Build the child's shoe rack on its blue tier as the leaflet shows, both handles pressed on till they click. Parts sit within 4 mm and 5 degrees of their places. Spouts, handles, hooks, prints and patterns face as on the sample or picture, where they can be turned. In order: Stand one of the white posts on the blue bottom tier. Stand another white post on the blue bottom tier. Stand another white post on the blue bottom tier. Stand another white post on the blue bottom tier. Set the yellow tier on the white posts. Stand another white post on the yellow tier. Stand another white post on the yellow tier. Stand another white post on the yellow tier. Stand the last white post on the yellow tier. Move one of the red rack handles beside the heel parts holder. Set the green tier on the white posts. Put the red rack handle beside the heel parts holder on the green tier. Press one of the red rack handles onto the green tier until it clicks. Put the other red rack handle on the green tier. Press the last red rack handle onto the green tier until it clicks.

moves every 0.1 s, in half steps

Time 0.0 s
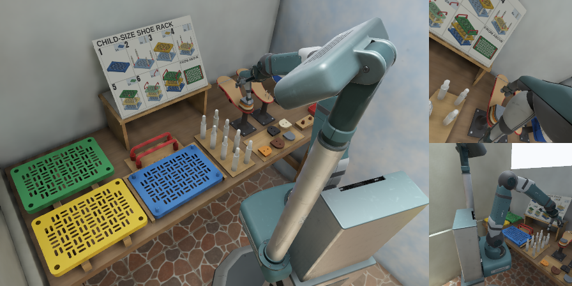C546 R540686497499600500469500595096t515488623i521606624m504606625e578593396

hold
R500498500
R500492500e500492500
R500486500e500484500
R500478500e500476500
R500472500e500470500
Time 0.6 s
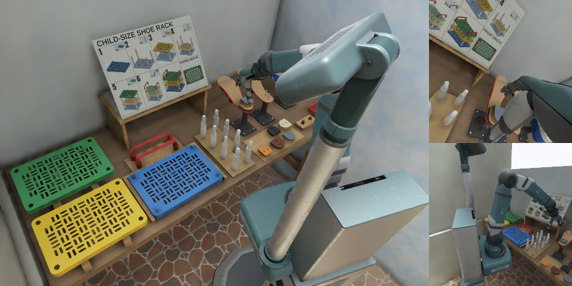C546 R540683497499600500469500595096t515488623i521606624m504606625e578590396

R500462500e500462500
R502456499e500458500
R500450500e500456497
R500448500e502456496
R500450500e500456497
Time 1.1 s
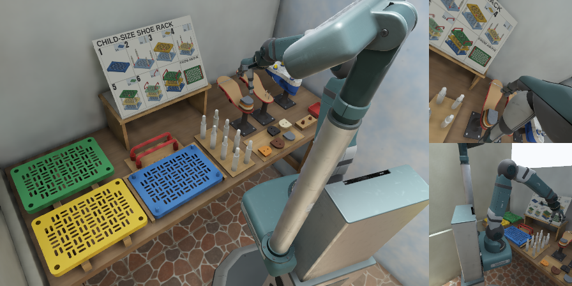C546 R540671497499600500469500595096t515488623i521606624m504606625e579580396

R500456500e500456500
R500458500e500456500
R500458500e500458500
R500458500e500458500
R501456502e500458500
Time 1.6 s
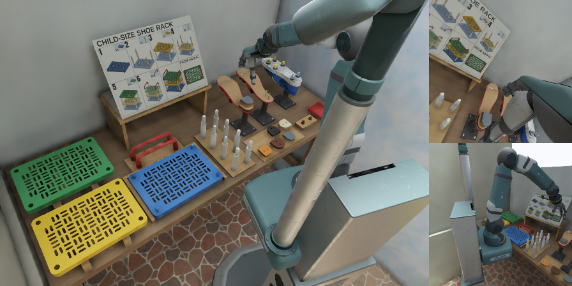C546 R540661497499600500469500595096t515488623i521606624m504606625e579568395

R501458502e500458500
R500460500e500458500
R500458500e500458500
R500458500e500458500
R500458500e500458500
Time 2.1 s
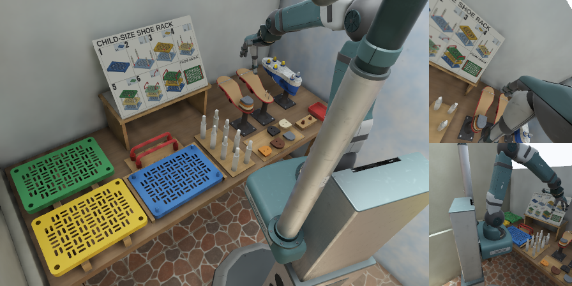C546 R541648497499600500469500595096t515488623i521606624m504606625e579557396

R500460500e500458500
R500460500e500458500
R500458500e500458500
R500456500e500458500
R500458500e500458500
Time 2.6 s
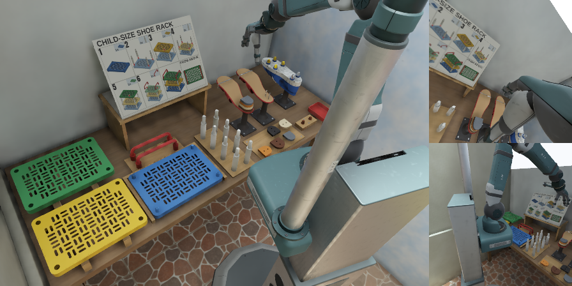C546 R540637497499600500469500595096t515488623i521606624m504606625e579546396

R500458500e500458500
R500458500e500458500
R500456500e500458500
R500460500e500458500
R500460500e500458500
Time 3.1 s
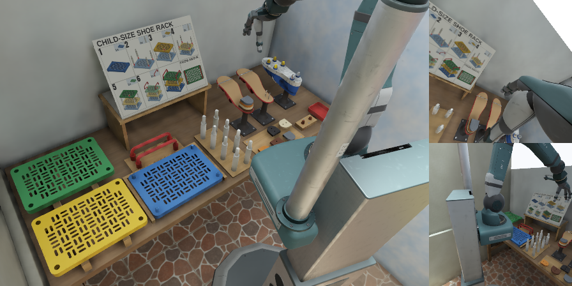C546 R540626497499600500469500595096t515488623i521606624m504606625e579535396

R500458500e500458500
R500458500e500458500
R500456500e500458500
R500460500e500458500
R500460500e500458500
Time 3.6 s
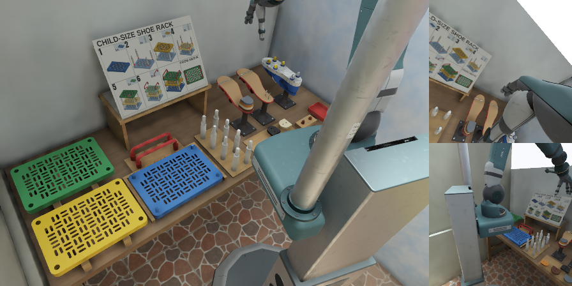C546 R540615497499600500469500595096t515488623i521606624m504606625e579524396

R502460499e500458500
R502458499e500458500
R500456500e500458500
R500460500e500458503
R500466500e499458506
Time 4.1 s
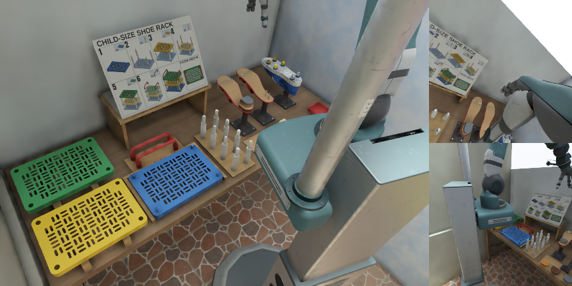C546 R540604497499600500469500595096t515488623i521606624m504606625e579513396

R500476500e499464506
R500482500e500476503
R500490500e500490500
hold
hold
hold
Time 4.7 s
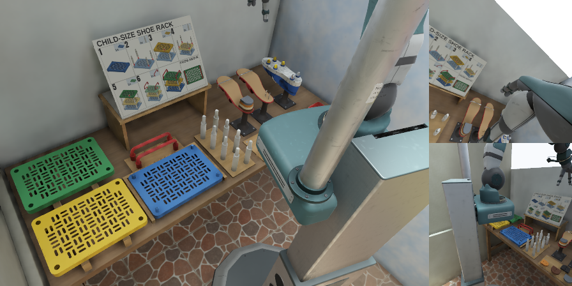C546 R540600497499600500469500595096t515488623i521606624m504606625e578507396

B500500503
B500500508
B499500515
B498500522
B498500528
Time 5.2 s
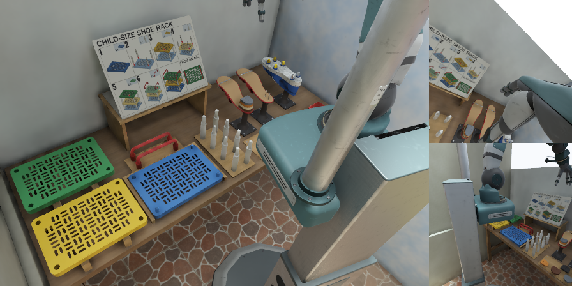C546 R535600495499600500465500594096t515488623i521606624m504606625e577507395

B498500534
B498500540
R498500501 B497500546
R499500498 B497500551
B496500556
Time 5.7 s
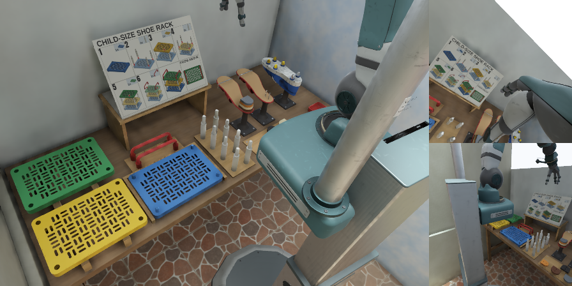C546 R517600484499600500452500587096t515488623i521606624m504606625e573507392

B496500561
B496500566
R499498498 B496500570
B495500574
B495500577
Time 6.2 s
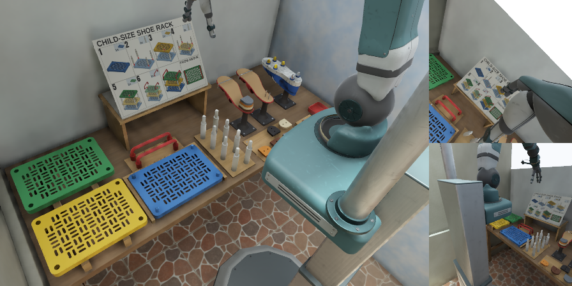C546 R491600460499600499432500573096t515488623i521606624m504606625e568507385

B495500580
R500500500 B495500582
B495500585
B495499586
B494499587
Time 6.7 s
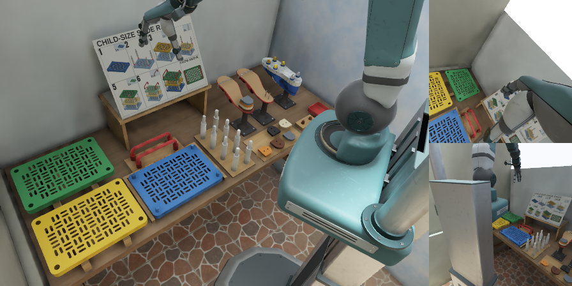C546 R467600424500600499413500549096t515488623i521606624m504606625e564507376

B494499588
B494499588
B495499588
B495499587
B495499585
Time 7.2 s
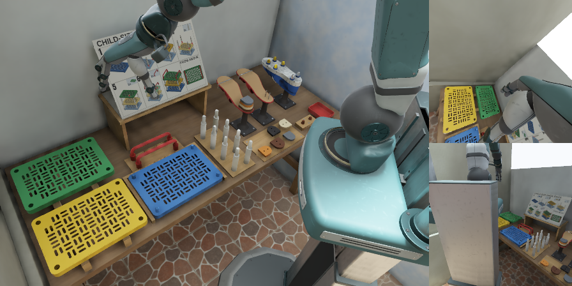C546 R456600380500600499402500519096t515488623i521606624m504606625e563507364

B494499584
B495499581
B495499578
B496499575
B496500572
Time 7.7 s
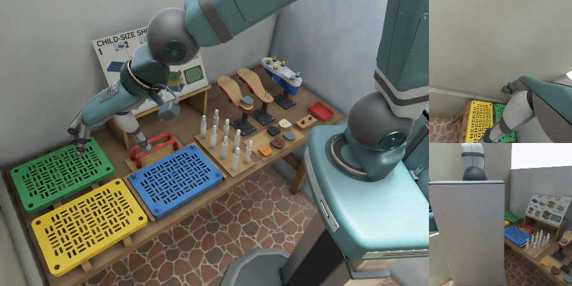C546 R458600342500600499400500492096t515488623i521606624m504606625e565507354

B496500568
B496500563
B496500558
B497500553
R498500501 B497500548
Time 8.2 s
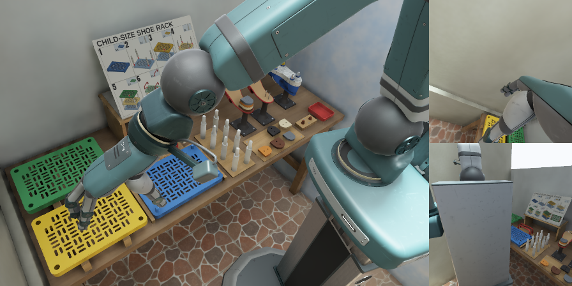C546 R469600307500600499405500467096t515488623i521606624m504606625e569507347

B498500542
B498500537
B498500531
B498500525
R501500502 B499500518
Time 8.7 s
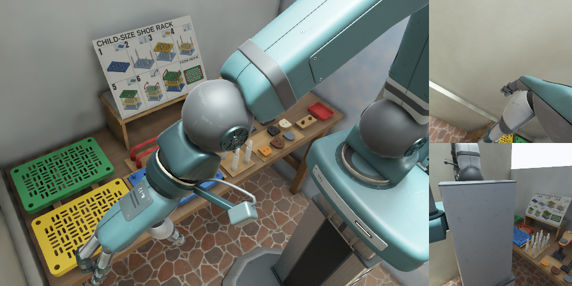C546 R478600291500600499410500455096t515488623i521606624m504606625e571507344

R500500503 B499500511
hold
hold
hold
R495508513500504500500 B500500500
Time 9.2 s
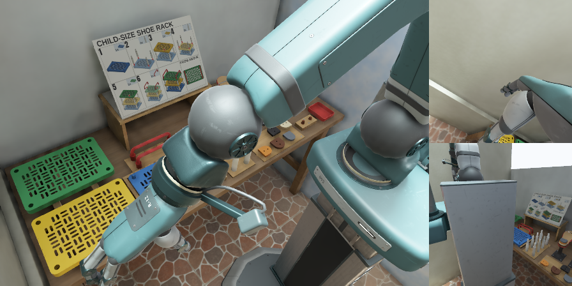C546 R479600289500600499411500454096t515488623i521606624m504606625e572507343

R489518533498508501500
R482530554500512503500
R476540574500516503500
R471548587500520503500
R470552595498522504500
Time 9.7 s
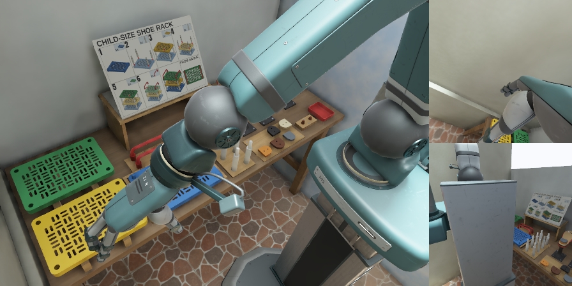C546 R475607302499600499407498463096t515488623i521606624m504606625e569508345

R471554600499524506500
R473556603501524504500
R476556603501524504500
R479556604501524504500
R484554605501524504500
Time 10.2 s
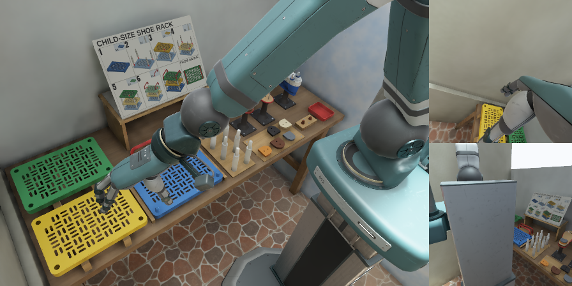C546 R468623329495600498401494486096t515488623i521606624m504606625e560510348

R488554607501524504500
R494554608501524504500
R498556607501524504500
R504556605501522504500
R507556606503522505500
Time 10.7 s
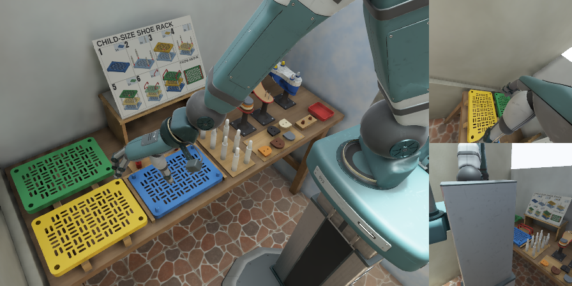C546 R466638355491600499401491507096t515488623i521606624m504606625e549515354

R512554607503524505500
R517556606501524504500
R522556602502524503500
R526556602502524503500
R532556600503524505500
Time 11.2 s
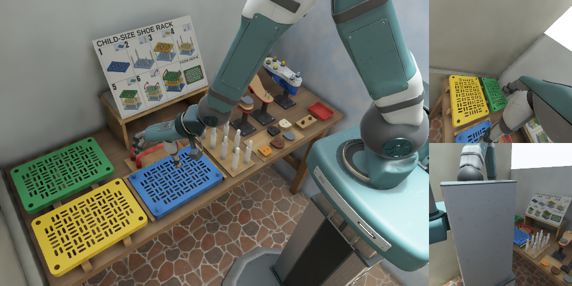C546 R470653381487599503405487528096t515488623i521606624m504606625e538523366

R538556598503524505500
R546554595502524503500
R552554590502524503500t500505501i500495501m500494500
R562552586503524505500t500512501i500488501m500488500
R568552581505524504500t500512501i500486501m500488500
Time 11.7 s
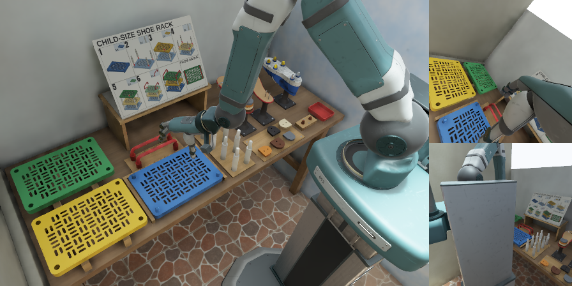C546 R482667405484598508414483548091t515494624i521599626m504600625e532534382

R575550577504524502500t500512500i500489500m500488500
R578550572502524503500t500512500i500489500m500488500
R582548569503526505500t500512500i500489500m500488500
R585548567505526504500t500512500i500489500m500488500
R585548564504526502500t500505500i500498500m500498500
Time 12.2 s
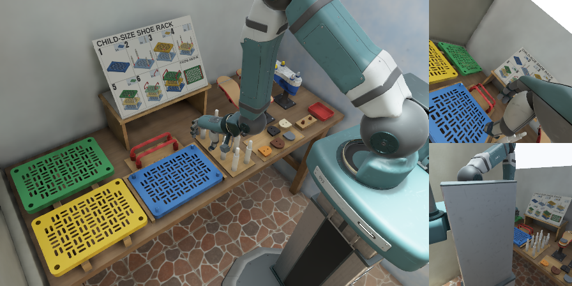C546 R502680424483598514428478565052t515513625i521580626m504581625e534547401

R587548563504526502500t501521497i500487498m500493499
R587550563504526502500t500503500i500497500m500496500
R584552563504526502500t500505499i500495499
R580556561504526502500t499494501i500503501
R578562557504524502500i500502500
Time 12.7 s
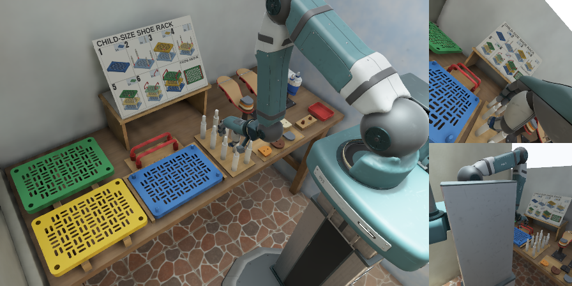C546 R524694440485597521446475580037t515522624i521573625m504575625e543563419

R568566547504522502500
R554566538503516500500t500498500
R534554523502510499500
R515540511502504499500
R505522504
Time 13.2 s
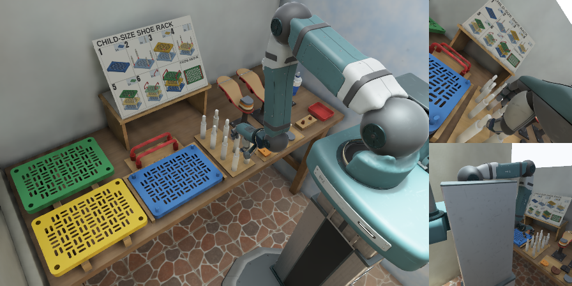C546 R535709448487596524456473586042t515518624i521575625m504575625e550579427

hold
hold
hold
R502516499
R502536499
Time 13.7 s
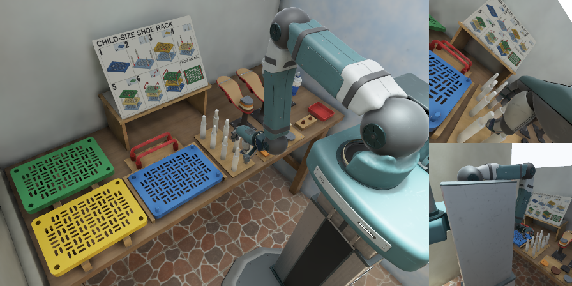C546 R535712448488596525456473586042t515518624i521575625m504575625e550581428

R502554499
R502566499
R500572497
R500570500t500506500i500495500m500494500
R498556501t500512500i500489500m500488500
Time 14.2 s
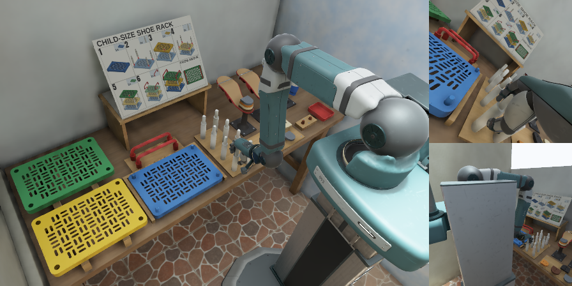C546 R536729448488596525456473586036t515521624i521572625m504572625e550598428

R500538503t500512500i500489500m500488500
R498518501t500501500i500499500m500499500
Rt501505499i500497499m500498499
R500500500t501509498i500495499m500497499
Rt501512497i500492498
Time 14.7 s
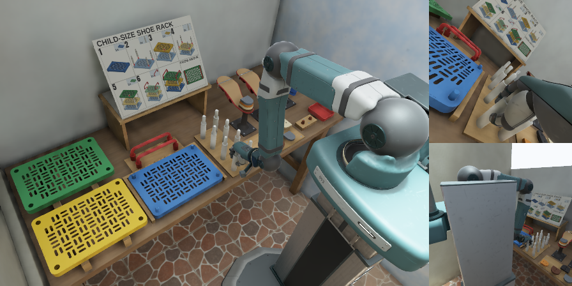C546 R535733448488596525456473586019t515530624i521565625m504564625e550603427

Rm500497499
Rt501510497i499493498m500496498
hold
Rm500496499
Rm500497499
hold
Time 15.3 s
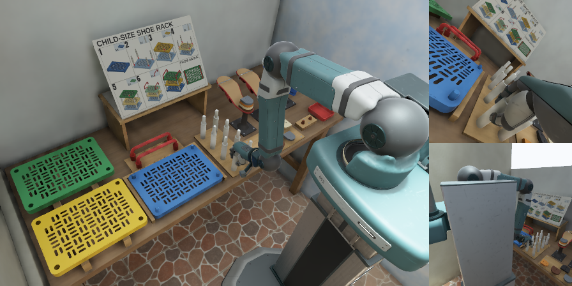C546 R535733448488596524456473586018t515530624i521564625m504563625e550603427

R500498500
R500486500
R497470500
R489458498500498500500
R474454494500494500500
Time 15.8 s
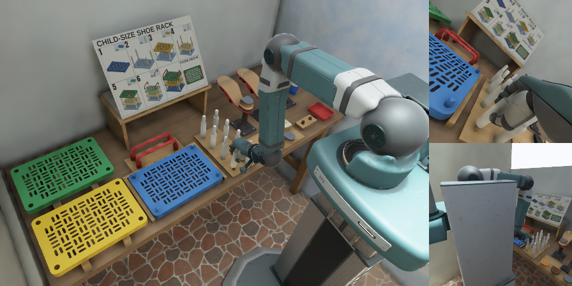C546 R534726448487596524455473585018t515530624i521564625m504563625e549598428

R446458490500486500500
R420464484500480500500
R403472481497478500500
R397480480497476500500
R393484478499476498500
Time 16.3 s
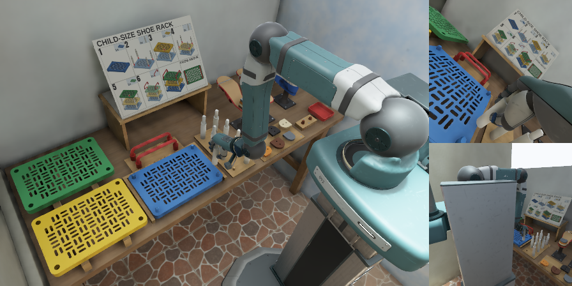C546 R511719444484597521440474576018t515530624i521564625m504563625e537588420

R393486478500478500500
R393488478498480501500
R390490478497480500500
R390490478499480498500
R392490476500480500500
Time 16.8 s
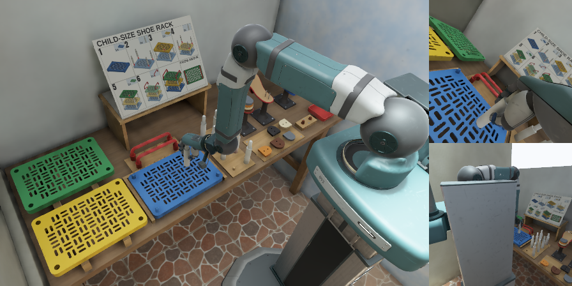C546 R483716438481597516427475563018t515530624i521564625m504563625e525584409

R392490476500482500500
R395490477497484500500
R393490478497484500500
R393492478500486500500
R395496477500486500500t500510497
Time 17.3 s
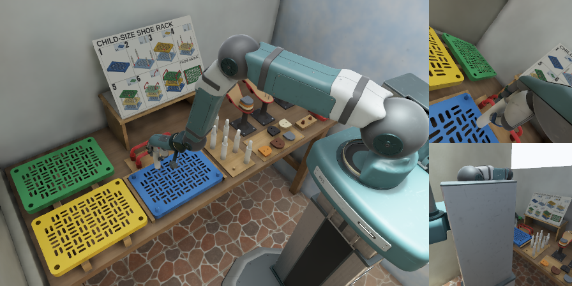C546 R455714433480597513418476552018t515530624i521564625m504563625e517586399

R395500477499486498500
R403506478500488500500
R420514481500492500500
R450522489500494500500
R475524493
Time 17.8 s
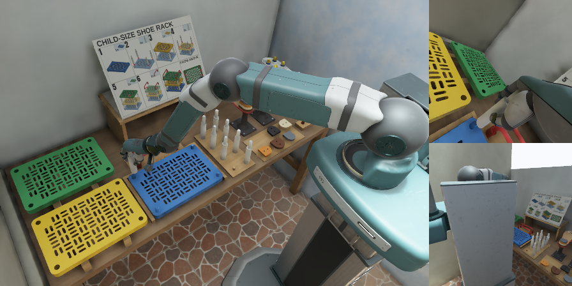C546 R435717429481598511414478545018t515531624i521564625m504563625e513596392

R490518497
R497506500
hold
hold
hold
R500508500498502501500
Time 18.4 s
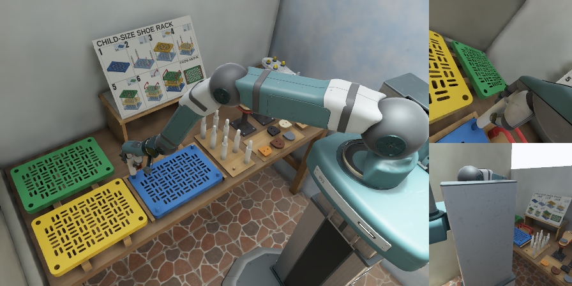C546 R435719428480597511414477545018t515531624i521564625m504563625e513599392

R502518499
R502522499
R502522499501500502500
R500520500
R502520499
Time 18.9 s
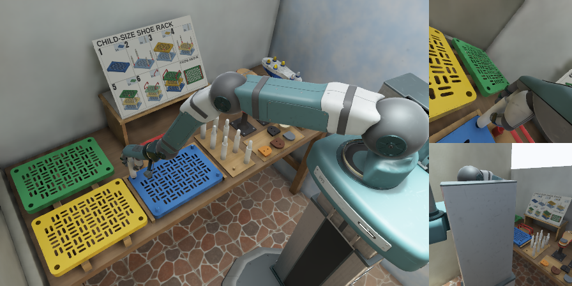C546 R435724428479597511414476546017t514531623i521564625m504563625e514605391

R502522499
R500530497
R500534497
R502534499499500498500t501506499i500494499
R502532499t500502500i500498500m500499500
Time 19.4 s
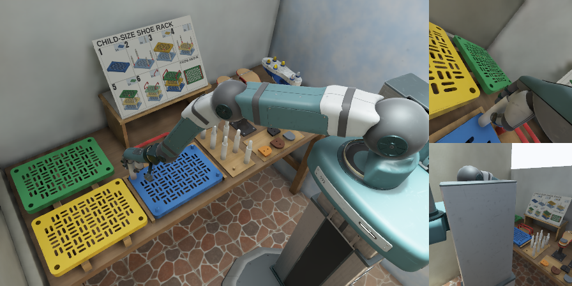C546 R435728428479597511414476546018t514531623i521564625m504564625e515610391

R503528498t500499500i500501500m500501500
R503518498t500497500i500504500m500504500
R503510498t500496500i500506500m500505500
Rt501489500i500511500m500511500
R502510496t501490501i500511500m501511500
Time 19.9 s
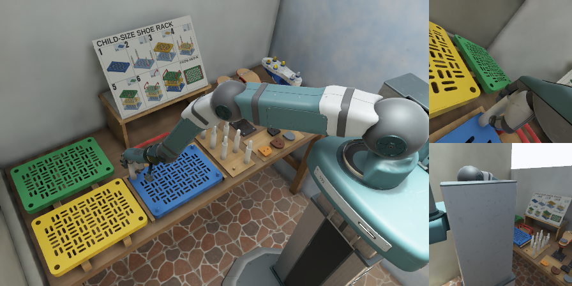C546 R435728428478597511414476546035t514523624i521573625m503573625e515610391

Ri500508500m501510500
Ri500501500
Ri500498500
Ri500497500m501500500
Rm500499500
Rm500498500
Rm499497500
R504510495m500497500
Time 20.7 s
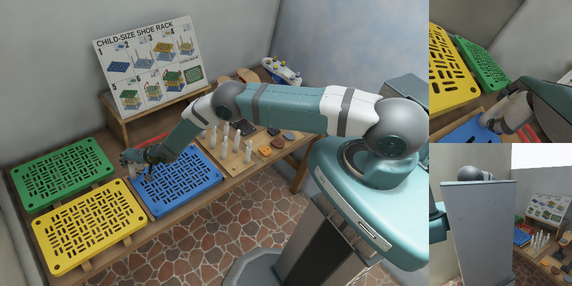C546 R435728428478597511414476546044t515518624i521575625m504578625e515610391

R507512493m500497500
R507510493
R505508494
R502502496
R502492496
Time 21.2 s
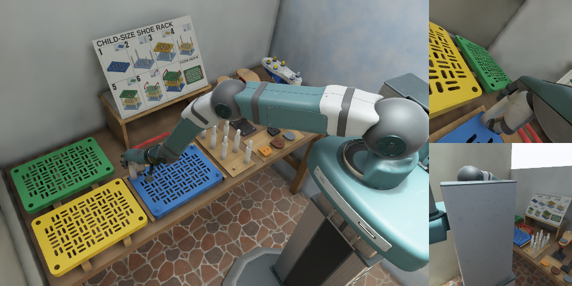C546 R435728427479597510414476546042t515518624i521575625m504575625e514609391

R500474497
R499452498
R502430499
R506416501
R515408504500502500500
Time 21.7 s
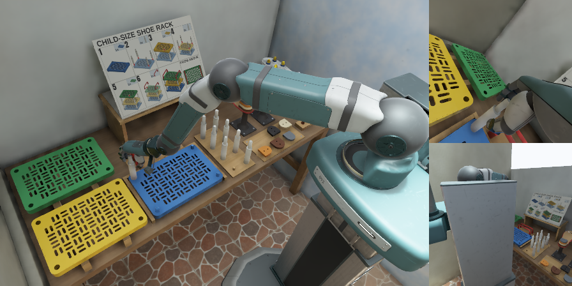C546 R436714427479597510414476546042t515518624i521575625m504575625e513594391

R527412507500504500500
R543436511500506500500
R556464516500506500500
R577488521500510500500
R596498527500512500500
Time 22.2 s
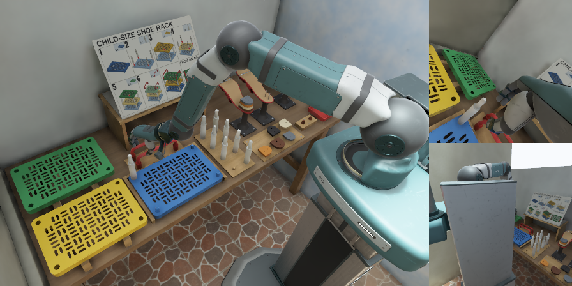C546 R446700430479597512416476549042t515518624i521575625m504575625e516575395

R608502531500514500500
R611504531500516500500
R612504533500518500500
R612504533500518500500
R612504533502520499500
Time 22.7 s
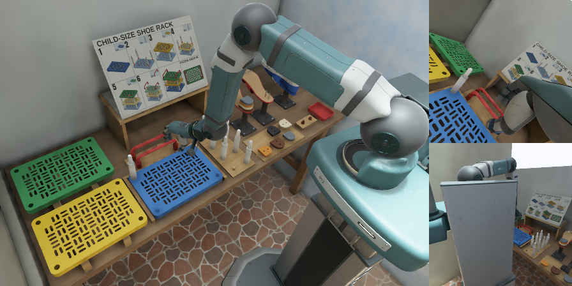C546 R477701438480597515426475562042t515518624i521575625m504575625e524570405

R612502533502520499500
R612504533502522499500
R612504533501522502500
R615504533501524502500
R615504533502524499500
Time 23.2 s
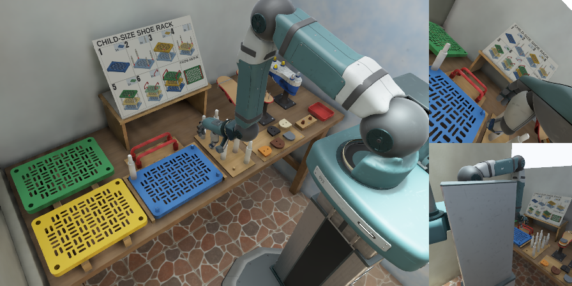C546 R507701446483596520440474575042t515518624i521575625m504575625e536570416

R614504532502526499500
R612504533502526499500
R612508533502528499500
R612512533502528499500
R604520529502526499500
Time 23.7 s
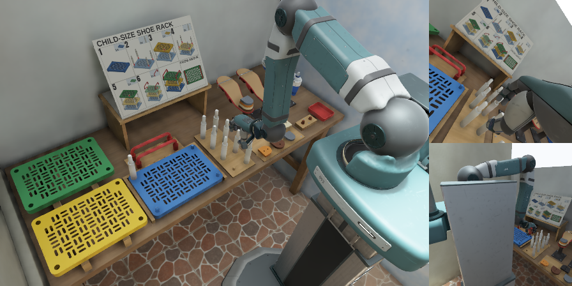C546 R536703455488596524459473587042t515518624i521575625m504575625e553572428

R589526525502522499500
R559530517502516499500
R531530509
R512520503
R506506501500502500500
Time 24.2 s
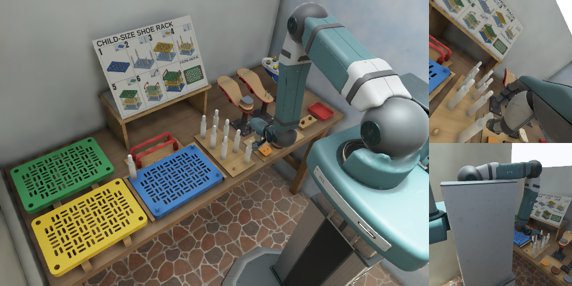C546 R549710458491596526470472591042t515518624i521575625m504575625e562580433

R503500500
hold
R500502500
R499516498
R499534498
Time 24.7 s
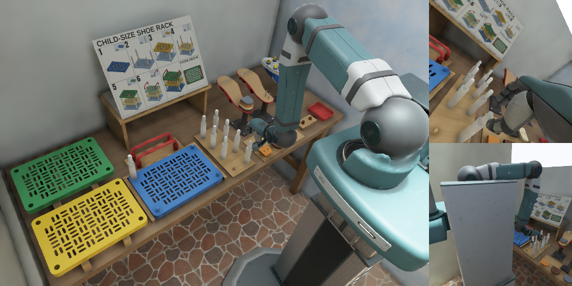C546 R549711458491596526470472591042t515518624i521575625m504575625e562581433

R499554498
R500566500
R500572500
R500568500t500506500i500495500m500495500
R500554500t500512500i500489500m500489500
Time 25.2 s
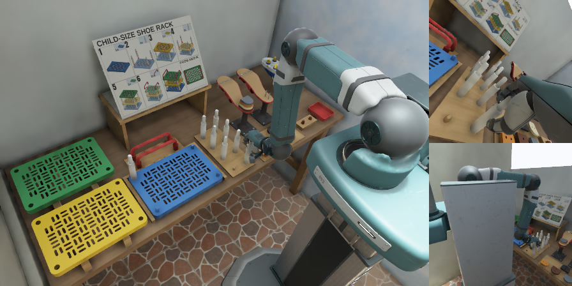C546 R549728458491596526470473591040t515519624i521574625m504574625e562598433

R498538501t500512500i500489500m500489500
R500520503t500502500i500499500m499500500
Rt501505498i500497499m500499499
R500500500t501510497i500494498m500497499
Rt501512497i500492498m500495499
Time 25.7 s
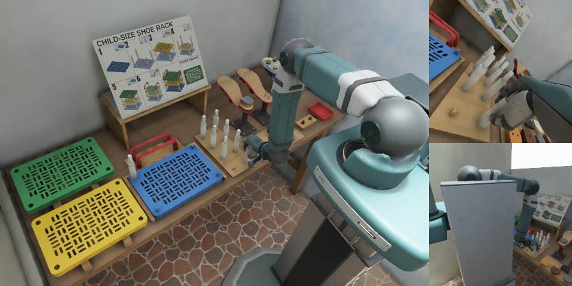C546 R549733459491596526470472591020t515531623i521565625m504566625e562603432

hold
Ri499494499
Rm500497499
Rm500496499
hold
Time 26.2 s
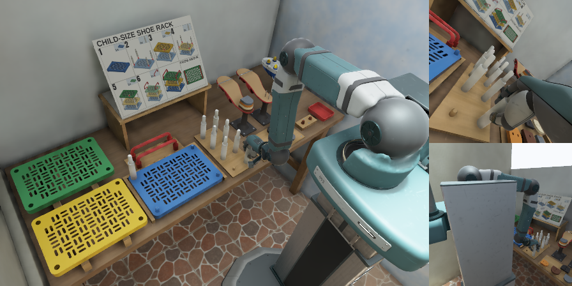C546 R549733459491596526470473591018t515531624i521564625m504565625e562603432

hold
R500484500
R499468498
R497454495500498500500
R491446484500496500500
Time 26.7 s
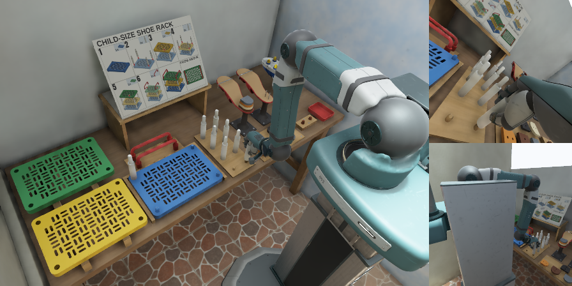C546 R549726458491596526470472591018t515531624i521564625m504564625e561597433

R478448466499492498500
R466458448499486498500
R454470447497484500500
R445480458497482500500
R428486482497480500500
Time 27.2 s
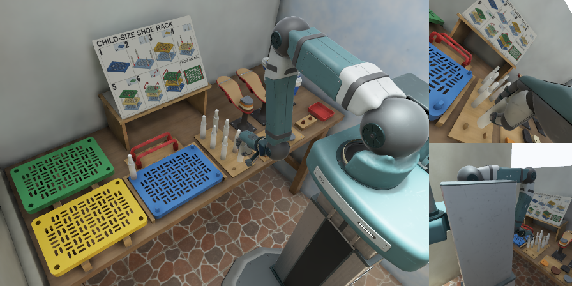C546 R538717447489597523457474587018t515531624i521564625m504564625e552588429

R412486504497480500500
R401486527497482500500
R401488541497484500500
R403490550497488500500
R405490556500490500500
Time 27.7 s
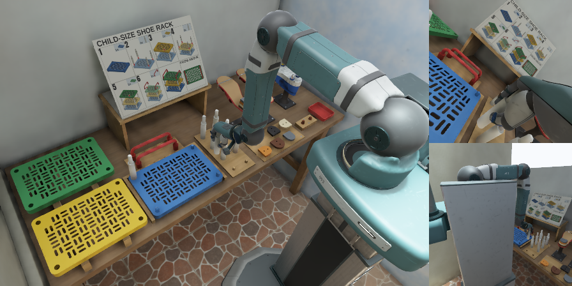C546 R513714456487597519445477580018t515531624i521564625m504564625e541582423

R408494556500490500500
R409500555499492498500
R417508549499494498500
R431516542500494500500
R455524527
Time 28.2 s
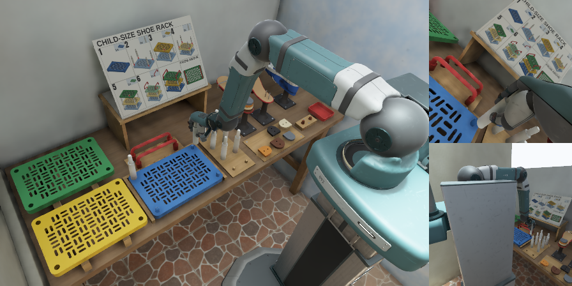C546 R493716469487597518440478577018t515531624i521564625m504564625e536586419

R479526512
R494518502
hold
hold
Rt500510497i500493498m501496499
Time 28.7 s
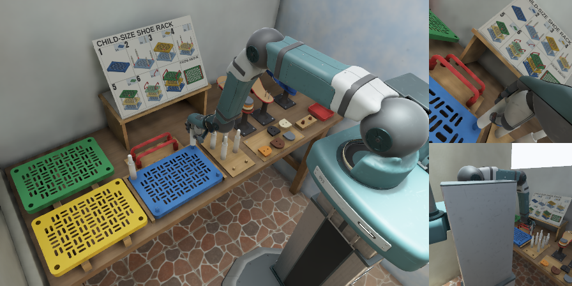C546 R490719470486597518440477576018t515531624i521563625m504564625e535591419

hold
R500506497501500502500
R501512494505500504500
R501518494
R500520497
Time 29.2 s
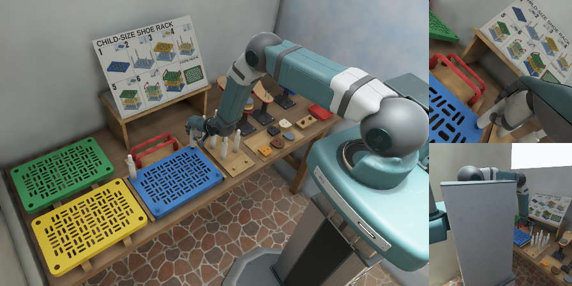C546 R490722469484597520440475576018t515531624i521563625m504564625e535594419

R502522499
R500520500500500500500
R500522497
R500526497
R500530497
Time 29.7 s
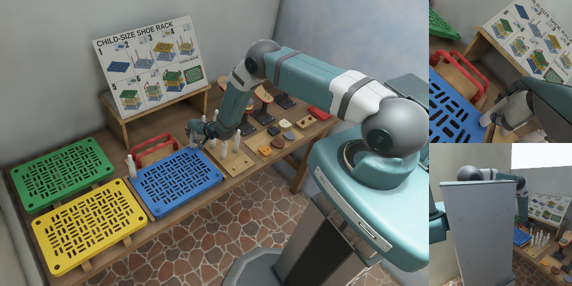C546 R490726469484597520440474576017t515532623i521563625m504565625e535598419

R500532497t501506499i499495499m500496499
R500532497t500502500i500498500m500499500
R500528497t500499500i500501500m500501500
R502518496t500497500i500503500m500503500
R502510496t500495500i500505500m500505500
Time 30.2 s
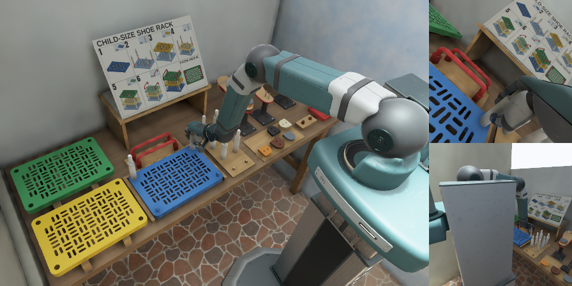C546 R490728469484597520440474576022t515530623i521566625m504567625e535601418

R500508497t500489501i500511500m500510500
Rm500508500
Ri500506500m500504500
Rt500497500
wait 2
Rt501499500
hold
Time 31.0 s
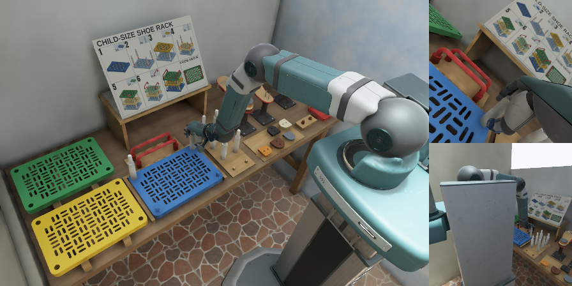C546 R490728469484597520440474576042t515519624i521575625m504575625e535601418

hold
R503508500
hold
R503502500
R503494500
R502478499
R500458500
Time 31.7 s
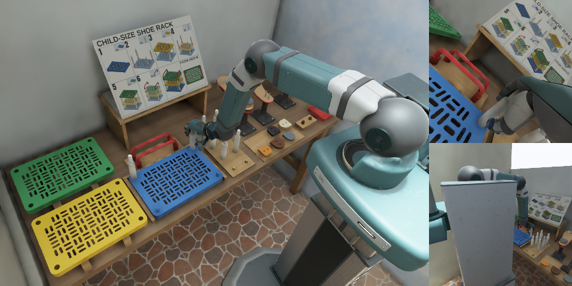C546 R491725469484597520440475576042t515519624i521575625m504575625e535598419

R500436500
R500422500
R504406499
R510400497500502500500
R524414495
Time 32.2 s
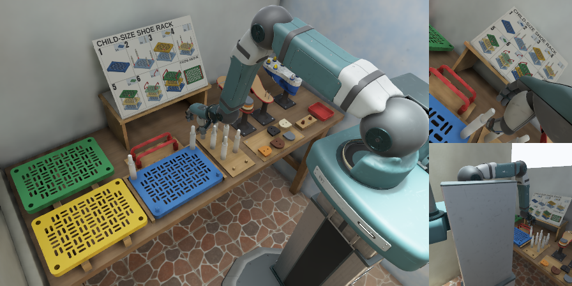C546 R492705469484597520440474576042t515519624i521575625m504575625e536577418

R537438493500504500500
R553472492500508500500
R568500488500510500500
R584520484501512502500
R596530483501514502500
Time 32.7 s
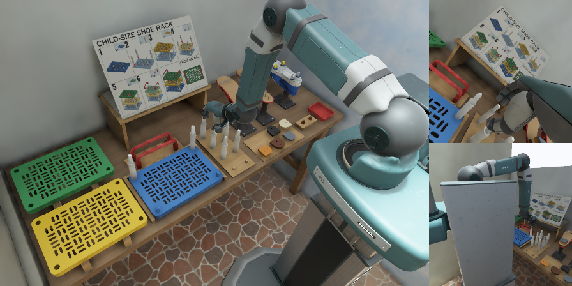C546 R509699465485596522447473581042t515519624i521575625m504575625e542569421

R593540482501514502500
R581546486502512499500
R551544493502508499500
R525536497500504500500
R509520499500502500500
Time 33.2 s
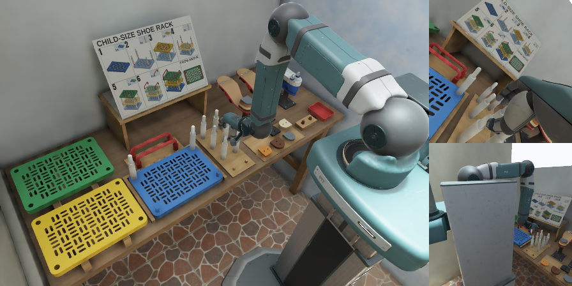C546 R524710463487596524454473584042t515519624i521575625m504575625e548578426

hold
hold
hold
R500516500
R500536500
R500556497
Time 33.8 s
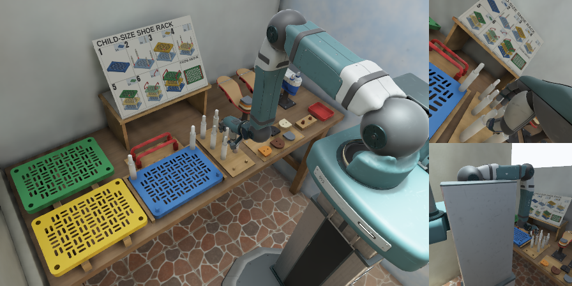C546 R524715463487596524454472584042t515519624i521575625m504575625e548582427

R500566500
R500570500
R500568500t500506500i500494500m500494500
R500556500t500512500i500488500m500488500
R498538501t500511500i500488500m500488500
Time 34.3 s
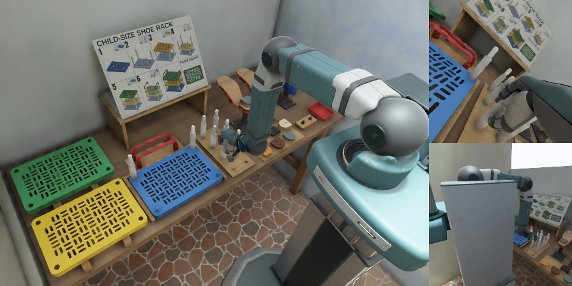C546 R524732463487596524454473584026t515526624i522567625m504567626e548599427

R498520501t500501500i500499500m500499500
Rt500505499i499497499m500498499
Rt501509497i499495498m500497498
Rt501512497i500492498m500495498
Rm500496499
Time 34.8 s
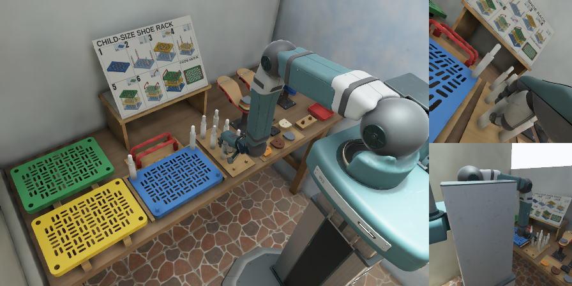C546 R524733463487596524454473584018t516531624i521564625m504564625e548602426

Rt500509498
hold
hold
R500484500
R499468498
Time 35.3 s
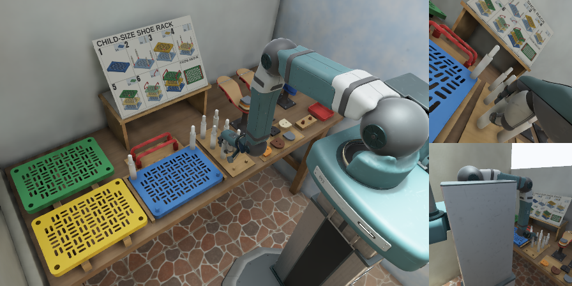C546 R524731463487596524454472584018t515530624i522563625m504564625e548601427

R492456489500498500500
R481454477500494500500
R460456455500486500500
R443464435499482498500
R432474423499478498500
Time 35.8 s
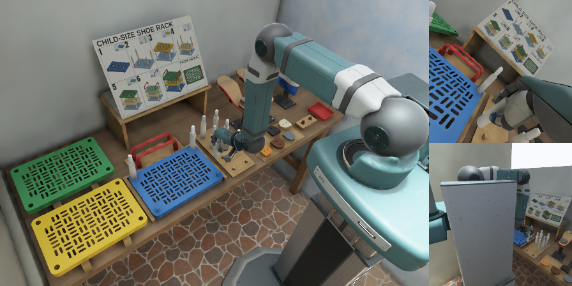C546 R515720452485596522445473579018t515531624i522563625m504564625e541590423

R427480419499476498500
R425484416497474500500
R427488415497474500500
R425488416497474500500
R424490414499474498500
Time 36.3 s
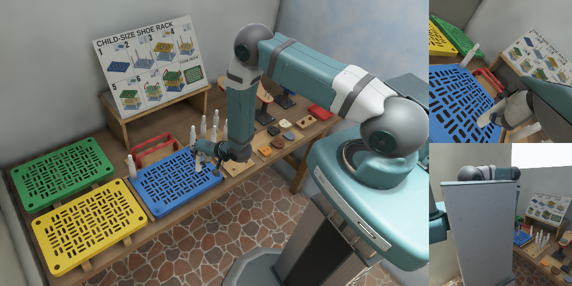C546 R496716431482597517428475565018t515531624i522563625m504564625e527585411

R425490413499474498500
R425490413499474498500
R424490414497474500500
R424492414497474500500
R425494413499474498500
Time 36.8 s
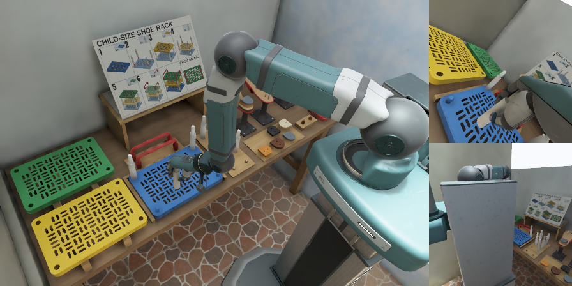C546 R476714409480597511414477546018t515531624i522563625m504564625e515582394

R427498415500476500500
R431506421498478501500
R444516432497482500500t501510498i499494499m500495499
R462524454499488498500
R481526477
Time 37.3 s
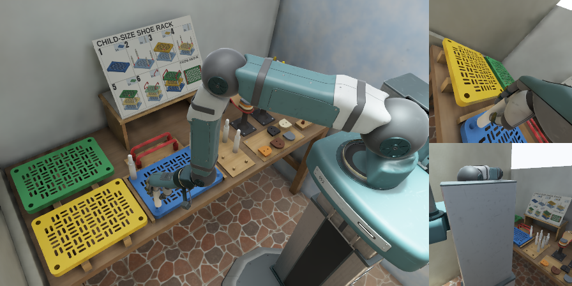C546 R462718393479598508408478532017t516530624i521563625m504563625e508584381

R493516490
hold
Rt500511497i500494498
R499500498500500500500
hold
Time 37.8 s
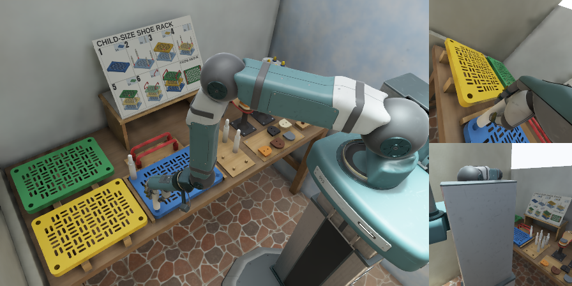C546 R462719392479598507408478532017t516530624i521562625m504563625e508586380

R500508500503498500500
R503518500504496502500
R503524498
R503524498
R502522499
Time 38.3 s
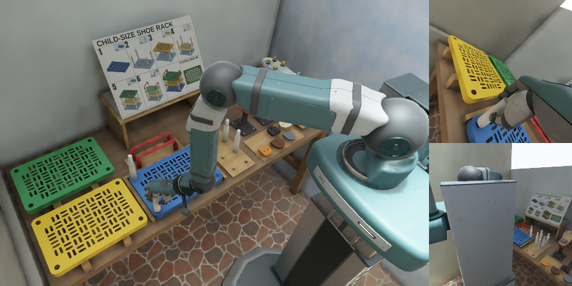C546 R462724392478597509408476530017t516531624i522562625m504563625e508591380

R502522499
R502528499
R502532499
R502534499
R502530499t500507498i499495498m501496498
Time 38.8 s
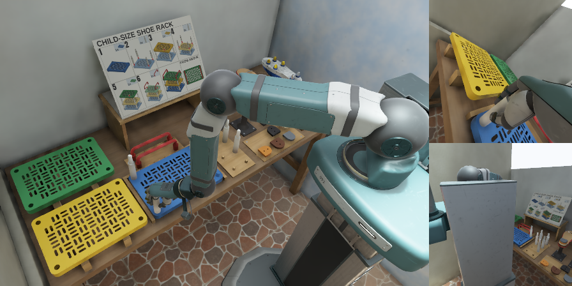C546 R462728391477597509408476530016t515531624i522562625m503564625e508596380

R504518499t500503500i500499500m500499500
R503510500t500499500i500501500m500501500
R502508499t500497500i500503500m500503500
Rt500495500i500505500m500505500
Rt500488500i500512500m500512499
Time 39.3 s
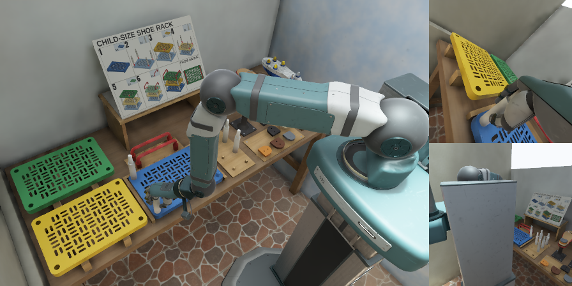C546 R462728391478597509408476530026t515527624i522568625m503568626e508596380

Ri500509500m500509499
Rt500493500m501505500
hold
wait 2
R502508503
R502508506
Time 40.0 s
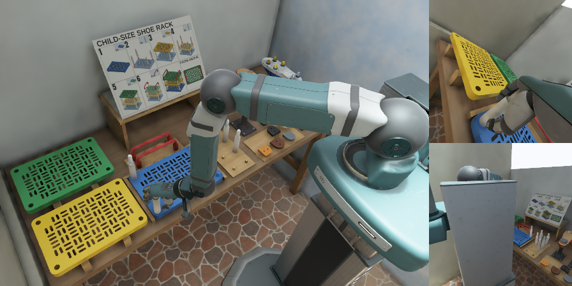C546 R462728391478597509408476530042t515518624i522575625m504576625e508596380

R502506506
R502500503500500500500
R501488502
R500474500
R500454500
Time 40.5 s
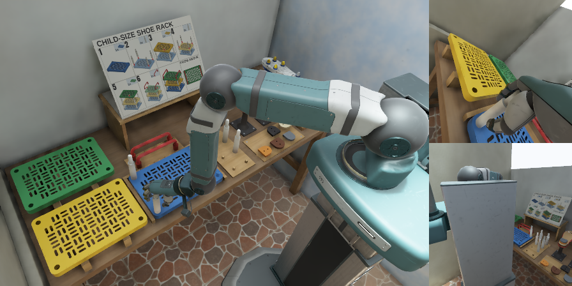C546 R462724392478597509408476530042t515518624i522575625m504576625e508593380

R503442505500502500500
R509442526500506500500
R518452549500512500500
R526464575500518500500
R535472593500522500500
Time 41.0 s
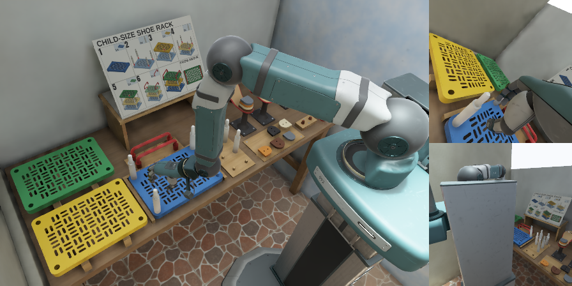C546 R467712404478597511411476539042t515518624i522575625m504576625e511580386

R539478602500524500500
R541484606501524502500
R542488607501524502500
R549490605501524502500
R555490604501524502500
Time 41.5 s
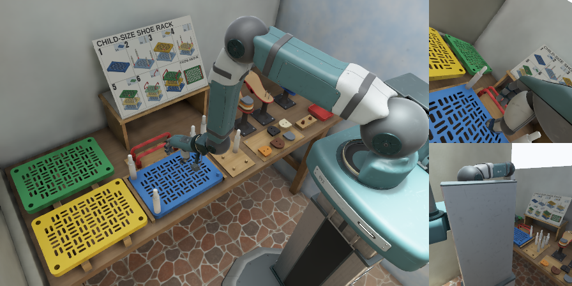C546 R476708428480597515421475556042t515518624i522575625m504576625e520577401

R558490601501524502500
R561488599501524502500
R566488595500524500500
R569488593500524500500
R572490591501524502500
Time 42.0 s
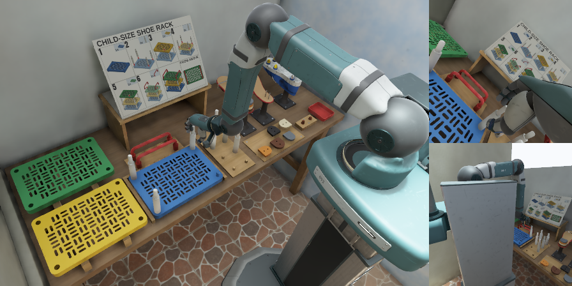C546 R494705456483597520437474573042t515518624i522575625m504576625e532575415

R577494590501524502500
R575498587503522500500
R569508579503520500500
R558518567500516500500
R540524545500512500500
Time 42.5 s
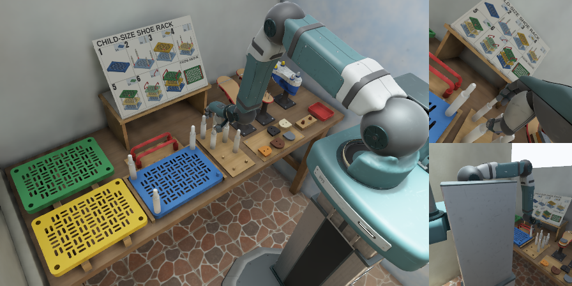C546 R511707476486596523451473583042t515518624i522575625m504576625e545577424

R522526524
R510518507
hold
hold
R500500500
R500502500
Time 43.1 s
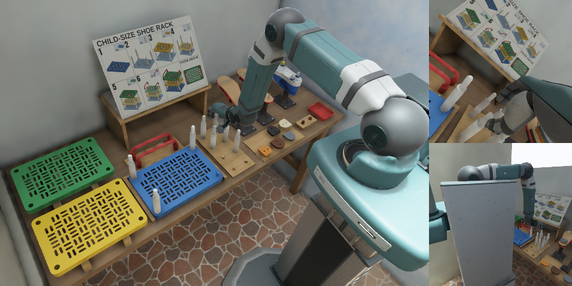C546 R513710478486596524453473584042t515518624i522575625m504576625e546581426

R500518500
R500534500
R502554499
R502566499
R502574499
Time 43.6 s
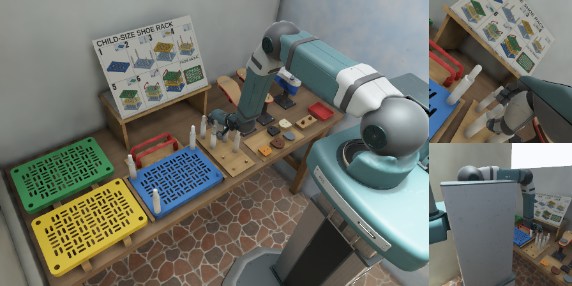C546 R513720478487596524453473584042t515518624i522575625m504576625e546591426

R500570500t500506500i499495500m500494500
R498554501t500512500i499489500m500488500
R498538501t500512500i500489500m500488500
R498520501t500501500i501500500m500499500
Rt500504499i500498499m500498499
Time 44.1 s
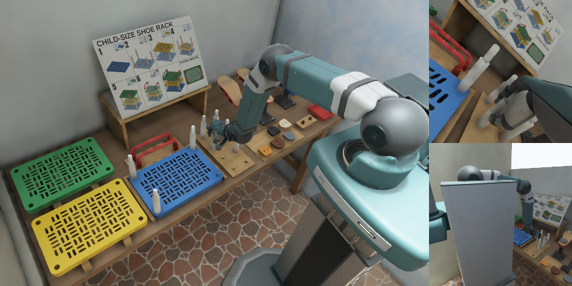C546 R512733478486596524452473584022t515528624i521566625m504565626e547605425

Rt501509498i499495499m500497499
Rt501508498m500496499
Rt501509498i500494499m500496499
hold
Rt500506499i500497499m500497499
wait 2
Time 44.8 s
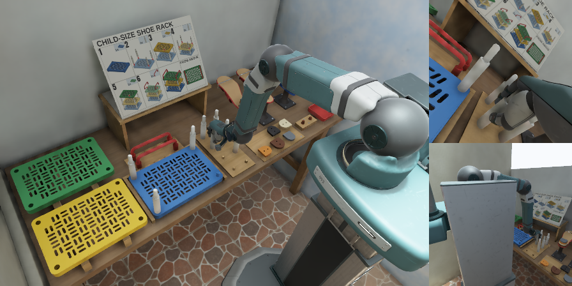C546 R512733478486596524452473584019t516530624i521564625m504564625e547605425

R500484500
R502468499
R503454490
R503450476500498500500
R504450448499496498500
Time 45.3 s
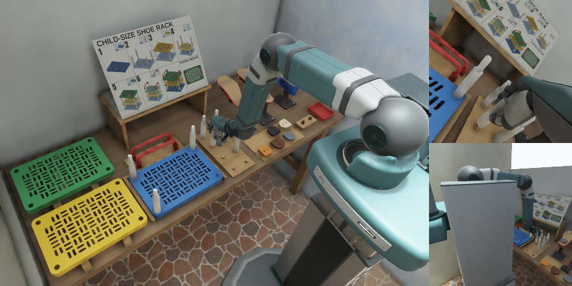C546 R513725476486596524452472583019t516530624i521564625m504564625e546595426

R509454420496492498500t500508498i500495499m500496499
R510464404496492498500t500510497
R511472396496490498500t500511497i500494499
R511480391496488498500
R511488391496488498500m500495498
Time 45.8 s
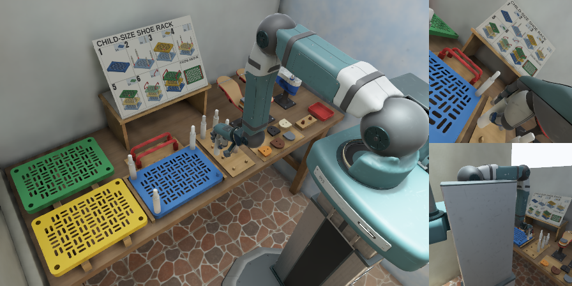C546 R516715451486597520445476580018t515531624i521563625m504564625e540583422

R508500405497488500500
R506512422499490498500
R504522450499492498500
R501526474
R500518490
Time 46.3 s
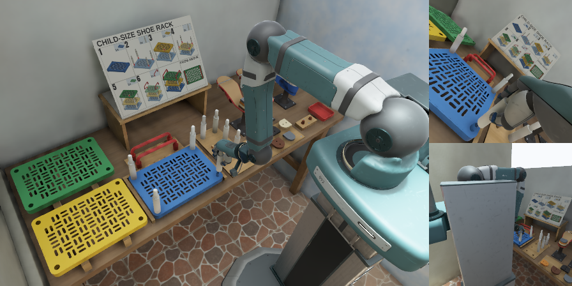C546 R518718435486597518439477576017t515531624i521563625m504563625e535587419

hold
hold
hold
R498510501498502501500
R498520501500502503500
R500524500
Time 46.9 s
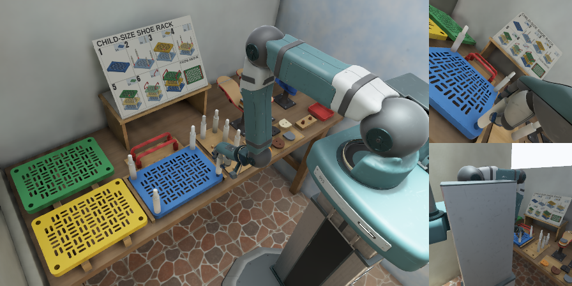C546 R517721434485597518440477576017t515531624i521563625m504563625e535590419

R502524499
R500522500
R502524499
R500528500
R500530500
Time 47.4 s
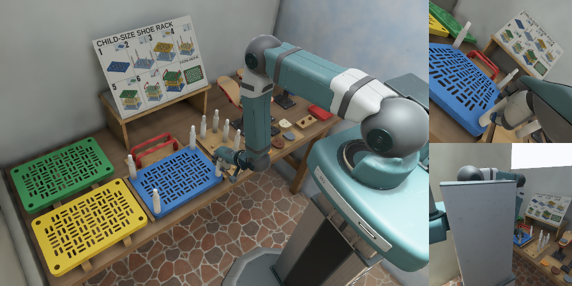C546 R518726434484597518440476576016t515532624i521563625m504564625e535596418

R502530499
R500528500t499507498m501496499
R502518499t500502500i500498500m500499500
R502508499t500499500i500501500m500501500
Rt500497500i500503500m500503500
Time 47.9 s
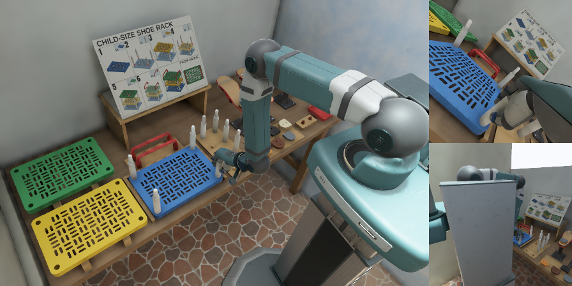C546 R518728434485597518440476576018t516531624i522564626m504565626e535597418

R499508498t500495500i500505500m500505500
Rt500488501i500512500m500511500
Ri499509500m500508500
hold
hold
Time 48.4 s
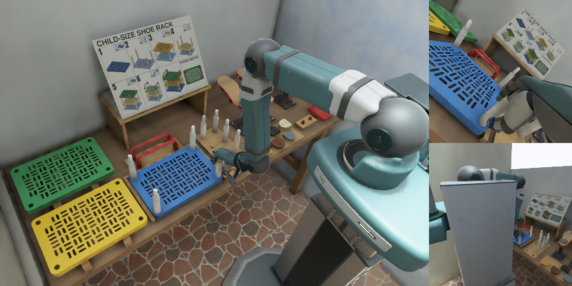C546 R518728434484597518440476576041t515519625i521575625m504575625e535598418

hold
hold
R500496500
R502484499
R500466500
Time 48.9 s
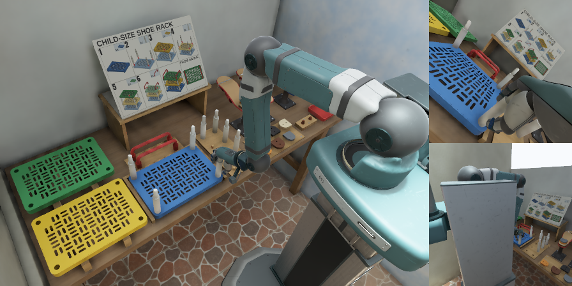C546 R518726434485597518440476576042t515518625i521575625m504575625e535596419

R499448498
R499428498497502502500
R500418497496506505500
R504418492489514513500
R506428488482524520500
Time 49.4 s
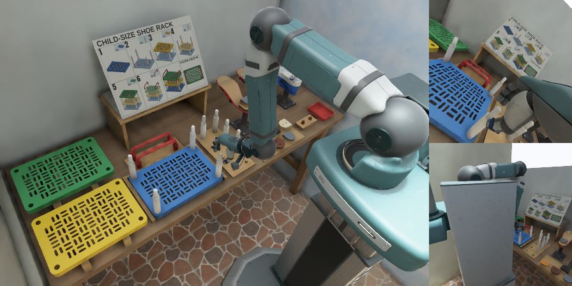C546 R518707432480597514447477582042t515518625i521575625m504575625e535578418

R510454480473536531500
R514482475466546542500
R515506470461554548500
R516520467457556550500
R516526464457556550500
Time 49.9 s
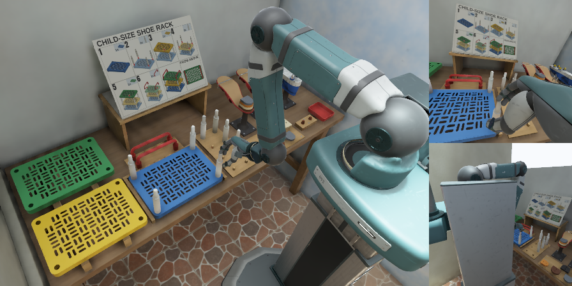C546 R520705424445584499495497600042t515518625i521575625m504575625e536578419

R516528464458556552500
R518528463457556553500
R516528461456554551500
R515528460453554551500
R514528458451552552500
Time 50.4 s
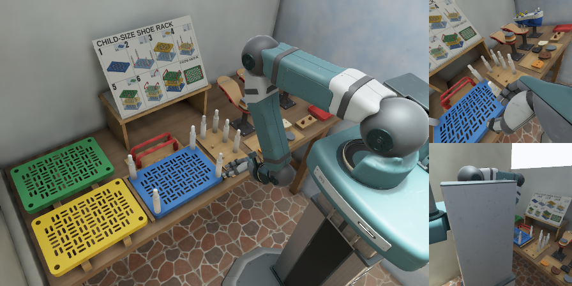C546 R523711414414550507533544584042t515518625i521575625m504575625e533595417

R514530458451552552500
R514530458450550551500
R511528457447550550500
R510530456446548548500
R510542459447544543500
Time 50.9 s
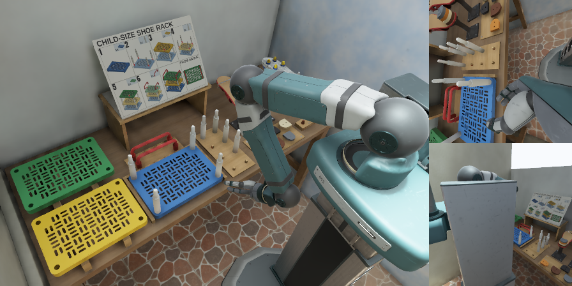C546 R526717404408518534530588536042t515518625i521575625m504575625e527610408

R508556463452538537500
R506568474466528524500
R504576482479516515500
R501564492490508507500
R500544497
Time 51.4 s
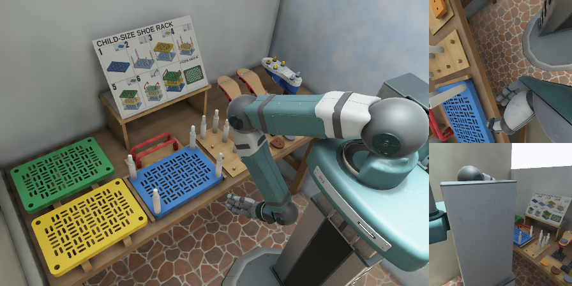C546 R527734399412511547518598511042t515518625i521575625m504575625e526626398

R500522500499500498500
R500508500499500498500
hold
hold
hold
B505500500
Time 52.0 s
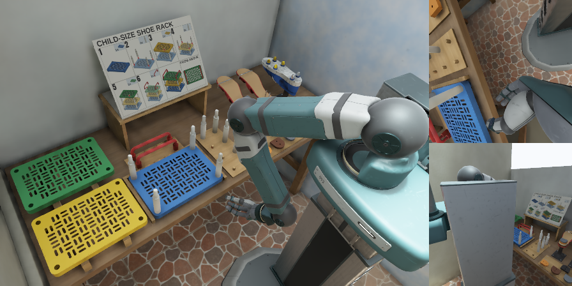C546 R527736399412512547518598510042t515518625i521575625m504575625e527628398

B513500501
B523500501
B532500502
B541500502
B549500503
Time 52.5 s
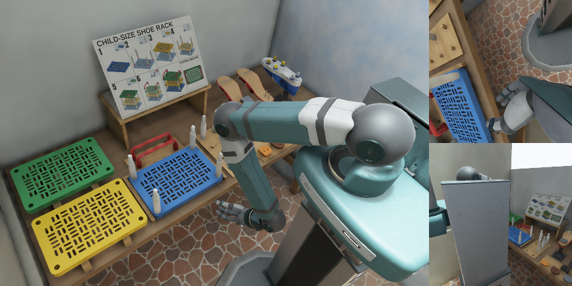C546 R516736393412512546518598510042t515518625i521575625m504575625e515628391

B555500503
B561500503
B566500504
B569500504
B571500504
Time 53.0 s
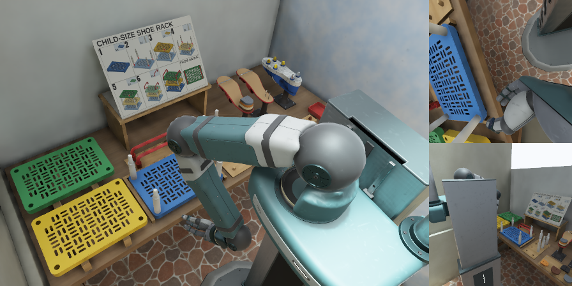C546 R490736379412512546518598511042t515518625i521575625m504575625e486628376

B572500504
B571501504
B568501504
B565500502
B561500501
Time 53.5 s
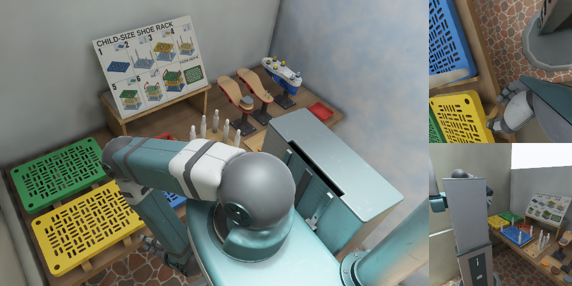C546 R453736358411512544518598511042t515518625i521575625m504575625e453628357

B555500502
B548500503
B540500502
B532500502
B523500501
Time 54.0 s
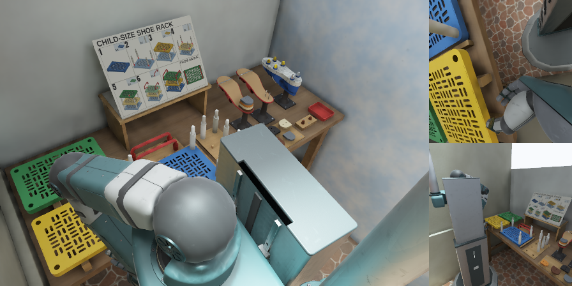C546 R432736346411512544518598511042t515518625i521575625m504575625e432628345

B513500501
hold
hold
hold
hold
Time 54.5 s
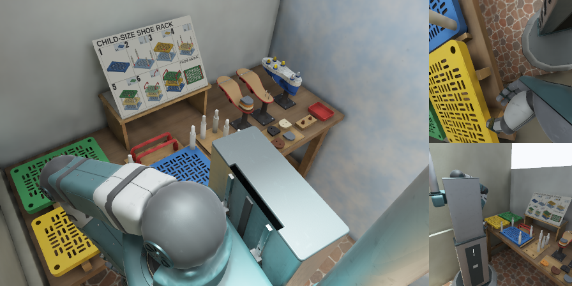C546 R429736345411512543518598511042t515518625i521575625m504575625e429628343

R499500498
hold
hold
R490498510
R476498522500502500500t500503500
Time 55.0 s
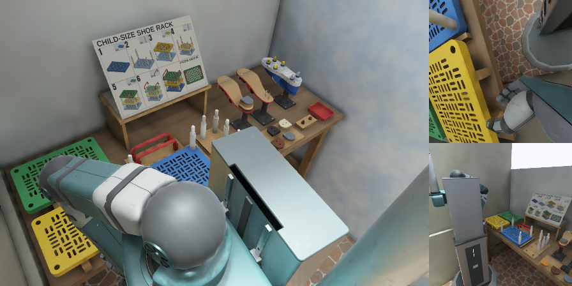C546 R429736345411512544518598511042t515518625i521575625m504575625e428627343

R467498533500504500500t500508499i500496500m500498500
R466500542500506500500t500502500i500497500m500497500
R462500547500506500500t500508498i500495499m500497499
R464500546500506500500t500498500i500499500m500499500
R469498539
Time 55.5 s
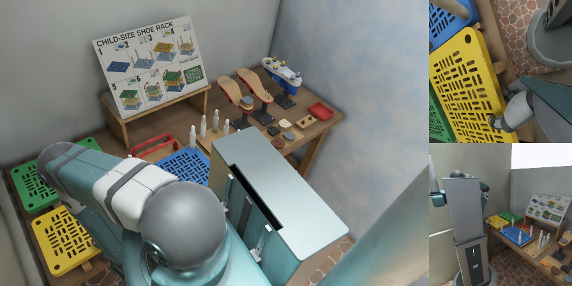C546 R419735356413511547518598510031t516525624i521571625m504572625e428621347

R479500530499504498500
R489500515
R496500505500500500500
hold
Rt500505500i500495500m500495500
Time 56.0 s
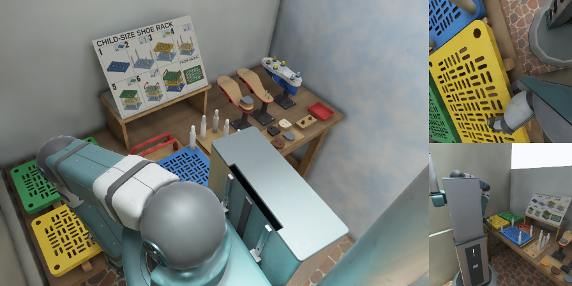C546 R416735360413512549519598510035t515522624i521572625m504573625e428619349

hold
Ri500495500m500495500
Rt500504500i500495500m500495500
Ri500495500m500495500
Rt499504500i500495500m500495500
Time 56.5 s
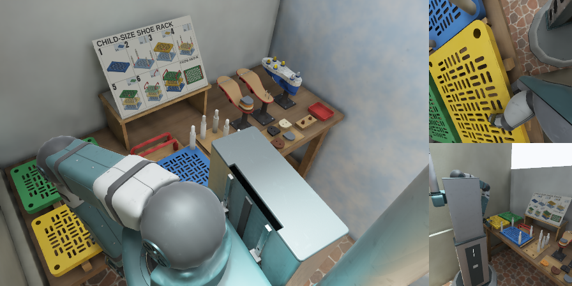C546 R416735360413512549519598510020t516528624i521563626m504564625e428619349

Rt499504500i500499500m500495500
Rt500504500m500495500
Rt500504500m500494500
Rt500504500m500494500
Rt500499500m500494500
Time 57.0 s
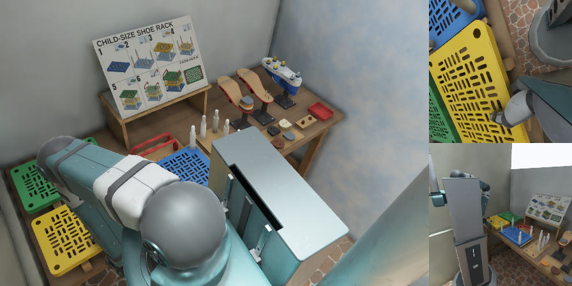C546 R416735360413511549518598510011t515533625i521563626m504555626e428619349

Rt500499500m500494500
Rt502519494i500487496m501495497
Rt504536483i499476490m501491493
Rt504536482i499478490m501492494
Rt505539478m500493496
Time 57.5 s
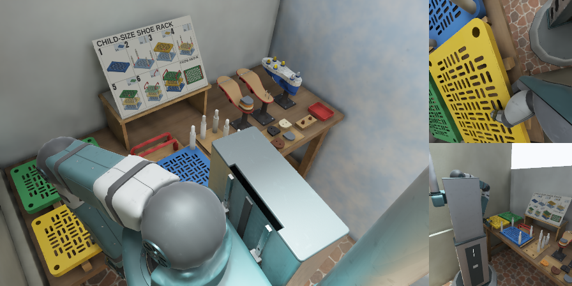C546 R416735360413510548517598511000t516536624i519551621m505548622e428620348

Rt506543474i500486493m501492495
Rt507546469i500483491m501490493
hold
R505500504i498484492
R505492504500500497500t506545470
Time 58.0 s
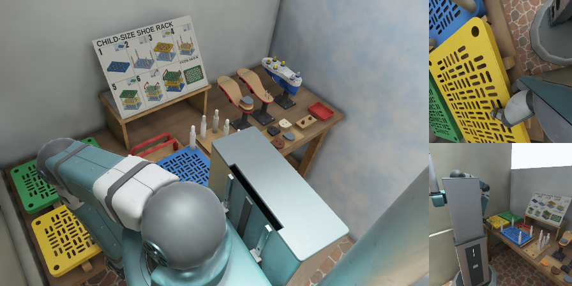C546 R416734359413509548516598511000t516538623i521551621m504549622e428620348

R505482504503500500500
R505468504506500505500
R504456502510498507500t505543471i498482490m501488492
R501444504514498510500
R497434507517496510500
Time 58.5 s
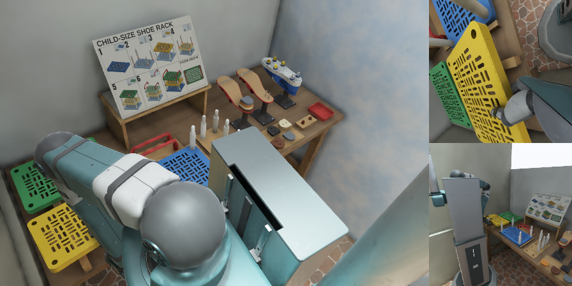C546 R416723360412499548509598520000t518539623i522553622m505549622e428617349

R494424512519496509500
R491420519517498507500
R485418530513500505500
R481418538511502502500
R478418541508502501500
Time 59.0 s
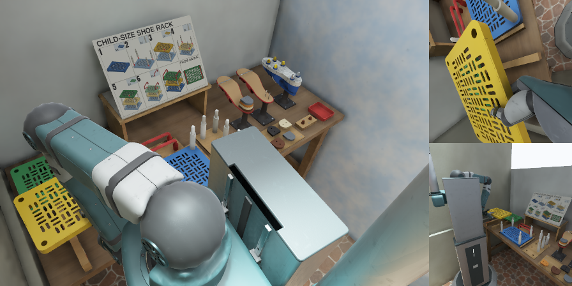C546 R412702367412490546506595531000t518539623i522553622m505549622e427602354

R480426537508502501500
R485444530
R490462520506500501500
R495480511503500500500
hold
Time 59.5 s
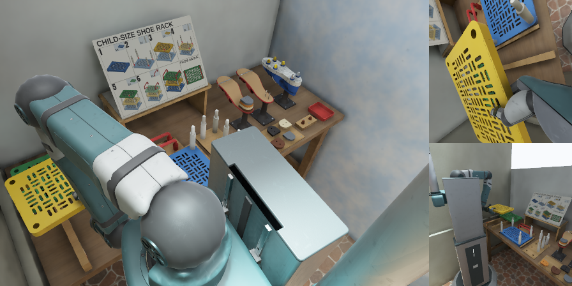C546 R409691373412489547507594534000t518539623i522553622m505549622e428588356

Rt502542472m500488493
hold
hold
B494500500
B484500500
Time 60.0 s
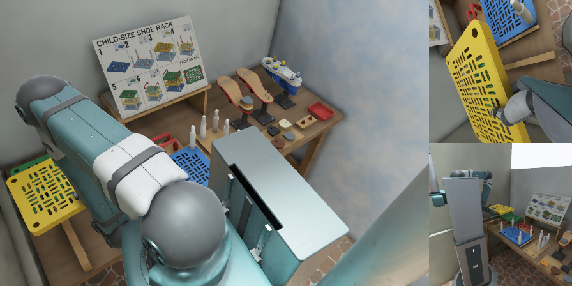C546 R410691373412489547507594535000t518539623i522553622m505549622e428588356

R503498500501500502500 B472500499
B461500498
R504498502 B452500498
B444500497
Rt501542471i498482490m500487492 B438500497
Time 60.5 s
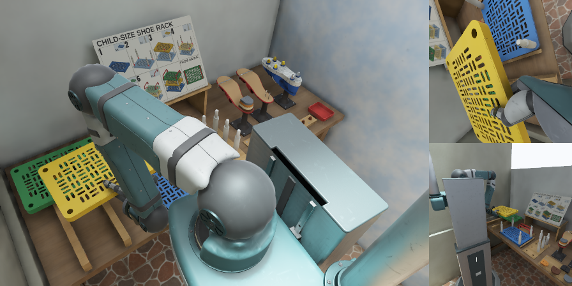C546 R432691385413488547506594535000t518539623i522553622m505549622e447588367

B434500497
B432500497
B432500497
B434500497
B439500498
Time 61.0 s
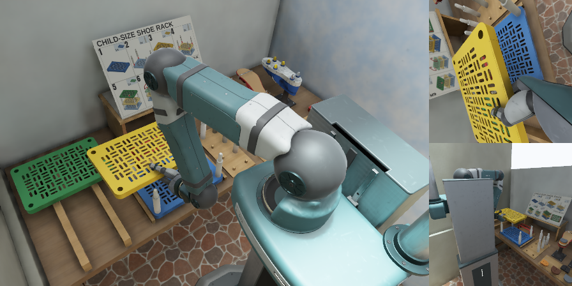C546 R463691403413488548507594534000t518540622i520554622m504549622e478588385

B446500498
B454500498
B464500498
B475500499
B486500499
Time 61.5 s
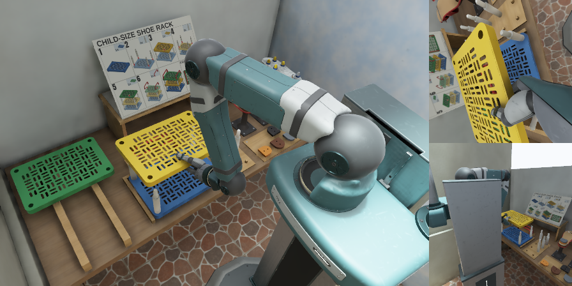C546 R481691413413488549507594534000t518540622i520554622m504549622e498588396

Rt500541472i499481491m501487492
hold
hold
hold
hold
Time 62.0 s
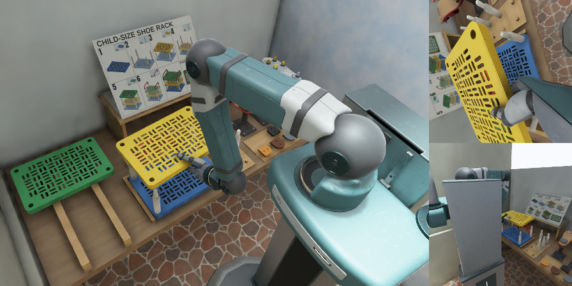C546 R482691414413488549507594534000t517540623i522554623m504549622e500588397

hold
Ri497482491m501486491
hold
hold
R503512500498502501500
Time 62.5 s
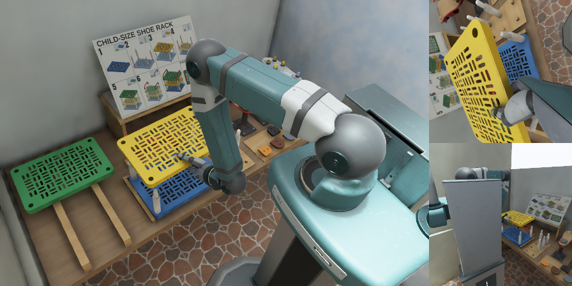C546 R482691414413488549507594534000t517540623i522554622m505550622e500588396

R505526504497504502500
R506534505495504503500
R508534504494506502500
R508532504494504502500
R507528503497504502500
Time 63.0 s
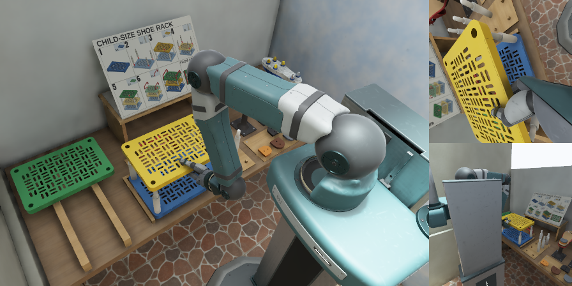C546 R483700415416489553506595529000t517540623i522554622m505550622e500595397

R502516503498502501500
Rt499541472i497483492
R501500502
hold
hold
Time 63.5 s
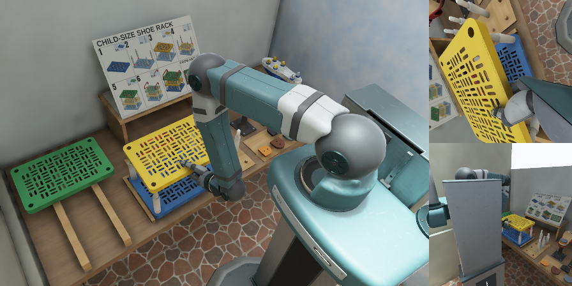C546 R484702415416490554506596528000t517540623i524553623m505550622e501597397

R500498500502500499500
R500500500502498496500
R500502500501498494500
R500502500501498494500
R500504500
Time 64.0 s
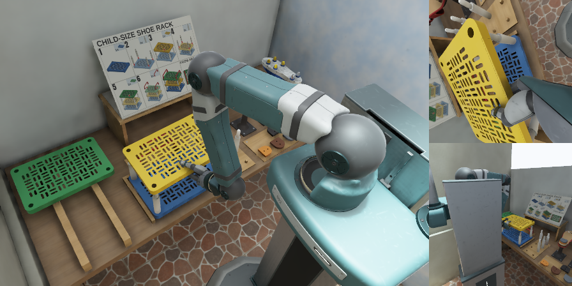C546 R483702415415493552510595529000t517540623i524553623m505550622e501596397

R500508500
R500512500i496484493m500484490
R500512500502500499500
R500510500
R502510499500500500500
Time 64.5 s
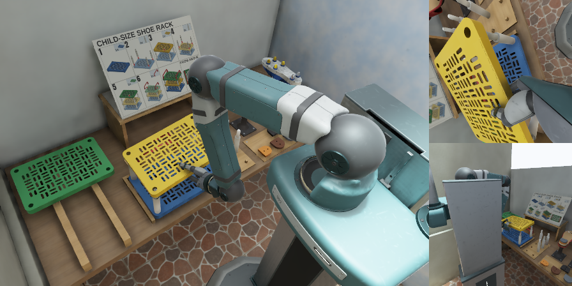C546 R483705415415493552510595529000t517539623i525553623m505550622e501599397

R502512499
R500512500
R500510500
R501510502502500499500
R501510502
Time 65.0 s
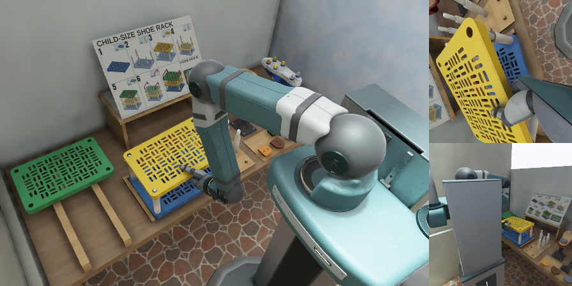C546 R483708415415494552510595528000t517539623i525553623m505550622e501601397

R501512502
R501512502
R501510502
R500510500
R500512500
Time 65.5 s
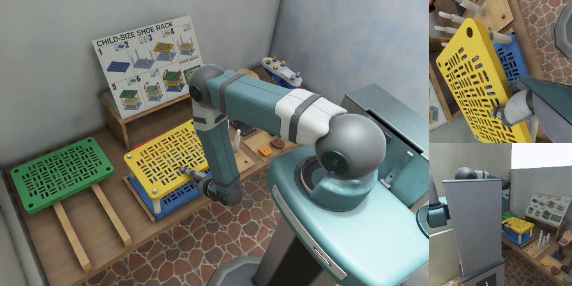C546 R483711415415493552510595528000t517539623i525553623m505550622e501604397

R500512500
R501512502t500542471i494483491m500484489
R501510502
R503510500
R502510499
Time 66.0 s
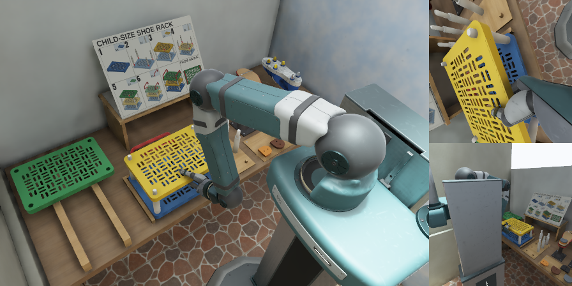C546 R483715415415494552510595528000t517540623i522554623m505550622e502607396

R500508500
R500504500
R500498500
hold
hold
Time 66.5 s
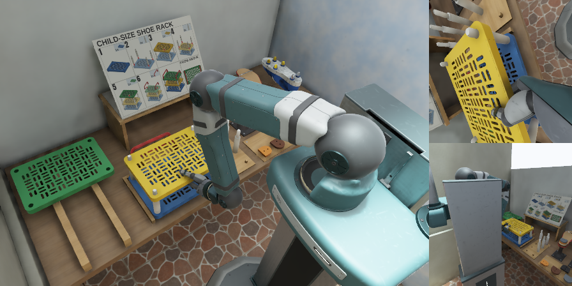C546 R483715415415494552510595528000t517540623i522554623m505549622e502608396

hold
hold
R500500500
R500500500500500500500t498529485i498488495m500489493
Rt499508497i499497499m500497498
R500502500t500499500i500502500m500502500
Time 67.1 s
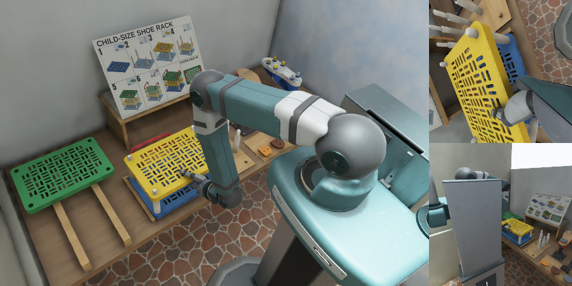C546 R483715415415494552511595528000t517538623i522555623m505550622e502608396

Rt500497499i501504500m500504500
Rt499493500i501507501m500509501
Rt498480500i500521501m500521502
Rt498481501i499517501m499520502
Rt499488501i499510501m499514502
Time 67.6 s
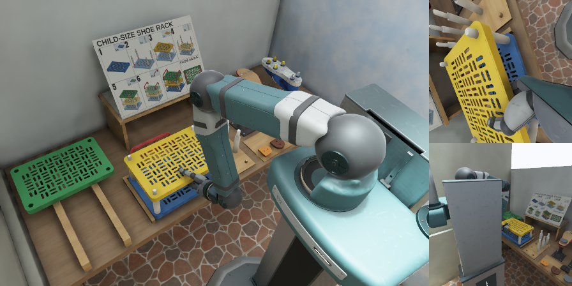C546 R483715415415494552510595528038t516519624i522574625m505571624e502608396

Rt499497501i499502501
Rm500502501
Ri499500500m500501500
hold
R500502500
R500502500500502503500
R500504500496504505500
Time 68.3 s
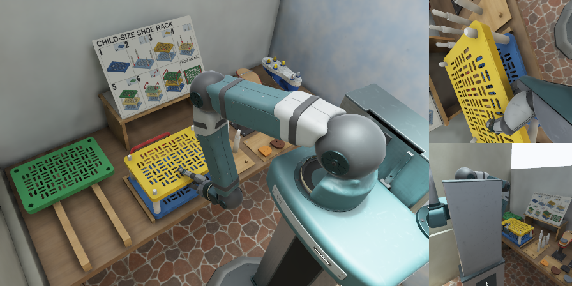C546 R483715415415493552510595528042t515518624i521575625m504575625e502608396

R500506497493506510500
R501508494490508514500
R506506491491508511500
R513502483491504504500
R526500467489502498500
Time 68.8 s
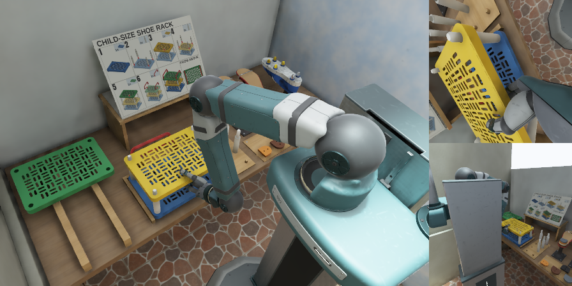C546 R485717413419491558503598520042t515518624i521575625m504575625e501611395

R533498454489500495500
R537498449490498493500
R535496450490498493500
R530486459493498493500
R522470472497498495500
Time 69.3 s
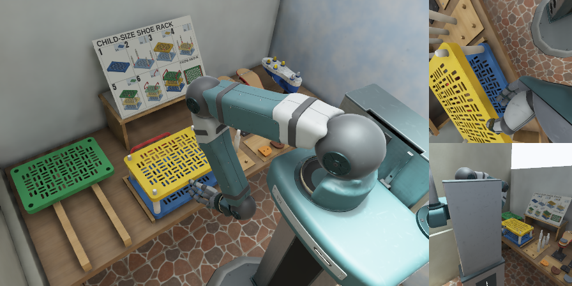C546 R494716401418501557509599511042t515518624i521575625m504575625e499609393

R512446489499498496500
R510430507507498493500
R518424529519494482500
R529434551532488469500
R542458573543482454500
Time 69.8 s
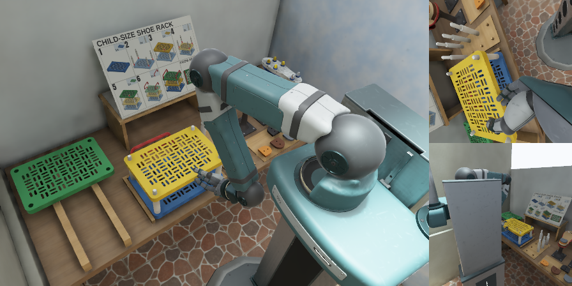C546 R498699405415506553522595523042t515518624i521575625m504575625e503593400

R550480587548478443500
R555492594548474436500
R555494594544472431500
R554496592540468429500
R552496593536466427500
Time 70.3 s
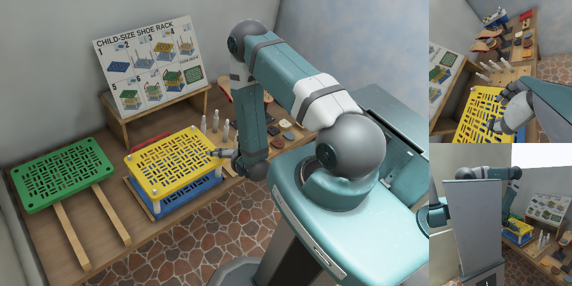C546 R512698428416537540554553565042t515518624i521575625m504575625e526583415

R551494592532464425500
R548494588528462426500
R547496587525460425500
R545498586521458426500
R543496585518456426500
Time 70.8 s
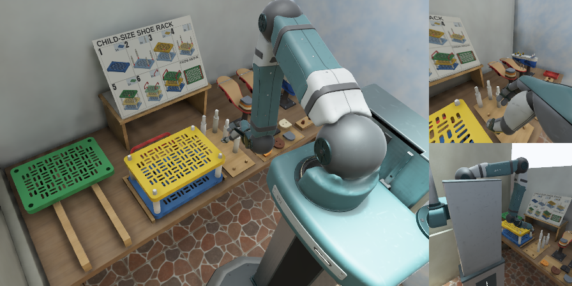C546 R525698451443577528542498591042t515518624i521575625m504575625e542573420

R542498583518454426500
R542504579516454427500
R538514574513456432500
R531534561509464444500
R523548543508474460500
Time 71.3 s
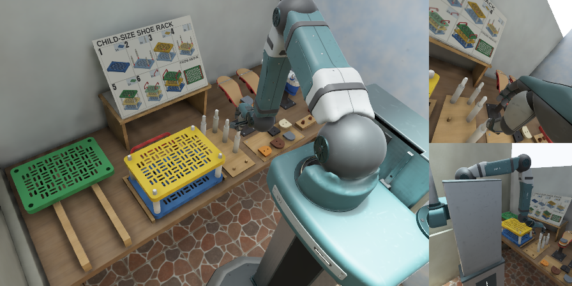C546 R536702471488596526495473596042t515518624i521575625m504575625e549572421

R514548522504486478500
R505536507501494492500
R502518499
hold
hold
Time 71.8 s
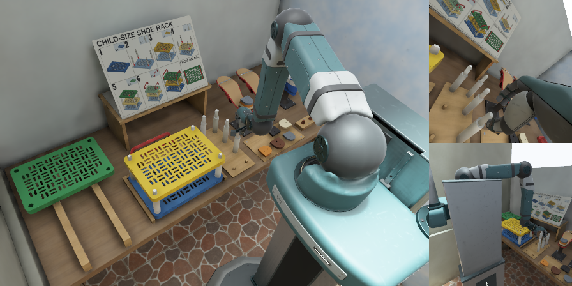C546 R538710473496596527485472595042t515518624i521575625m504575625e550579423

R500516500
R499536498
R499556498
R500566497
R502570499
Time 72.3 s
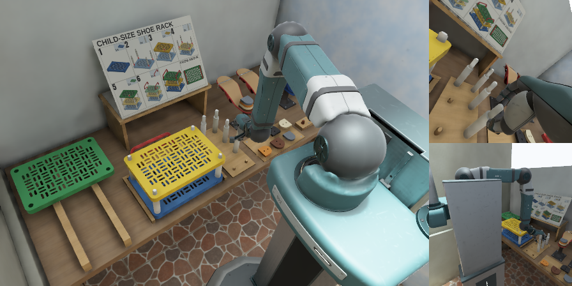C546 R538720473496596527486472595042t515518624i521575625m504575625e549590423

R500568500t500506500i500494500m500495500
R500556503t500512500i500488500m500488500
R500540503t500512500i500488500
R501518502t500502500i500499500m500499500
R500506500t501505499i500497499m500500499
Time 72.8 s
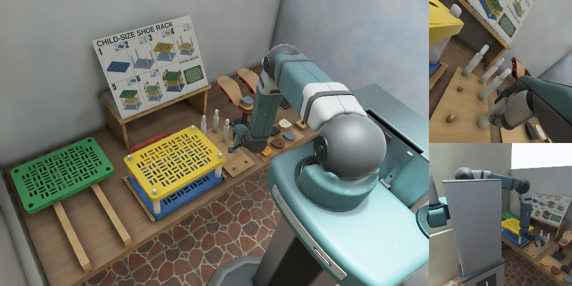C546 R538733474496596527486472595022t515528625i521565626m504565625e550603422

R500500500t501509497i500494498m500498499
Rt501512497i500492498m500495499
hold
hold
Ri499493498
hold
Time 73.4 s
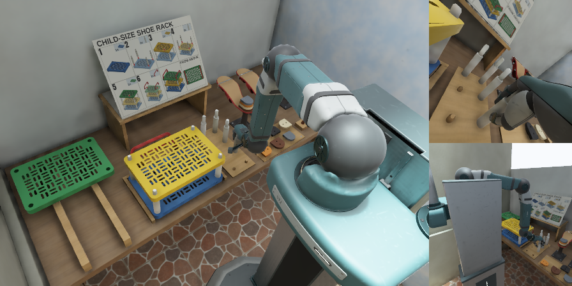C546 R538733474496596527486472595018t515531624i521564625m504564625e550603422

hold
R500484500
R500466500
R498446501
R496434498
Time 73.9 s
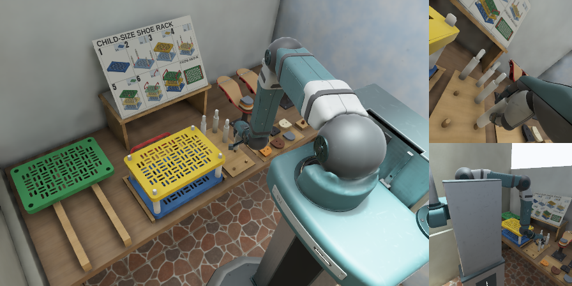C546 R538727474496596527486472595018t515530624i521563625m504564625e549596423

R485416493500496500500
R472406488500494500500
R454406481499490498500
R439414473497486500500
R427428466497484500500
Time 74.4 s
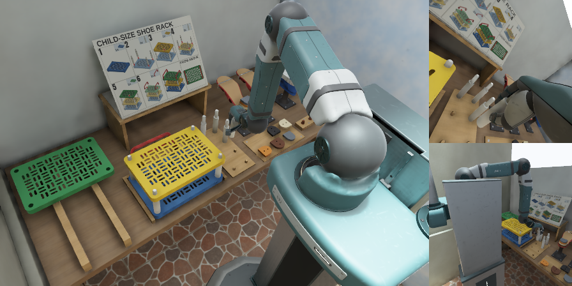C546 R529704470494596527479473594018t515530624i521563625m504564625e544573420

R416444462498480501500
R406458459500478500500
R401470458498476501500
R398478457497476500500
R399482455497476500500
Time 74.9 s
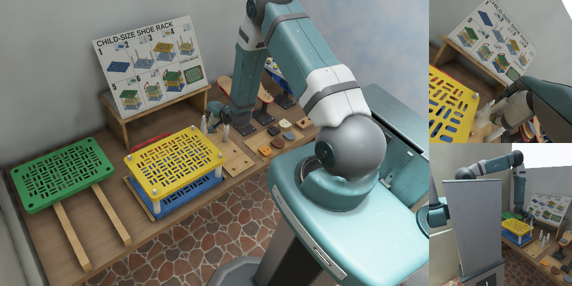C546 R505693459490597524461474588018t515530624i521563625m504564625e530562412

R397484453498476501500
R396486454498476501500
R396484454498476501500
R397484453497476500500
R397484453497478500500
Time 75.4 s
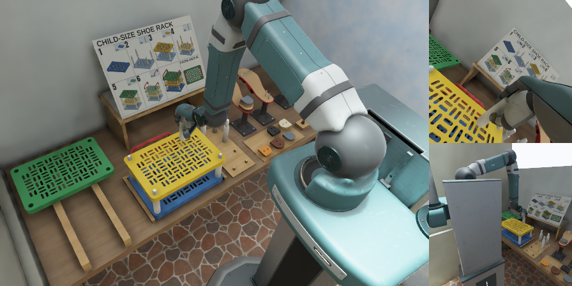C546 R479689447486597520443476578018t515530624i521563625m504564625e516558403

R397484453500478500500
R397484453500478500500
R397488453499478498500
R396490454497480500500
R399494455498482501500
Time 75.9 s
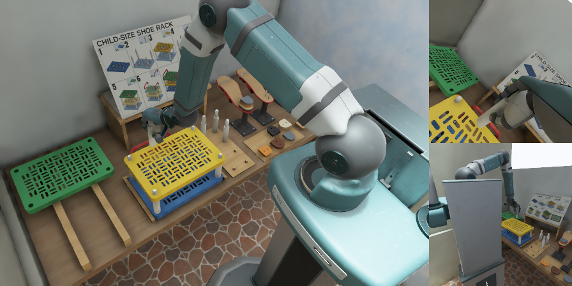C546 R452686435483597516428477566018t515530624i521563625m504564625e505557392

R408502458500482500500
R420510461500484500500
R447520474
R473524487498496501500
R491516494t500510497m500496498
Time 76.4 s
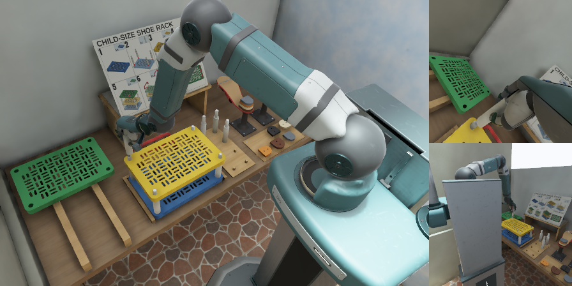C546 R435689428482597513422478558018t515530624i521563625m504564625e497563387

hold
R500500497
hold
R500502500
R499510498
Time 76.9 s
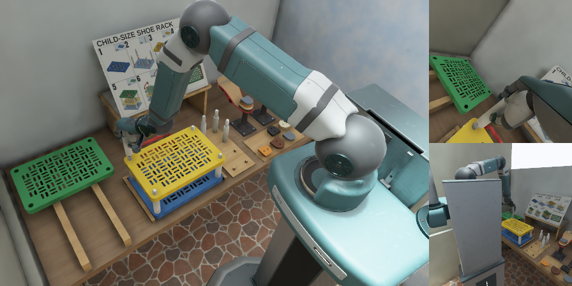C546 R435690427482597513421477558018t515530624i521563625m504563624e497564387

R499518498
R499520498
R499518498501500502500
R502520499
R502520499
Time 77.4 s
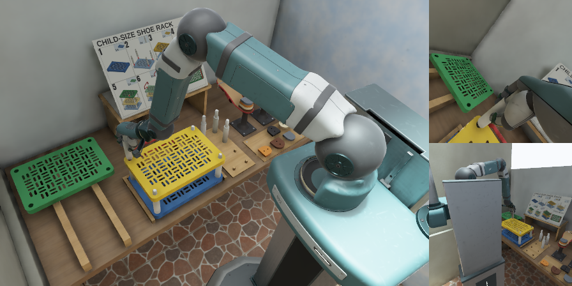C546 R435695427481597513422477557017t515531624i521563625m504563624e496568387

R502522499
R502528499
R500532500
R500532500t500506499i500494499m501497500
R502530499t500502500i500498500m500499500
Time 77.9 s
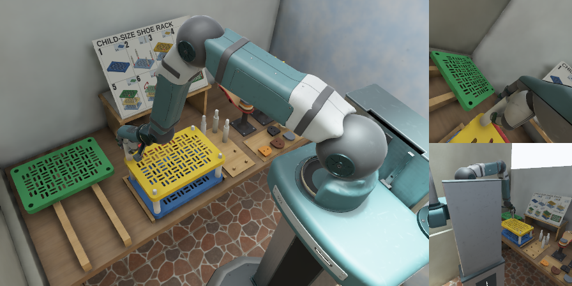C546 R435698427480597514422476557017t515532623i521563625m504564624e495572388

R502528499t500499500i500501500m500501500
R503518498t500497500i500504500m500503500
R502510499t500495500i500505500m500505500
R500508500t500489500i500511500m500511500
Ri500509500m500508500
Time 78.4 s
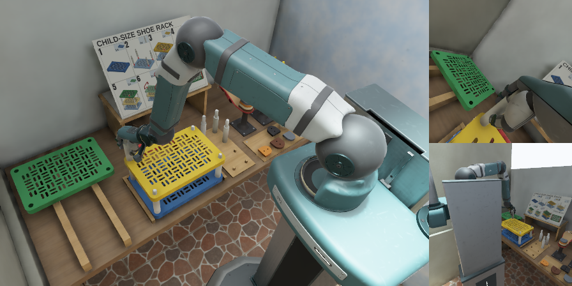C546 R435699427481597514422476557030t515525624i521570625m504571625e495572388

Ri500505500
Rt500497501
Rm500500501
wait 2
R501510502
R499512506
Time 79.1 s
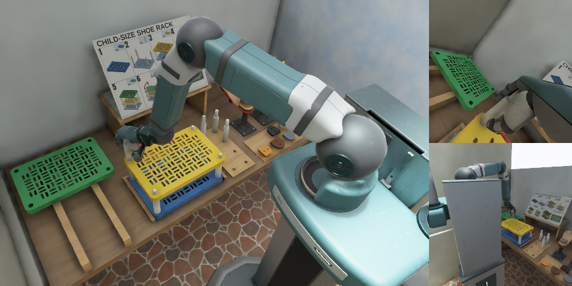C546 R435699427481597514422476557042t514518625i521575625m504575626e495572388

R499510506
R501506502
R503496500
R500484500
R500464500
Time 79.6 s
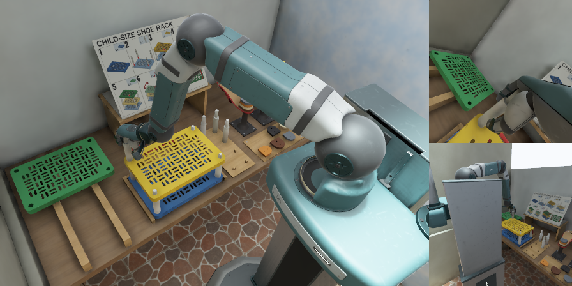C546 R435697428481597514422477558042t515518625i521575625m504575626e495571388

R503448500
R511448509500504500500
R522458521500506500500
R544472540500512500500
R564484558500516500500
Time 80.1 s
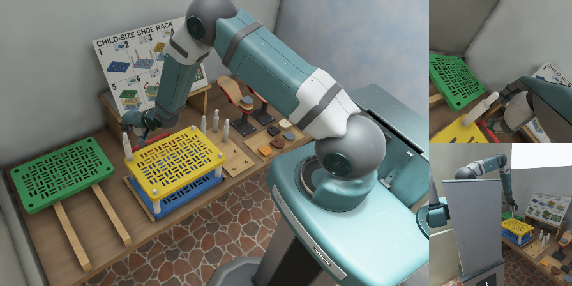C546 R441686434482597515425477562042t515518625i521575625m504575626e500560389

R576498568500518500500
R578506572501520502500
R581512572501520502500
R584514573503520500500
R586516571502520499500
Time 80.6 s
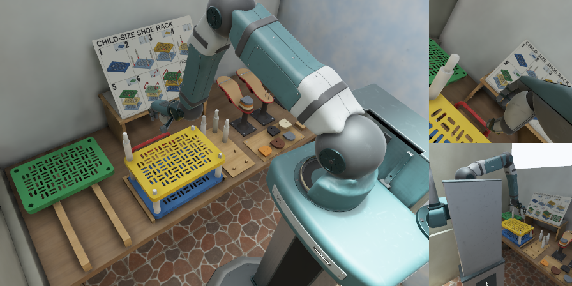C546 R462688452484597519438475574042t515518625i521575625m504575626e510561399

R589516569500520500500
R588516565501520502500
R591514562503520500500
R595514560502520499500
R595516557502520499500
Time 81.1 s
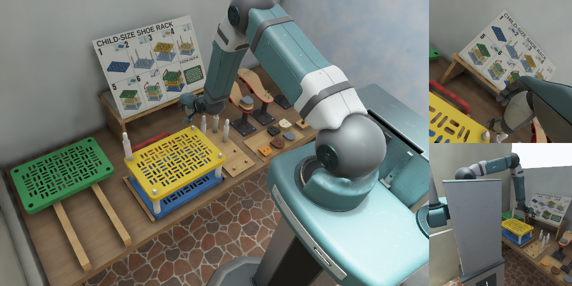C546 R485692469487597522453475584042t515518625i521575625m504575626e521564409

R597516553503520500500
R598516551503522500500
R600516547500522500500
R599518545500520500500
R599524545502520499500
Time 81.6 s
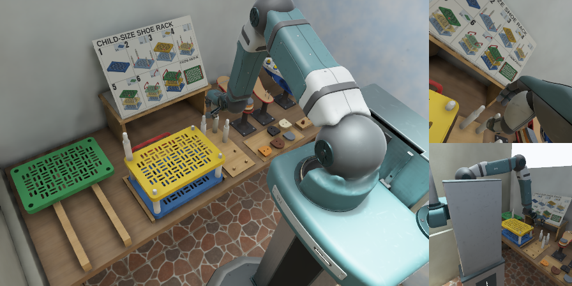C546 R510697481491596525470474592042t515518625i521575625m504575626e535569417

R595534543503518500500
R580544536503516500500
R563550526502512499500
R539546516
R517536507
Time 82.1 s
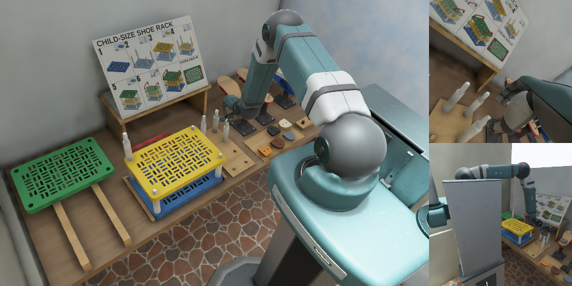C546 R526708489494596527479473594042t515518625i521575625m504575626e544580422

R506520501500502500500
hold
hold
R500500500
R500504500
R499518498
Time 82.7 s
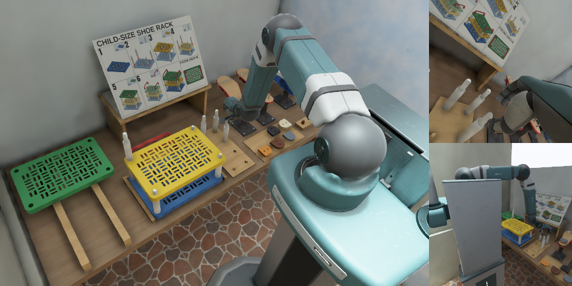C546 R527710489494596527480473594042t515518625i521575625m504575626e545583422

R499534498
R500552497
R500566497
R502572499
R500570500t501507500i500494500m500493500
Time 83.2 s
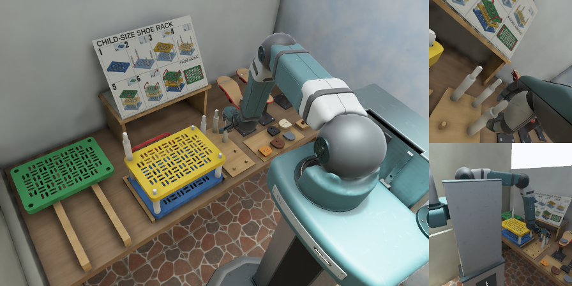C546 R527724488494596527480473594042t515518625i521575625m504575626e545597422

R498556501t501513500i500488500m500487500
R500538503t500513500i500488500m500488500
R500518503t500504499i500498499m500498499
R500506500t500507498i500496499m500498499
Rt501511496i500494498m501497498
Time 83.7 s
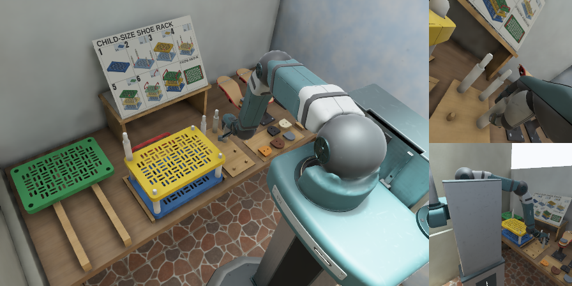C546 R527733489494596527480473594020t515530624i521565625m504565625e545607421

Ri500492498
hold
Rt501509498m500496499
hold
hold
hold
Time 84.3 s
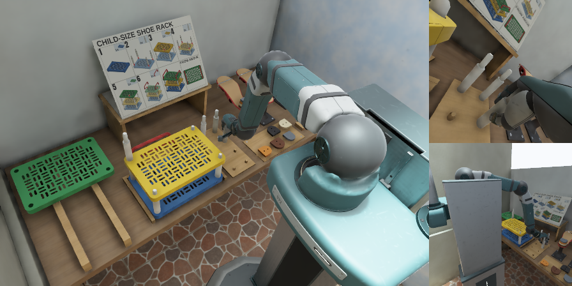C546 R527733489494596527480473594018t515531624i522563625m504564625e545607421

R500484500
R500466500
R497448500
R492434496500498500500
R476420487500494500500
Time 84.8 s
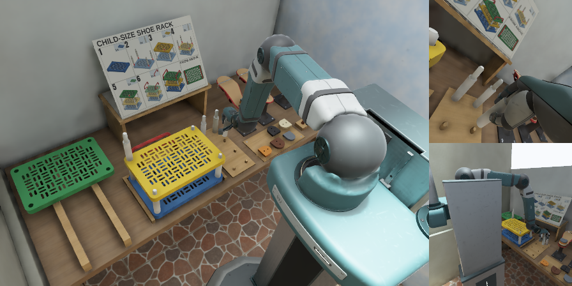C546 R525721488494596527479472594018t515531624i522563625m504563625e544596422

R462410481499492498500
R447410474497490500500
R435416468497488500500t501511498m500496499
R429426462497486500500
R425430460496484498500
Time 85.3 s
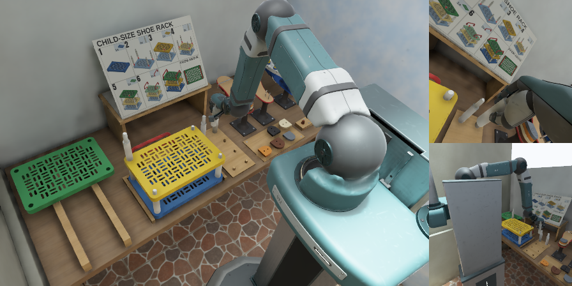C546 R510699480492597524469474591017t515531625i522563625m504563625e537573418

R419436459496482498500
R419442459496482498500
R425456460497484500500
R435472468497488500500
R458498479497492500500
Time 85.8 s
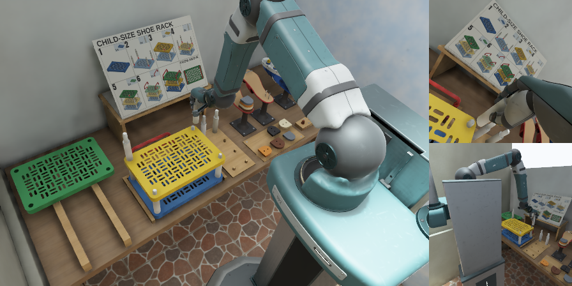C546 R492688470490597521456477587017t515531625i522563625m504563625e527560410

R477514489
R491514494
R496506498500500500500
hold
R500500500500500500500
R500500500
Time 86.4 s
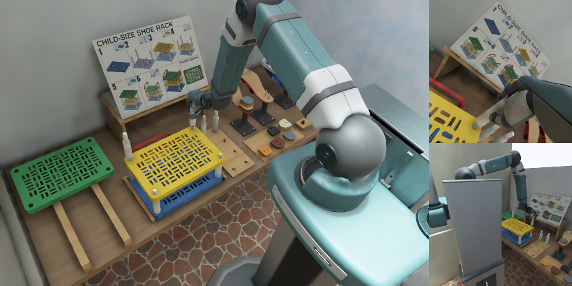C546 R490690469490597520455477586017t515531625i522563625m504563625e525562410

R500506500500498497500
R499512498502496496500
R499518498502496496500
R500520500
R500520500
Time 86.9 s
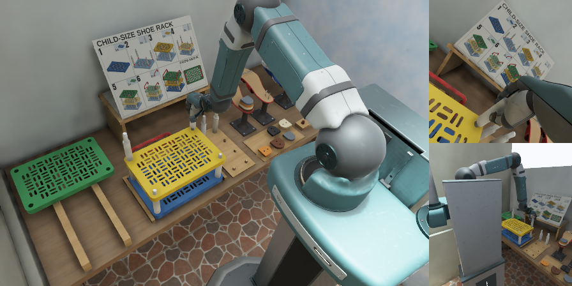C546 R490693469492597521452478585017t515531625i522563625m504563625e525565411

R502520499
R500524497
R500528500
R500530500
R502532499t501507498i499495499
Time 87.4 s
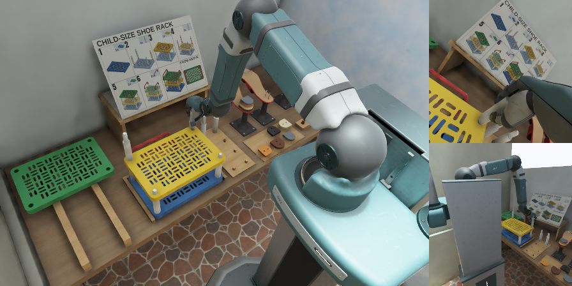C546 R490697469491597521452477585017t516532624i522563625m504563625e524569412

R502532499t500502500i500498500m500499500
R502530499t500499500i500501500m500501500
R500518497t500497500i500503500m500503500
R500510497t500496500i500505500m500505500
Rt500487500i500513500m500512500
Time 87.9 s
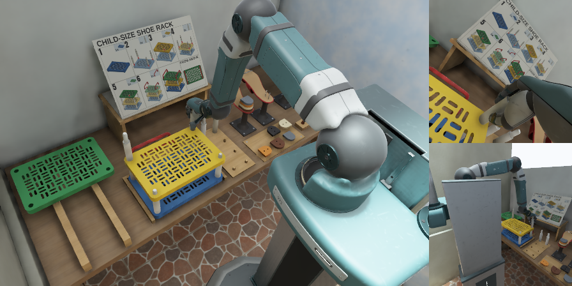C546 R490699469491597521452477585023t515528625i522567625m504567625e524570412

Rt500489500i500509500m500509500
Rt500493500i499505500
hold
hold
hold
R498510501
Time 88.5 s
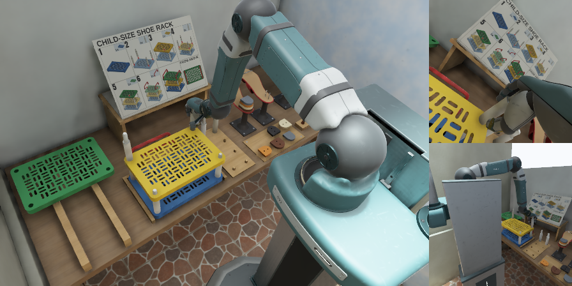C546 R490699469491597521452477585042t515518625i521575625m504576625e524570412

R497508502
R497506502
R497502500
R499492498
R500478500
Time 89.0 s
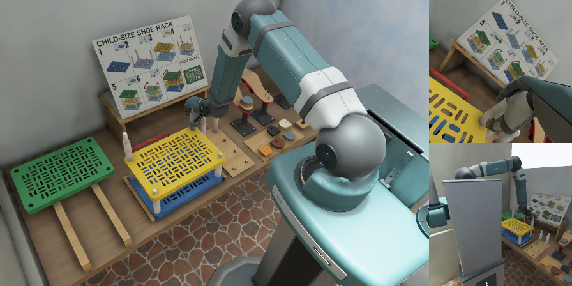C546 R490698470491597521452478585042t515518625i521575625m504576625e524569412

R500458500
R500440500
R500422500
R501410502
R505412507
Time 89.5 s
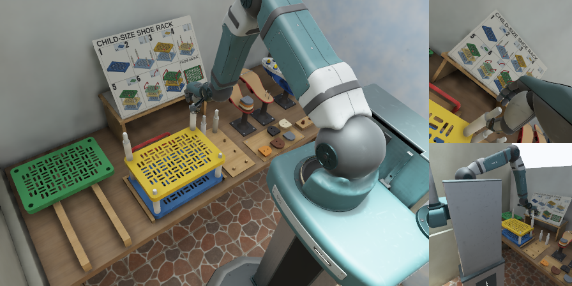C546 R490679470491597521452477585042t515518625i521575625m504576625e527554407

R507424513500502500500
R512456523501504502500
R517488534501506502500
R521528544501510502500
R526554553502510503500
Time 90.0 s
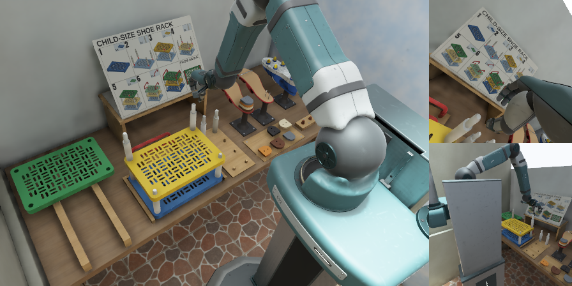C546 R494675478491597522458476587042t515518625i521575625m504576625e530550407

R530574555503510505500
R530584555503510505500
R529592551502510503500
R523596543504508502500
R517592530
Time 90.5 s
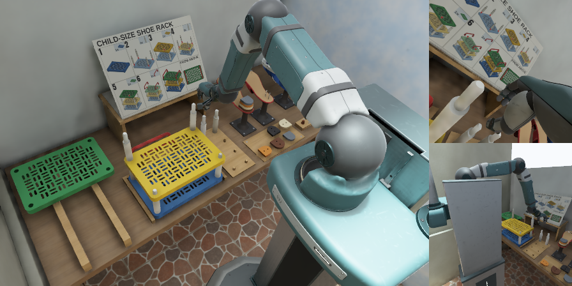C546 R500698491491596525466473590042t515518625i521575625m504576625e532573417

R510582517503504500500
R506562508
R504542502
R502520499
hold
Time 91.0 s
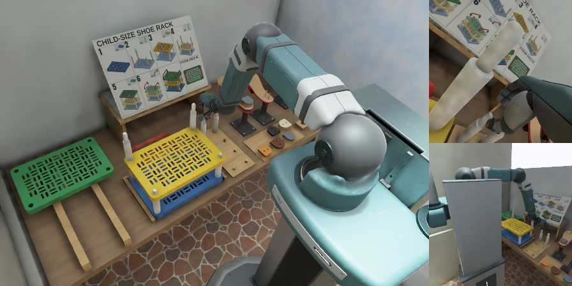C546 R501710493490596526467472590042t515518625i521575625m504576625e533587419

R500500500
R500500500500500500500
R500504500
R499518498
R500534497
R500552497
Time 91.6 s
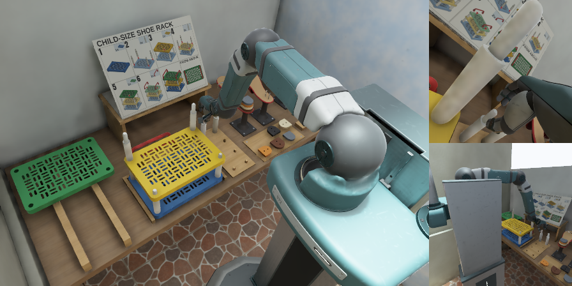C546 R501715493490596526467473590042t515518625i521575625m504576625e533591419

R502566499
R502574499
R500570500t500509500i500495500m500494500
R498554501t500514500i500489500m500488500
R500538503i500489501m500488500
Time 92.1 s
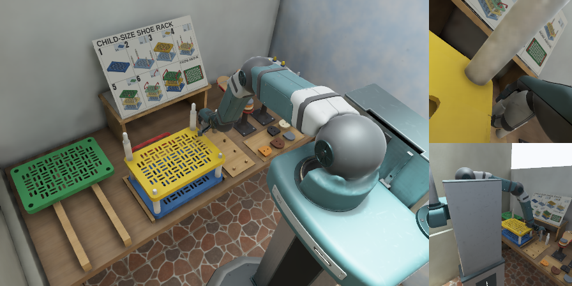C546 R501731493491596526467473590025t515528625i521568625m504567626e533609417

R500520503t500506499i500493500m500494499
Rt500500499i500495500m500496500
Rt500505499i500497499m501499500
Rt500510497i500496498m501498499
Rt501514496i500494497m500497498
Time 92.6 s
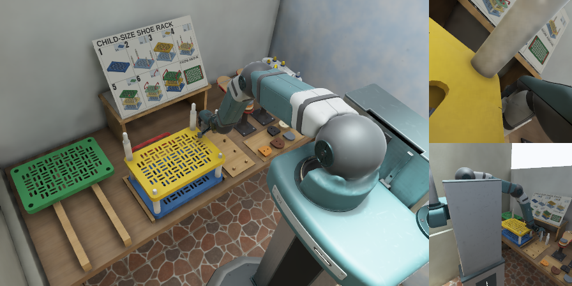C546 R501733493491596526467473590018t515531624i521564625m504564625e534612416

Ri500494498
Rt501511497m500495498
hold
Ri499493498
hold
R500496500
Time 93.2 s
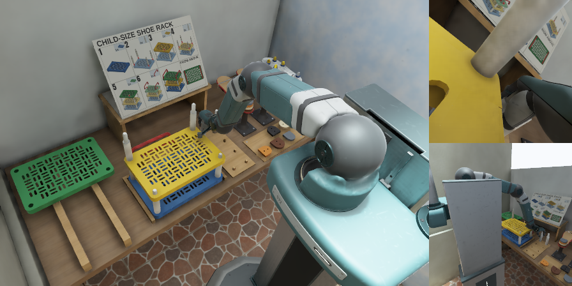C546 R501733493491596526467473590018t515531624i521564625m504564625e534612416

R500482500
R500464500
R500444500
R499428498
R497408495
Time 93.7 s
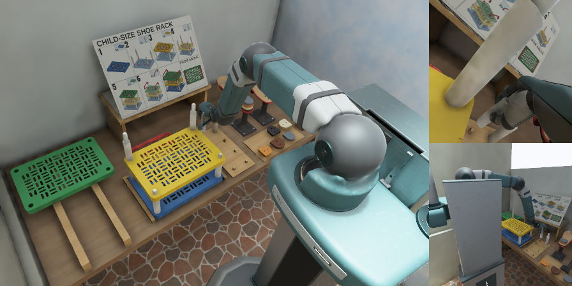C546 R501722493490596526467472590017t515531624i521564625m504564625e533600418

R493394493500498500500
R490386490
R484386484499496498500
R476390477499494498500
R469392471497494500500
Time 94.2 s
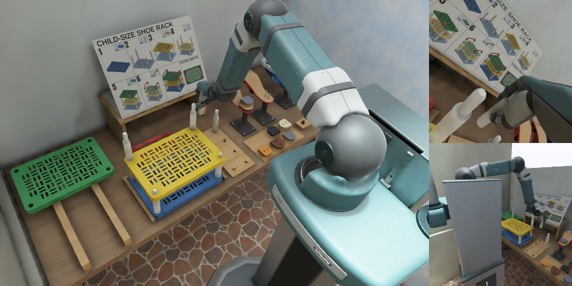C546 R497690489490596526463472589017t515531624i521564625m504564625e531571416

R459402460497492500500
R448414448497488500500
R436436435499484498500
R425456426499482498500
R420476419497480500500
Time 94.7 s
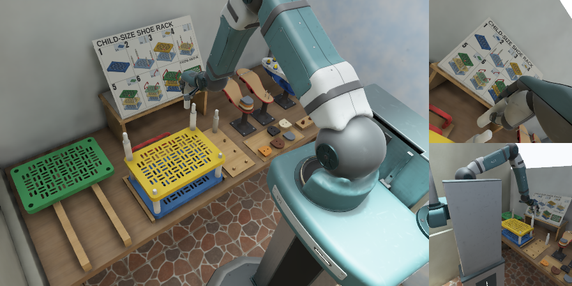C546 R482672473487596523452473584017t515531624i521564625m504564625e526551405

R421490414497480500500
R429496408498480501500
R437498402498480501500
R445498396499480498500
R454498391499480498500
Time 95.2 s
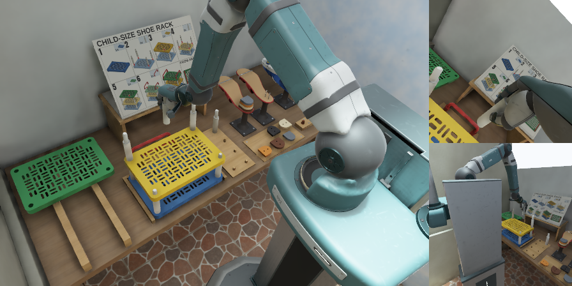C546 R466672448484597520437475574017t515531624i521564625m504564625e517546395

R466496387497480500500
R474496385497480500500
R485498383497480500500
R492500383497480500500
R498506384499480498500
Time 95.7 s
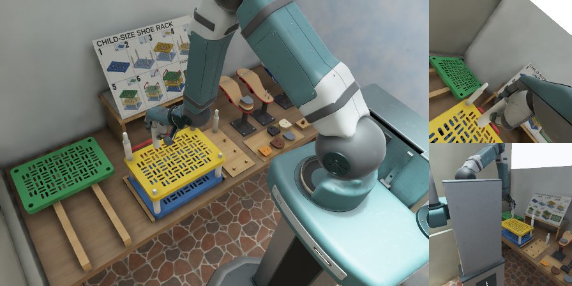C546 R462671418482597516425476562017t515531624i521564625m504564625e510541384

R499512385499480498500
R500530390497480500500
R499546400497482500500
R498562425499484498500
R498572450499490498500
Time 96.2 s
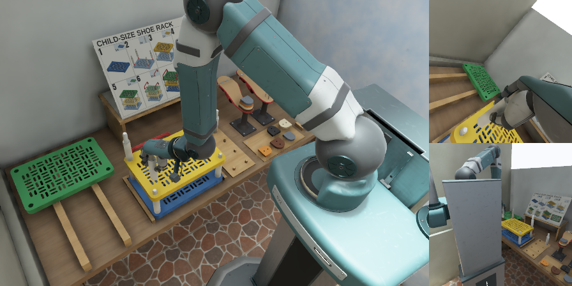C546 R462682394481597512416478549017t515531624i521564625m504564625e500547377

R499562474
R499544491498498501500
R500522497
hold
R500500500500500500500
hold
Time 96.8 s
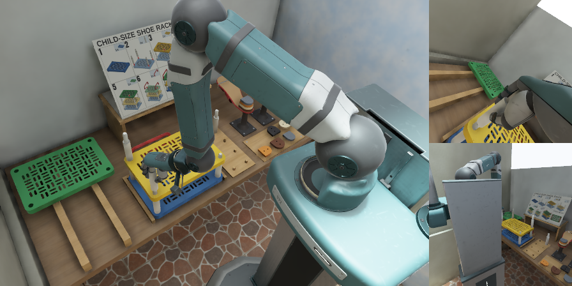C546 R462690392481597511415478548017t515531624i521564625m504564625e494557378

R500502500
R502506499504498502500
R502512496505498504500
R502516496504498502500
R502520499
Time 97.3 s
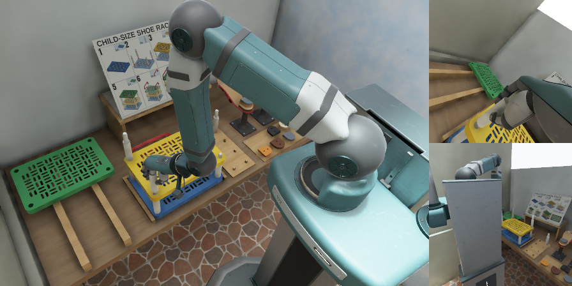C546 R462693391479597513415475546017t515531624i521564625m504564625e493560378

R500520500501500502500
R500520500
R500522500
R500526500
R498528501
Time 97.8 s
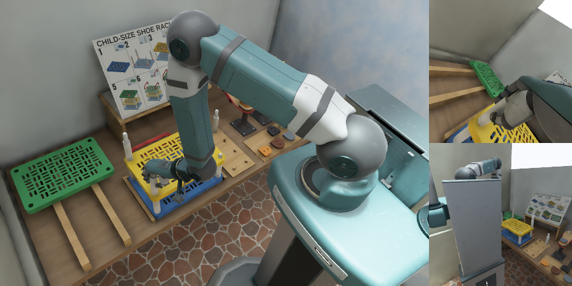C546 R462697391478597514415474546017t515532624i521564625m504564625e491566379

R498528501t501507498i500495499m500497499
R500526500t500502500i500498500m500499500
R500522500t500499500i500501500m500501500
R500516500t500497500i500503500m500503500
R500506500t500495500i500505500m500505500
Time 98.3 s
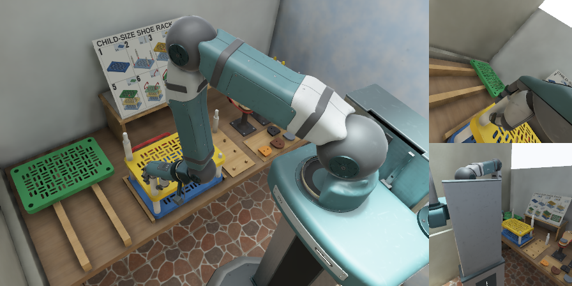C546 R462699392478596514415474546022t516529624i521566625m504567625e491568380

Rt499488500i500511500m500511500
Ri500508500m501511500
R500506497m501509500
hold
hold
hold
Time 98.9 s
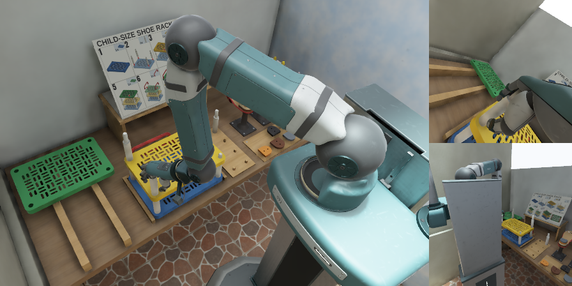C546 R462699391478597514415474546044t515518624i521575625m504579625e491568379

Rm500499500
R500506500m500498500
Rm500497500
R502508496
R504508495m500498500
R504506495m500498500
R502504496
R502494496
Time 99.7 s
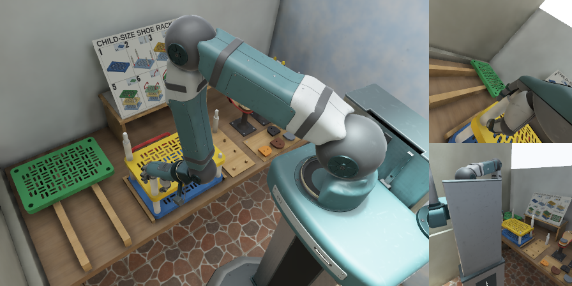C546 R462699391478597514415474546042t515518624i521575625m504575625e491568379

R502482499
R500462500m499500500
R501444502
R505430511500502500500
R514428527500508500500
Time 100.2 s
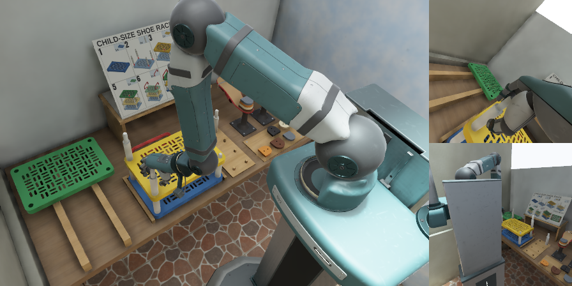C546 R463688391478597514415474547042t515518624i521575625m504575625e495556378

R526436553500514500500
R536450578500522500500m501500500
R543464595500526500500
R548478601500528500500
R549488603500528500500
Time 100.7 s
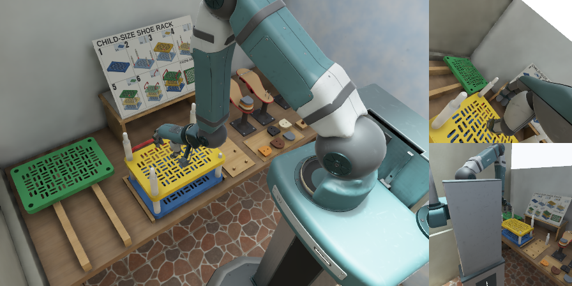C546 R472676411481597517426474562042t515518624i521575625m504575625e508544385

R550494604500526500500
R551496606503526500500
R551498606503524500500
R550500604500524500500
R550500604500524500500
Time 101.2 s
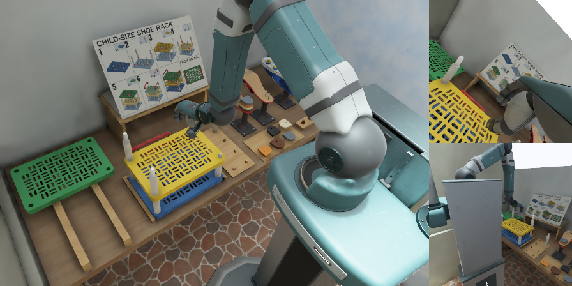C546 R485675438485597521442474577042t515518624i521575625m505575625e520544397

R553500605503522500500
R553500605503520500500
R552498603500520500500
R552498603500520500500
R552500603503518500500
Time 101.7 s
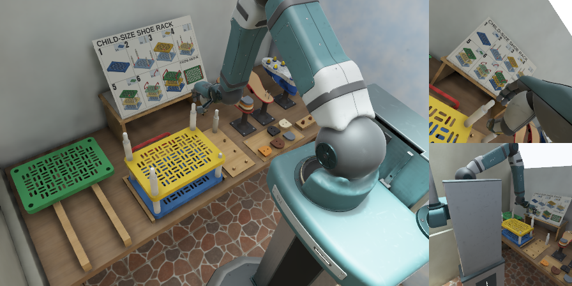C546 R497675466489596524458474587042t515518624i521575625m505575625e530548405

R552504603503516500500
R551514602500516500500
R548526598500514500500
R545544591503512500500
R542562583503512500500
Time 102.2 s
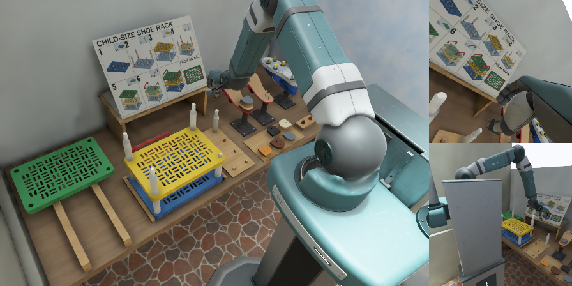C546 R510680492492596526471473592042t515518624i521575625m505575625e538559414

R533580567501510502500
R525594549
R515598528502504499500
R507590513
R502570503
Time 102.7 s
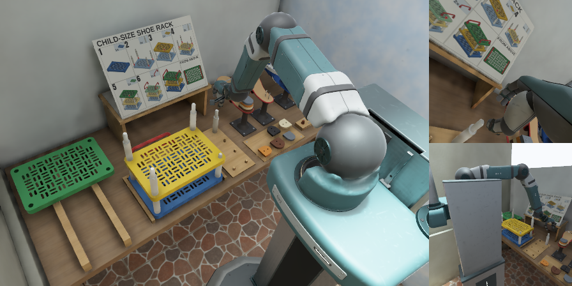C546 R515703504493596526476473593042t515518624i521575625m505575625e541584421

R502548499
R502522499
R499506498
hold
hold
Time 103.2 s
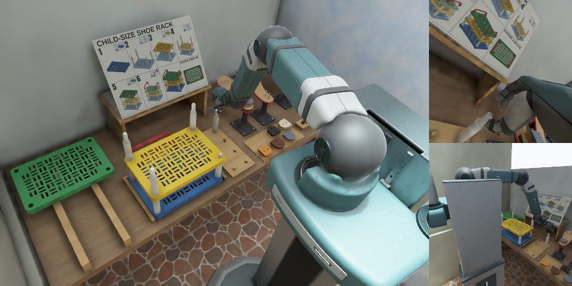C546 R515710504493596527476472593042t515518624i521575625m505575625e541590421

R499518498
R500536497
R500556497500500500500
R499566498
R499574498
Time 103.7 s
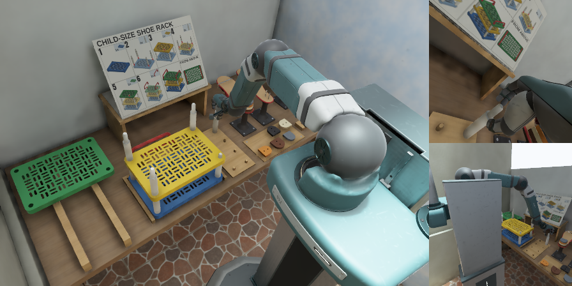C546 R515720503493596527476473593042t515518624i521575625m505575625e541601421

R500570500t500505500i500494500m500494500
R501556502t500511500i500488500m500488500
R500538503i500488500m500488500
R500520500t500510501i500495500m500495500
R500506500t500502501i500496500m500497500
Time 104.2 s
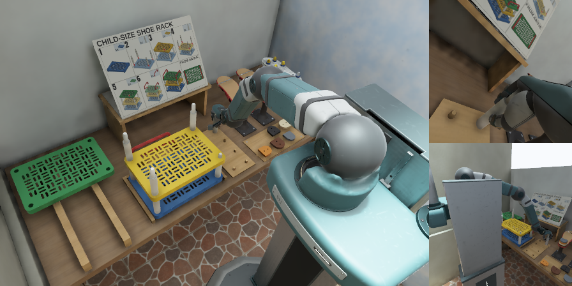C546 R515733503493596527476473593020t515528624i521564625m505564625e542616418

Rt500499500i500498500m500499500
Rt501503498i499495498m500497498
Rt501509497i499493498m500496499
Rt501506498i500496499m500498499
Rt501507498i500495499m500497500
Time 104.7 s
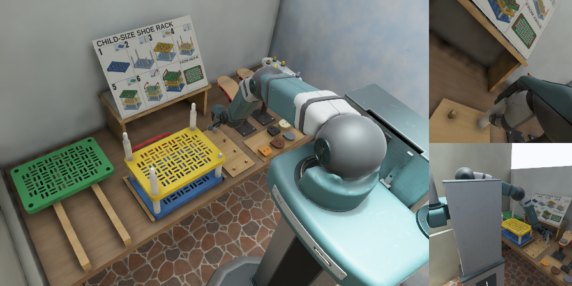C546 R515733504493596527476472593019t515528624i521562625m504562625e542616418

hold
hold
R500484500t500507499
R500466500
R499448496
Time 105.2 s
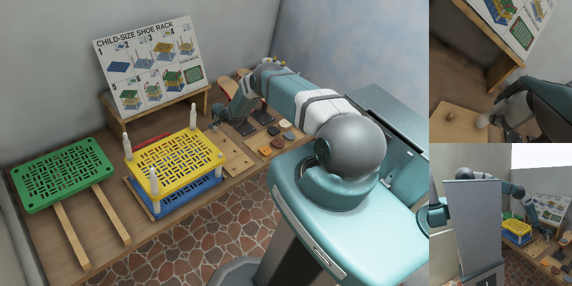C546 R515730504493596527476472593018t515528624i521561625m504562625e541612419

R500438486
R500426466t500509498
R502420444497498500500t500510498i499495499m500497499
R502424427497496500500t501511497i499494498
R501432416497496500500i500493498m500496498
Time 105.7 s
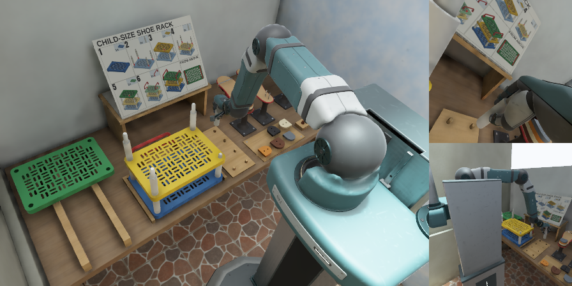C546 R516711493493596526474473593018t515529624i521561625m504562625e540587421

R501442408497496500500i500493498
R501448406496494498500
R502452403496494498500t500511497
R501456398497494500500
R501458398497494500500
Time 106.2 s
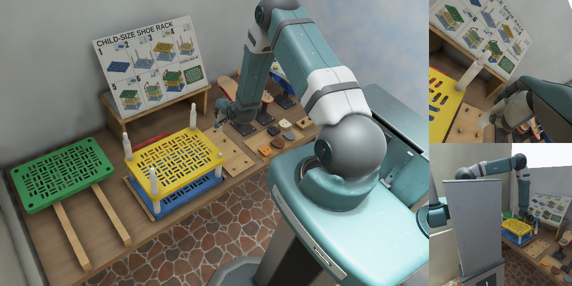C546 R517697468492597524470474592017t515529624i521561625m504561625e537566417

R501460398497494500500
R501462398496492498500
R501466398496492498500
R501476406497492500500
R501490418497494500500
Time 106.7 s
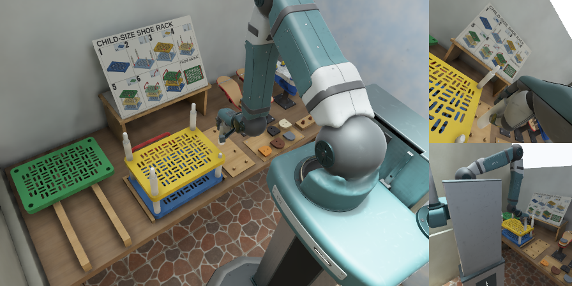C546 R517688442491597522464476590017t515529624i521561625m504561625e534555411

R499508447497496500500
R499518471t501509497i499495498m500497499
R499516488500498500500t501507498i500496499m500498499
hold
Ri500496499
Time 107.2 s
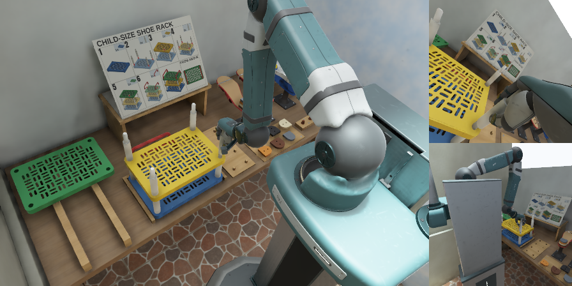C546 R517690434491597521461477589018t515528624i522561625m504562625e531558411

hold
R498502501
R498510501501500502500
R498518501504500502500
R498524501
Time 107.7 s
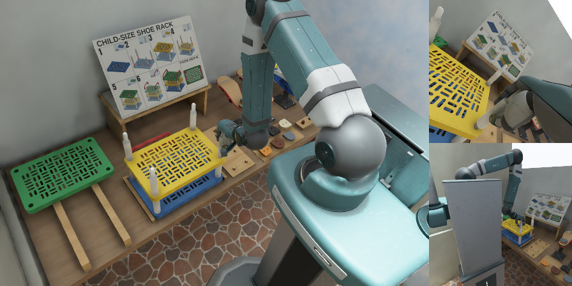C546 R517693434490597523462475589018t515528624i521561625m504562625e531561412

R498524501
R499524498
R500524497
R499526498t500508498i499495498m500496499
R500530500t500509498i499494498
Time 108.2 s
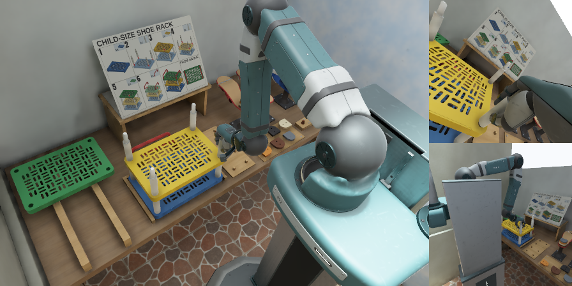C546 R517697434490597523462475589017t515530623i521561625m504563625e530567414

R500532500i499493498m501495499
R499530498t500507499i500495499m501496499
R500518497t500502500i500499500m500499500
R500510497t500499500i500501500m499501500
R499508498t500497500i500503500m500503500
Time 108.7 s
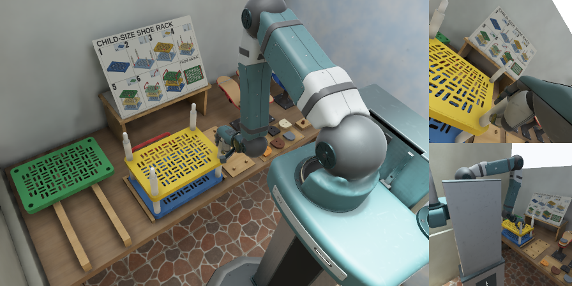C546 R517699434490597523462475589020t515529624i521563626m504564626e530569415

Rt500495500i500505500m500505500
Rt500488500i500514499m500512499
Rt500492501i500511500
Rm500506500
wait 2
R497508500
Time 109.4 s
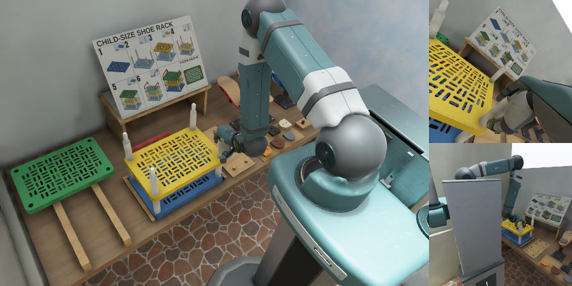C546 R517699434490597523462475589042t515519625i521575625m504575626e530569415

R496506501
R496500501500500500500
R498494501
R500480500
R500462500t501506500i500495500m500495500
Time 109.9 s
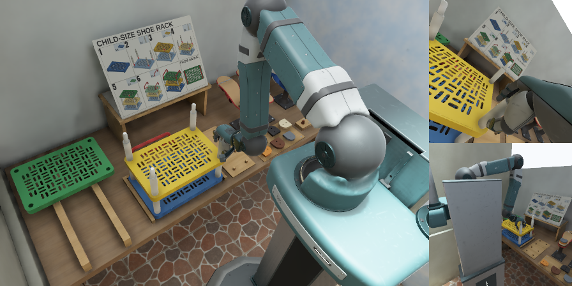C546 R517697434490597523461475589042t515519625i521575625m504575626e530567414

R497448500
R491444501500498500500i500495500m500495500
R477460502497494500500t500505499m500499499
R458484503496490498500t500501500m500499500
R435512509495486496500t500499500
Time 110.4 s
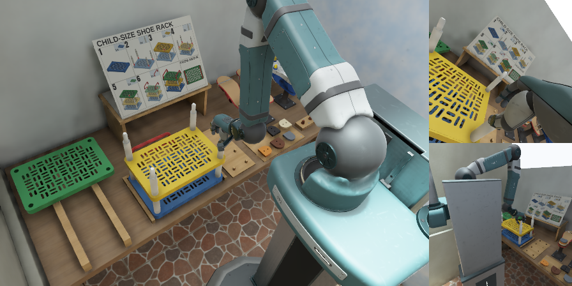C546 R512687435490597521458476588029t515526624i521569625m504570625e529554408

R418532517493484497500
R405540526493484497500t500499500
R401536537495484496500
R399530545495486496500
R402528548496488498500
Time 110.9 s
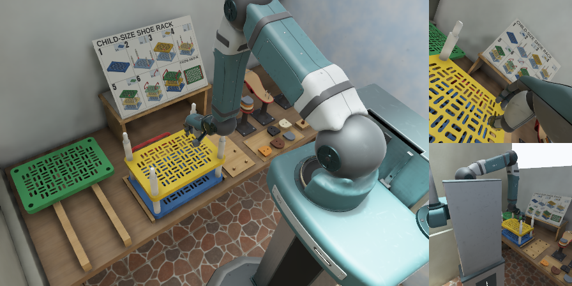C546 R491695441490598515446482582030t515524624i521569625m504570625e518561405

R402524553496490498500
R404522554496490498500
R405520556499492498500
R405522556499492498500
R412522553499494498500
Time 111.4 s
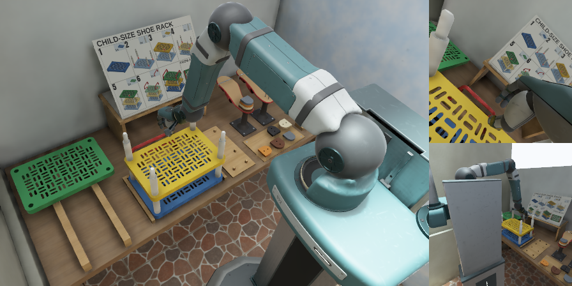C546 R463702457492599510438487577030t515524624i521569625m504570625e510573404

R423524548497496500500
R444538538500498500500
R464552528
R478564521
R487566517
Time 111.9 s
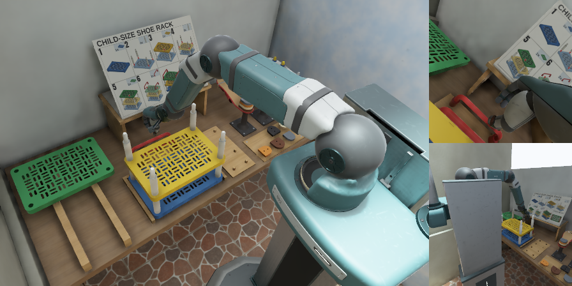C546 R449713466492599509436488576030t515524624i521569625m504570626e507592404

R491556511
R494540509
R496520505500500500500
hold
hold
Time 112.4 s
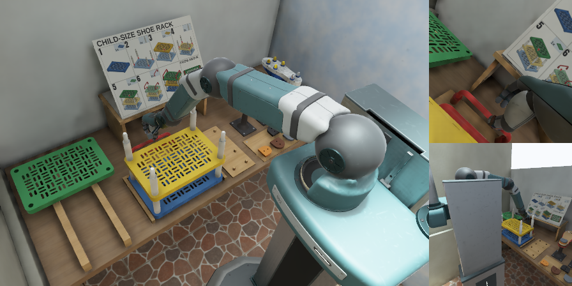C546 R448722469492599509436488576030t515524624i521569625m504570626e508603403

R502500499
R500502500
R498514504
R494528509
R493538510
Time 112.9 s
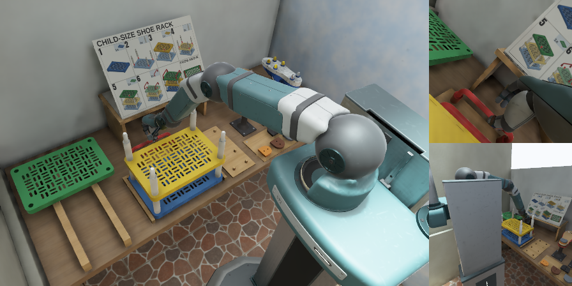C546 R447725469492599509436488576030t515524624i521569625m504570626e508608403

R491542509
R493538507
R496528505
R500516503
hold
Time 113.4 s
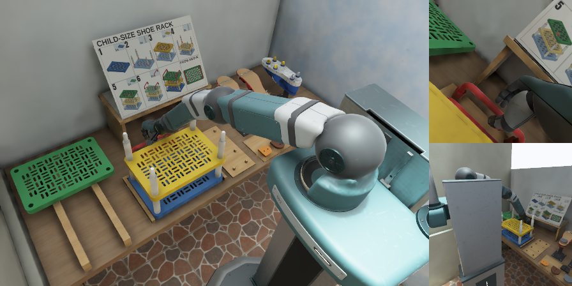C546 R446733471492599509436488576030t515524624i521569625m504570626e511622399

hold
Rt500505500i500495500m500495500
hold
Rt500505500i500494500m500494500
Rt500505500i500494500m500494500
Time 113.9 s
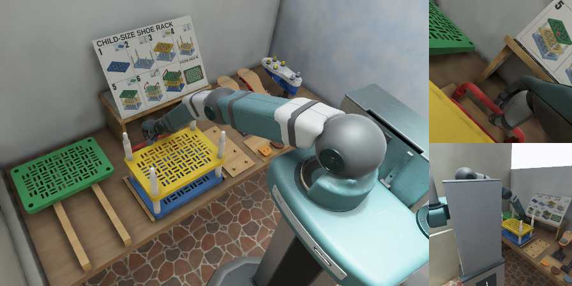C546 R446733471492599509436488576020t515529624i521564626m504565626e511622399

Ri500494500m500494500
Rt500504500i500494500m500494500
Rt500505500i500494500m500494500
Rt499500500i500499500m500494500
Rt500506498i500496498m500498498
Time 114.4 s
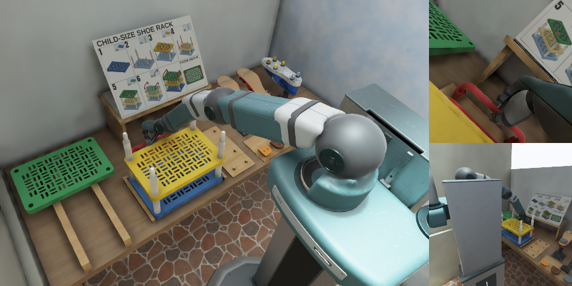C546 R446733471492599509436488576011t515531625i521558626m504557626e511622399

Rt501514495i499491496m501497497
Rt502522492i499487495m501495497
Rt502522492i499487495m501493497
Ri499486495
hold
hold
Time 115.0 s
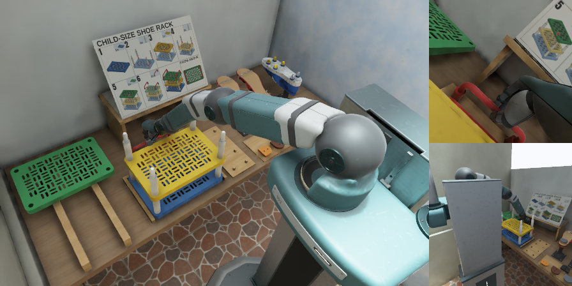C546 R446733471492599509436488576008t515534624i521557626m505557625e511622399

R500484497
R502466496
R506442491
R511428485
R515416480
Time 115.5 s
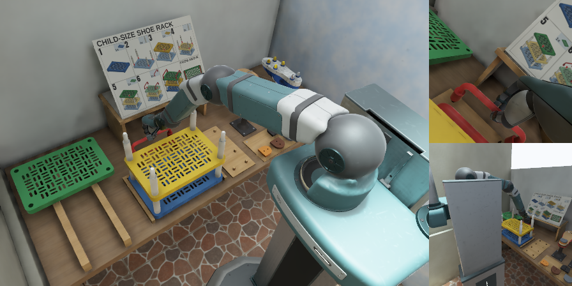C546 R447723469492599509436488576008t515533624i521557626m505557625e508605403

R517414476500500500500
R515410477
R513410481
R512416489
R510426500
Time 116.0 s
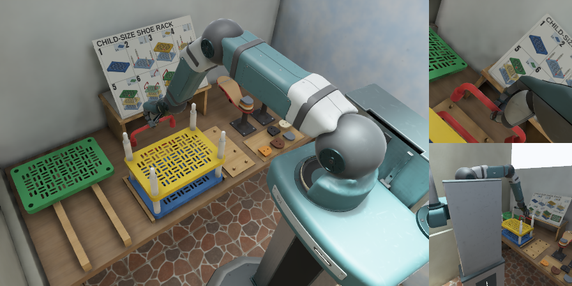C546 R451700464491599510436487576008t515533624i521557626m505557625e508578403

R523440518499504498500
R542452534499510498500
R563468551498514501500
R577482563498518501500
R586494569497520500500
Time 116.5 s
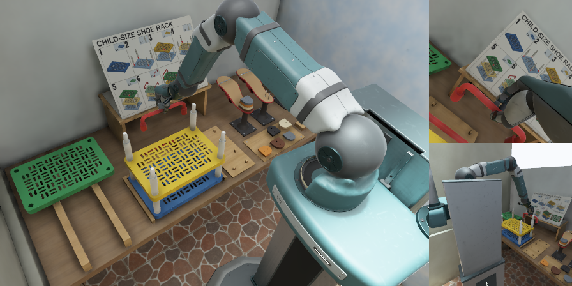C546 R463689474493599510444488582008t515533624i521557626m505557625e515568406

R589498569500520500500
R593500564500518500500
R598502555500518500500
R603502544500520500500
R608504534500520500500
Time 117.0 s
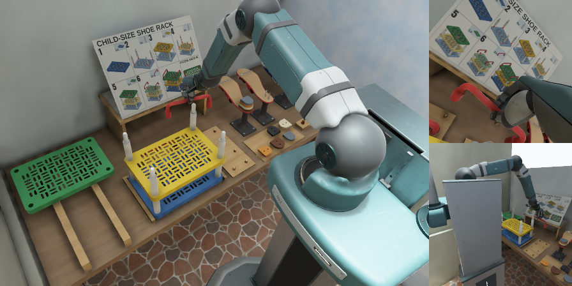C546 R488689489494599510459488591008t515533624i521557626m505557625e527568413

R610502522500520500500
R611502511500520500500
R612504501499518498500
R613510493499518498500t503521492
R609524491498518501500
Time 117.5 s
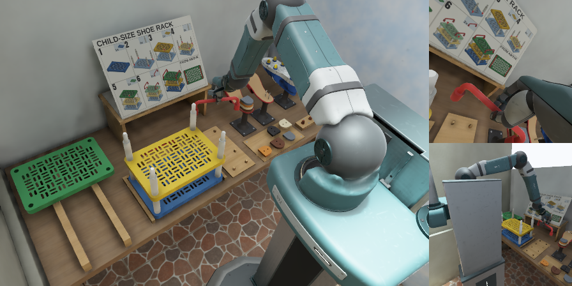C546 R516691491496599510475489596008t515533624i521557626m505557625e541565417

R602540491498518501500
R586564493500516500500
R569584493500512500500
R550598494500508500500
R534602496500506500500
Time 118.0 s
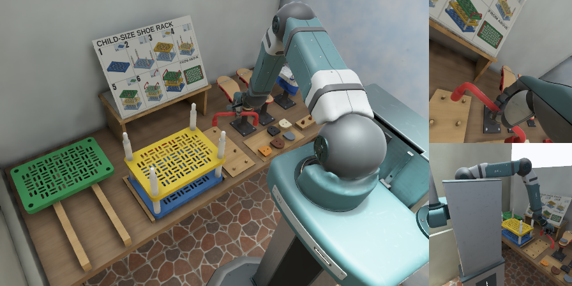C546 R536709490496599510488489599008t516534624i521557626m505557625e550578422

R520598498
R510586500
R504564499
R502542499500500500500
R502520499
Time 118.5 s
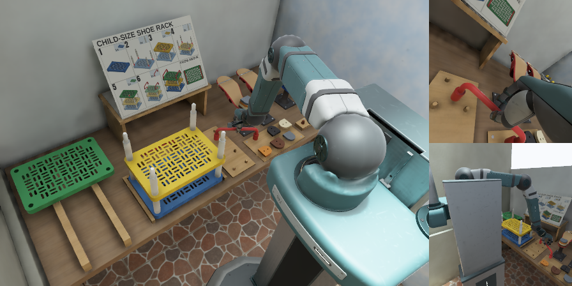C546 R539729489497599510490490599008t516534624i521557626m505557625e551598423

hold
hold
hold
R500504500503502500500
R500510500504502502500
R500514500504502502500
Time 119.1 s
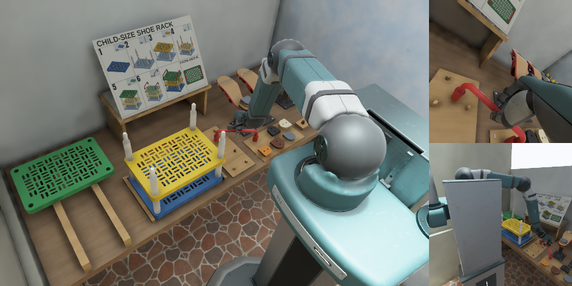C546 R539731489496599511491488599008t516534624i521557626m505557625e552600423

R500514500504502502500
R502514499502502503500
R502510499501502502500
R500504500
hold
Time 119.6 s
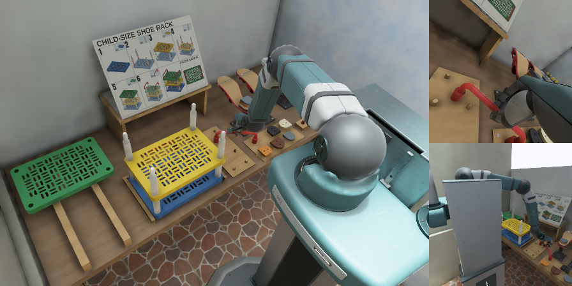C546 R539733489495599513492486599008t516534624i521557626m505557625e552603423

hold
R500500500
Rt503516495i499489496m500495498
Rt501505499i500496499m500498500
R500498500t500499500i500501500m500501500
Rt500497500i500503500m500503500
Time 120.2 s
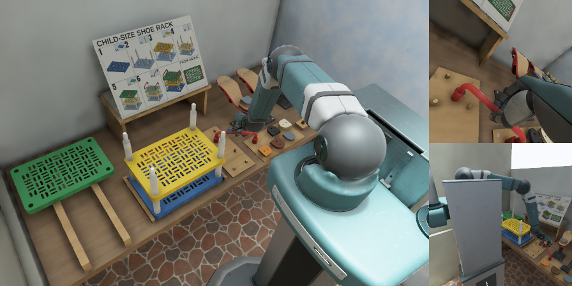C546 R539733489495599513492486599012t516531625i522558626m505558626e552603423

Rt500496500i500505500m500505500
Rt500484499i500519499m500517499
Rt499488500i500516500
Rm500511500
Ri499502500
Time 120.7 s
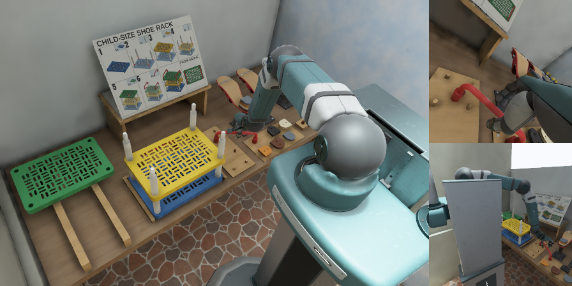C546 R539733489495599513492486599042t515518624i522576626m505575625e552603423

hold
hold
hold
hold
hold
R500498500
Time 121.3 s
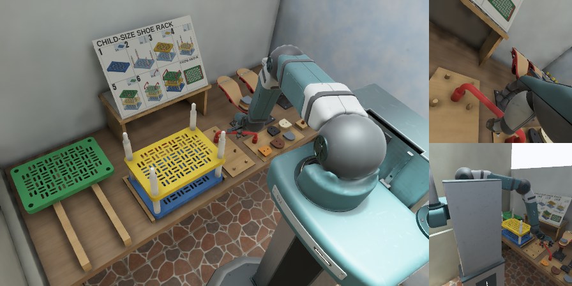C546 R539733489495599513492486599043t515518625i521575626m504576626e552603423

hold
R500496500
R500486500
R500470500
R500448500
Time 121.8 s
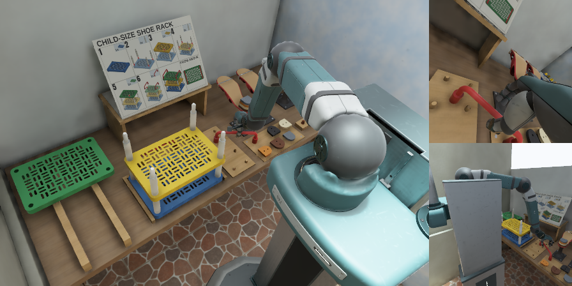C546 R539730489495599513492486599043t515518625i521575626m504576626e552600423

R499428496
R498418484499504506500
R497422465498510511500
R495438437497518520500
R491456413496524525500
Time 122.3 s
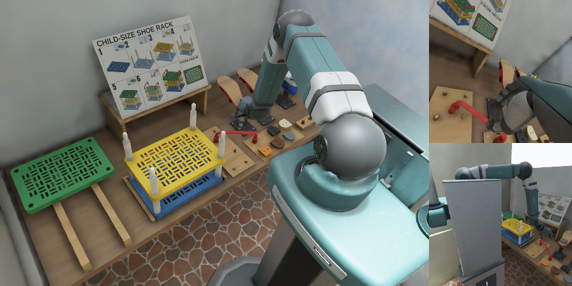C546 R538712484490599514498486599043t515518625i521575626m504576626e551579423

R490476397495528531500
R490490389494530533500
R488502388494530533500
R487508386496530535500
R484512386494530536500
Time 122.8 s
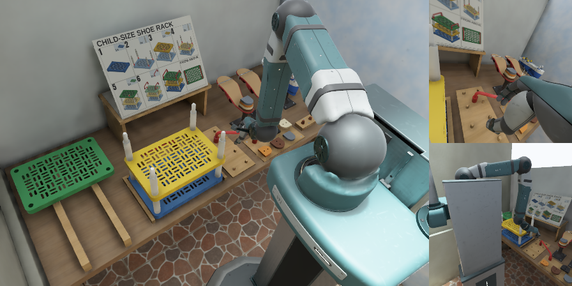C546 R535708454463591516529495596043t515518625i521575626m504576626e548574421

R483512387492530537500
R481512388490530541500
R480514389490532544500
R474516388489530547500
R471516391488530548500
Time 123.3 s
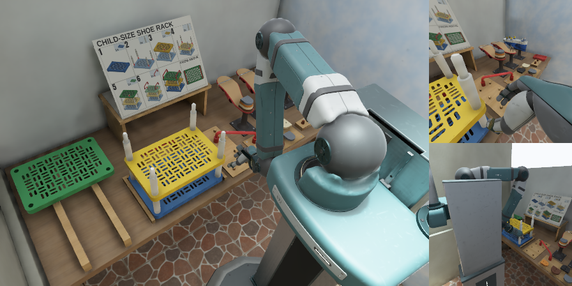C546 R529710425437574524552518583043t515518625i521575626m504576626e540588421

R466518391483530552500
R461518395479528557500
R454520398473528561500
R447522402467526563500
R440522410458526565500
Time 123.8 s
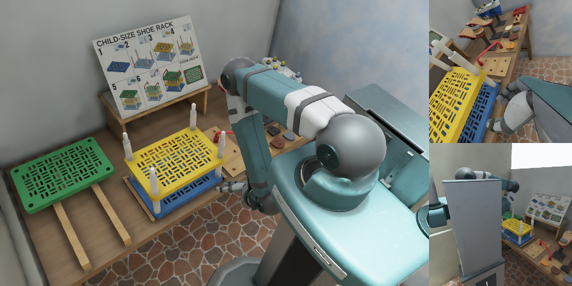C546 R519714400416544531553557563043t515518625i521575626m504576626e518609409

R434522422451526565500
R436520438448526557500
R440516454451524548500
R455512471462520532500
R468508483472514520500
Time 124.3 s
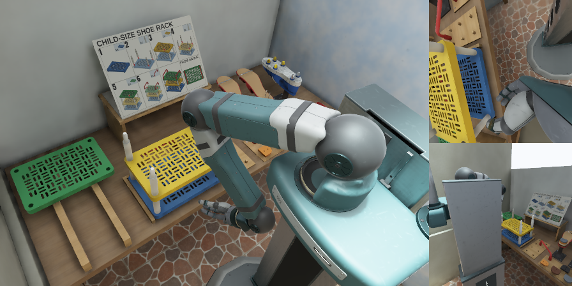C546 R503718383410513541522596518043t515518625i521575626m504576626e497615387

R484502492
R495500496495502503500
R499500498
hold
hold
hold
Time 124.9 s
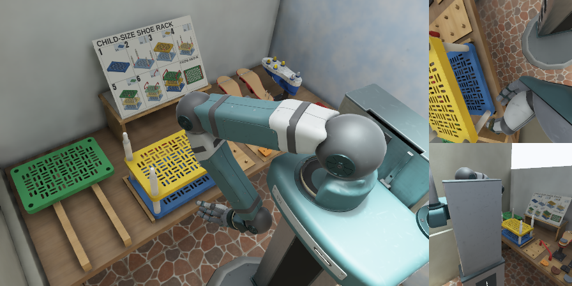C546 R501718382410512543518598511043t515518625i521575626m504576626e494615384

B503500500
B510500500
B521500500
B533500500
B544500500
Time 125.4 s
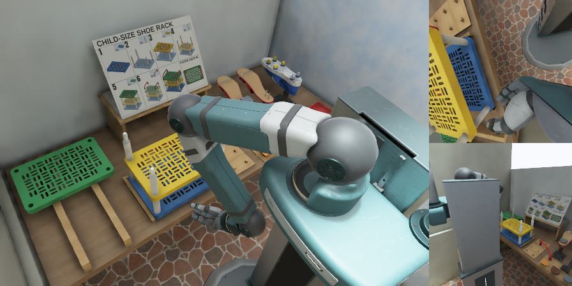C546 R494718379410512543518598511043t515518625i521575626m504576626e487615381

B552500500
B559500500
B564500500
B568500500
B568500500
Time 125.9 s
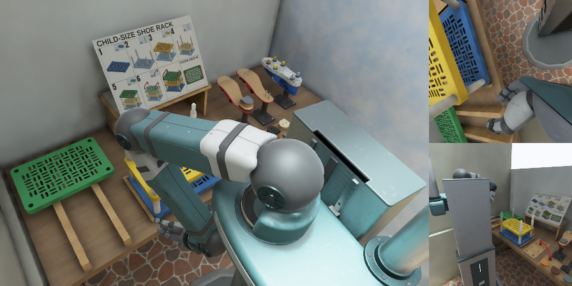C546 R466718364410512543518598511043t515518625i521575626m504576626e460615366

B567500500
B564500500
B559500500
B551500500
B543500500
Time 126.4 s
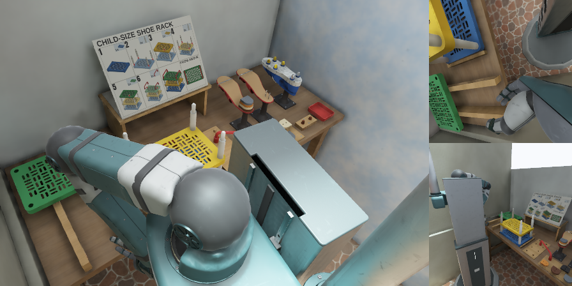C546 R437718348410512543518598511043t515518625i521575626m504576626e431615351

B533500500
B522500500
B510500500
hold
hold
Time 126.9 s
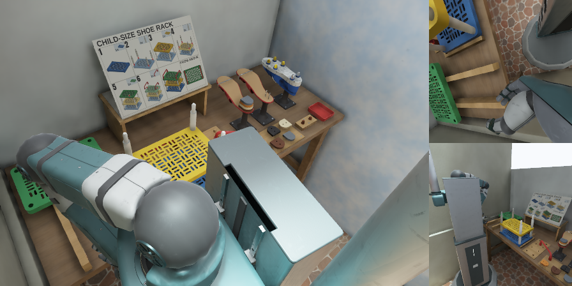C546 R428718344410512543518598511043t515518625i521575626m504576626e422615346

R492506513500502500500 B500500500
R478514528500504500500
R462522547500506500500
R454530563500508500500
R446534573500508500500
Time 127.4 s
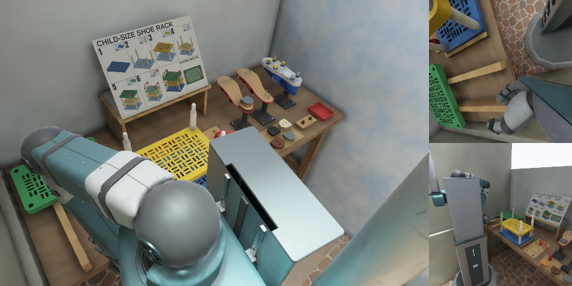C546 R422723353412511547518598510043t515518625i521575626m504576626e424613349

R443534575499508498500
R442534576499508498500
R444534577499506498500
R446528576500506500500
R446524576500506500500
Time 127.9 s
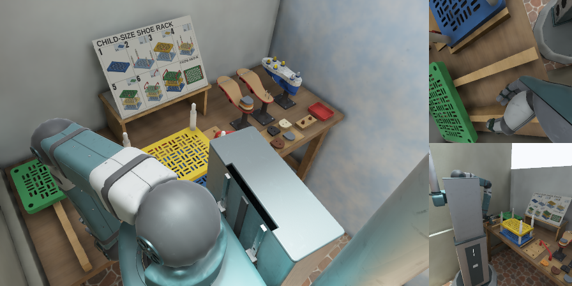C546 R408731371415511552519598509043t515518625i521575626m504576626e427612353

R446518573499504498500
R447514570499504498500
R450510568499504498500
R455508564500504500500
R463504551
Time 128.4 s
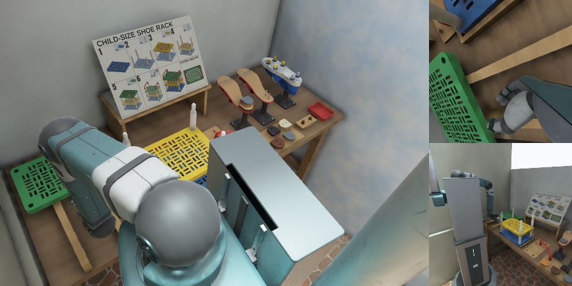C546 R393735391418511556519598509043t515518625i521575626m504576626e429613356

R474502536
R487500517
R496500505
hold
hold
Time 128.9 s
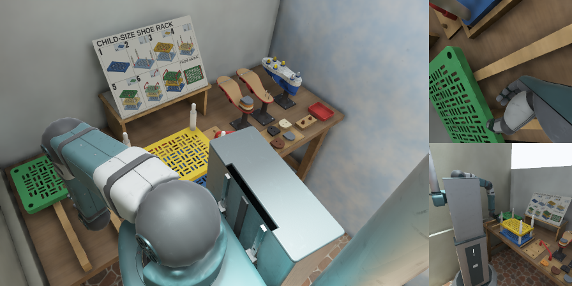C546 R389735396418511556519598509043t515518625i521575626m504576626e430614356

R494500512
R483500524500502500500t500502500i500499500m500499500
R474500536t501509499i500494499m500497499
R469500542t500503500i500497500m500497500
R467500546499502498500t500510498i500494499m500496499
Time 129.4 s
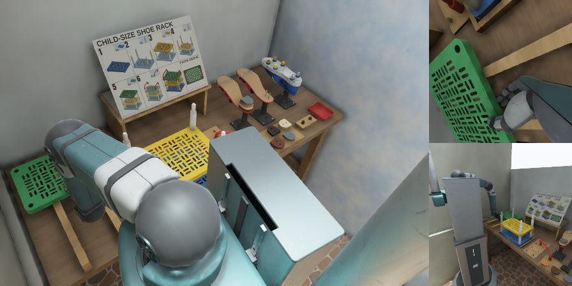C546 R383735404419511557520598508034t516523624i521572625m505573625e431615356

R467498546t499498500i500501500m500499500
R471498538500502500500
R478500528t500495501
R489500515
hold
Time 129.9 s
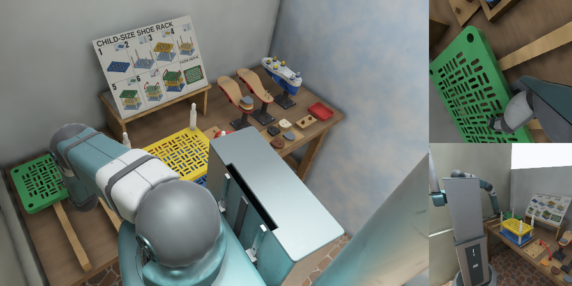C546 R377735412419512558520598508036t515521624i521572625m505572625e432618356

hold
Rt500506500i500496500m500496500
hold
Rt500505500i500496500m500495500
Rt500504500i500496500m500496500
Rt500504500i500496500m500496500
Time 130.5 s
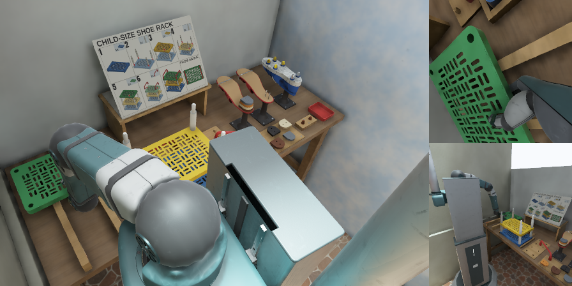C546 R378735412419512558520598508026t515527624i521568625m505567625e432618357

Rt500504500i500496500m500495500
Rt500504500i500496500m500496500
Rt500504500i500496500m500495500
Rt500504500i500495500m500495500
Rt500504500i500501500m499495500
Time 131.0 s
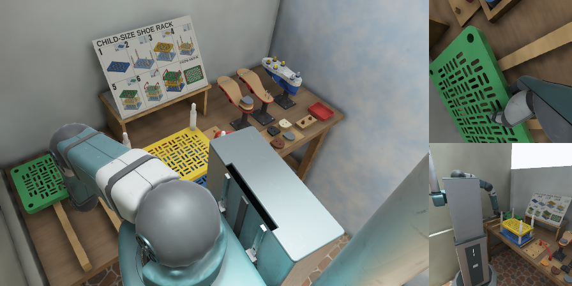C546 R378735412419512558520598508012t516533625i521561625m505559625e432618357

Rt499500500m499495500
Rm500495500
Rm500495500
Rt501510497i500494499m500498499
Rt503530487i499482493m501493495
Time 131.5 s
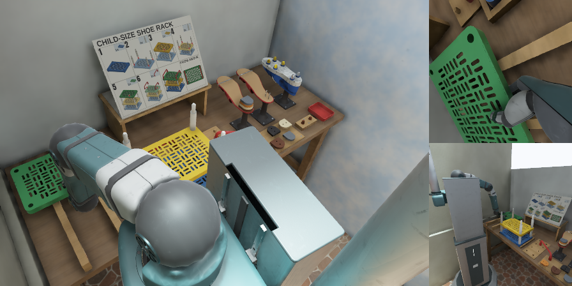C546 R377735412419512558520598508008t515534624i521562625m504552625e432618357

Rt506544475i499472487m501488492
Rt507546469i499474485m501488492
Rt507546469i500482491
Rt507546469i499484492
Rm502489494
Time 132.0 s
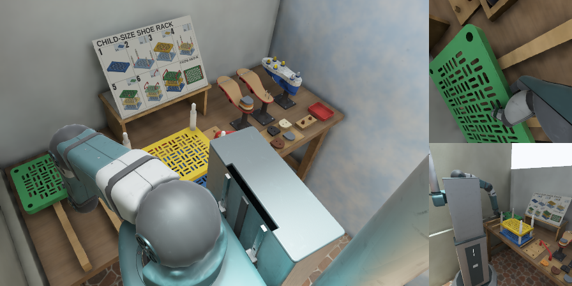C546 R377735411419509558518598509000t516538623i520552621m503549622e432618356

hold
hold
R505494504499500498500
R505482504504500502500
R505466504508500504500t506545470m502488492
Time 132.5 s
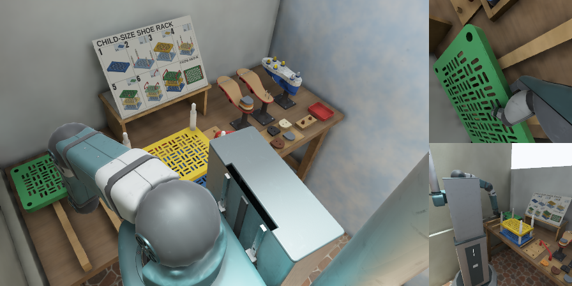C546 R377733411419507558516598511000t517539623i522552622m503549623e432617356

R504452502512498506500
R504440499516496508500
R505432497517496510500
R512426489516496508500
R521422478515496507500t503543470i497481490m501487492
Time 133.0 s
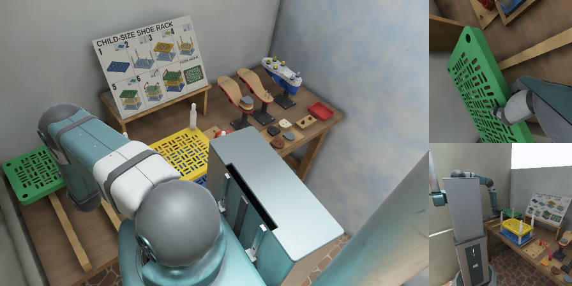C546 R379715410417493556508597524000t518540623i522553622m504549622e430606359

R532422462511498505500
R539424452507498503500
R542424448504498502500
R543424447504498502500
R543426447504496502500
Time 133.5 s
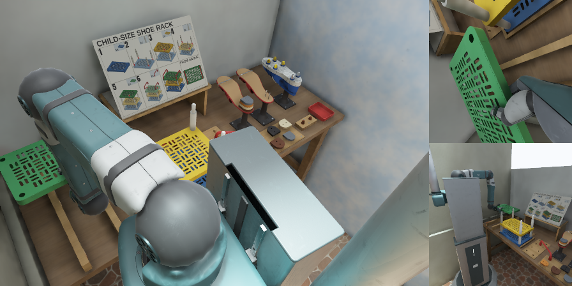C546 R390695397416490554507596528000t518540623i521553622m505549622e429586359

R545426446506496501500
R543424447
R543424447504498502500
R542426445504496502500t502543471i498482491m501486491
R542428445504496502500
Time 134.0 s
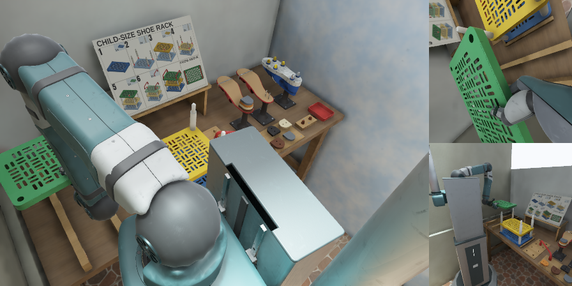C546 R402675382415489551506595531000t518540623i521553622m504549622e429569356

R542430448504496502500
R538436453504496502500
R529450465504498502500
R518466477504498502500
R509484489
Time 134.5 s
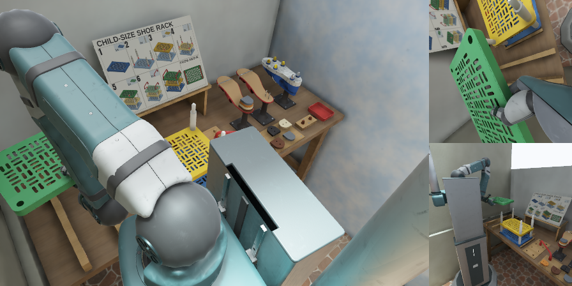C546 R409662373414488549505594533000t518540623i521554622m504549622e431558353

Rt501543471
hold
hold
R500498500501500502500
B494500500
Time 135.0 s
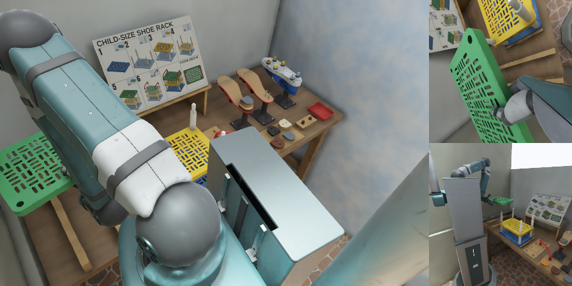C546 R410662373414487549504594533000t518540623i521554622m504549622e431558353

B482500499
Rm501485490 B469500498
R508498504 B457500497
B448500497
B440500497
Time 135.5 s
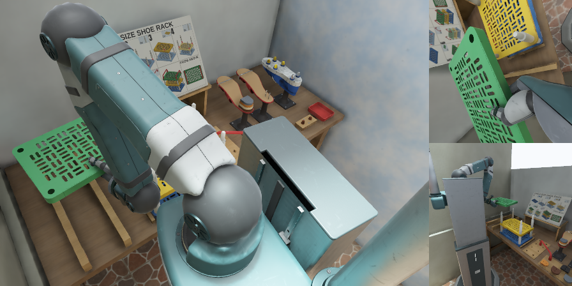C546 R428662383414487549505594533000t518540623i522553622m505549622e447558361

B436500496
Rt500543470m500485490 B434500496
Ri498483492 B435500496
B438500497
B445500497
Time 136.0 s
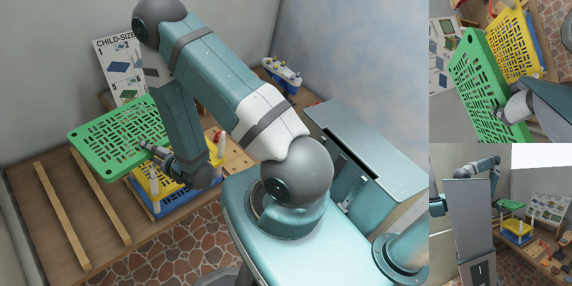C546 R456662398415487550505594533000t518540623i522554622m505550622e477558378

B454500497
B464500497
B476500498
B490500500
hold
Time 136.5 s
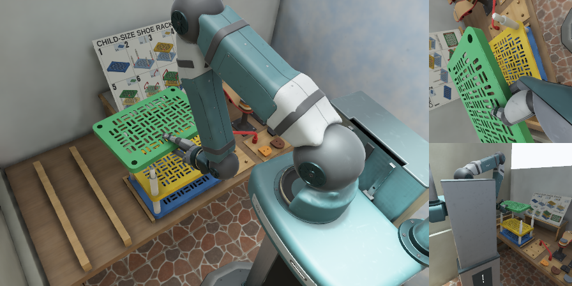C546 R472662407415487551505594533000t518540623i522554622m505550622e493558386

hold
R509502506502502499500 B499500500
R523502515502506499500
R535504522502510499500t499543470m500484489
R537508525500512497500
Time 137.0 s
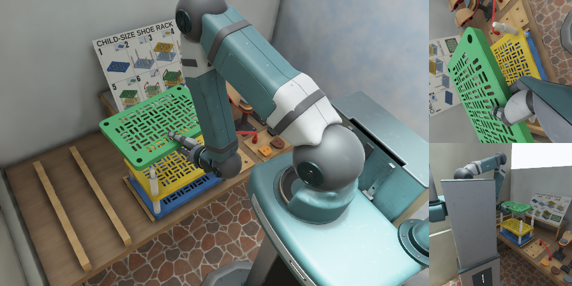C546 R477663410417488555508594533000t517540623i522554623m505550622e495559388

R536516523500512497500
R534522523500510497500
R527528517502508499500
R517532510502504499500
R508532504
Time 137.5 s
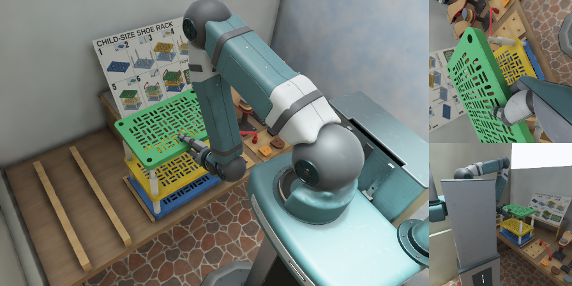C546 R483670414421489560512594533000t517540623i522554623m505550622e498566395

R502524503
R503514500
R503504500500500500500t499543471i498484493
hold
hold
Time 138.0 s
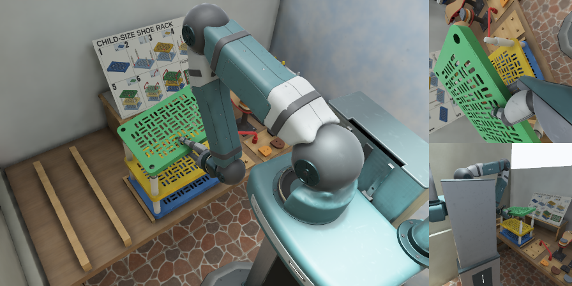C546 R483672414421490561513594532000t517539623i527552623m505550622e498569396

Rt499544470i493488494m500483488
R500498500
R500490500497502502500i495485493
R500482500493504505500t501542471i499483491m501481487
R500476500490506507500
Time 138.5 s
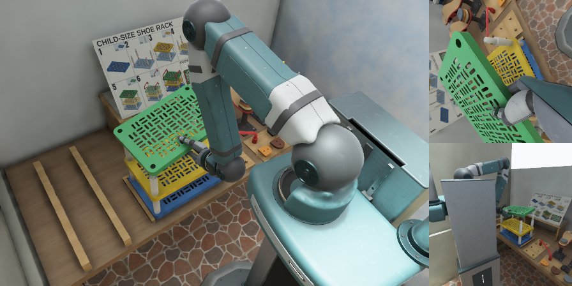C546 R483670414422490562511595529000t514540623i522554623m504552623e498566395

R500476500490506507500
R500478500490506507500
R499482498492504506500t502541472i500481491m501480486
hold
R500496500
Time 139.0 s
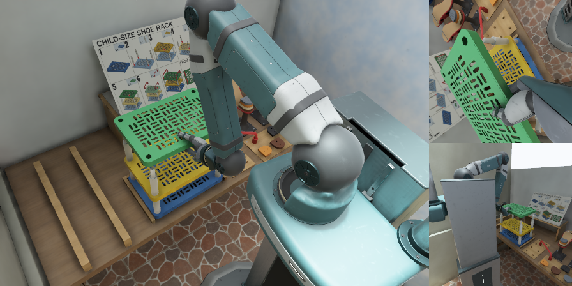C546 R483666414425492566508597521000t514541623i522554623m505552623e499559393

hold
Ri498483492m501480487
B499500500
R500498500500500500500 B491500500
B479500500
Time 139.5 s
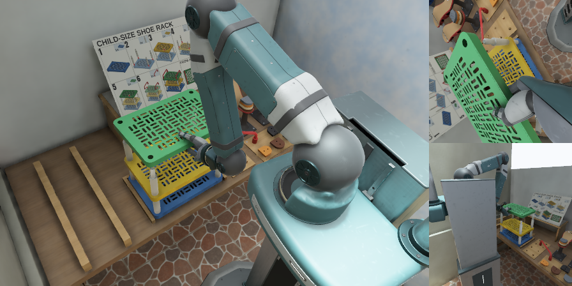C546 R484666415425492566509597521000t514541622i521555623m504551622e500558393

Ri499481491m501480486 B472500500
R508498504 B477500499
hold
hold
hold
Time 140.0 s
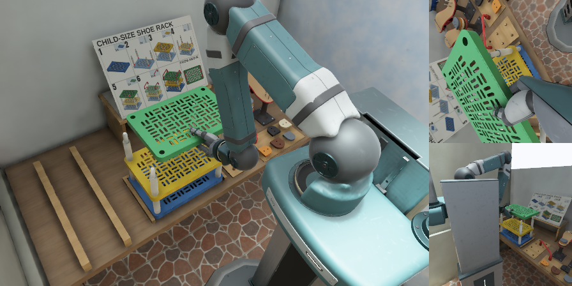C546 R491666419425492566509597521000t514541623i521555623m505552623e508558397

hold
hold
hold
hold
hold
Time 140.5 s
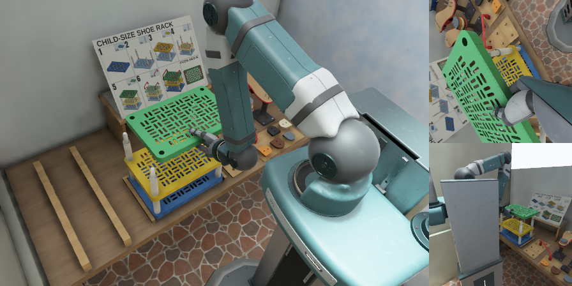C546 R492666419425492566508597521000t514541623i521555623m505552623e508558397

hold
hold
B507500500
B518500500
B527500500
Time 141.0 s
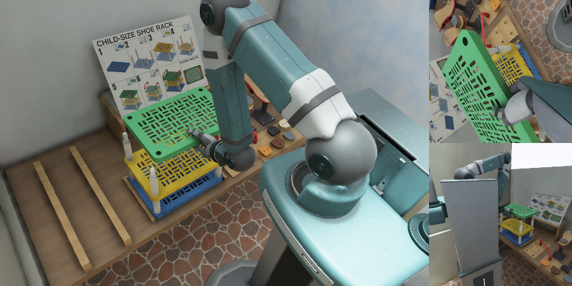C546 R488666417425492566508597521000t514541623i521555623m505552623e505558395

B524500500
hold
hold
Rt503541472i499483491m501479485
hold
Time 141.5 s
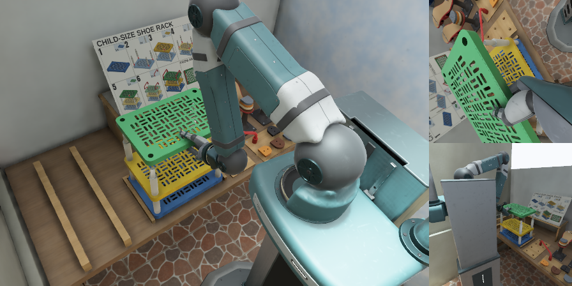C546 R485666415425492566508597521000t514541623i522554623m504551622e500558393

hold
hold
hold
hold
hold
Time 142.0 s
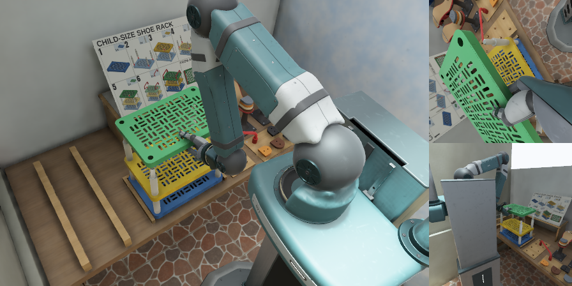C546 R484666415425492566508597521000t514540623i523554623m504551622e500558393

hold
hold
R501502502
R500508500
R500510500
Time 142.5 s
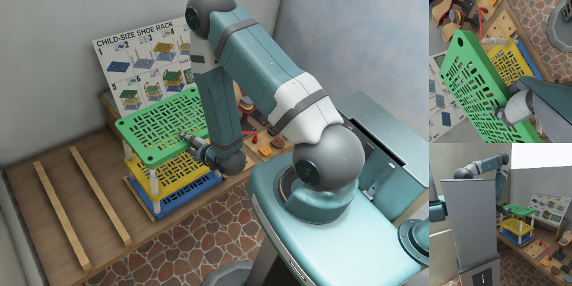C546 R484667415425492566508597521000t514540623i523554623m504551622e500559393

R500512500
R501510502500502503500t504542472i497484492m501479484
R500510500
R500512500
R500512500
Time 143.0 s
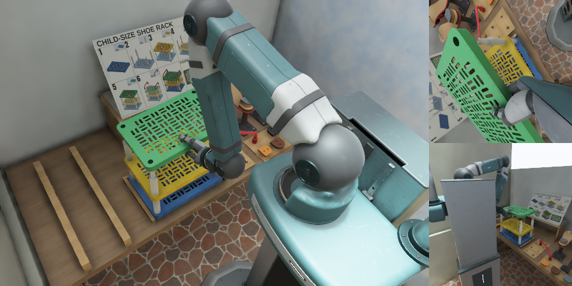C546 R484670415426492567508598520000t515540623i525554623m505552622e499563394

R501510502
R500510500
R500510500
R500510500
R500510500t505542472i495483492m501479485
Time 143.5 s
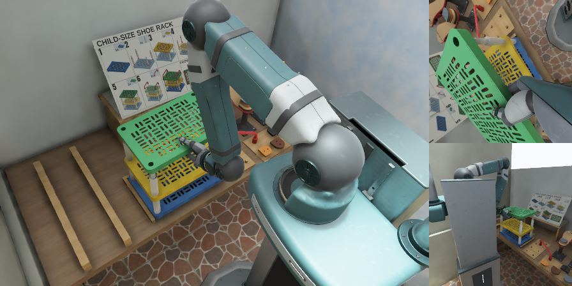C546 R484673415426492567507598520000t515540623i524554623m505552622e498566395

R500512500
R500512500
R500510500
R502510499
R502512499
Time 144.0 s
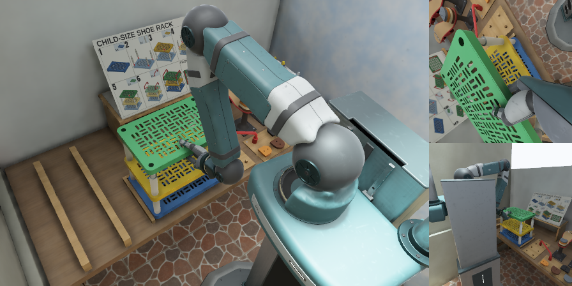C546 R484677415426492567507598520000t516540623i523554623m504551622e497570396

R500512500
R500510500
R500510500
R500512500
R500512500
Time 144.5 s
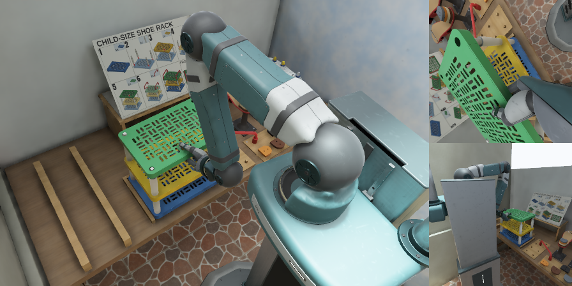C546 R484680415426492567508598520000t515540623i523554623m504551622e497573396

R500510500
R500510500500500503500i496482491m501479485
R500510500
R500510500
R500510500
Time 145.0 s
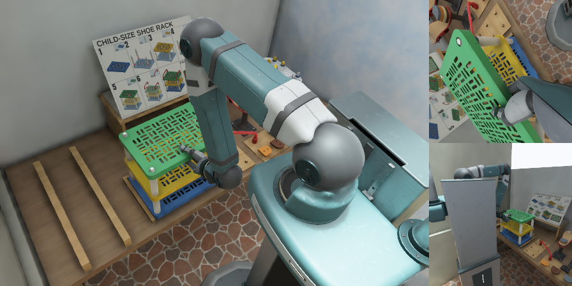C546 R484683415426492567507598520000t516540623i523554623m505551622e497577397

R500512500
R500512500
R500510500
R500510500
Ri496481490
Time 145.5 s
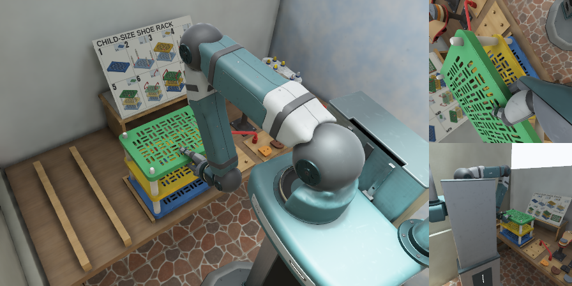C546 R484686415426491567506598520000t516540623i523554623m505551622e496580397

R501504502
hold
R500500500500500500500t505542471i498482491m501480486
hold
R500500500
Ri501485493
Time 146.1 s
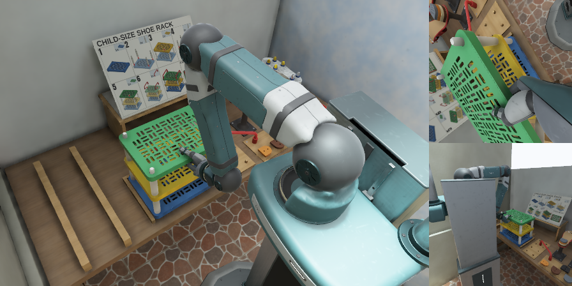C546 R484685415426491567507598520000t516540623i518553623m504551622e496580397

hold
hold
Rt504540475m501481487
R500502500500500500500t501519492i499493497m501491495
R500504500t500499500i499500500m500501500
Rt499498500i500503500m500503500
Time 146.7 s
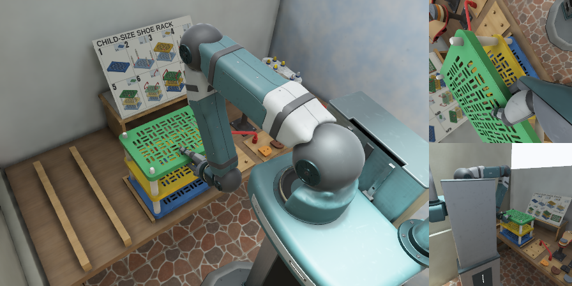C546 R484686415426491567507598520000t517538623i521554623m506551622e496580397

R500504500t499497499i500505500m499505500
R502506499t499487500i500516502m499514502
R506508491500502503500t499479500i500519502m499520503
R513508481497502502500t499481500i500513501m499517502
R524504465492502499500t500492500i500506500
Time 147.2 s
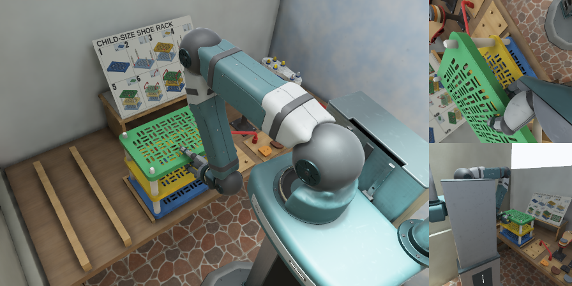C546 R485687413427491568506598519039t515518624i521573625m504571625e496583397

R535500456489500495500
R538498450488500494500t500502501m500502501
R539498452490500493500
R540500466490504493500
R542506487491506491500
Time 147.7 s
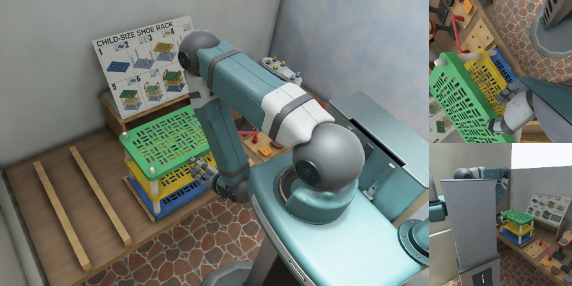C546 R495688402428502569512599509042t515518624i521575625m504576626e496584397

R548510512495512489500
R552514532496514488500
R544512535497514490500
R533508526497510492500
R518504514
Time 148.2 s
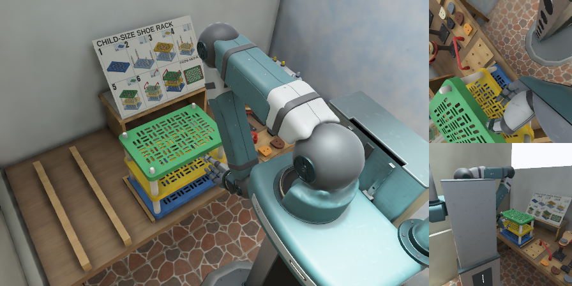C546 R506691408436511576521598504042t515518625i521575625m504576626e506582405

R506502505499502498500
hold
hold
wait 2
B501500497
B503500490
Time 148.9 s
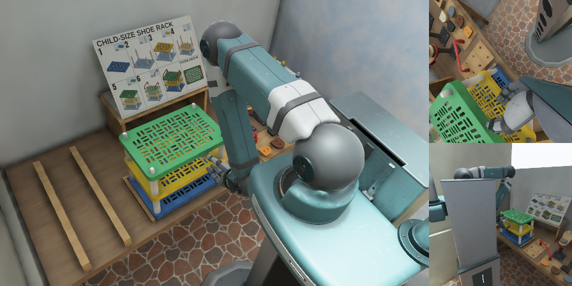C546 R507691408437512577522597503042t515518625i521575625m504576626e507582405

B506500478
R500500500 B509500466
B512499454
B514499445
R501500502500500500500 B516499437
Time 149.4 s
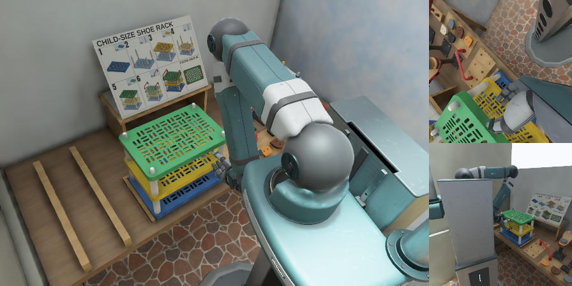C546 R512691413446512583522597500042t515518625i521575625m504576626e512582410

B518499431
B520499425
B521498421
R500500500 B522498420
B522498420
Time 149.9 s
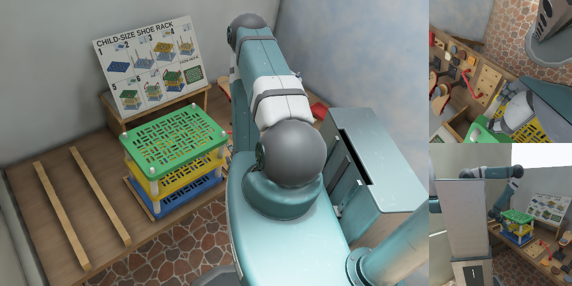C546 R525691421473512596522597494042t515518625i521575625m504576626e524582418

B521498423
B519498426
B518499432
B516499439
B514499446
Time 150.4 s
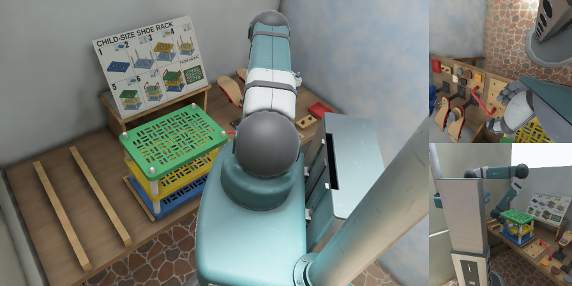C546 R539691425499512599519597488042t515518625i521575625m504576626e537582423

B512499455
R500500500 B509499466
B506499478
B503500490
hold
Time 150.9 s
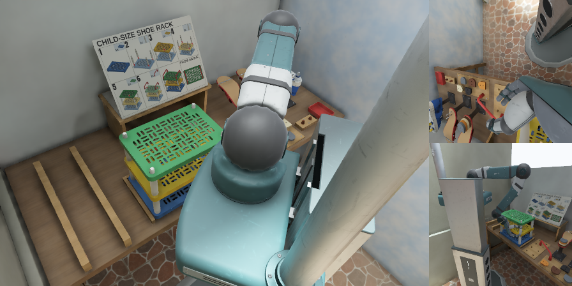C546 R544691426510512599518597486042t515518625i521575625m504576626e542582424

R499500498
hold
hold
hold
R499502513496498501500
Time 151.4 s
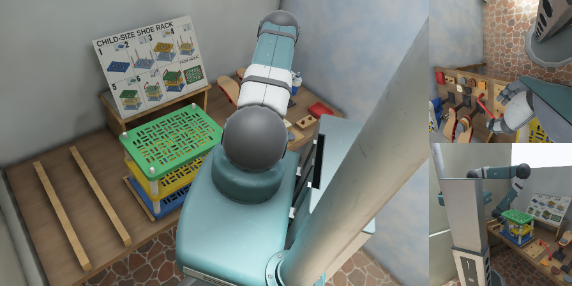C546 R544691426510512599518597486042t515518625i521575625m504576626e542582424

R500506527488496501500
R499512547482494503500
R499512560478492504500t500505500i500496501m500494500
R498504558477492502500
R499492550480494502500t500505500i500495500
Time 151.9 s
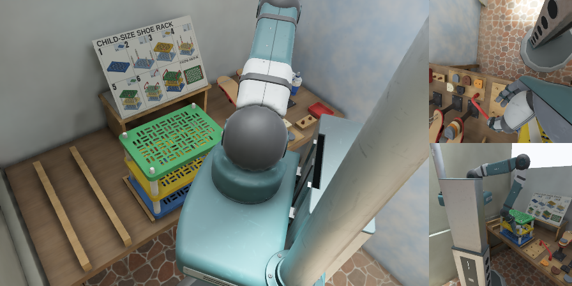C546 R543694439503529596517594471034t515522625i521571626m504571626e539569422

R500484537485496503500t501511498i500493498m500496499
R498484536485498503500t500501500i500498500m500499500
R496496550482498506500t500499500i500501500
R496510570475498506500
R493522586469498508500i500501500
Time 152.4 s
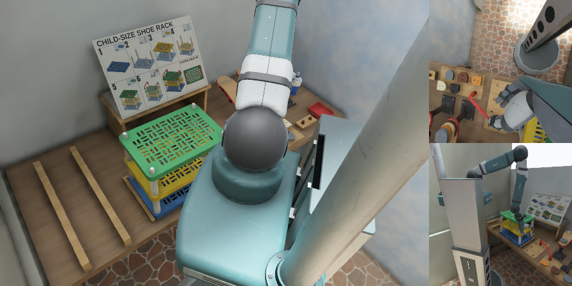C546 R543694453500545589514588455029t515525624i521569625m504569626e535557419

R493530596464498508500
R492536602461498508500
R492540599463498507500
R493546596463498507500
R492552592466500504500
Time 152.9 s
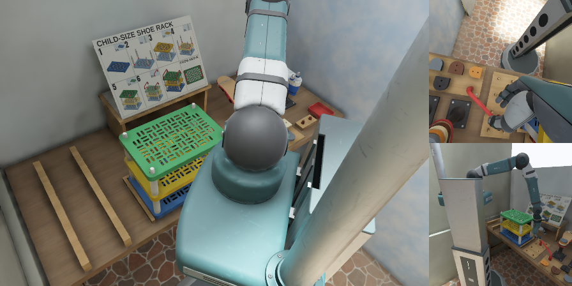C546 R540706478495572569509570429030t515524624i521569625m504569626e532566423

R493558576474500504500
R495562555480500502500
R498552528488500501500
R501536512
R500518503
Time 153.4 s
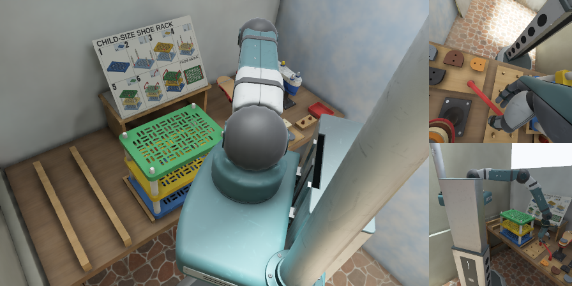C546 R540719488494580559508560420030t515524624i521569625m504569626e530588426

hold
hold
hold
R501512502
R503528500
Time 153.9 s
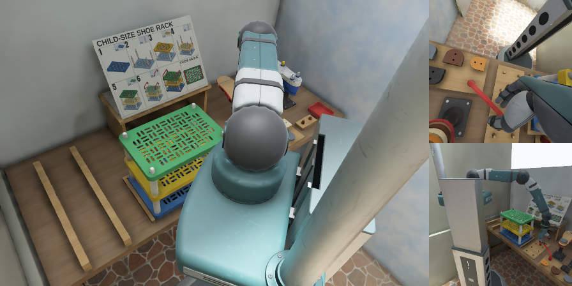C546 R540721488494580560508560421030t515524624i521569625m504569626e530590426

R502540499
R500542500
R500540500
R500536500
R500532500
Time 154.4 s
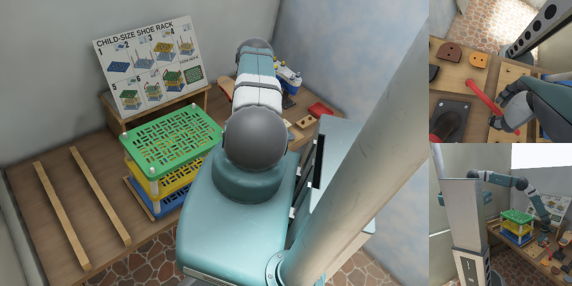C546 R540731488494580560508560421030t515524624i521569625m504569626e530601426

R500526500
R500514500
hold
hold
R500500500t500504500i500496500m500494500
hold
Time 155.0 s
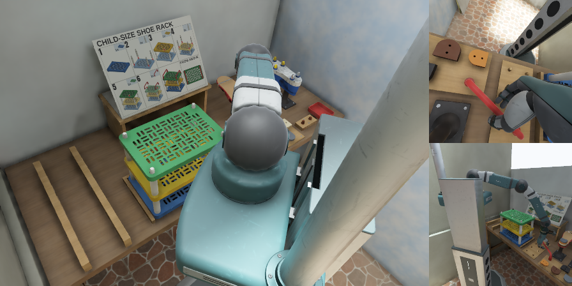C546 R540734488494580560508560421025t516526624i521567625m504566626e530605425

Rt500504500i500495500m500494500
Rt500504500i500495500m500494500
Rt500504500i500495500m500494500
Ri500495500m500494499
Rt499504500i500495500m500494499
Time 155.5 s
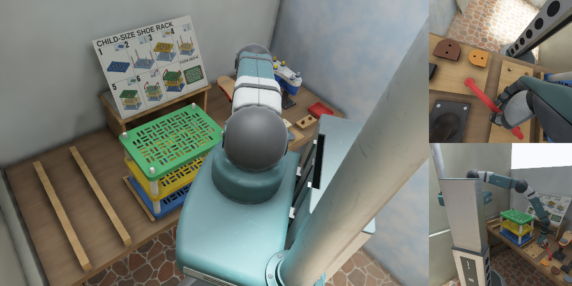C546 R540734488494580560508560421012t516531624i521560625m504558626e530605425

Rt499499500i500495500m500499500
Ri500495500
Rt500506499i500497499m501498499
Rt502515496i500494497m501495498
Rt503522492i499490495m501493496
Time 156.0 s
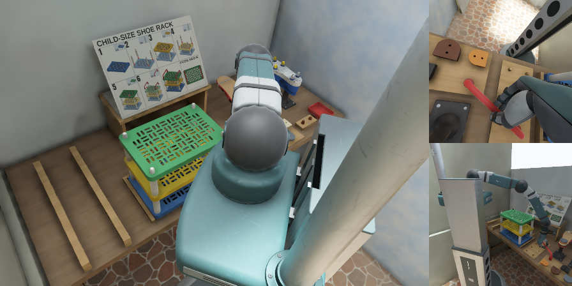C546 R540734488494580560508560421009t515532624i521557625m504557626e530605425

Rt502522492i499488495m500492496
Ri499487495
Rt502520493m500491496
hold
hold
R500482500
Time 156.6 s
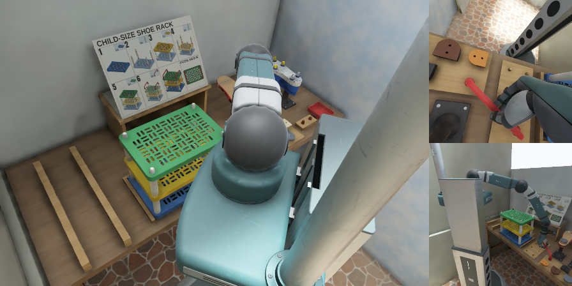C546 R540734488494580560508560421008t516533624i521557625m504556625e530605425

R500464500
R500442500500498500500
R500424497
R500404497500498500500
R498394497500496500500
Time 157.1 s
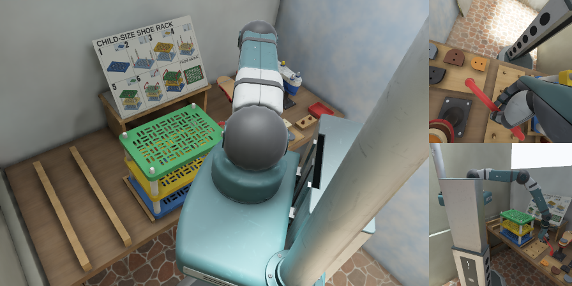C546 R540717488493580560509561421008t516533624i521557625m504556625e531587426

R495388496498492501500
R494388495498488501500
R491390491498484501500
R489392488500480500500
R487398485500474500500
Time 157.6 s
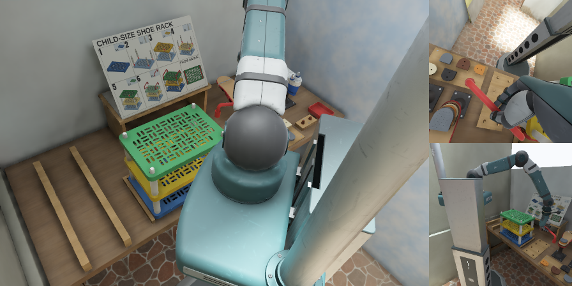C546 R538688486486579559519561423008t516533624i521557625m504556625e530560421

R484410482498466501500
R482430481498462501500
R480448480500462500500
R480464480500462500500
R480474480500462500500
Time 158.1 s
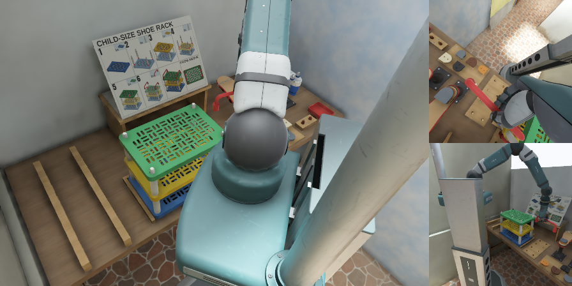C546 R532671480468580551543561433008t516533624i521557625m504556625e528544413

R480480480498462501500
R482480481498462501500
R482480481500462500500
R479480481500462500500
R479480481500462500500
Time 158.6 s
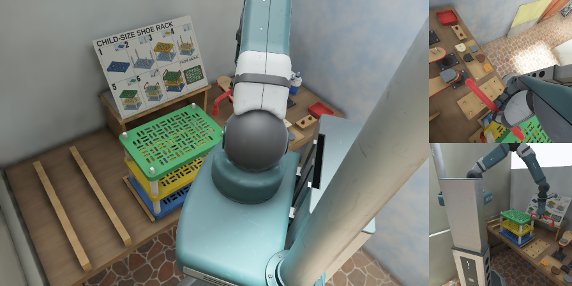C546 R526665474452580537563560451008t516533624i521557625m504556625e526539409

R480480482500462500500
R480480482500462500500
R480480482500460500500
R479480481500460500500
R480480482498462501500
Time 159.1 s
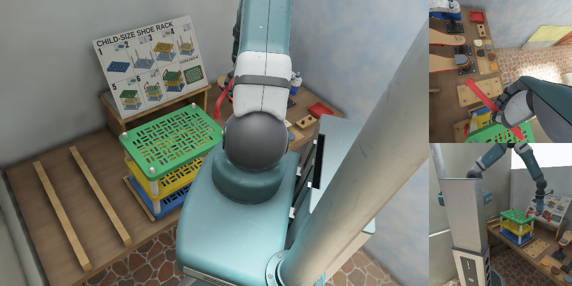C546 R521660469442580518576560477008t516533624i521557625m504556625e524534405

R480480482498462501500
R480480482500462500500
R480482482500462500500
R478480484500462500500
R478482484500462500500
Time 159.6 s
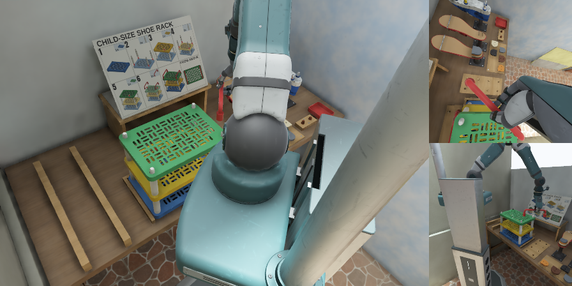C546 R515655463440580497580560504008t516533624i521557625m504556625e522530401

R480482482500462500500
R480482482500462500500
R477484482500462500500
R478490484500462500500
R478494484500462500500
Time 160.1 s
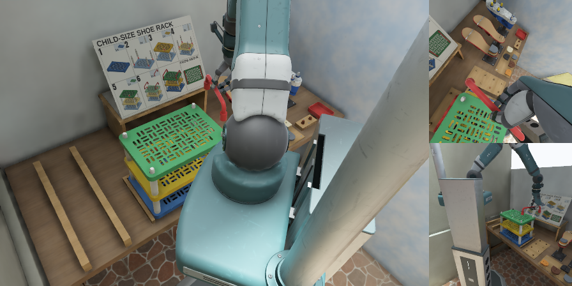C546 R510651458445580476573560532008t516533624i521557625m504556625e520526398

R478504484500464500500
R480512485500466500500
R483528487498472501500
R489540491500480500500
R495542496500488500500
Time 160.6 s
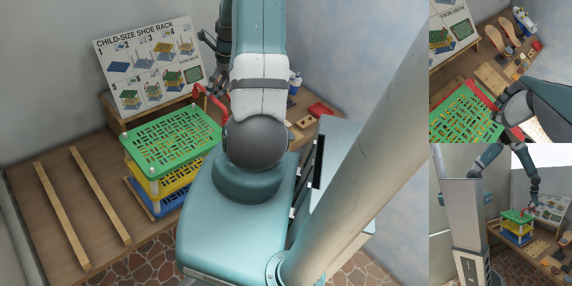C546 R505655454453580462563560550008t516533624i521557625m504556625e517528400

R499536498
R499520498
Rt501520493m501493497
hold
hold
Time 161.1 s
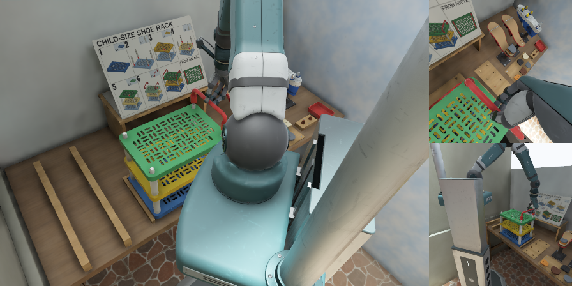C546 R505661453454580461561560552008t516533624i521557625m505556625e517531403

R500506500503500500500
R499514498506500501500
R498518497506500501500
R499518498
R500518500
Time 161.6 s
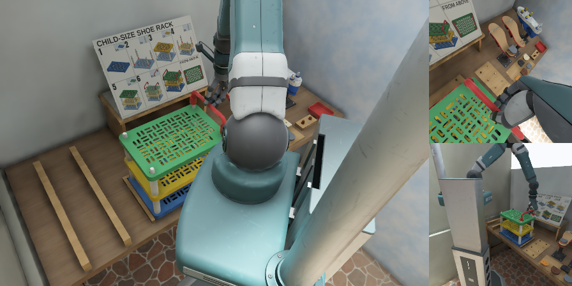C546 R505664453454581463561559554008t516533624i521557625m505557626e517532404

R500518500
R500518500
R500516500
R500510500
hold
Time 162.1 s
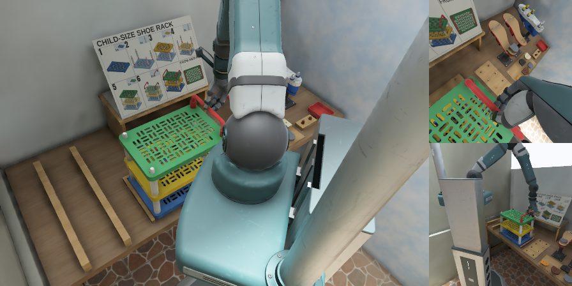C546 R505668453454581463561559554008t515533624i521557625m505556625e516535406

hold
Rt502515495i499491496m500494497
Rt500505499i500497499m500498499
Rt500499500i500501500m500501500
Rt500497500i500503500m500503500
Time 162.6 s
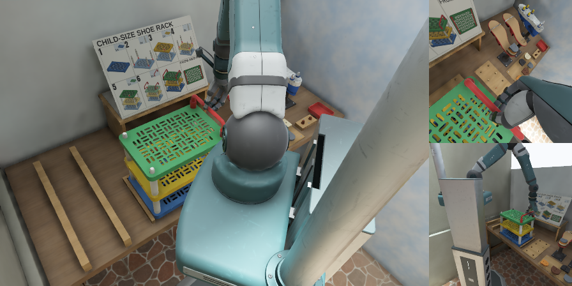C546 R505668453454581463561559554012t516531624i521558625m505557626e517535406

Rt500496500i500505500m500505500
Rt500493500i500509500m500510500
Rt500496500i500507500m500508500
Rt500499500
R500498500m499501500
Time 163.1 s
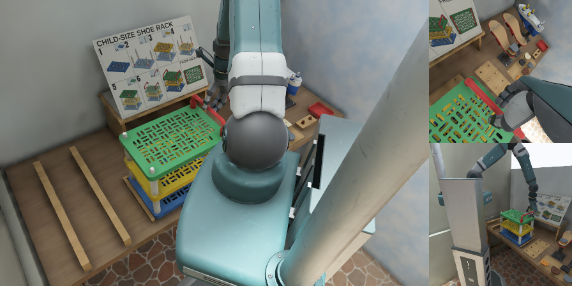C546 R505669453454581463561559554026t515526624i521567625m505567625e517535406

R503488505500502500500
R509478509500504500500t500506500i500496500m500495500
R509472509
R501474502500500500500i500496500m500494500
R489478491500496500500t500504500i500496500m500494500
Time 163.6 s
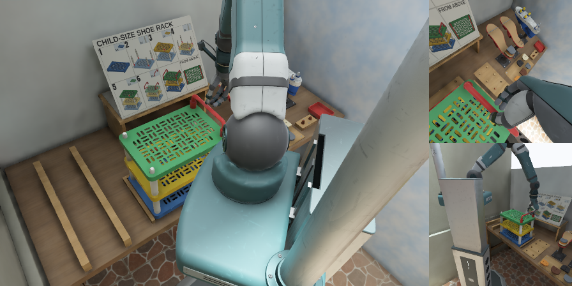C546 R506663454454581464561559553015t516532624i521563625m504561626e517532404

R476484480500494500500t499504500i500496500m500494500
R476492480500494500500t499504500i500496500m500494500
R482500486500496500500t500505500i500496500m500494500
R491512494t500505500i500496500m500494500
R497522500t500505500i500495500
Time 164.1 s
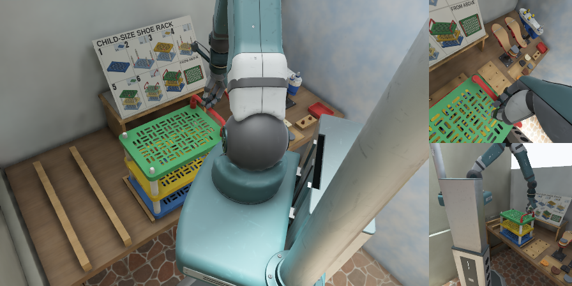C546 R501663451455581462559559555000t515539625i521556625m504552626e515530402

R501526502t500505500i500495500
R501522502t500504500i500495500
R503524500t500505499i500499500m500502501
R500528500t500506498i500500499
R499524498i500502500
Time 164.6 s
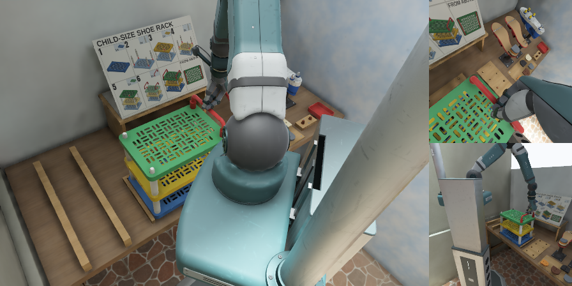C546 R502666452455581463559558556000t515538626i521547623m505541621e515533404

Rt500508497
Ri500504502
hold
Rt500508498i501505502m499509504
R493506493t500503499i501509503m499514505
R491492491t499493499i501518503m499518504
R491478491t499486499i501521502m499527505
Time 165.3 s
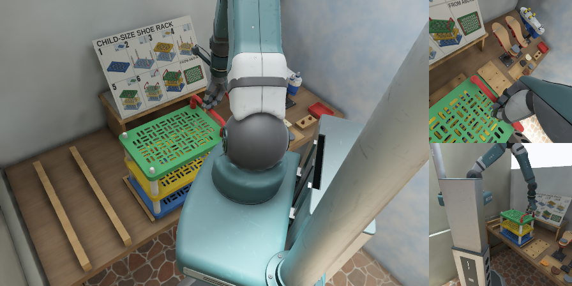C546 R502665451455581463559558556000t515538625i521553625m504546621e515532403

R495466493i501519501m499524504
R499452498500498500500i500515500m500519502
R498446501500496500500i500505500m500507500
R486460505500488500500i499499500m500501500
R471482508502476499500t501500500m500497500
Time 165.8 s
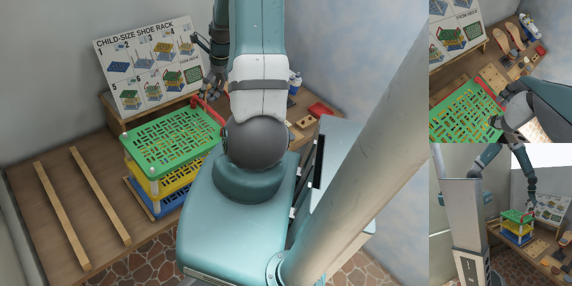C546 R500654451457581461557558558033t515524624i521572625m504572625e515526397

R455502513504462499500
R443516516504452499500i500499500
R437524515506446498500
R434528518506444498500
R434530518506444498500
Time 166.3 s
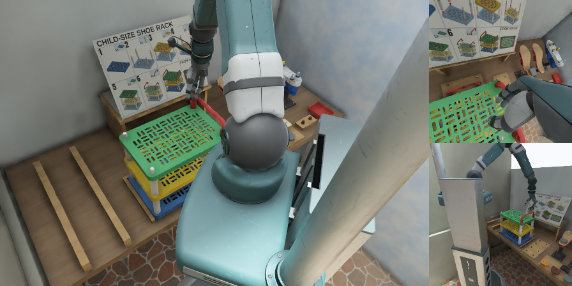C546 R488657454474583451531555577030t515524624i521570625m504569625e507531401

R433534516506444498500
R433534516509446499500
R433534513509446499500
R433536513508444497500
R432540515508444497500
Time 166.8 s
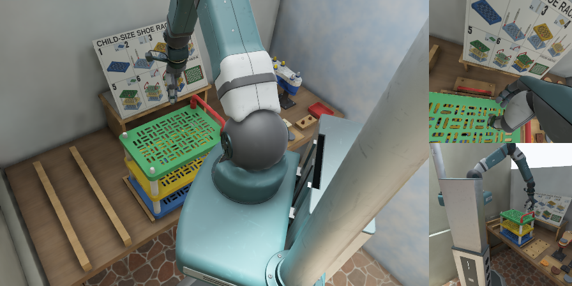C546 R470667458505587451485550585030t515524624i521570625m504569625e496541406

R432548515509446499500
R433560513510446497500
R438578510508450497500
R445592510508458497500
R462596505506470498500
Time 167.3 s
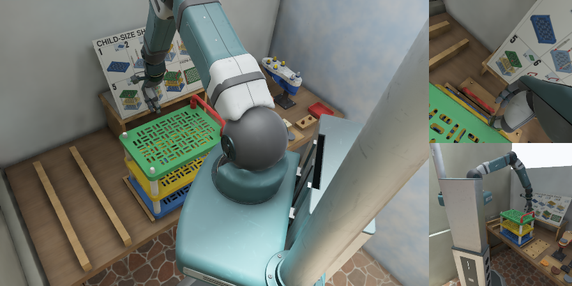C546 R456683462527589463451546574030t515524624i521570625m504569625e484558411

R478590504504482499500
R490570500
R497546500
R500522500
hold
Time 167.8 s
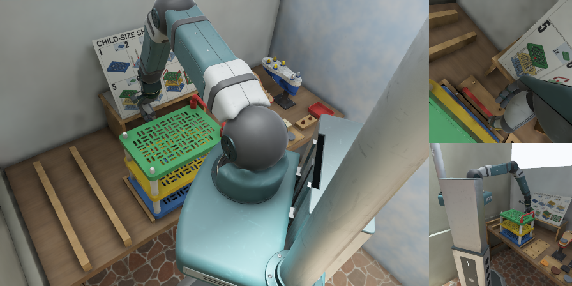C546 R452701463532589468443545569030t515524624i521570625m504569625e481571414

hold
hold
R502514499
R502530496
R504548495499500498500
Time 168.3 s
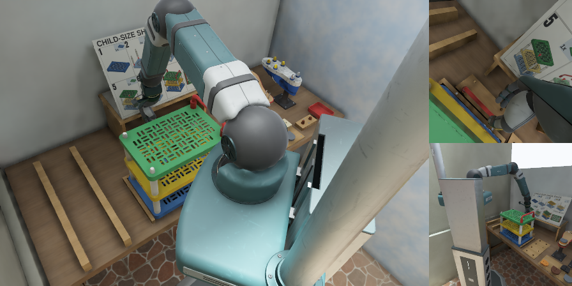C546 R452705462531590468443544569030t515524624i521570625m504569625e480574415

R504556495497500500500
R505562494496500498500
R504562495496500498500
R502556499492500496500
R498550501488500494500
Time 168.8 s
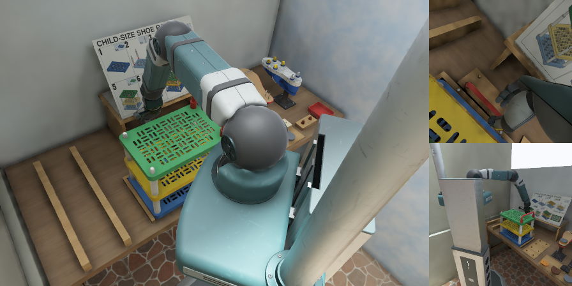C546 R453721461534586463445550567030t515524624i521570625m504569625e480589416

R498544504487500492500
R498540504487500492500
R498538501488500494500
R498538501492500496500
R500534500496500498500
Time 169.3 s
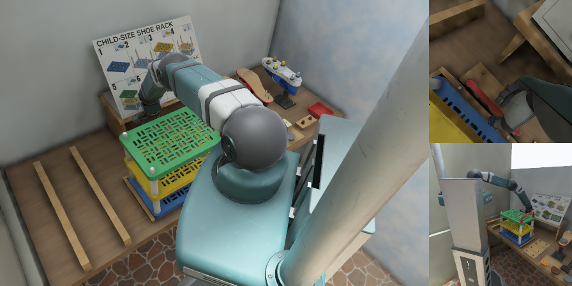C546 R453731462539580455448560561030t515524624i521570625m504569625e481609415

R500528500
R500516500
hold
hold
Rt500504500i500495500m500495500
hold
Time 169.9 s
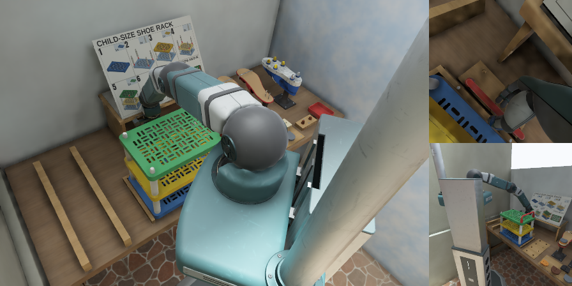C546 R453734462539580454448560561028t515525624i521568626m504568625e481614414

Rt500504500i500494500m500495500
Rt500504500i500494500m500495500
Rt500504500i500494500m500495500
Ri500494500m500495500
Rt500504500i500494500m500495500
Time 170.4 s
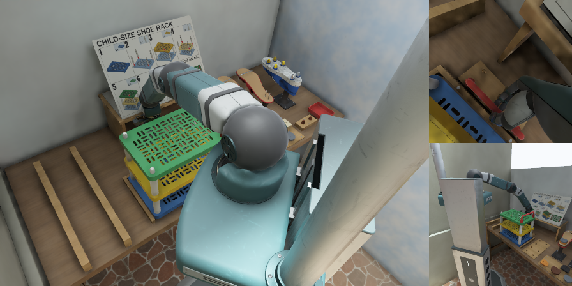C546 R453734462539580454448560561013t516531624i521559626m504560625e481614414

Rt500504500m500495500
Rt500499500i500499499m500495500
Rt500505499i500495498m500499499
Rt501513496i499490497m501497498
Rt502522493i499486495m501496497
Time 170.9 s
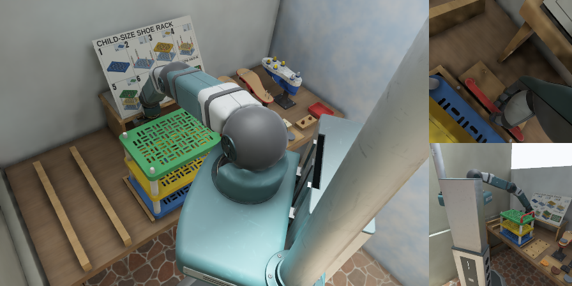C546 R453734462539580454448560561010t516531625i521556626m504556625e481614414

Rt502523492i499485494m500494497
Ri499485494m500493497
hold
hold
R500484500
R500468500
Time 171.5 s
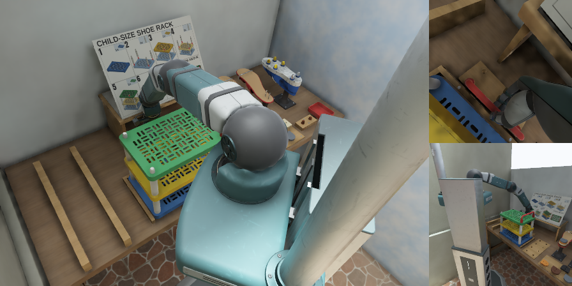C546 R453732462539580455448560561008t516533624i521556626m504556625e481613414

R500458500504500502500
R502458499509500506500
R503454498516500508500
R502448496517500510500
R500436497516500508500
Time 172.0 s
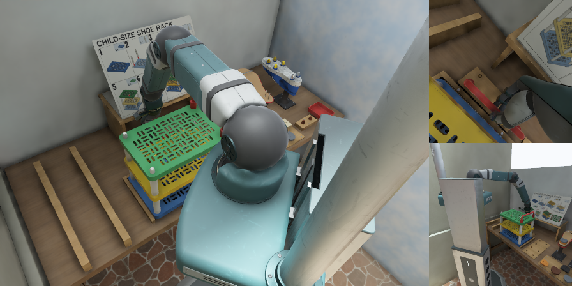C546 R453720461534587464445549567008t515533624i521556626m504556625e480592416

R498426501511500505500
R496420505505500504500
R495418506504500502500
R496426505
R498434501
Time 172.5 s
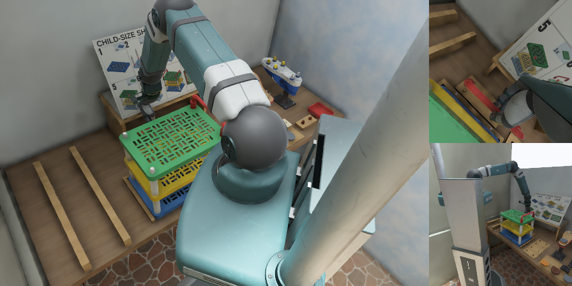C546 R452700463531590469443544570008t515533624i521556626m504556625e481571414

R499426498499498498500
R499408496499496498500
R499394491499492498500
R498392484499488498500
R497400475498484497500
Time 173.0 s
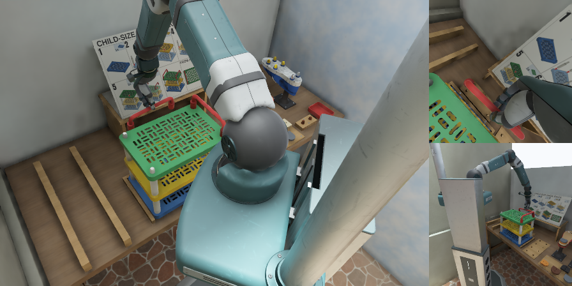C546 R452675460534589471439544566008t515533624i521556626m504556625e483552408

R497416468497478495500
R494440460497470492500
R492460454497464492500
R494478450497462492500
R494486450498462494500
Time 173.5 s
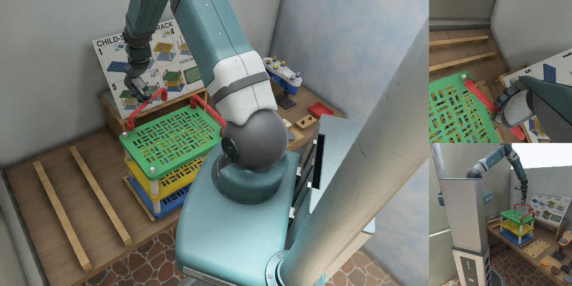C546 R451662449546587482425549544008t515533624i521556626m504556625e484539399

R494490450498462494500
R494490450497462492500
R494490450497462492500
R494492450498462494500
R494490450498460494500
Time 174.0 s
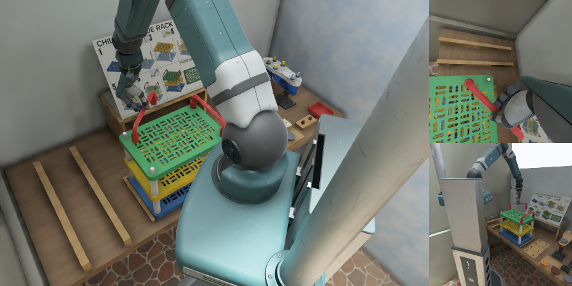C546 R450660437554584499417554515008t515533624i521556626m504556625e482533392

R496490449497460495500
R495490452497462495500
R495492452497462495500
R495492452497462495500
R498492452497462495500
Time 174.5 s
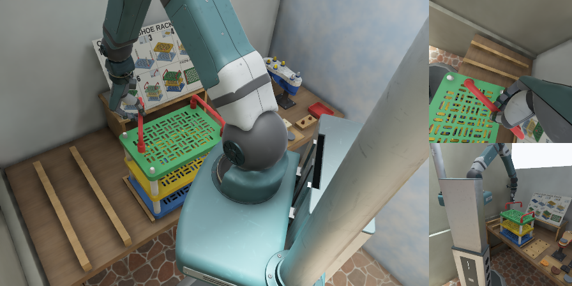C546 R449657425556581517420558484008t515533624i521556626m504556625e480529385

R496492454498462497500
R498496452498462497500
R498500452497462495500
R497502455497462495500
R498506460498466497500
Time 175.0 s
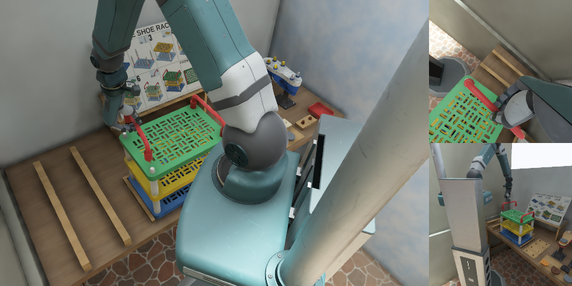C546 R448657413549580534433560457008t515533624i521556626m504556625e479526378

R500512466498472497500
R498520477499480498500
R499524488499490498500
R499518496
hold
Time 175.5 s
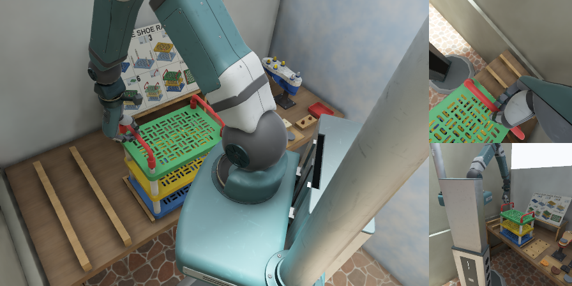C546 R448661409546580539439560448008t515533624i521556626m504556625e476527377

hold
hold
R501506502
R502514503500504500500
R501518502
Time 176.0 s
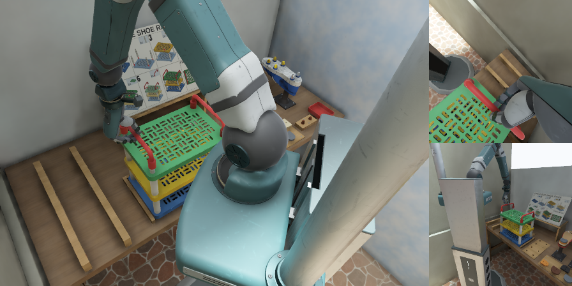C546 R448663409546580538439560449008t515533624i521556626m504556625e475528378

R500518500
R500516500
R500516500
R500516500
R500514500
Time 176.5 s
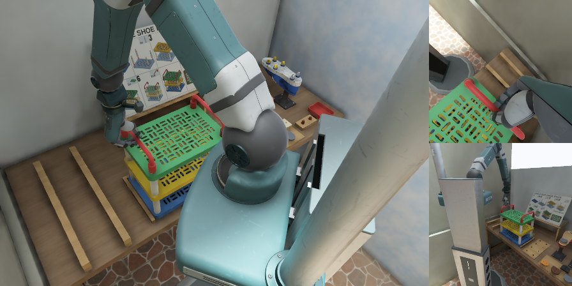C546 R448667409547580538439560449008t515533624i521556626m504556625e473531380

R500508500
hold
Rt503522491m500494497
R502500499
Rt502517495i499489496m500495498
Rt501506499i500496499m500498500
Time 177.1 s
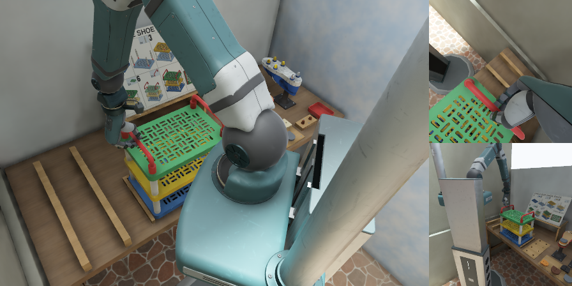C546 R448668409547580538439560449009t515532624i521556626m504556625e472532380

Rt500499500i500501500m500501500
Rt500497500i500503500m500503500
Rt500495500i500505500m500505500
Rt500492500i500511499m501510500
Rt500497500i500508499m501508500
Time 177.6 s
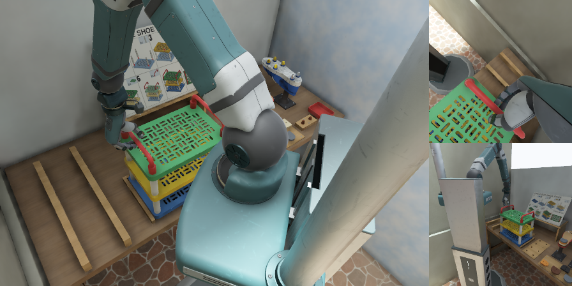C546 R448668409547580538438560449024t515525625i521565626m504565626e472532380

Rm500504500
Rt500502500i500501500
hold
R500498500
R494488495500498500500
R490478490500496500500t500506500i500495500m500494500
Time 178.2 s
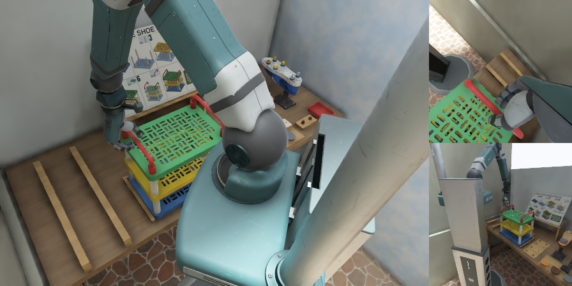C546 R447667408546580538439560449025t515527625i521567625m504566626e472531379

R493474493
R502476499t500506500i500495500m500494500
R513480511500504500500t500505500i500495500m500494500
R522484521500508500500t500505500i500495500m500494500
R522492521500508500500t500505500i500495500m500494500
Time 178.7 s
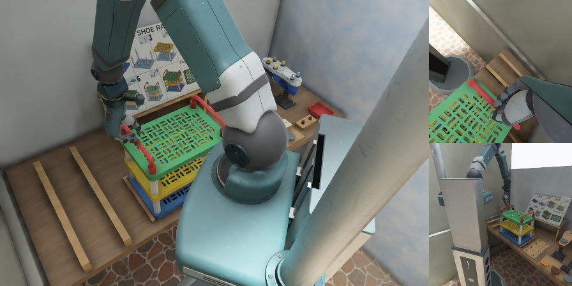C546 R450661410547580537438560450006t515536625i521559625m504556626e476527378

R515502514500506500500t500505500i500495500m500494500
R507514507t500505500i500495500
R501522502t500505500i500494500
R499524498t500505499i500497499m500498499
R498522497t500511496i499493497m501496498
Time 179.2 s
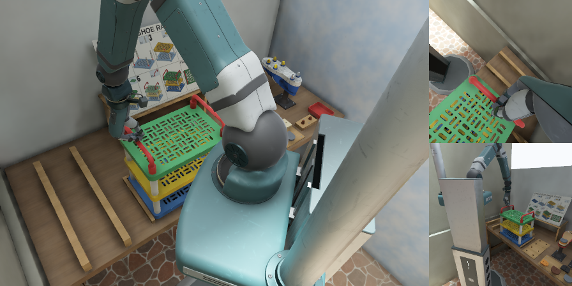C546 R451665411548580537437560452000t516541625i521551625m504545623e476529380

R499524498m500501500
R500526497t500506498i500499500m500505502
R502524499i500501501
Rt500507498i501503501
Ri501505501
Rt500507497
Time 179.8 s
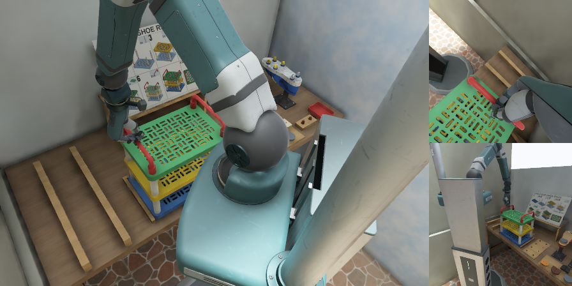C546 R450666411547580537436560452000t515538625i521546623m505541620e474530381

R507518500
R508508501i501506502m499509505
R510496503t499506498
R510484503t499499500i501511503m499514505
R507474503t499485500i502519502m499518503
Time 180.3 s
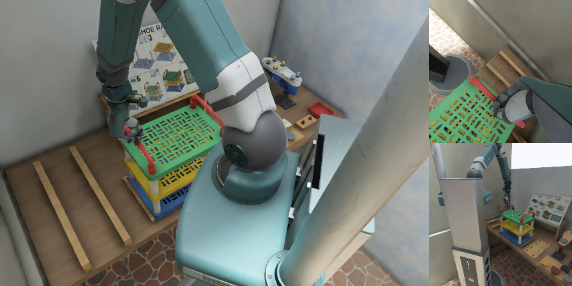C546 R451664412548580537437560451000t515539624i522556625m504552625e476529380

R502464499t499477500i500523501m499526502
R494460492500502500500t500480500m500520500
R480466480503502505500t500489500
R468474466506504508500
R456478453507504510500t500499500
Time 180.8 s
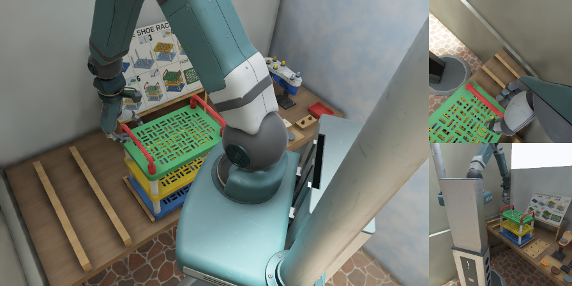C546 R446655407545581538433559455044t514517624i522576626m504575625e479523374

R445478444508506514500
R441476439507506517500t500501500i499499499
R440476437504506517500t501501500
R445476441503506515500
R450480447503506515500
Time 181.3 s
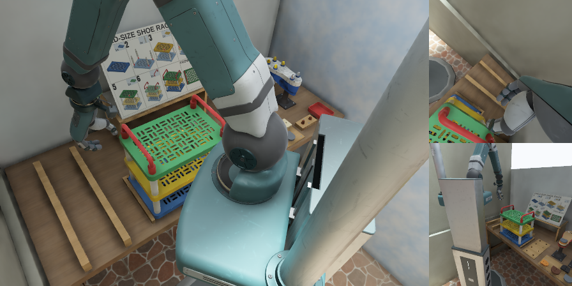C546 R431649391536584540423551461043t515518624i521575625m504575625e479519363

R461484459502504513500t500501500
R475490471501504509500
R487496485
hold
R499500498500500500500
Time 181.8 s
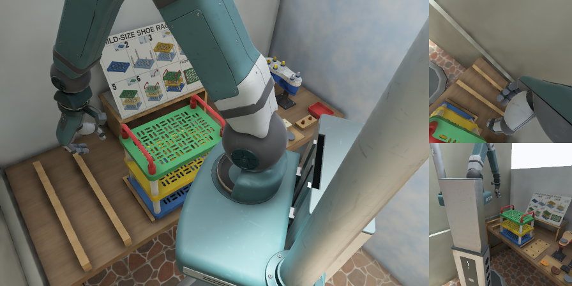C546 R426647387532586540420547463042t515518624i521575625m504575625e480518359

hold
hold
hold
hold
hold
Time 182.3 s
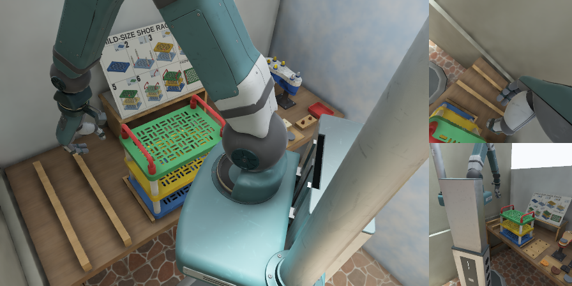C546 R426647386532586540420547463042t515518624i521575625m504575625e480517359

hold
hold
hold
hold
hold
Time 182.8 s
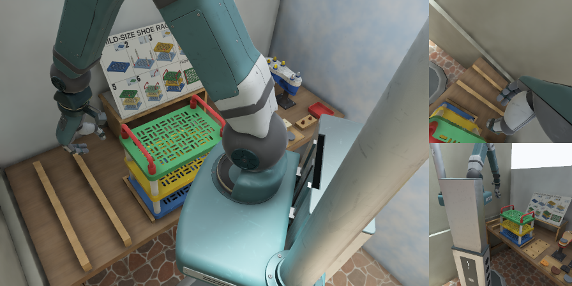C546 R426647386532586540420547463042t515518624i521575625m504575625e480517359

done
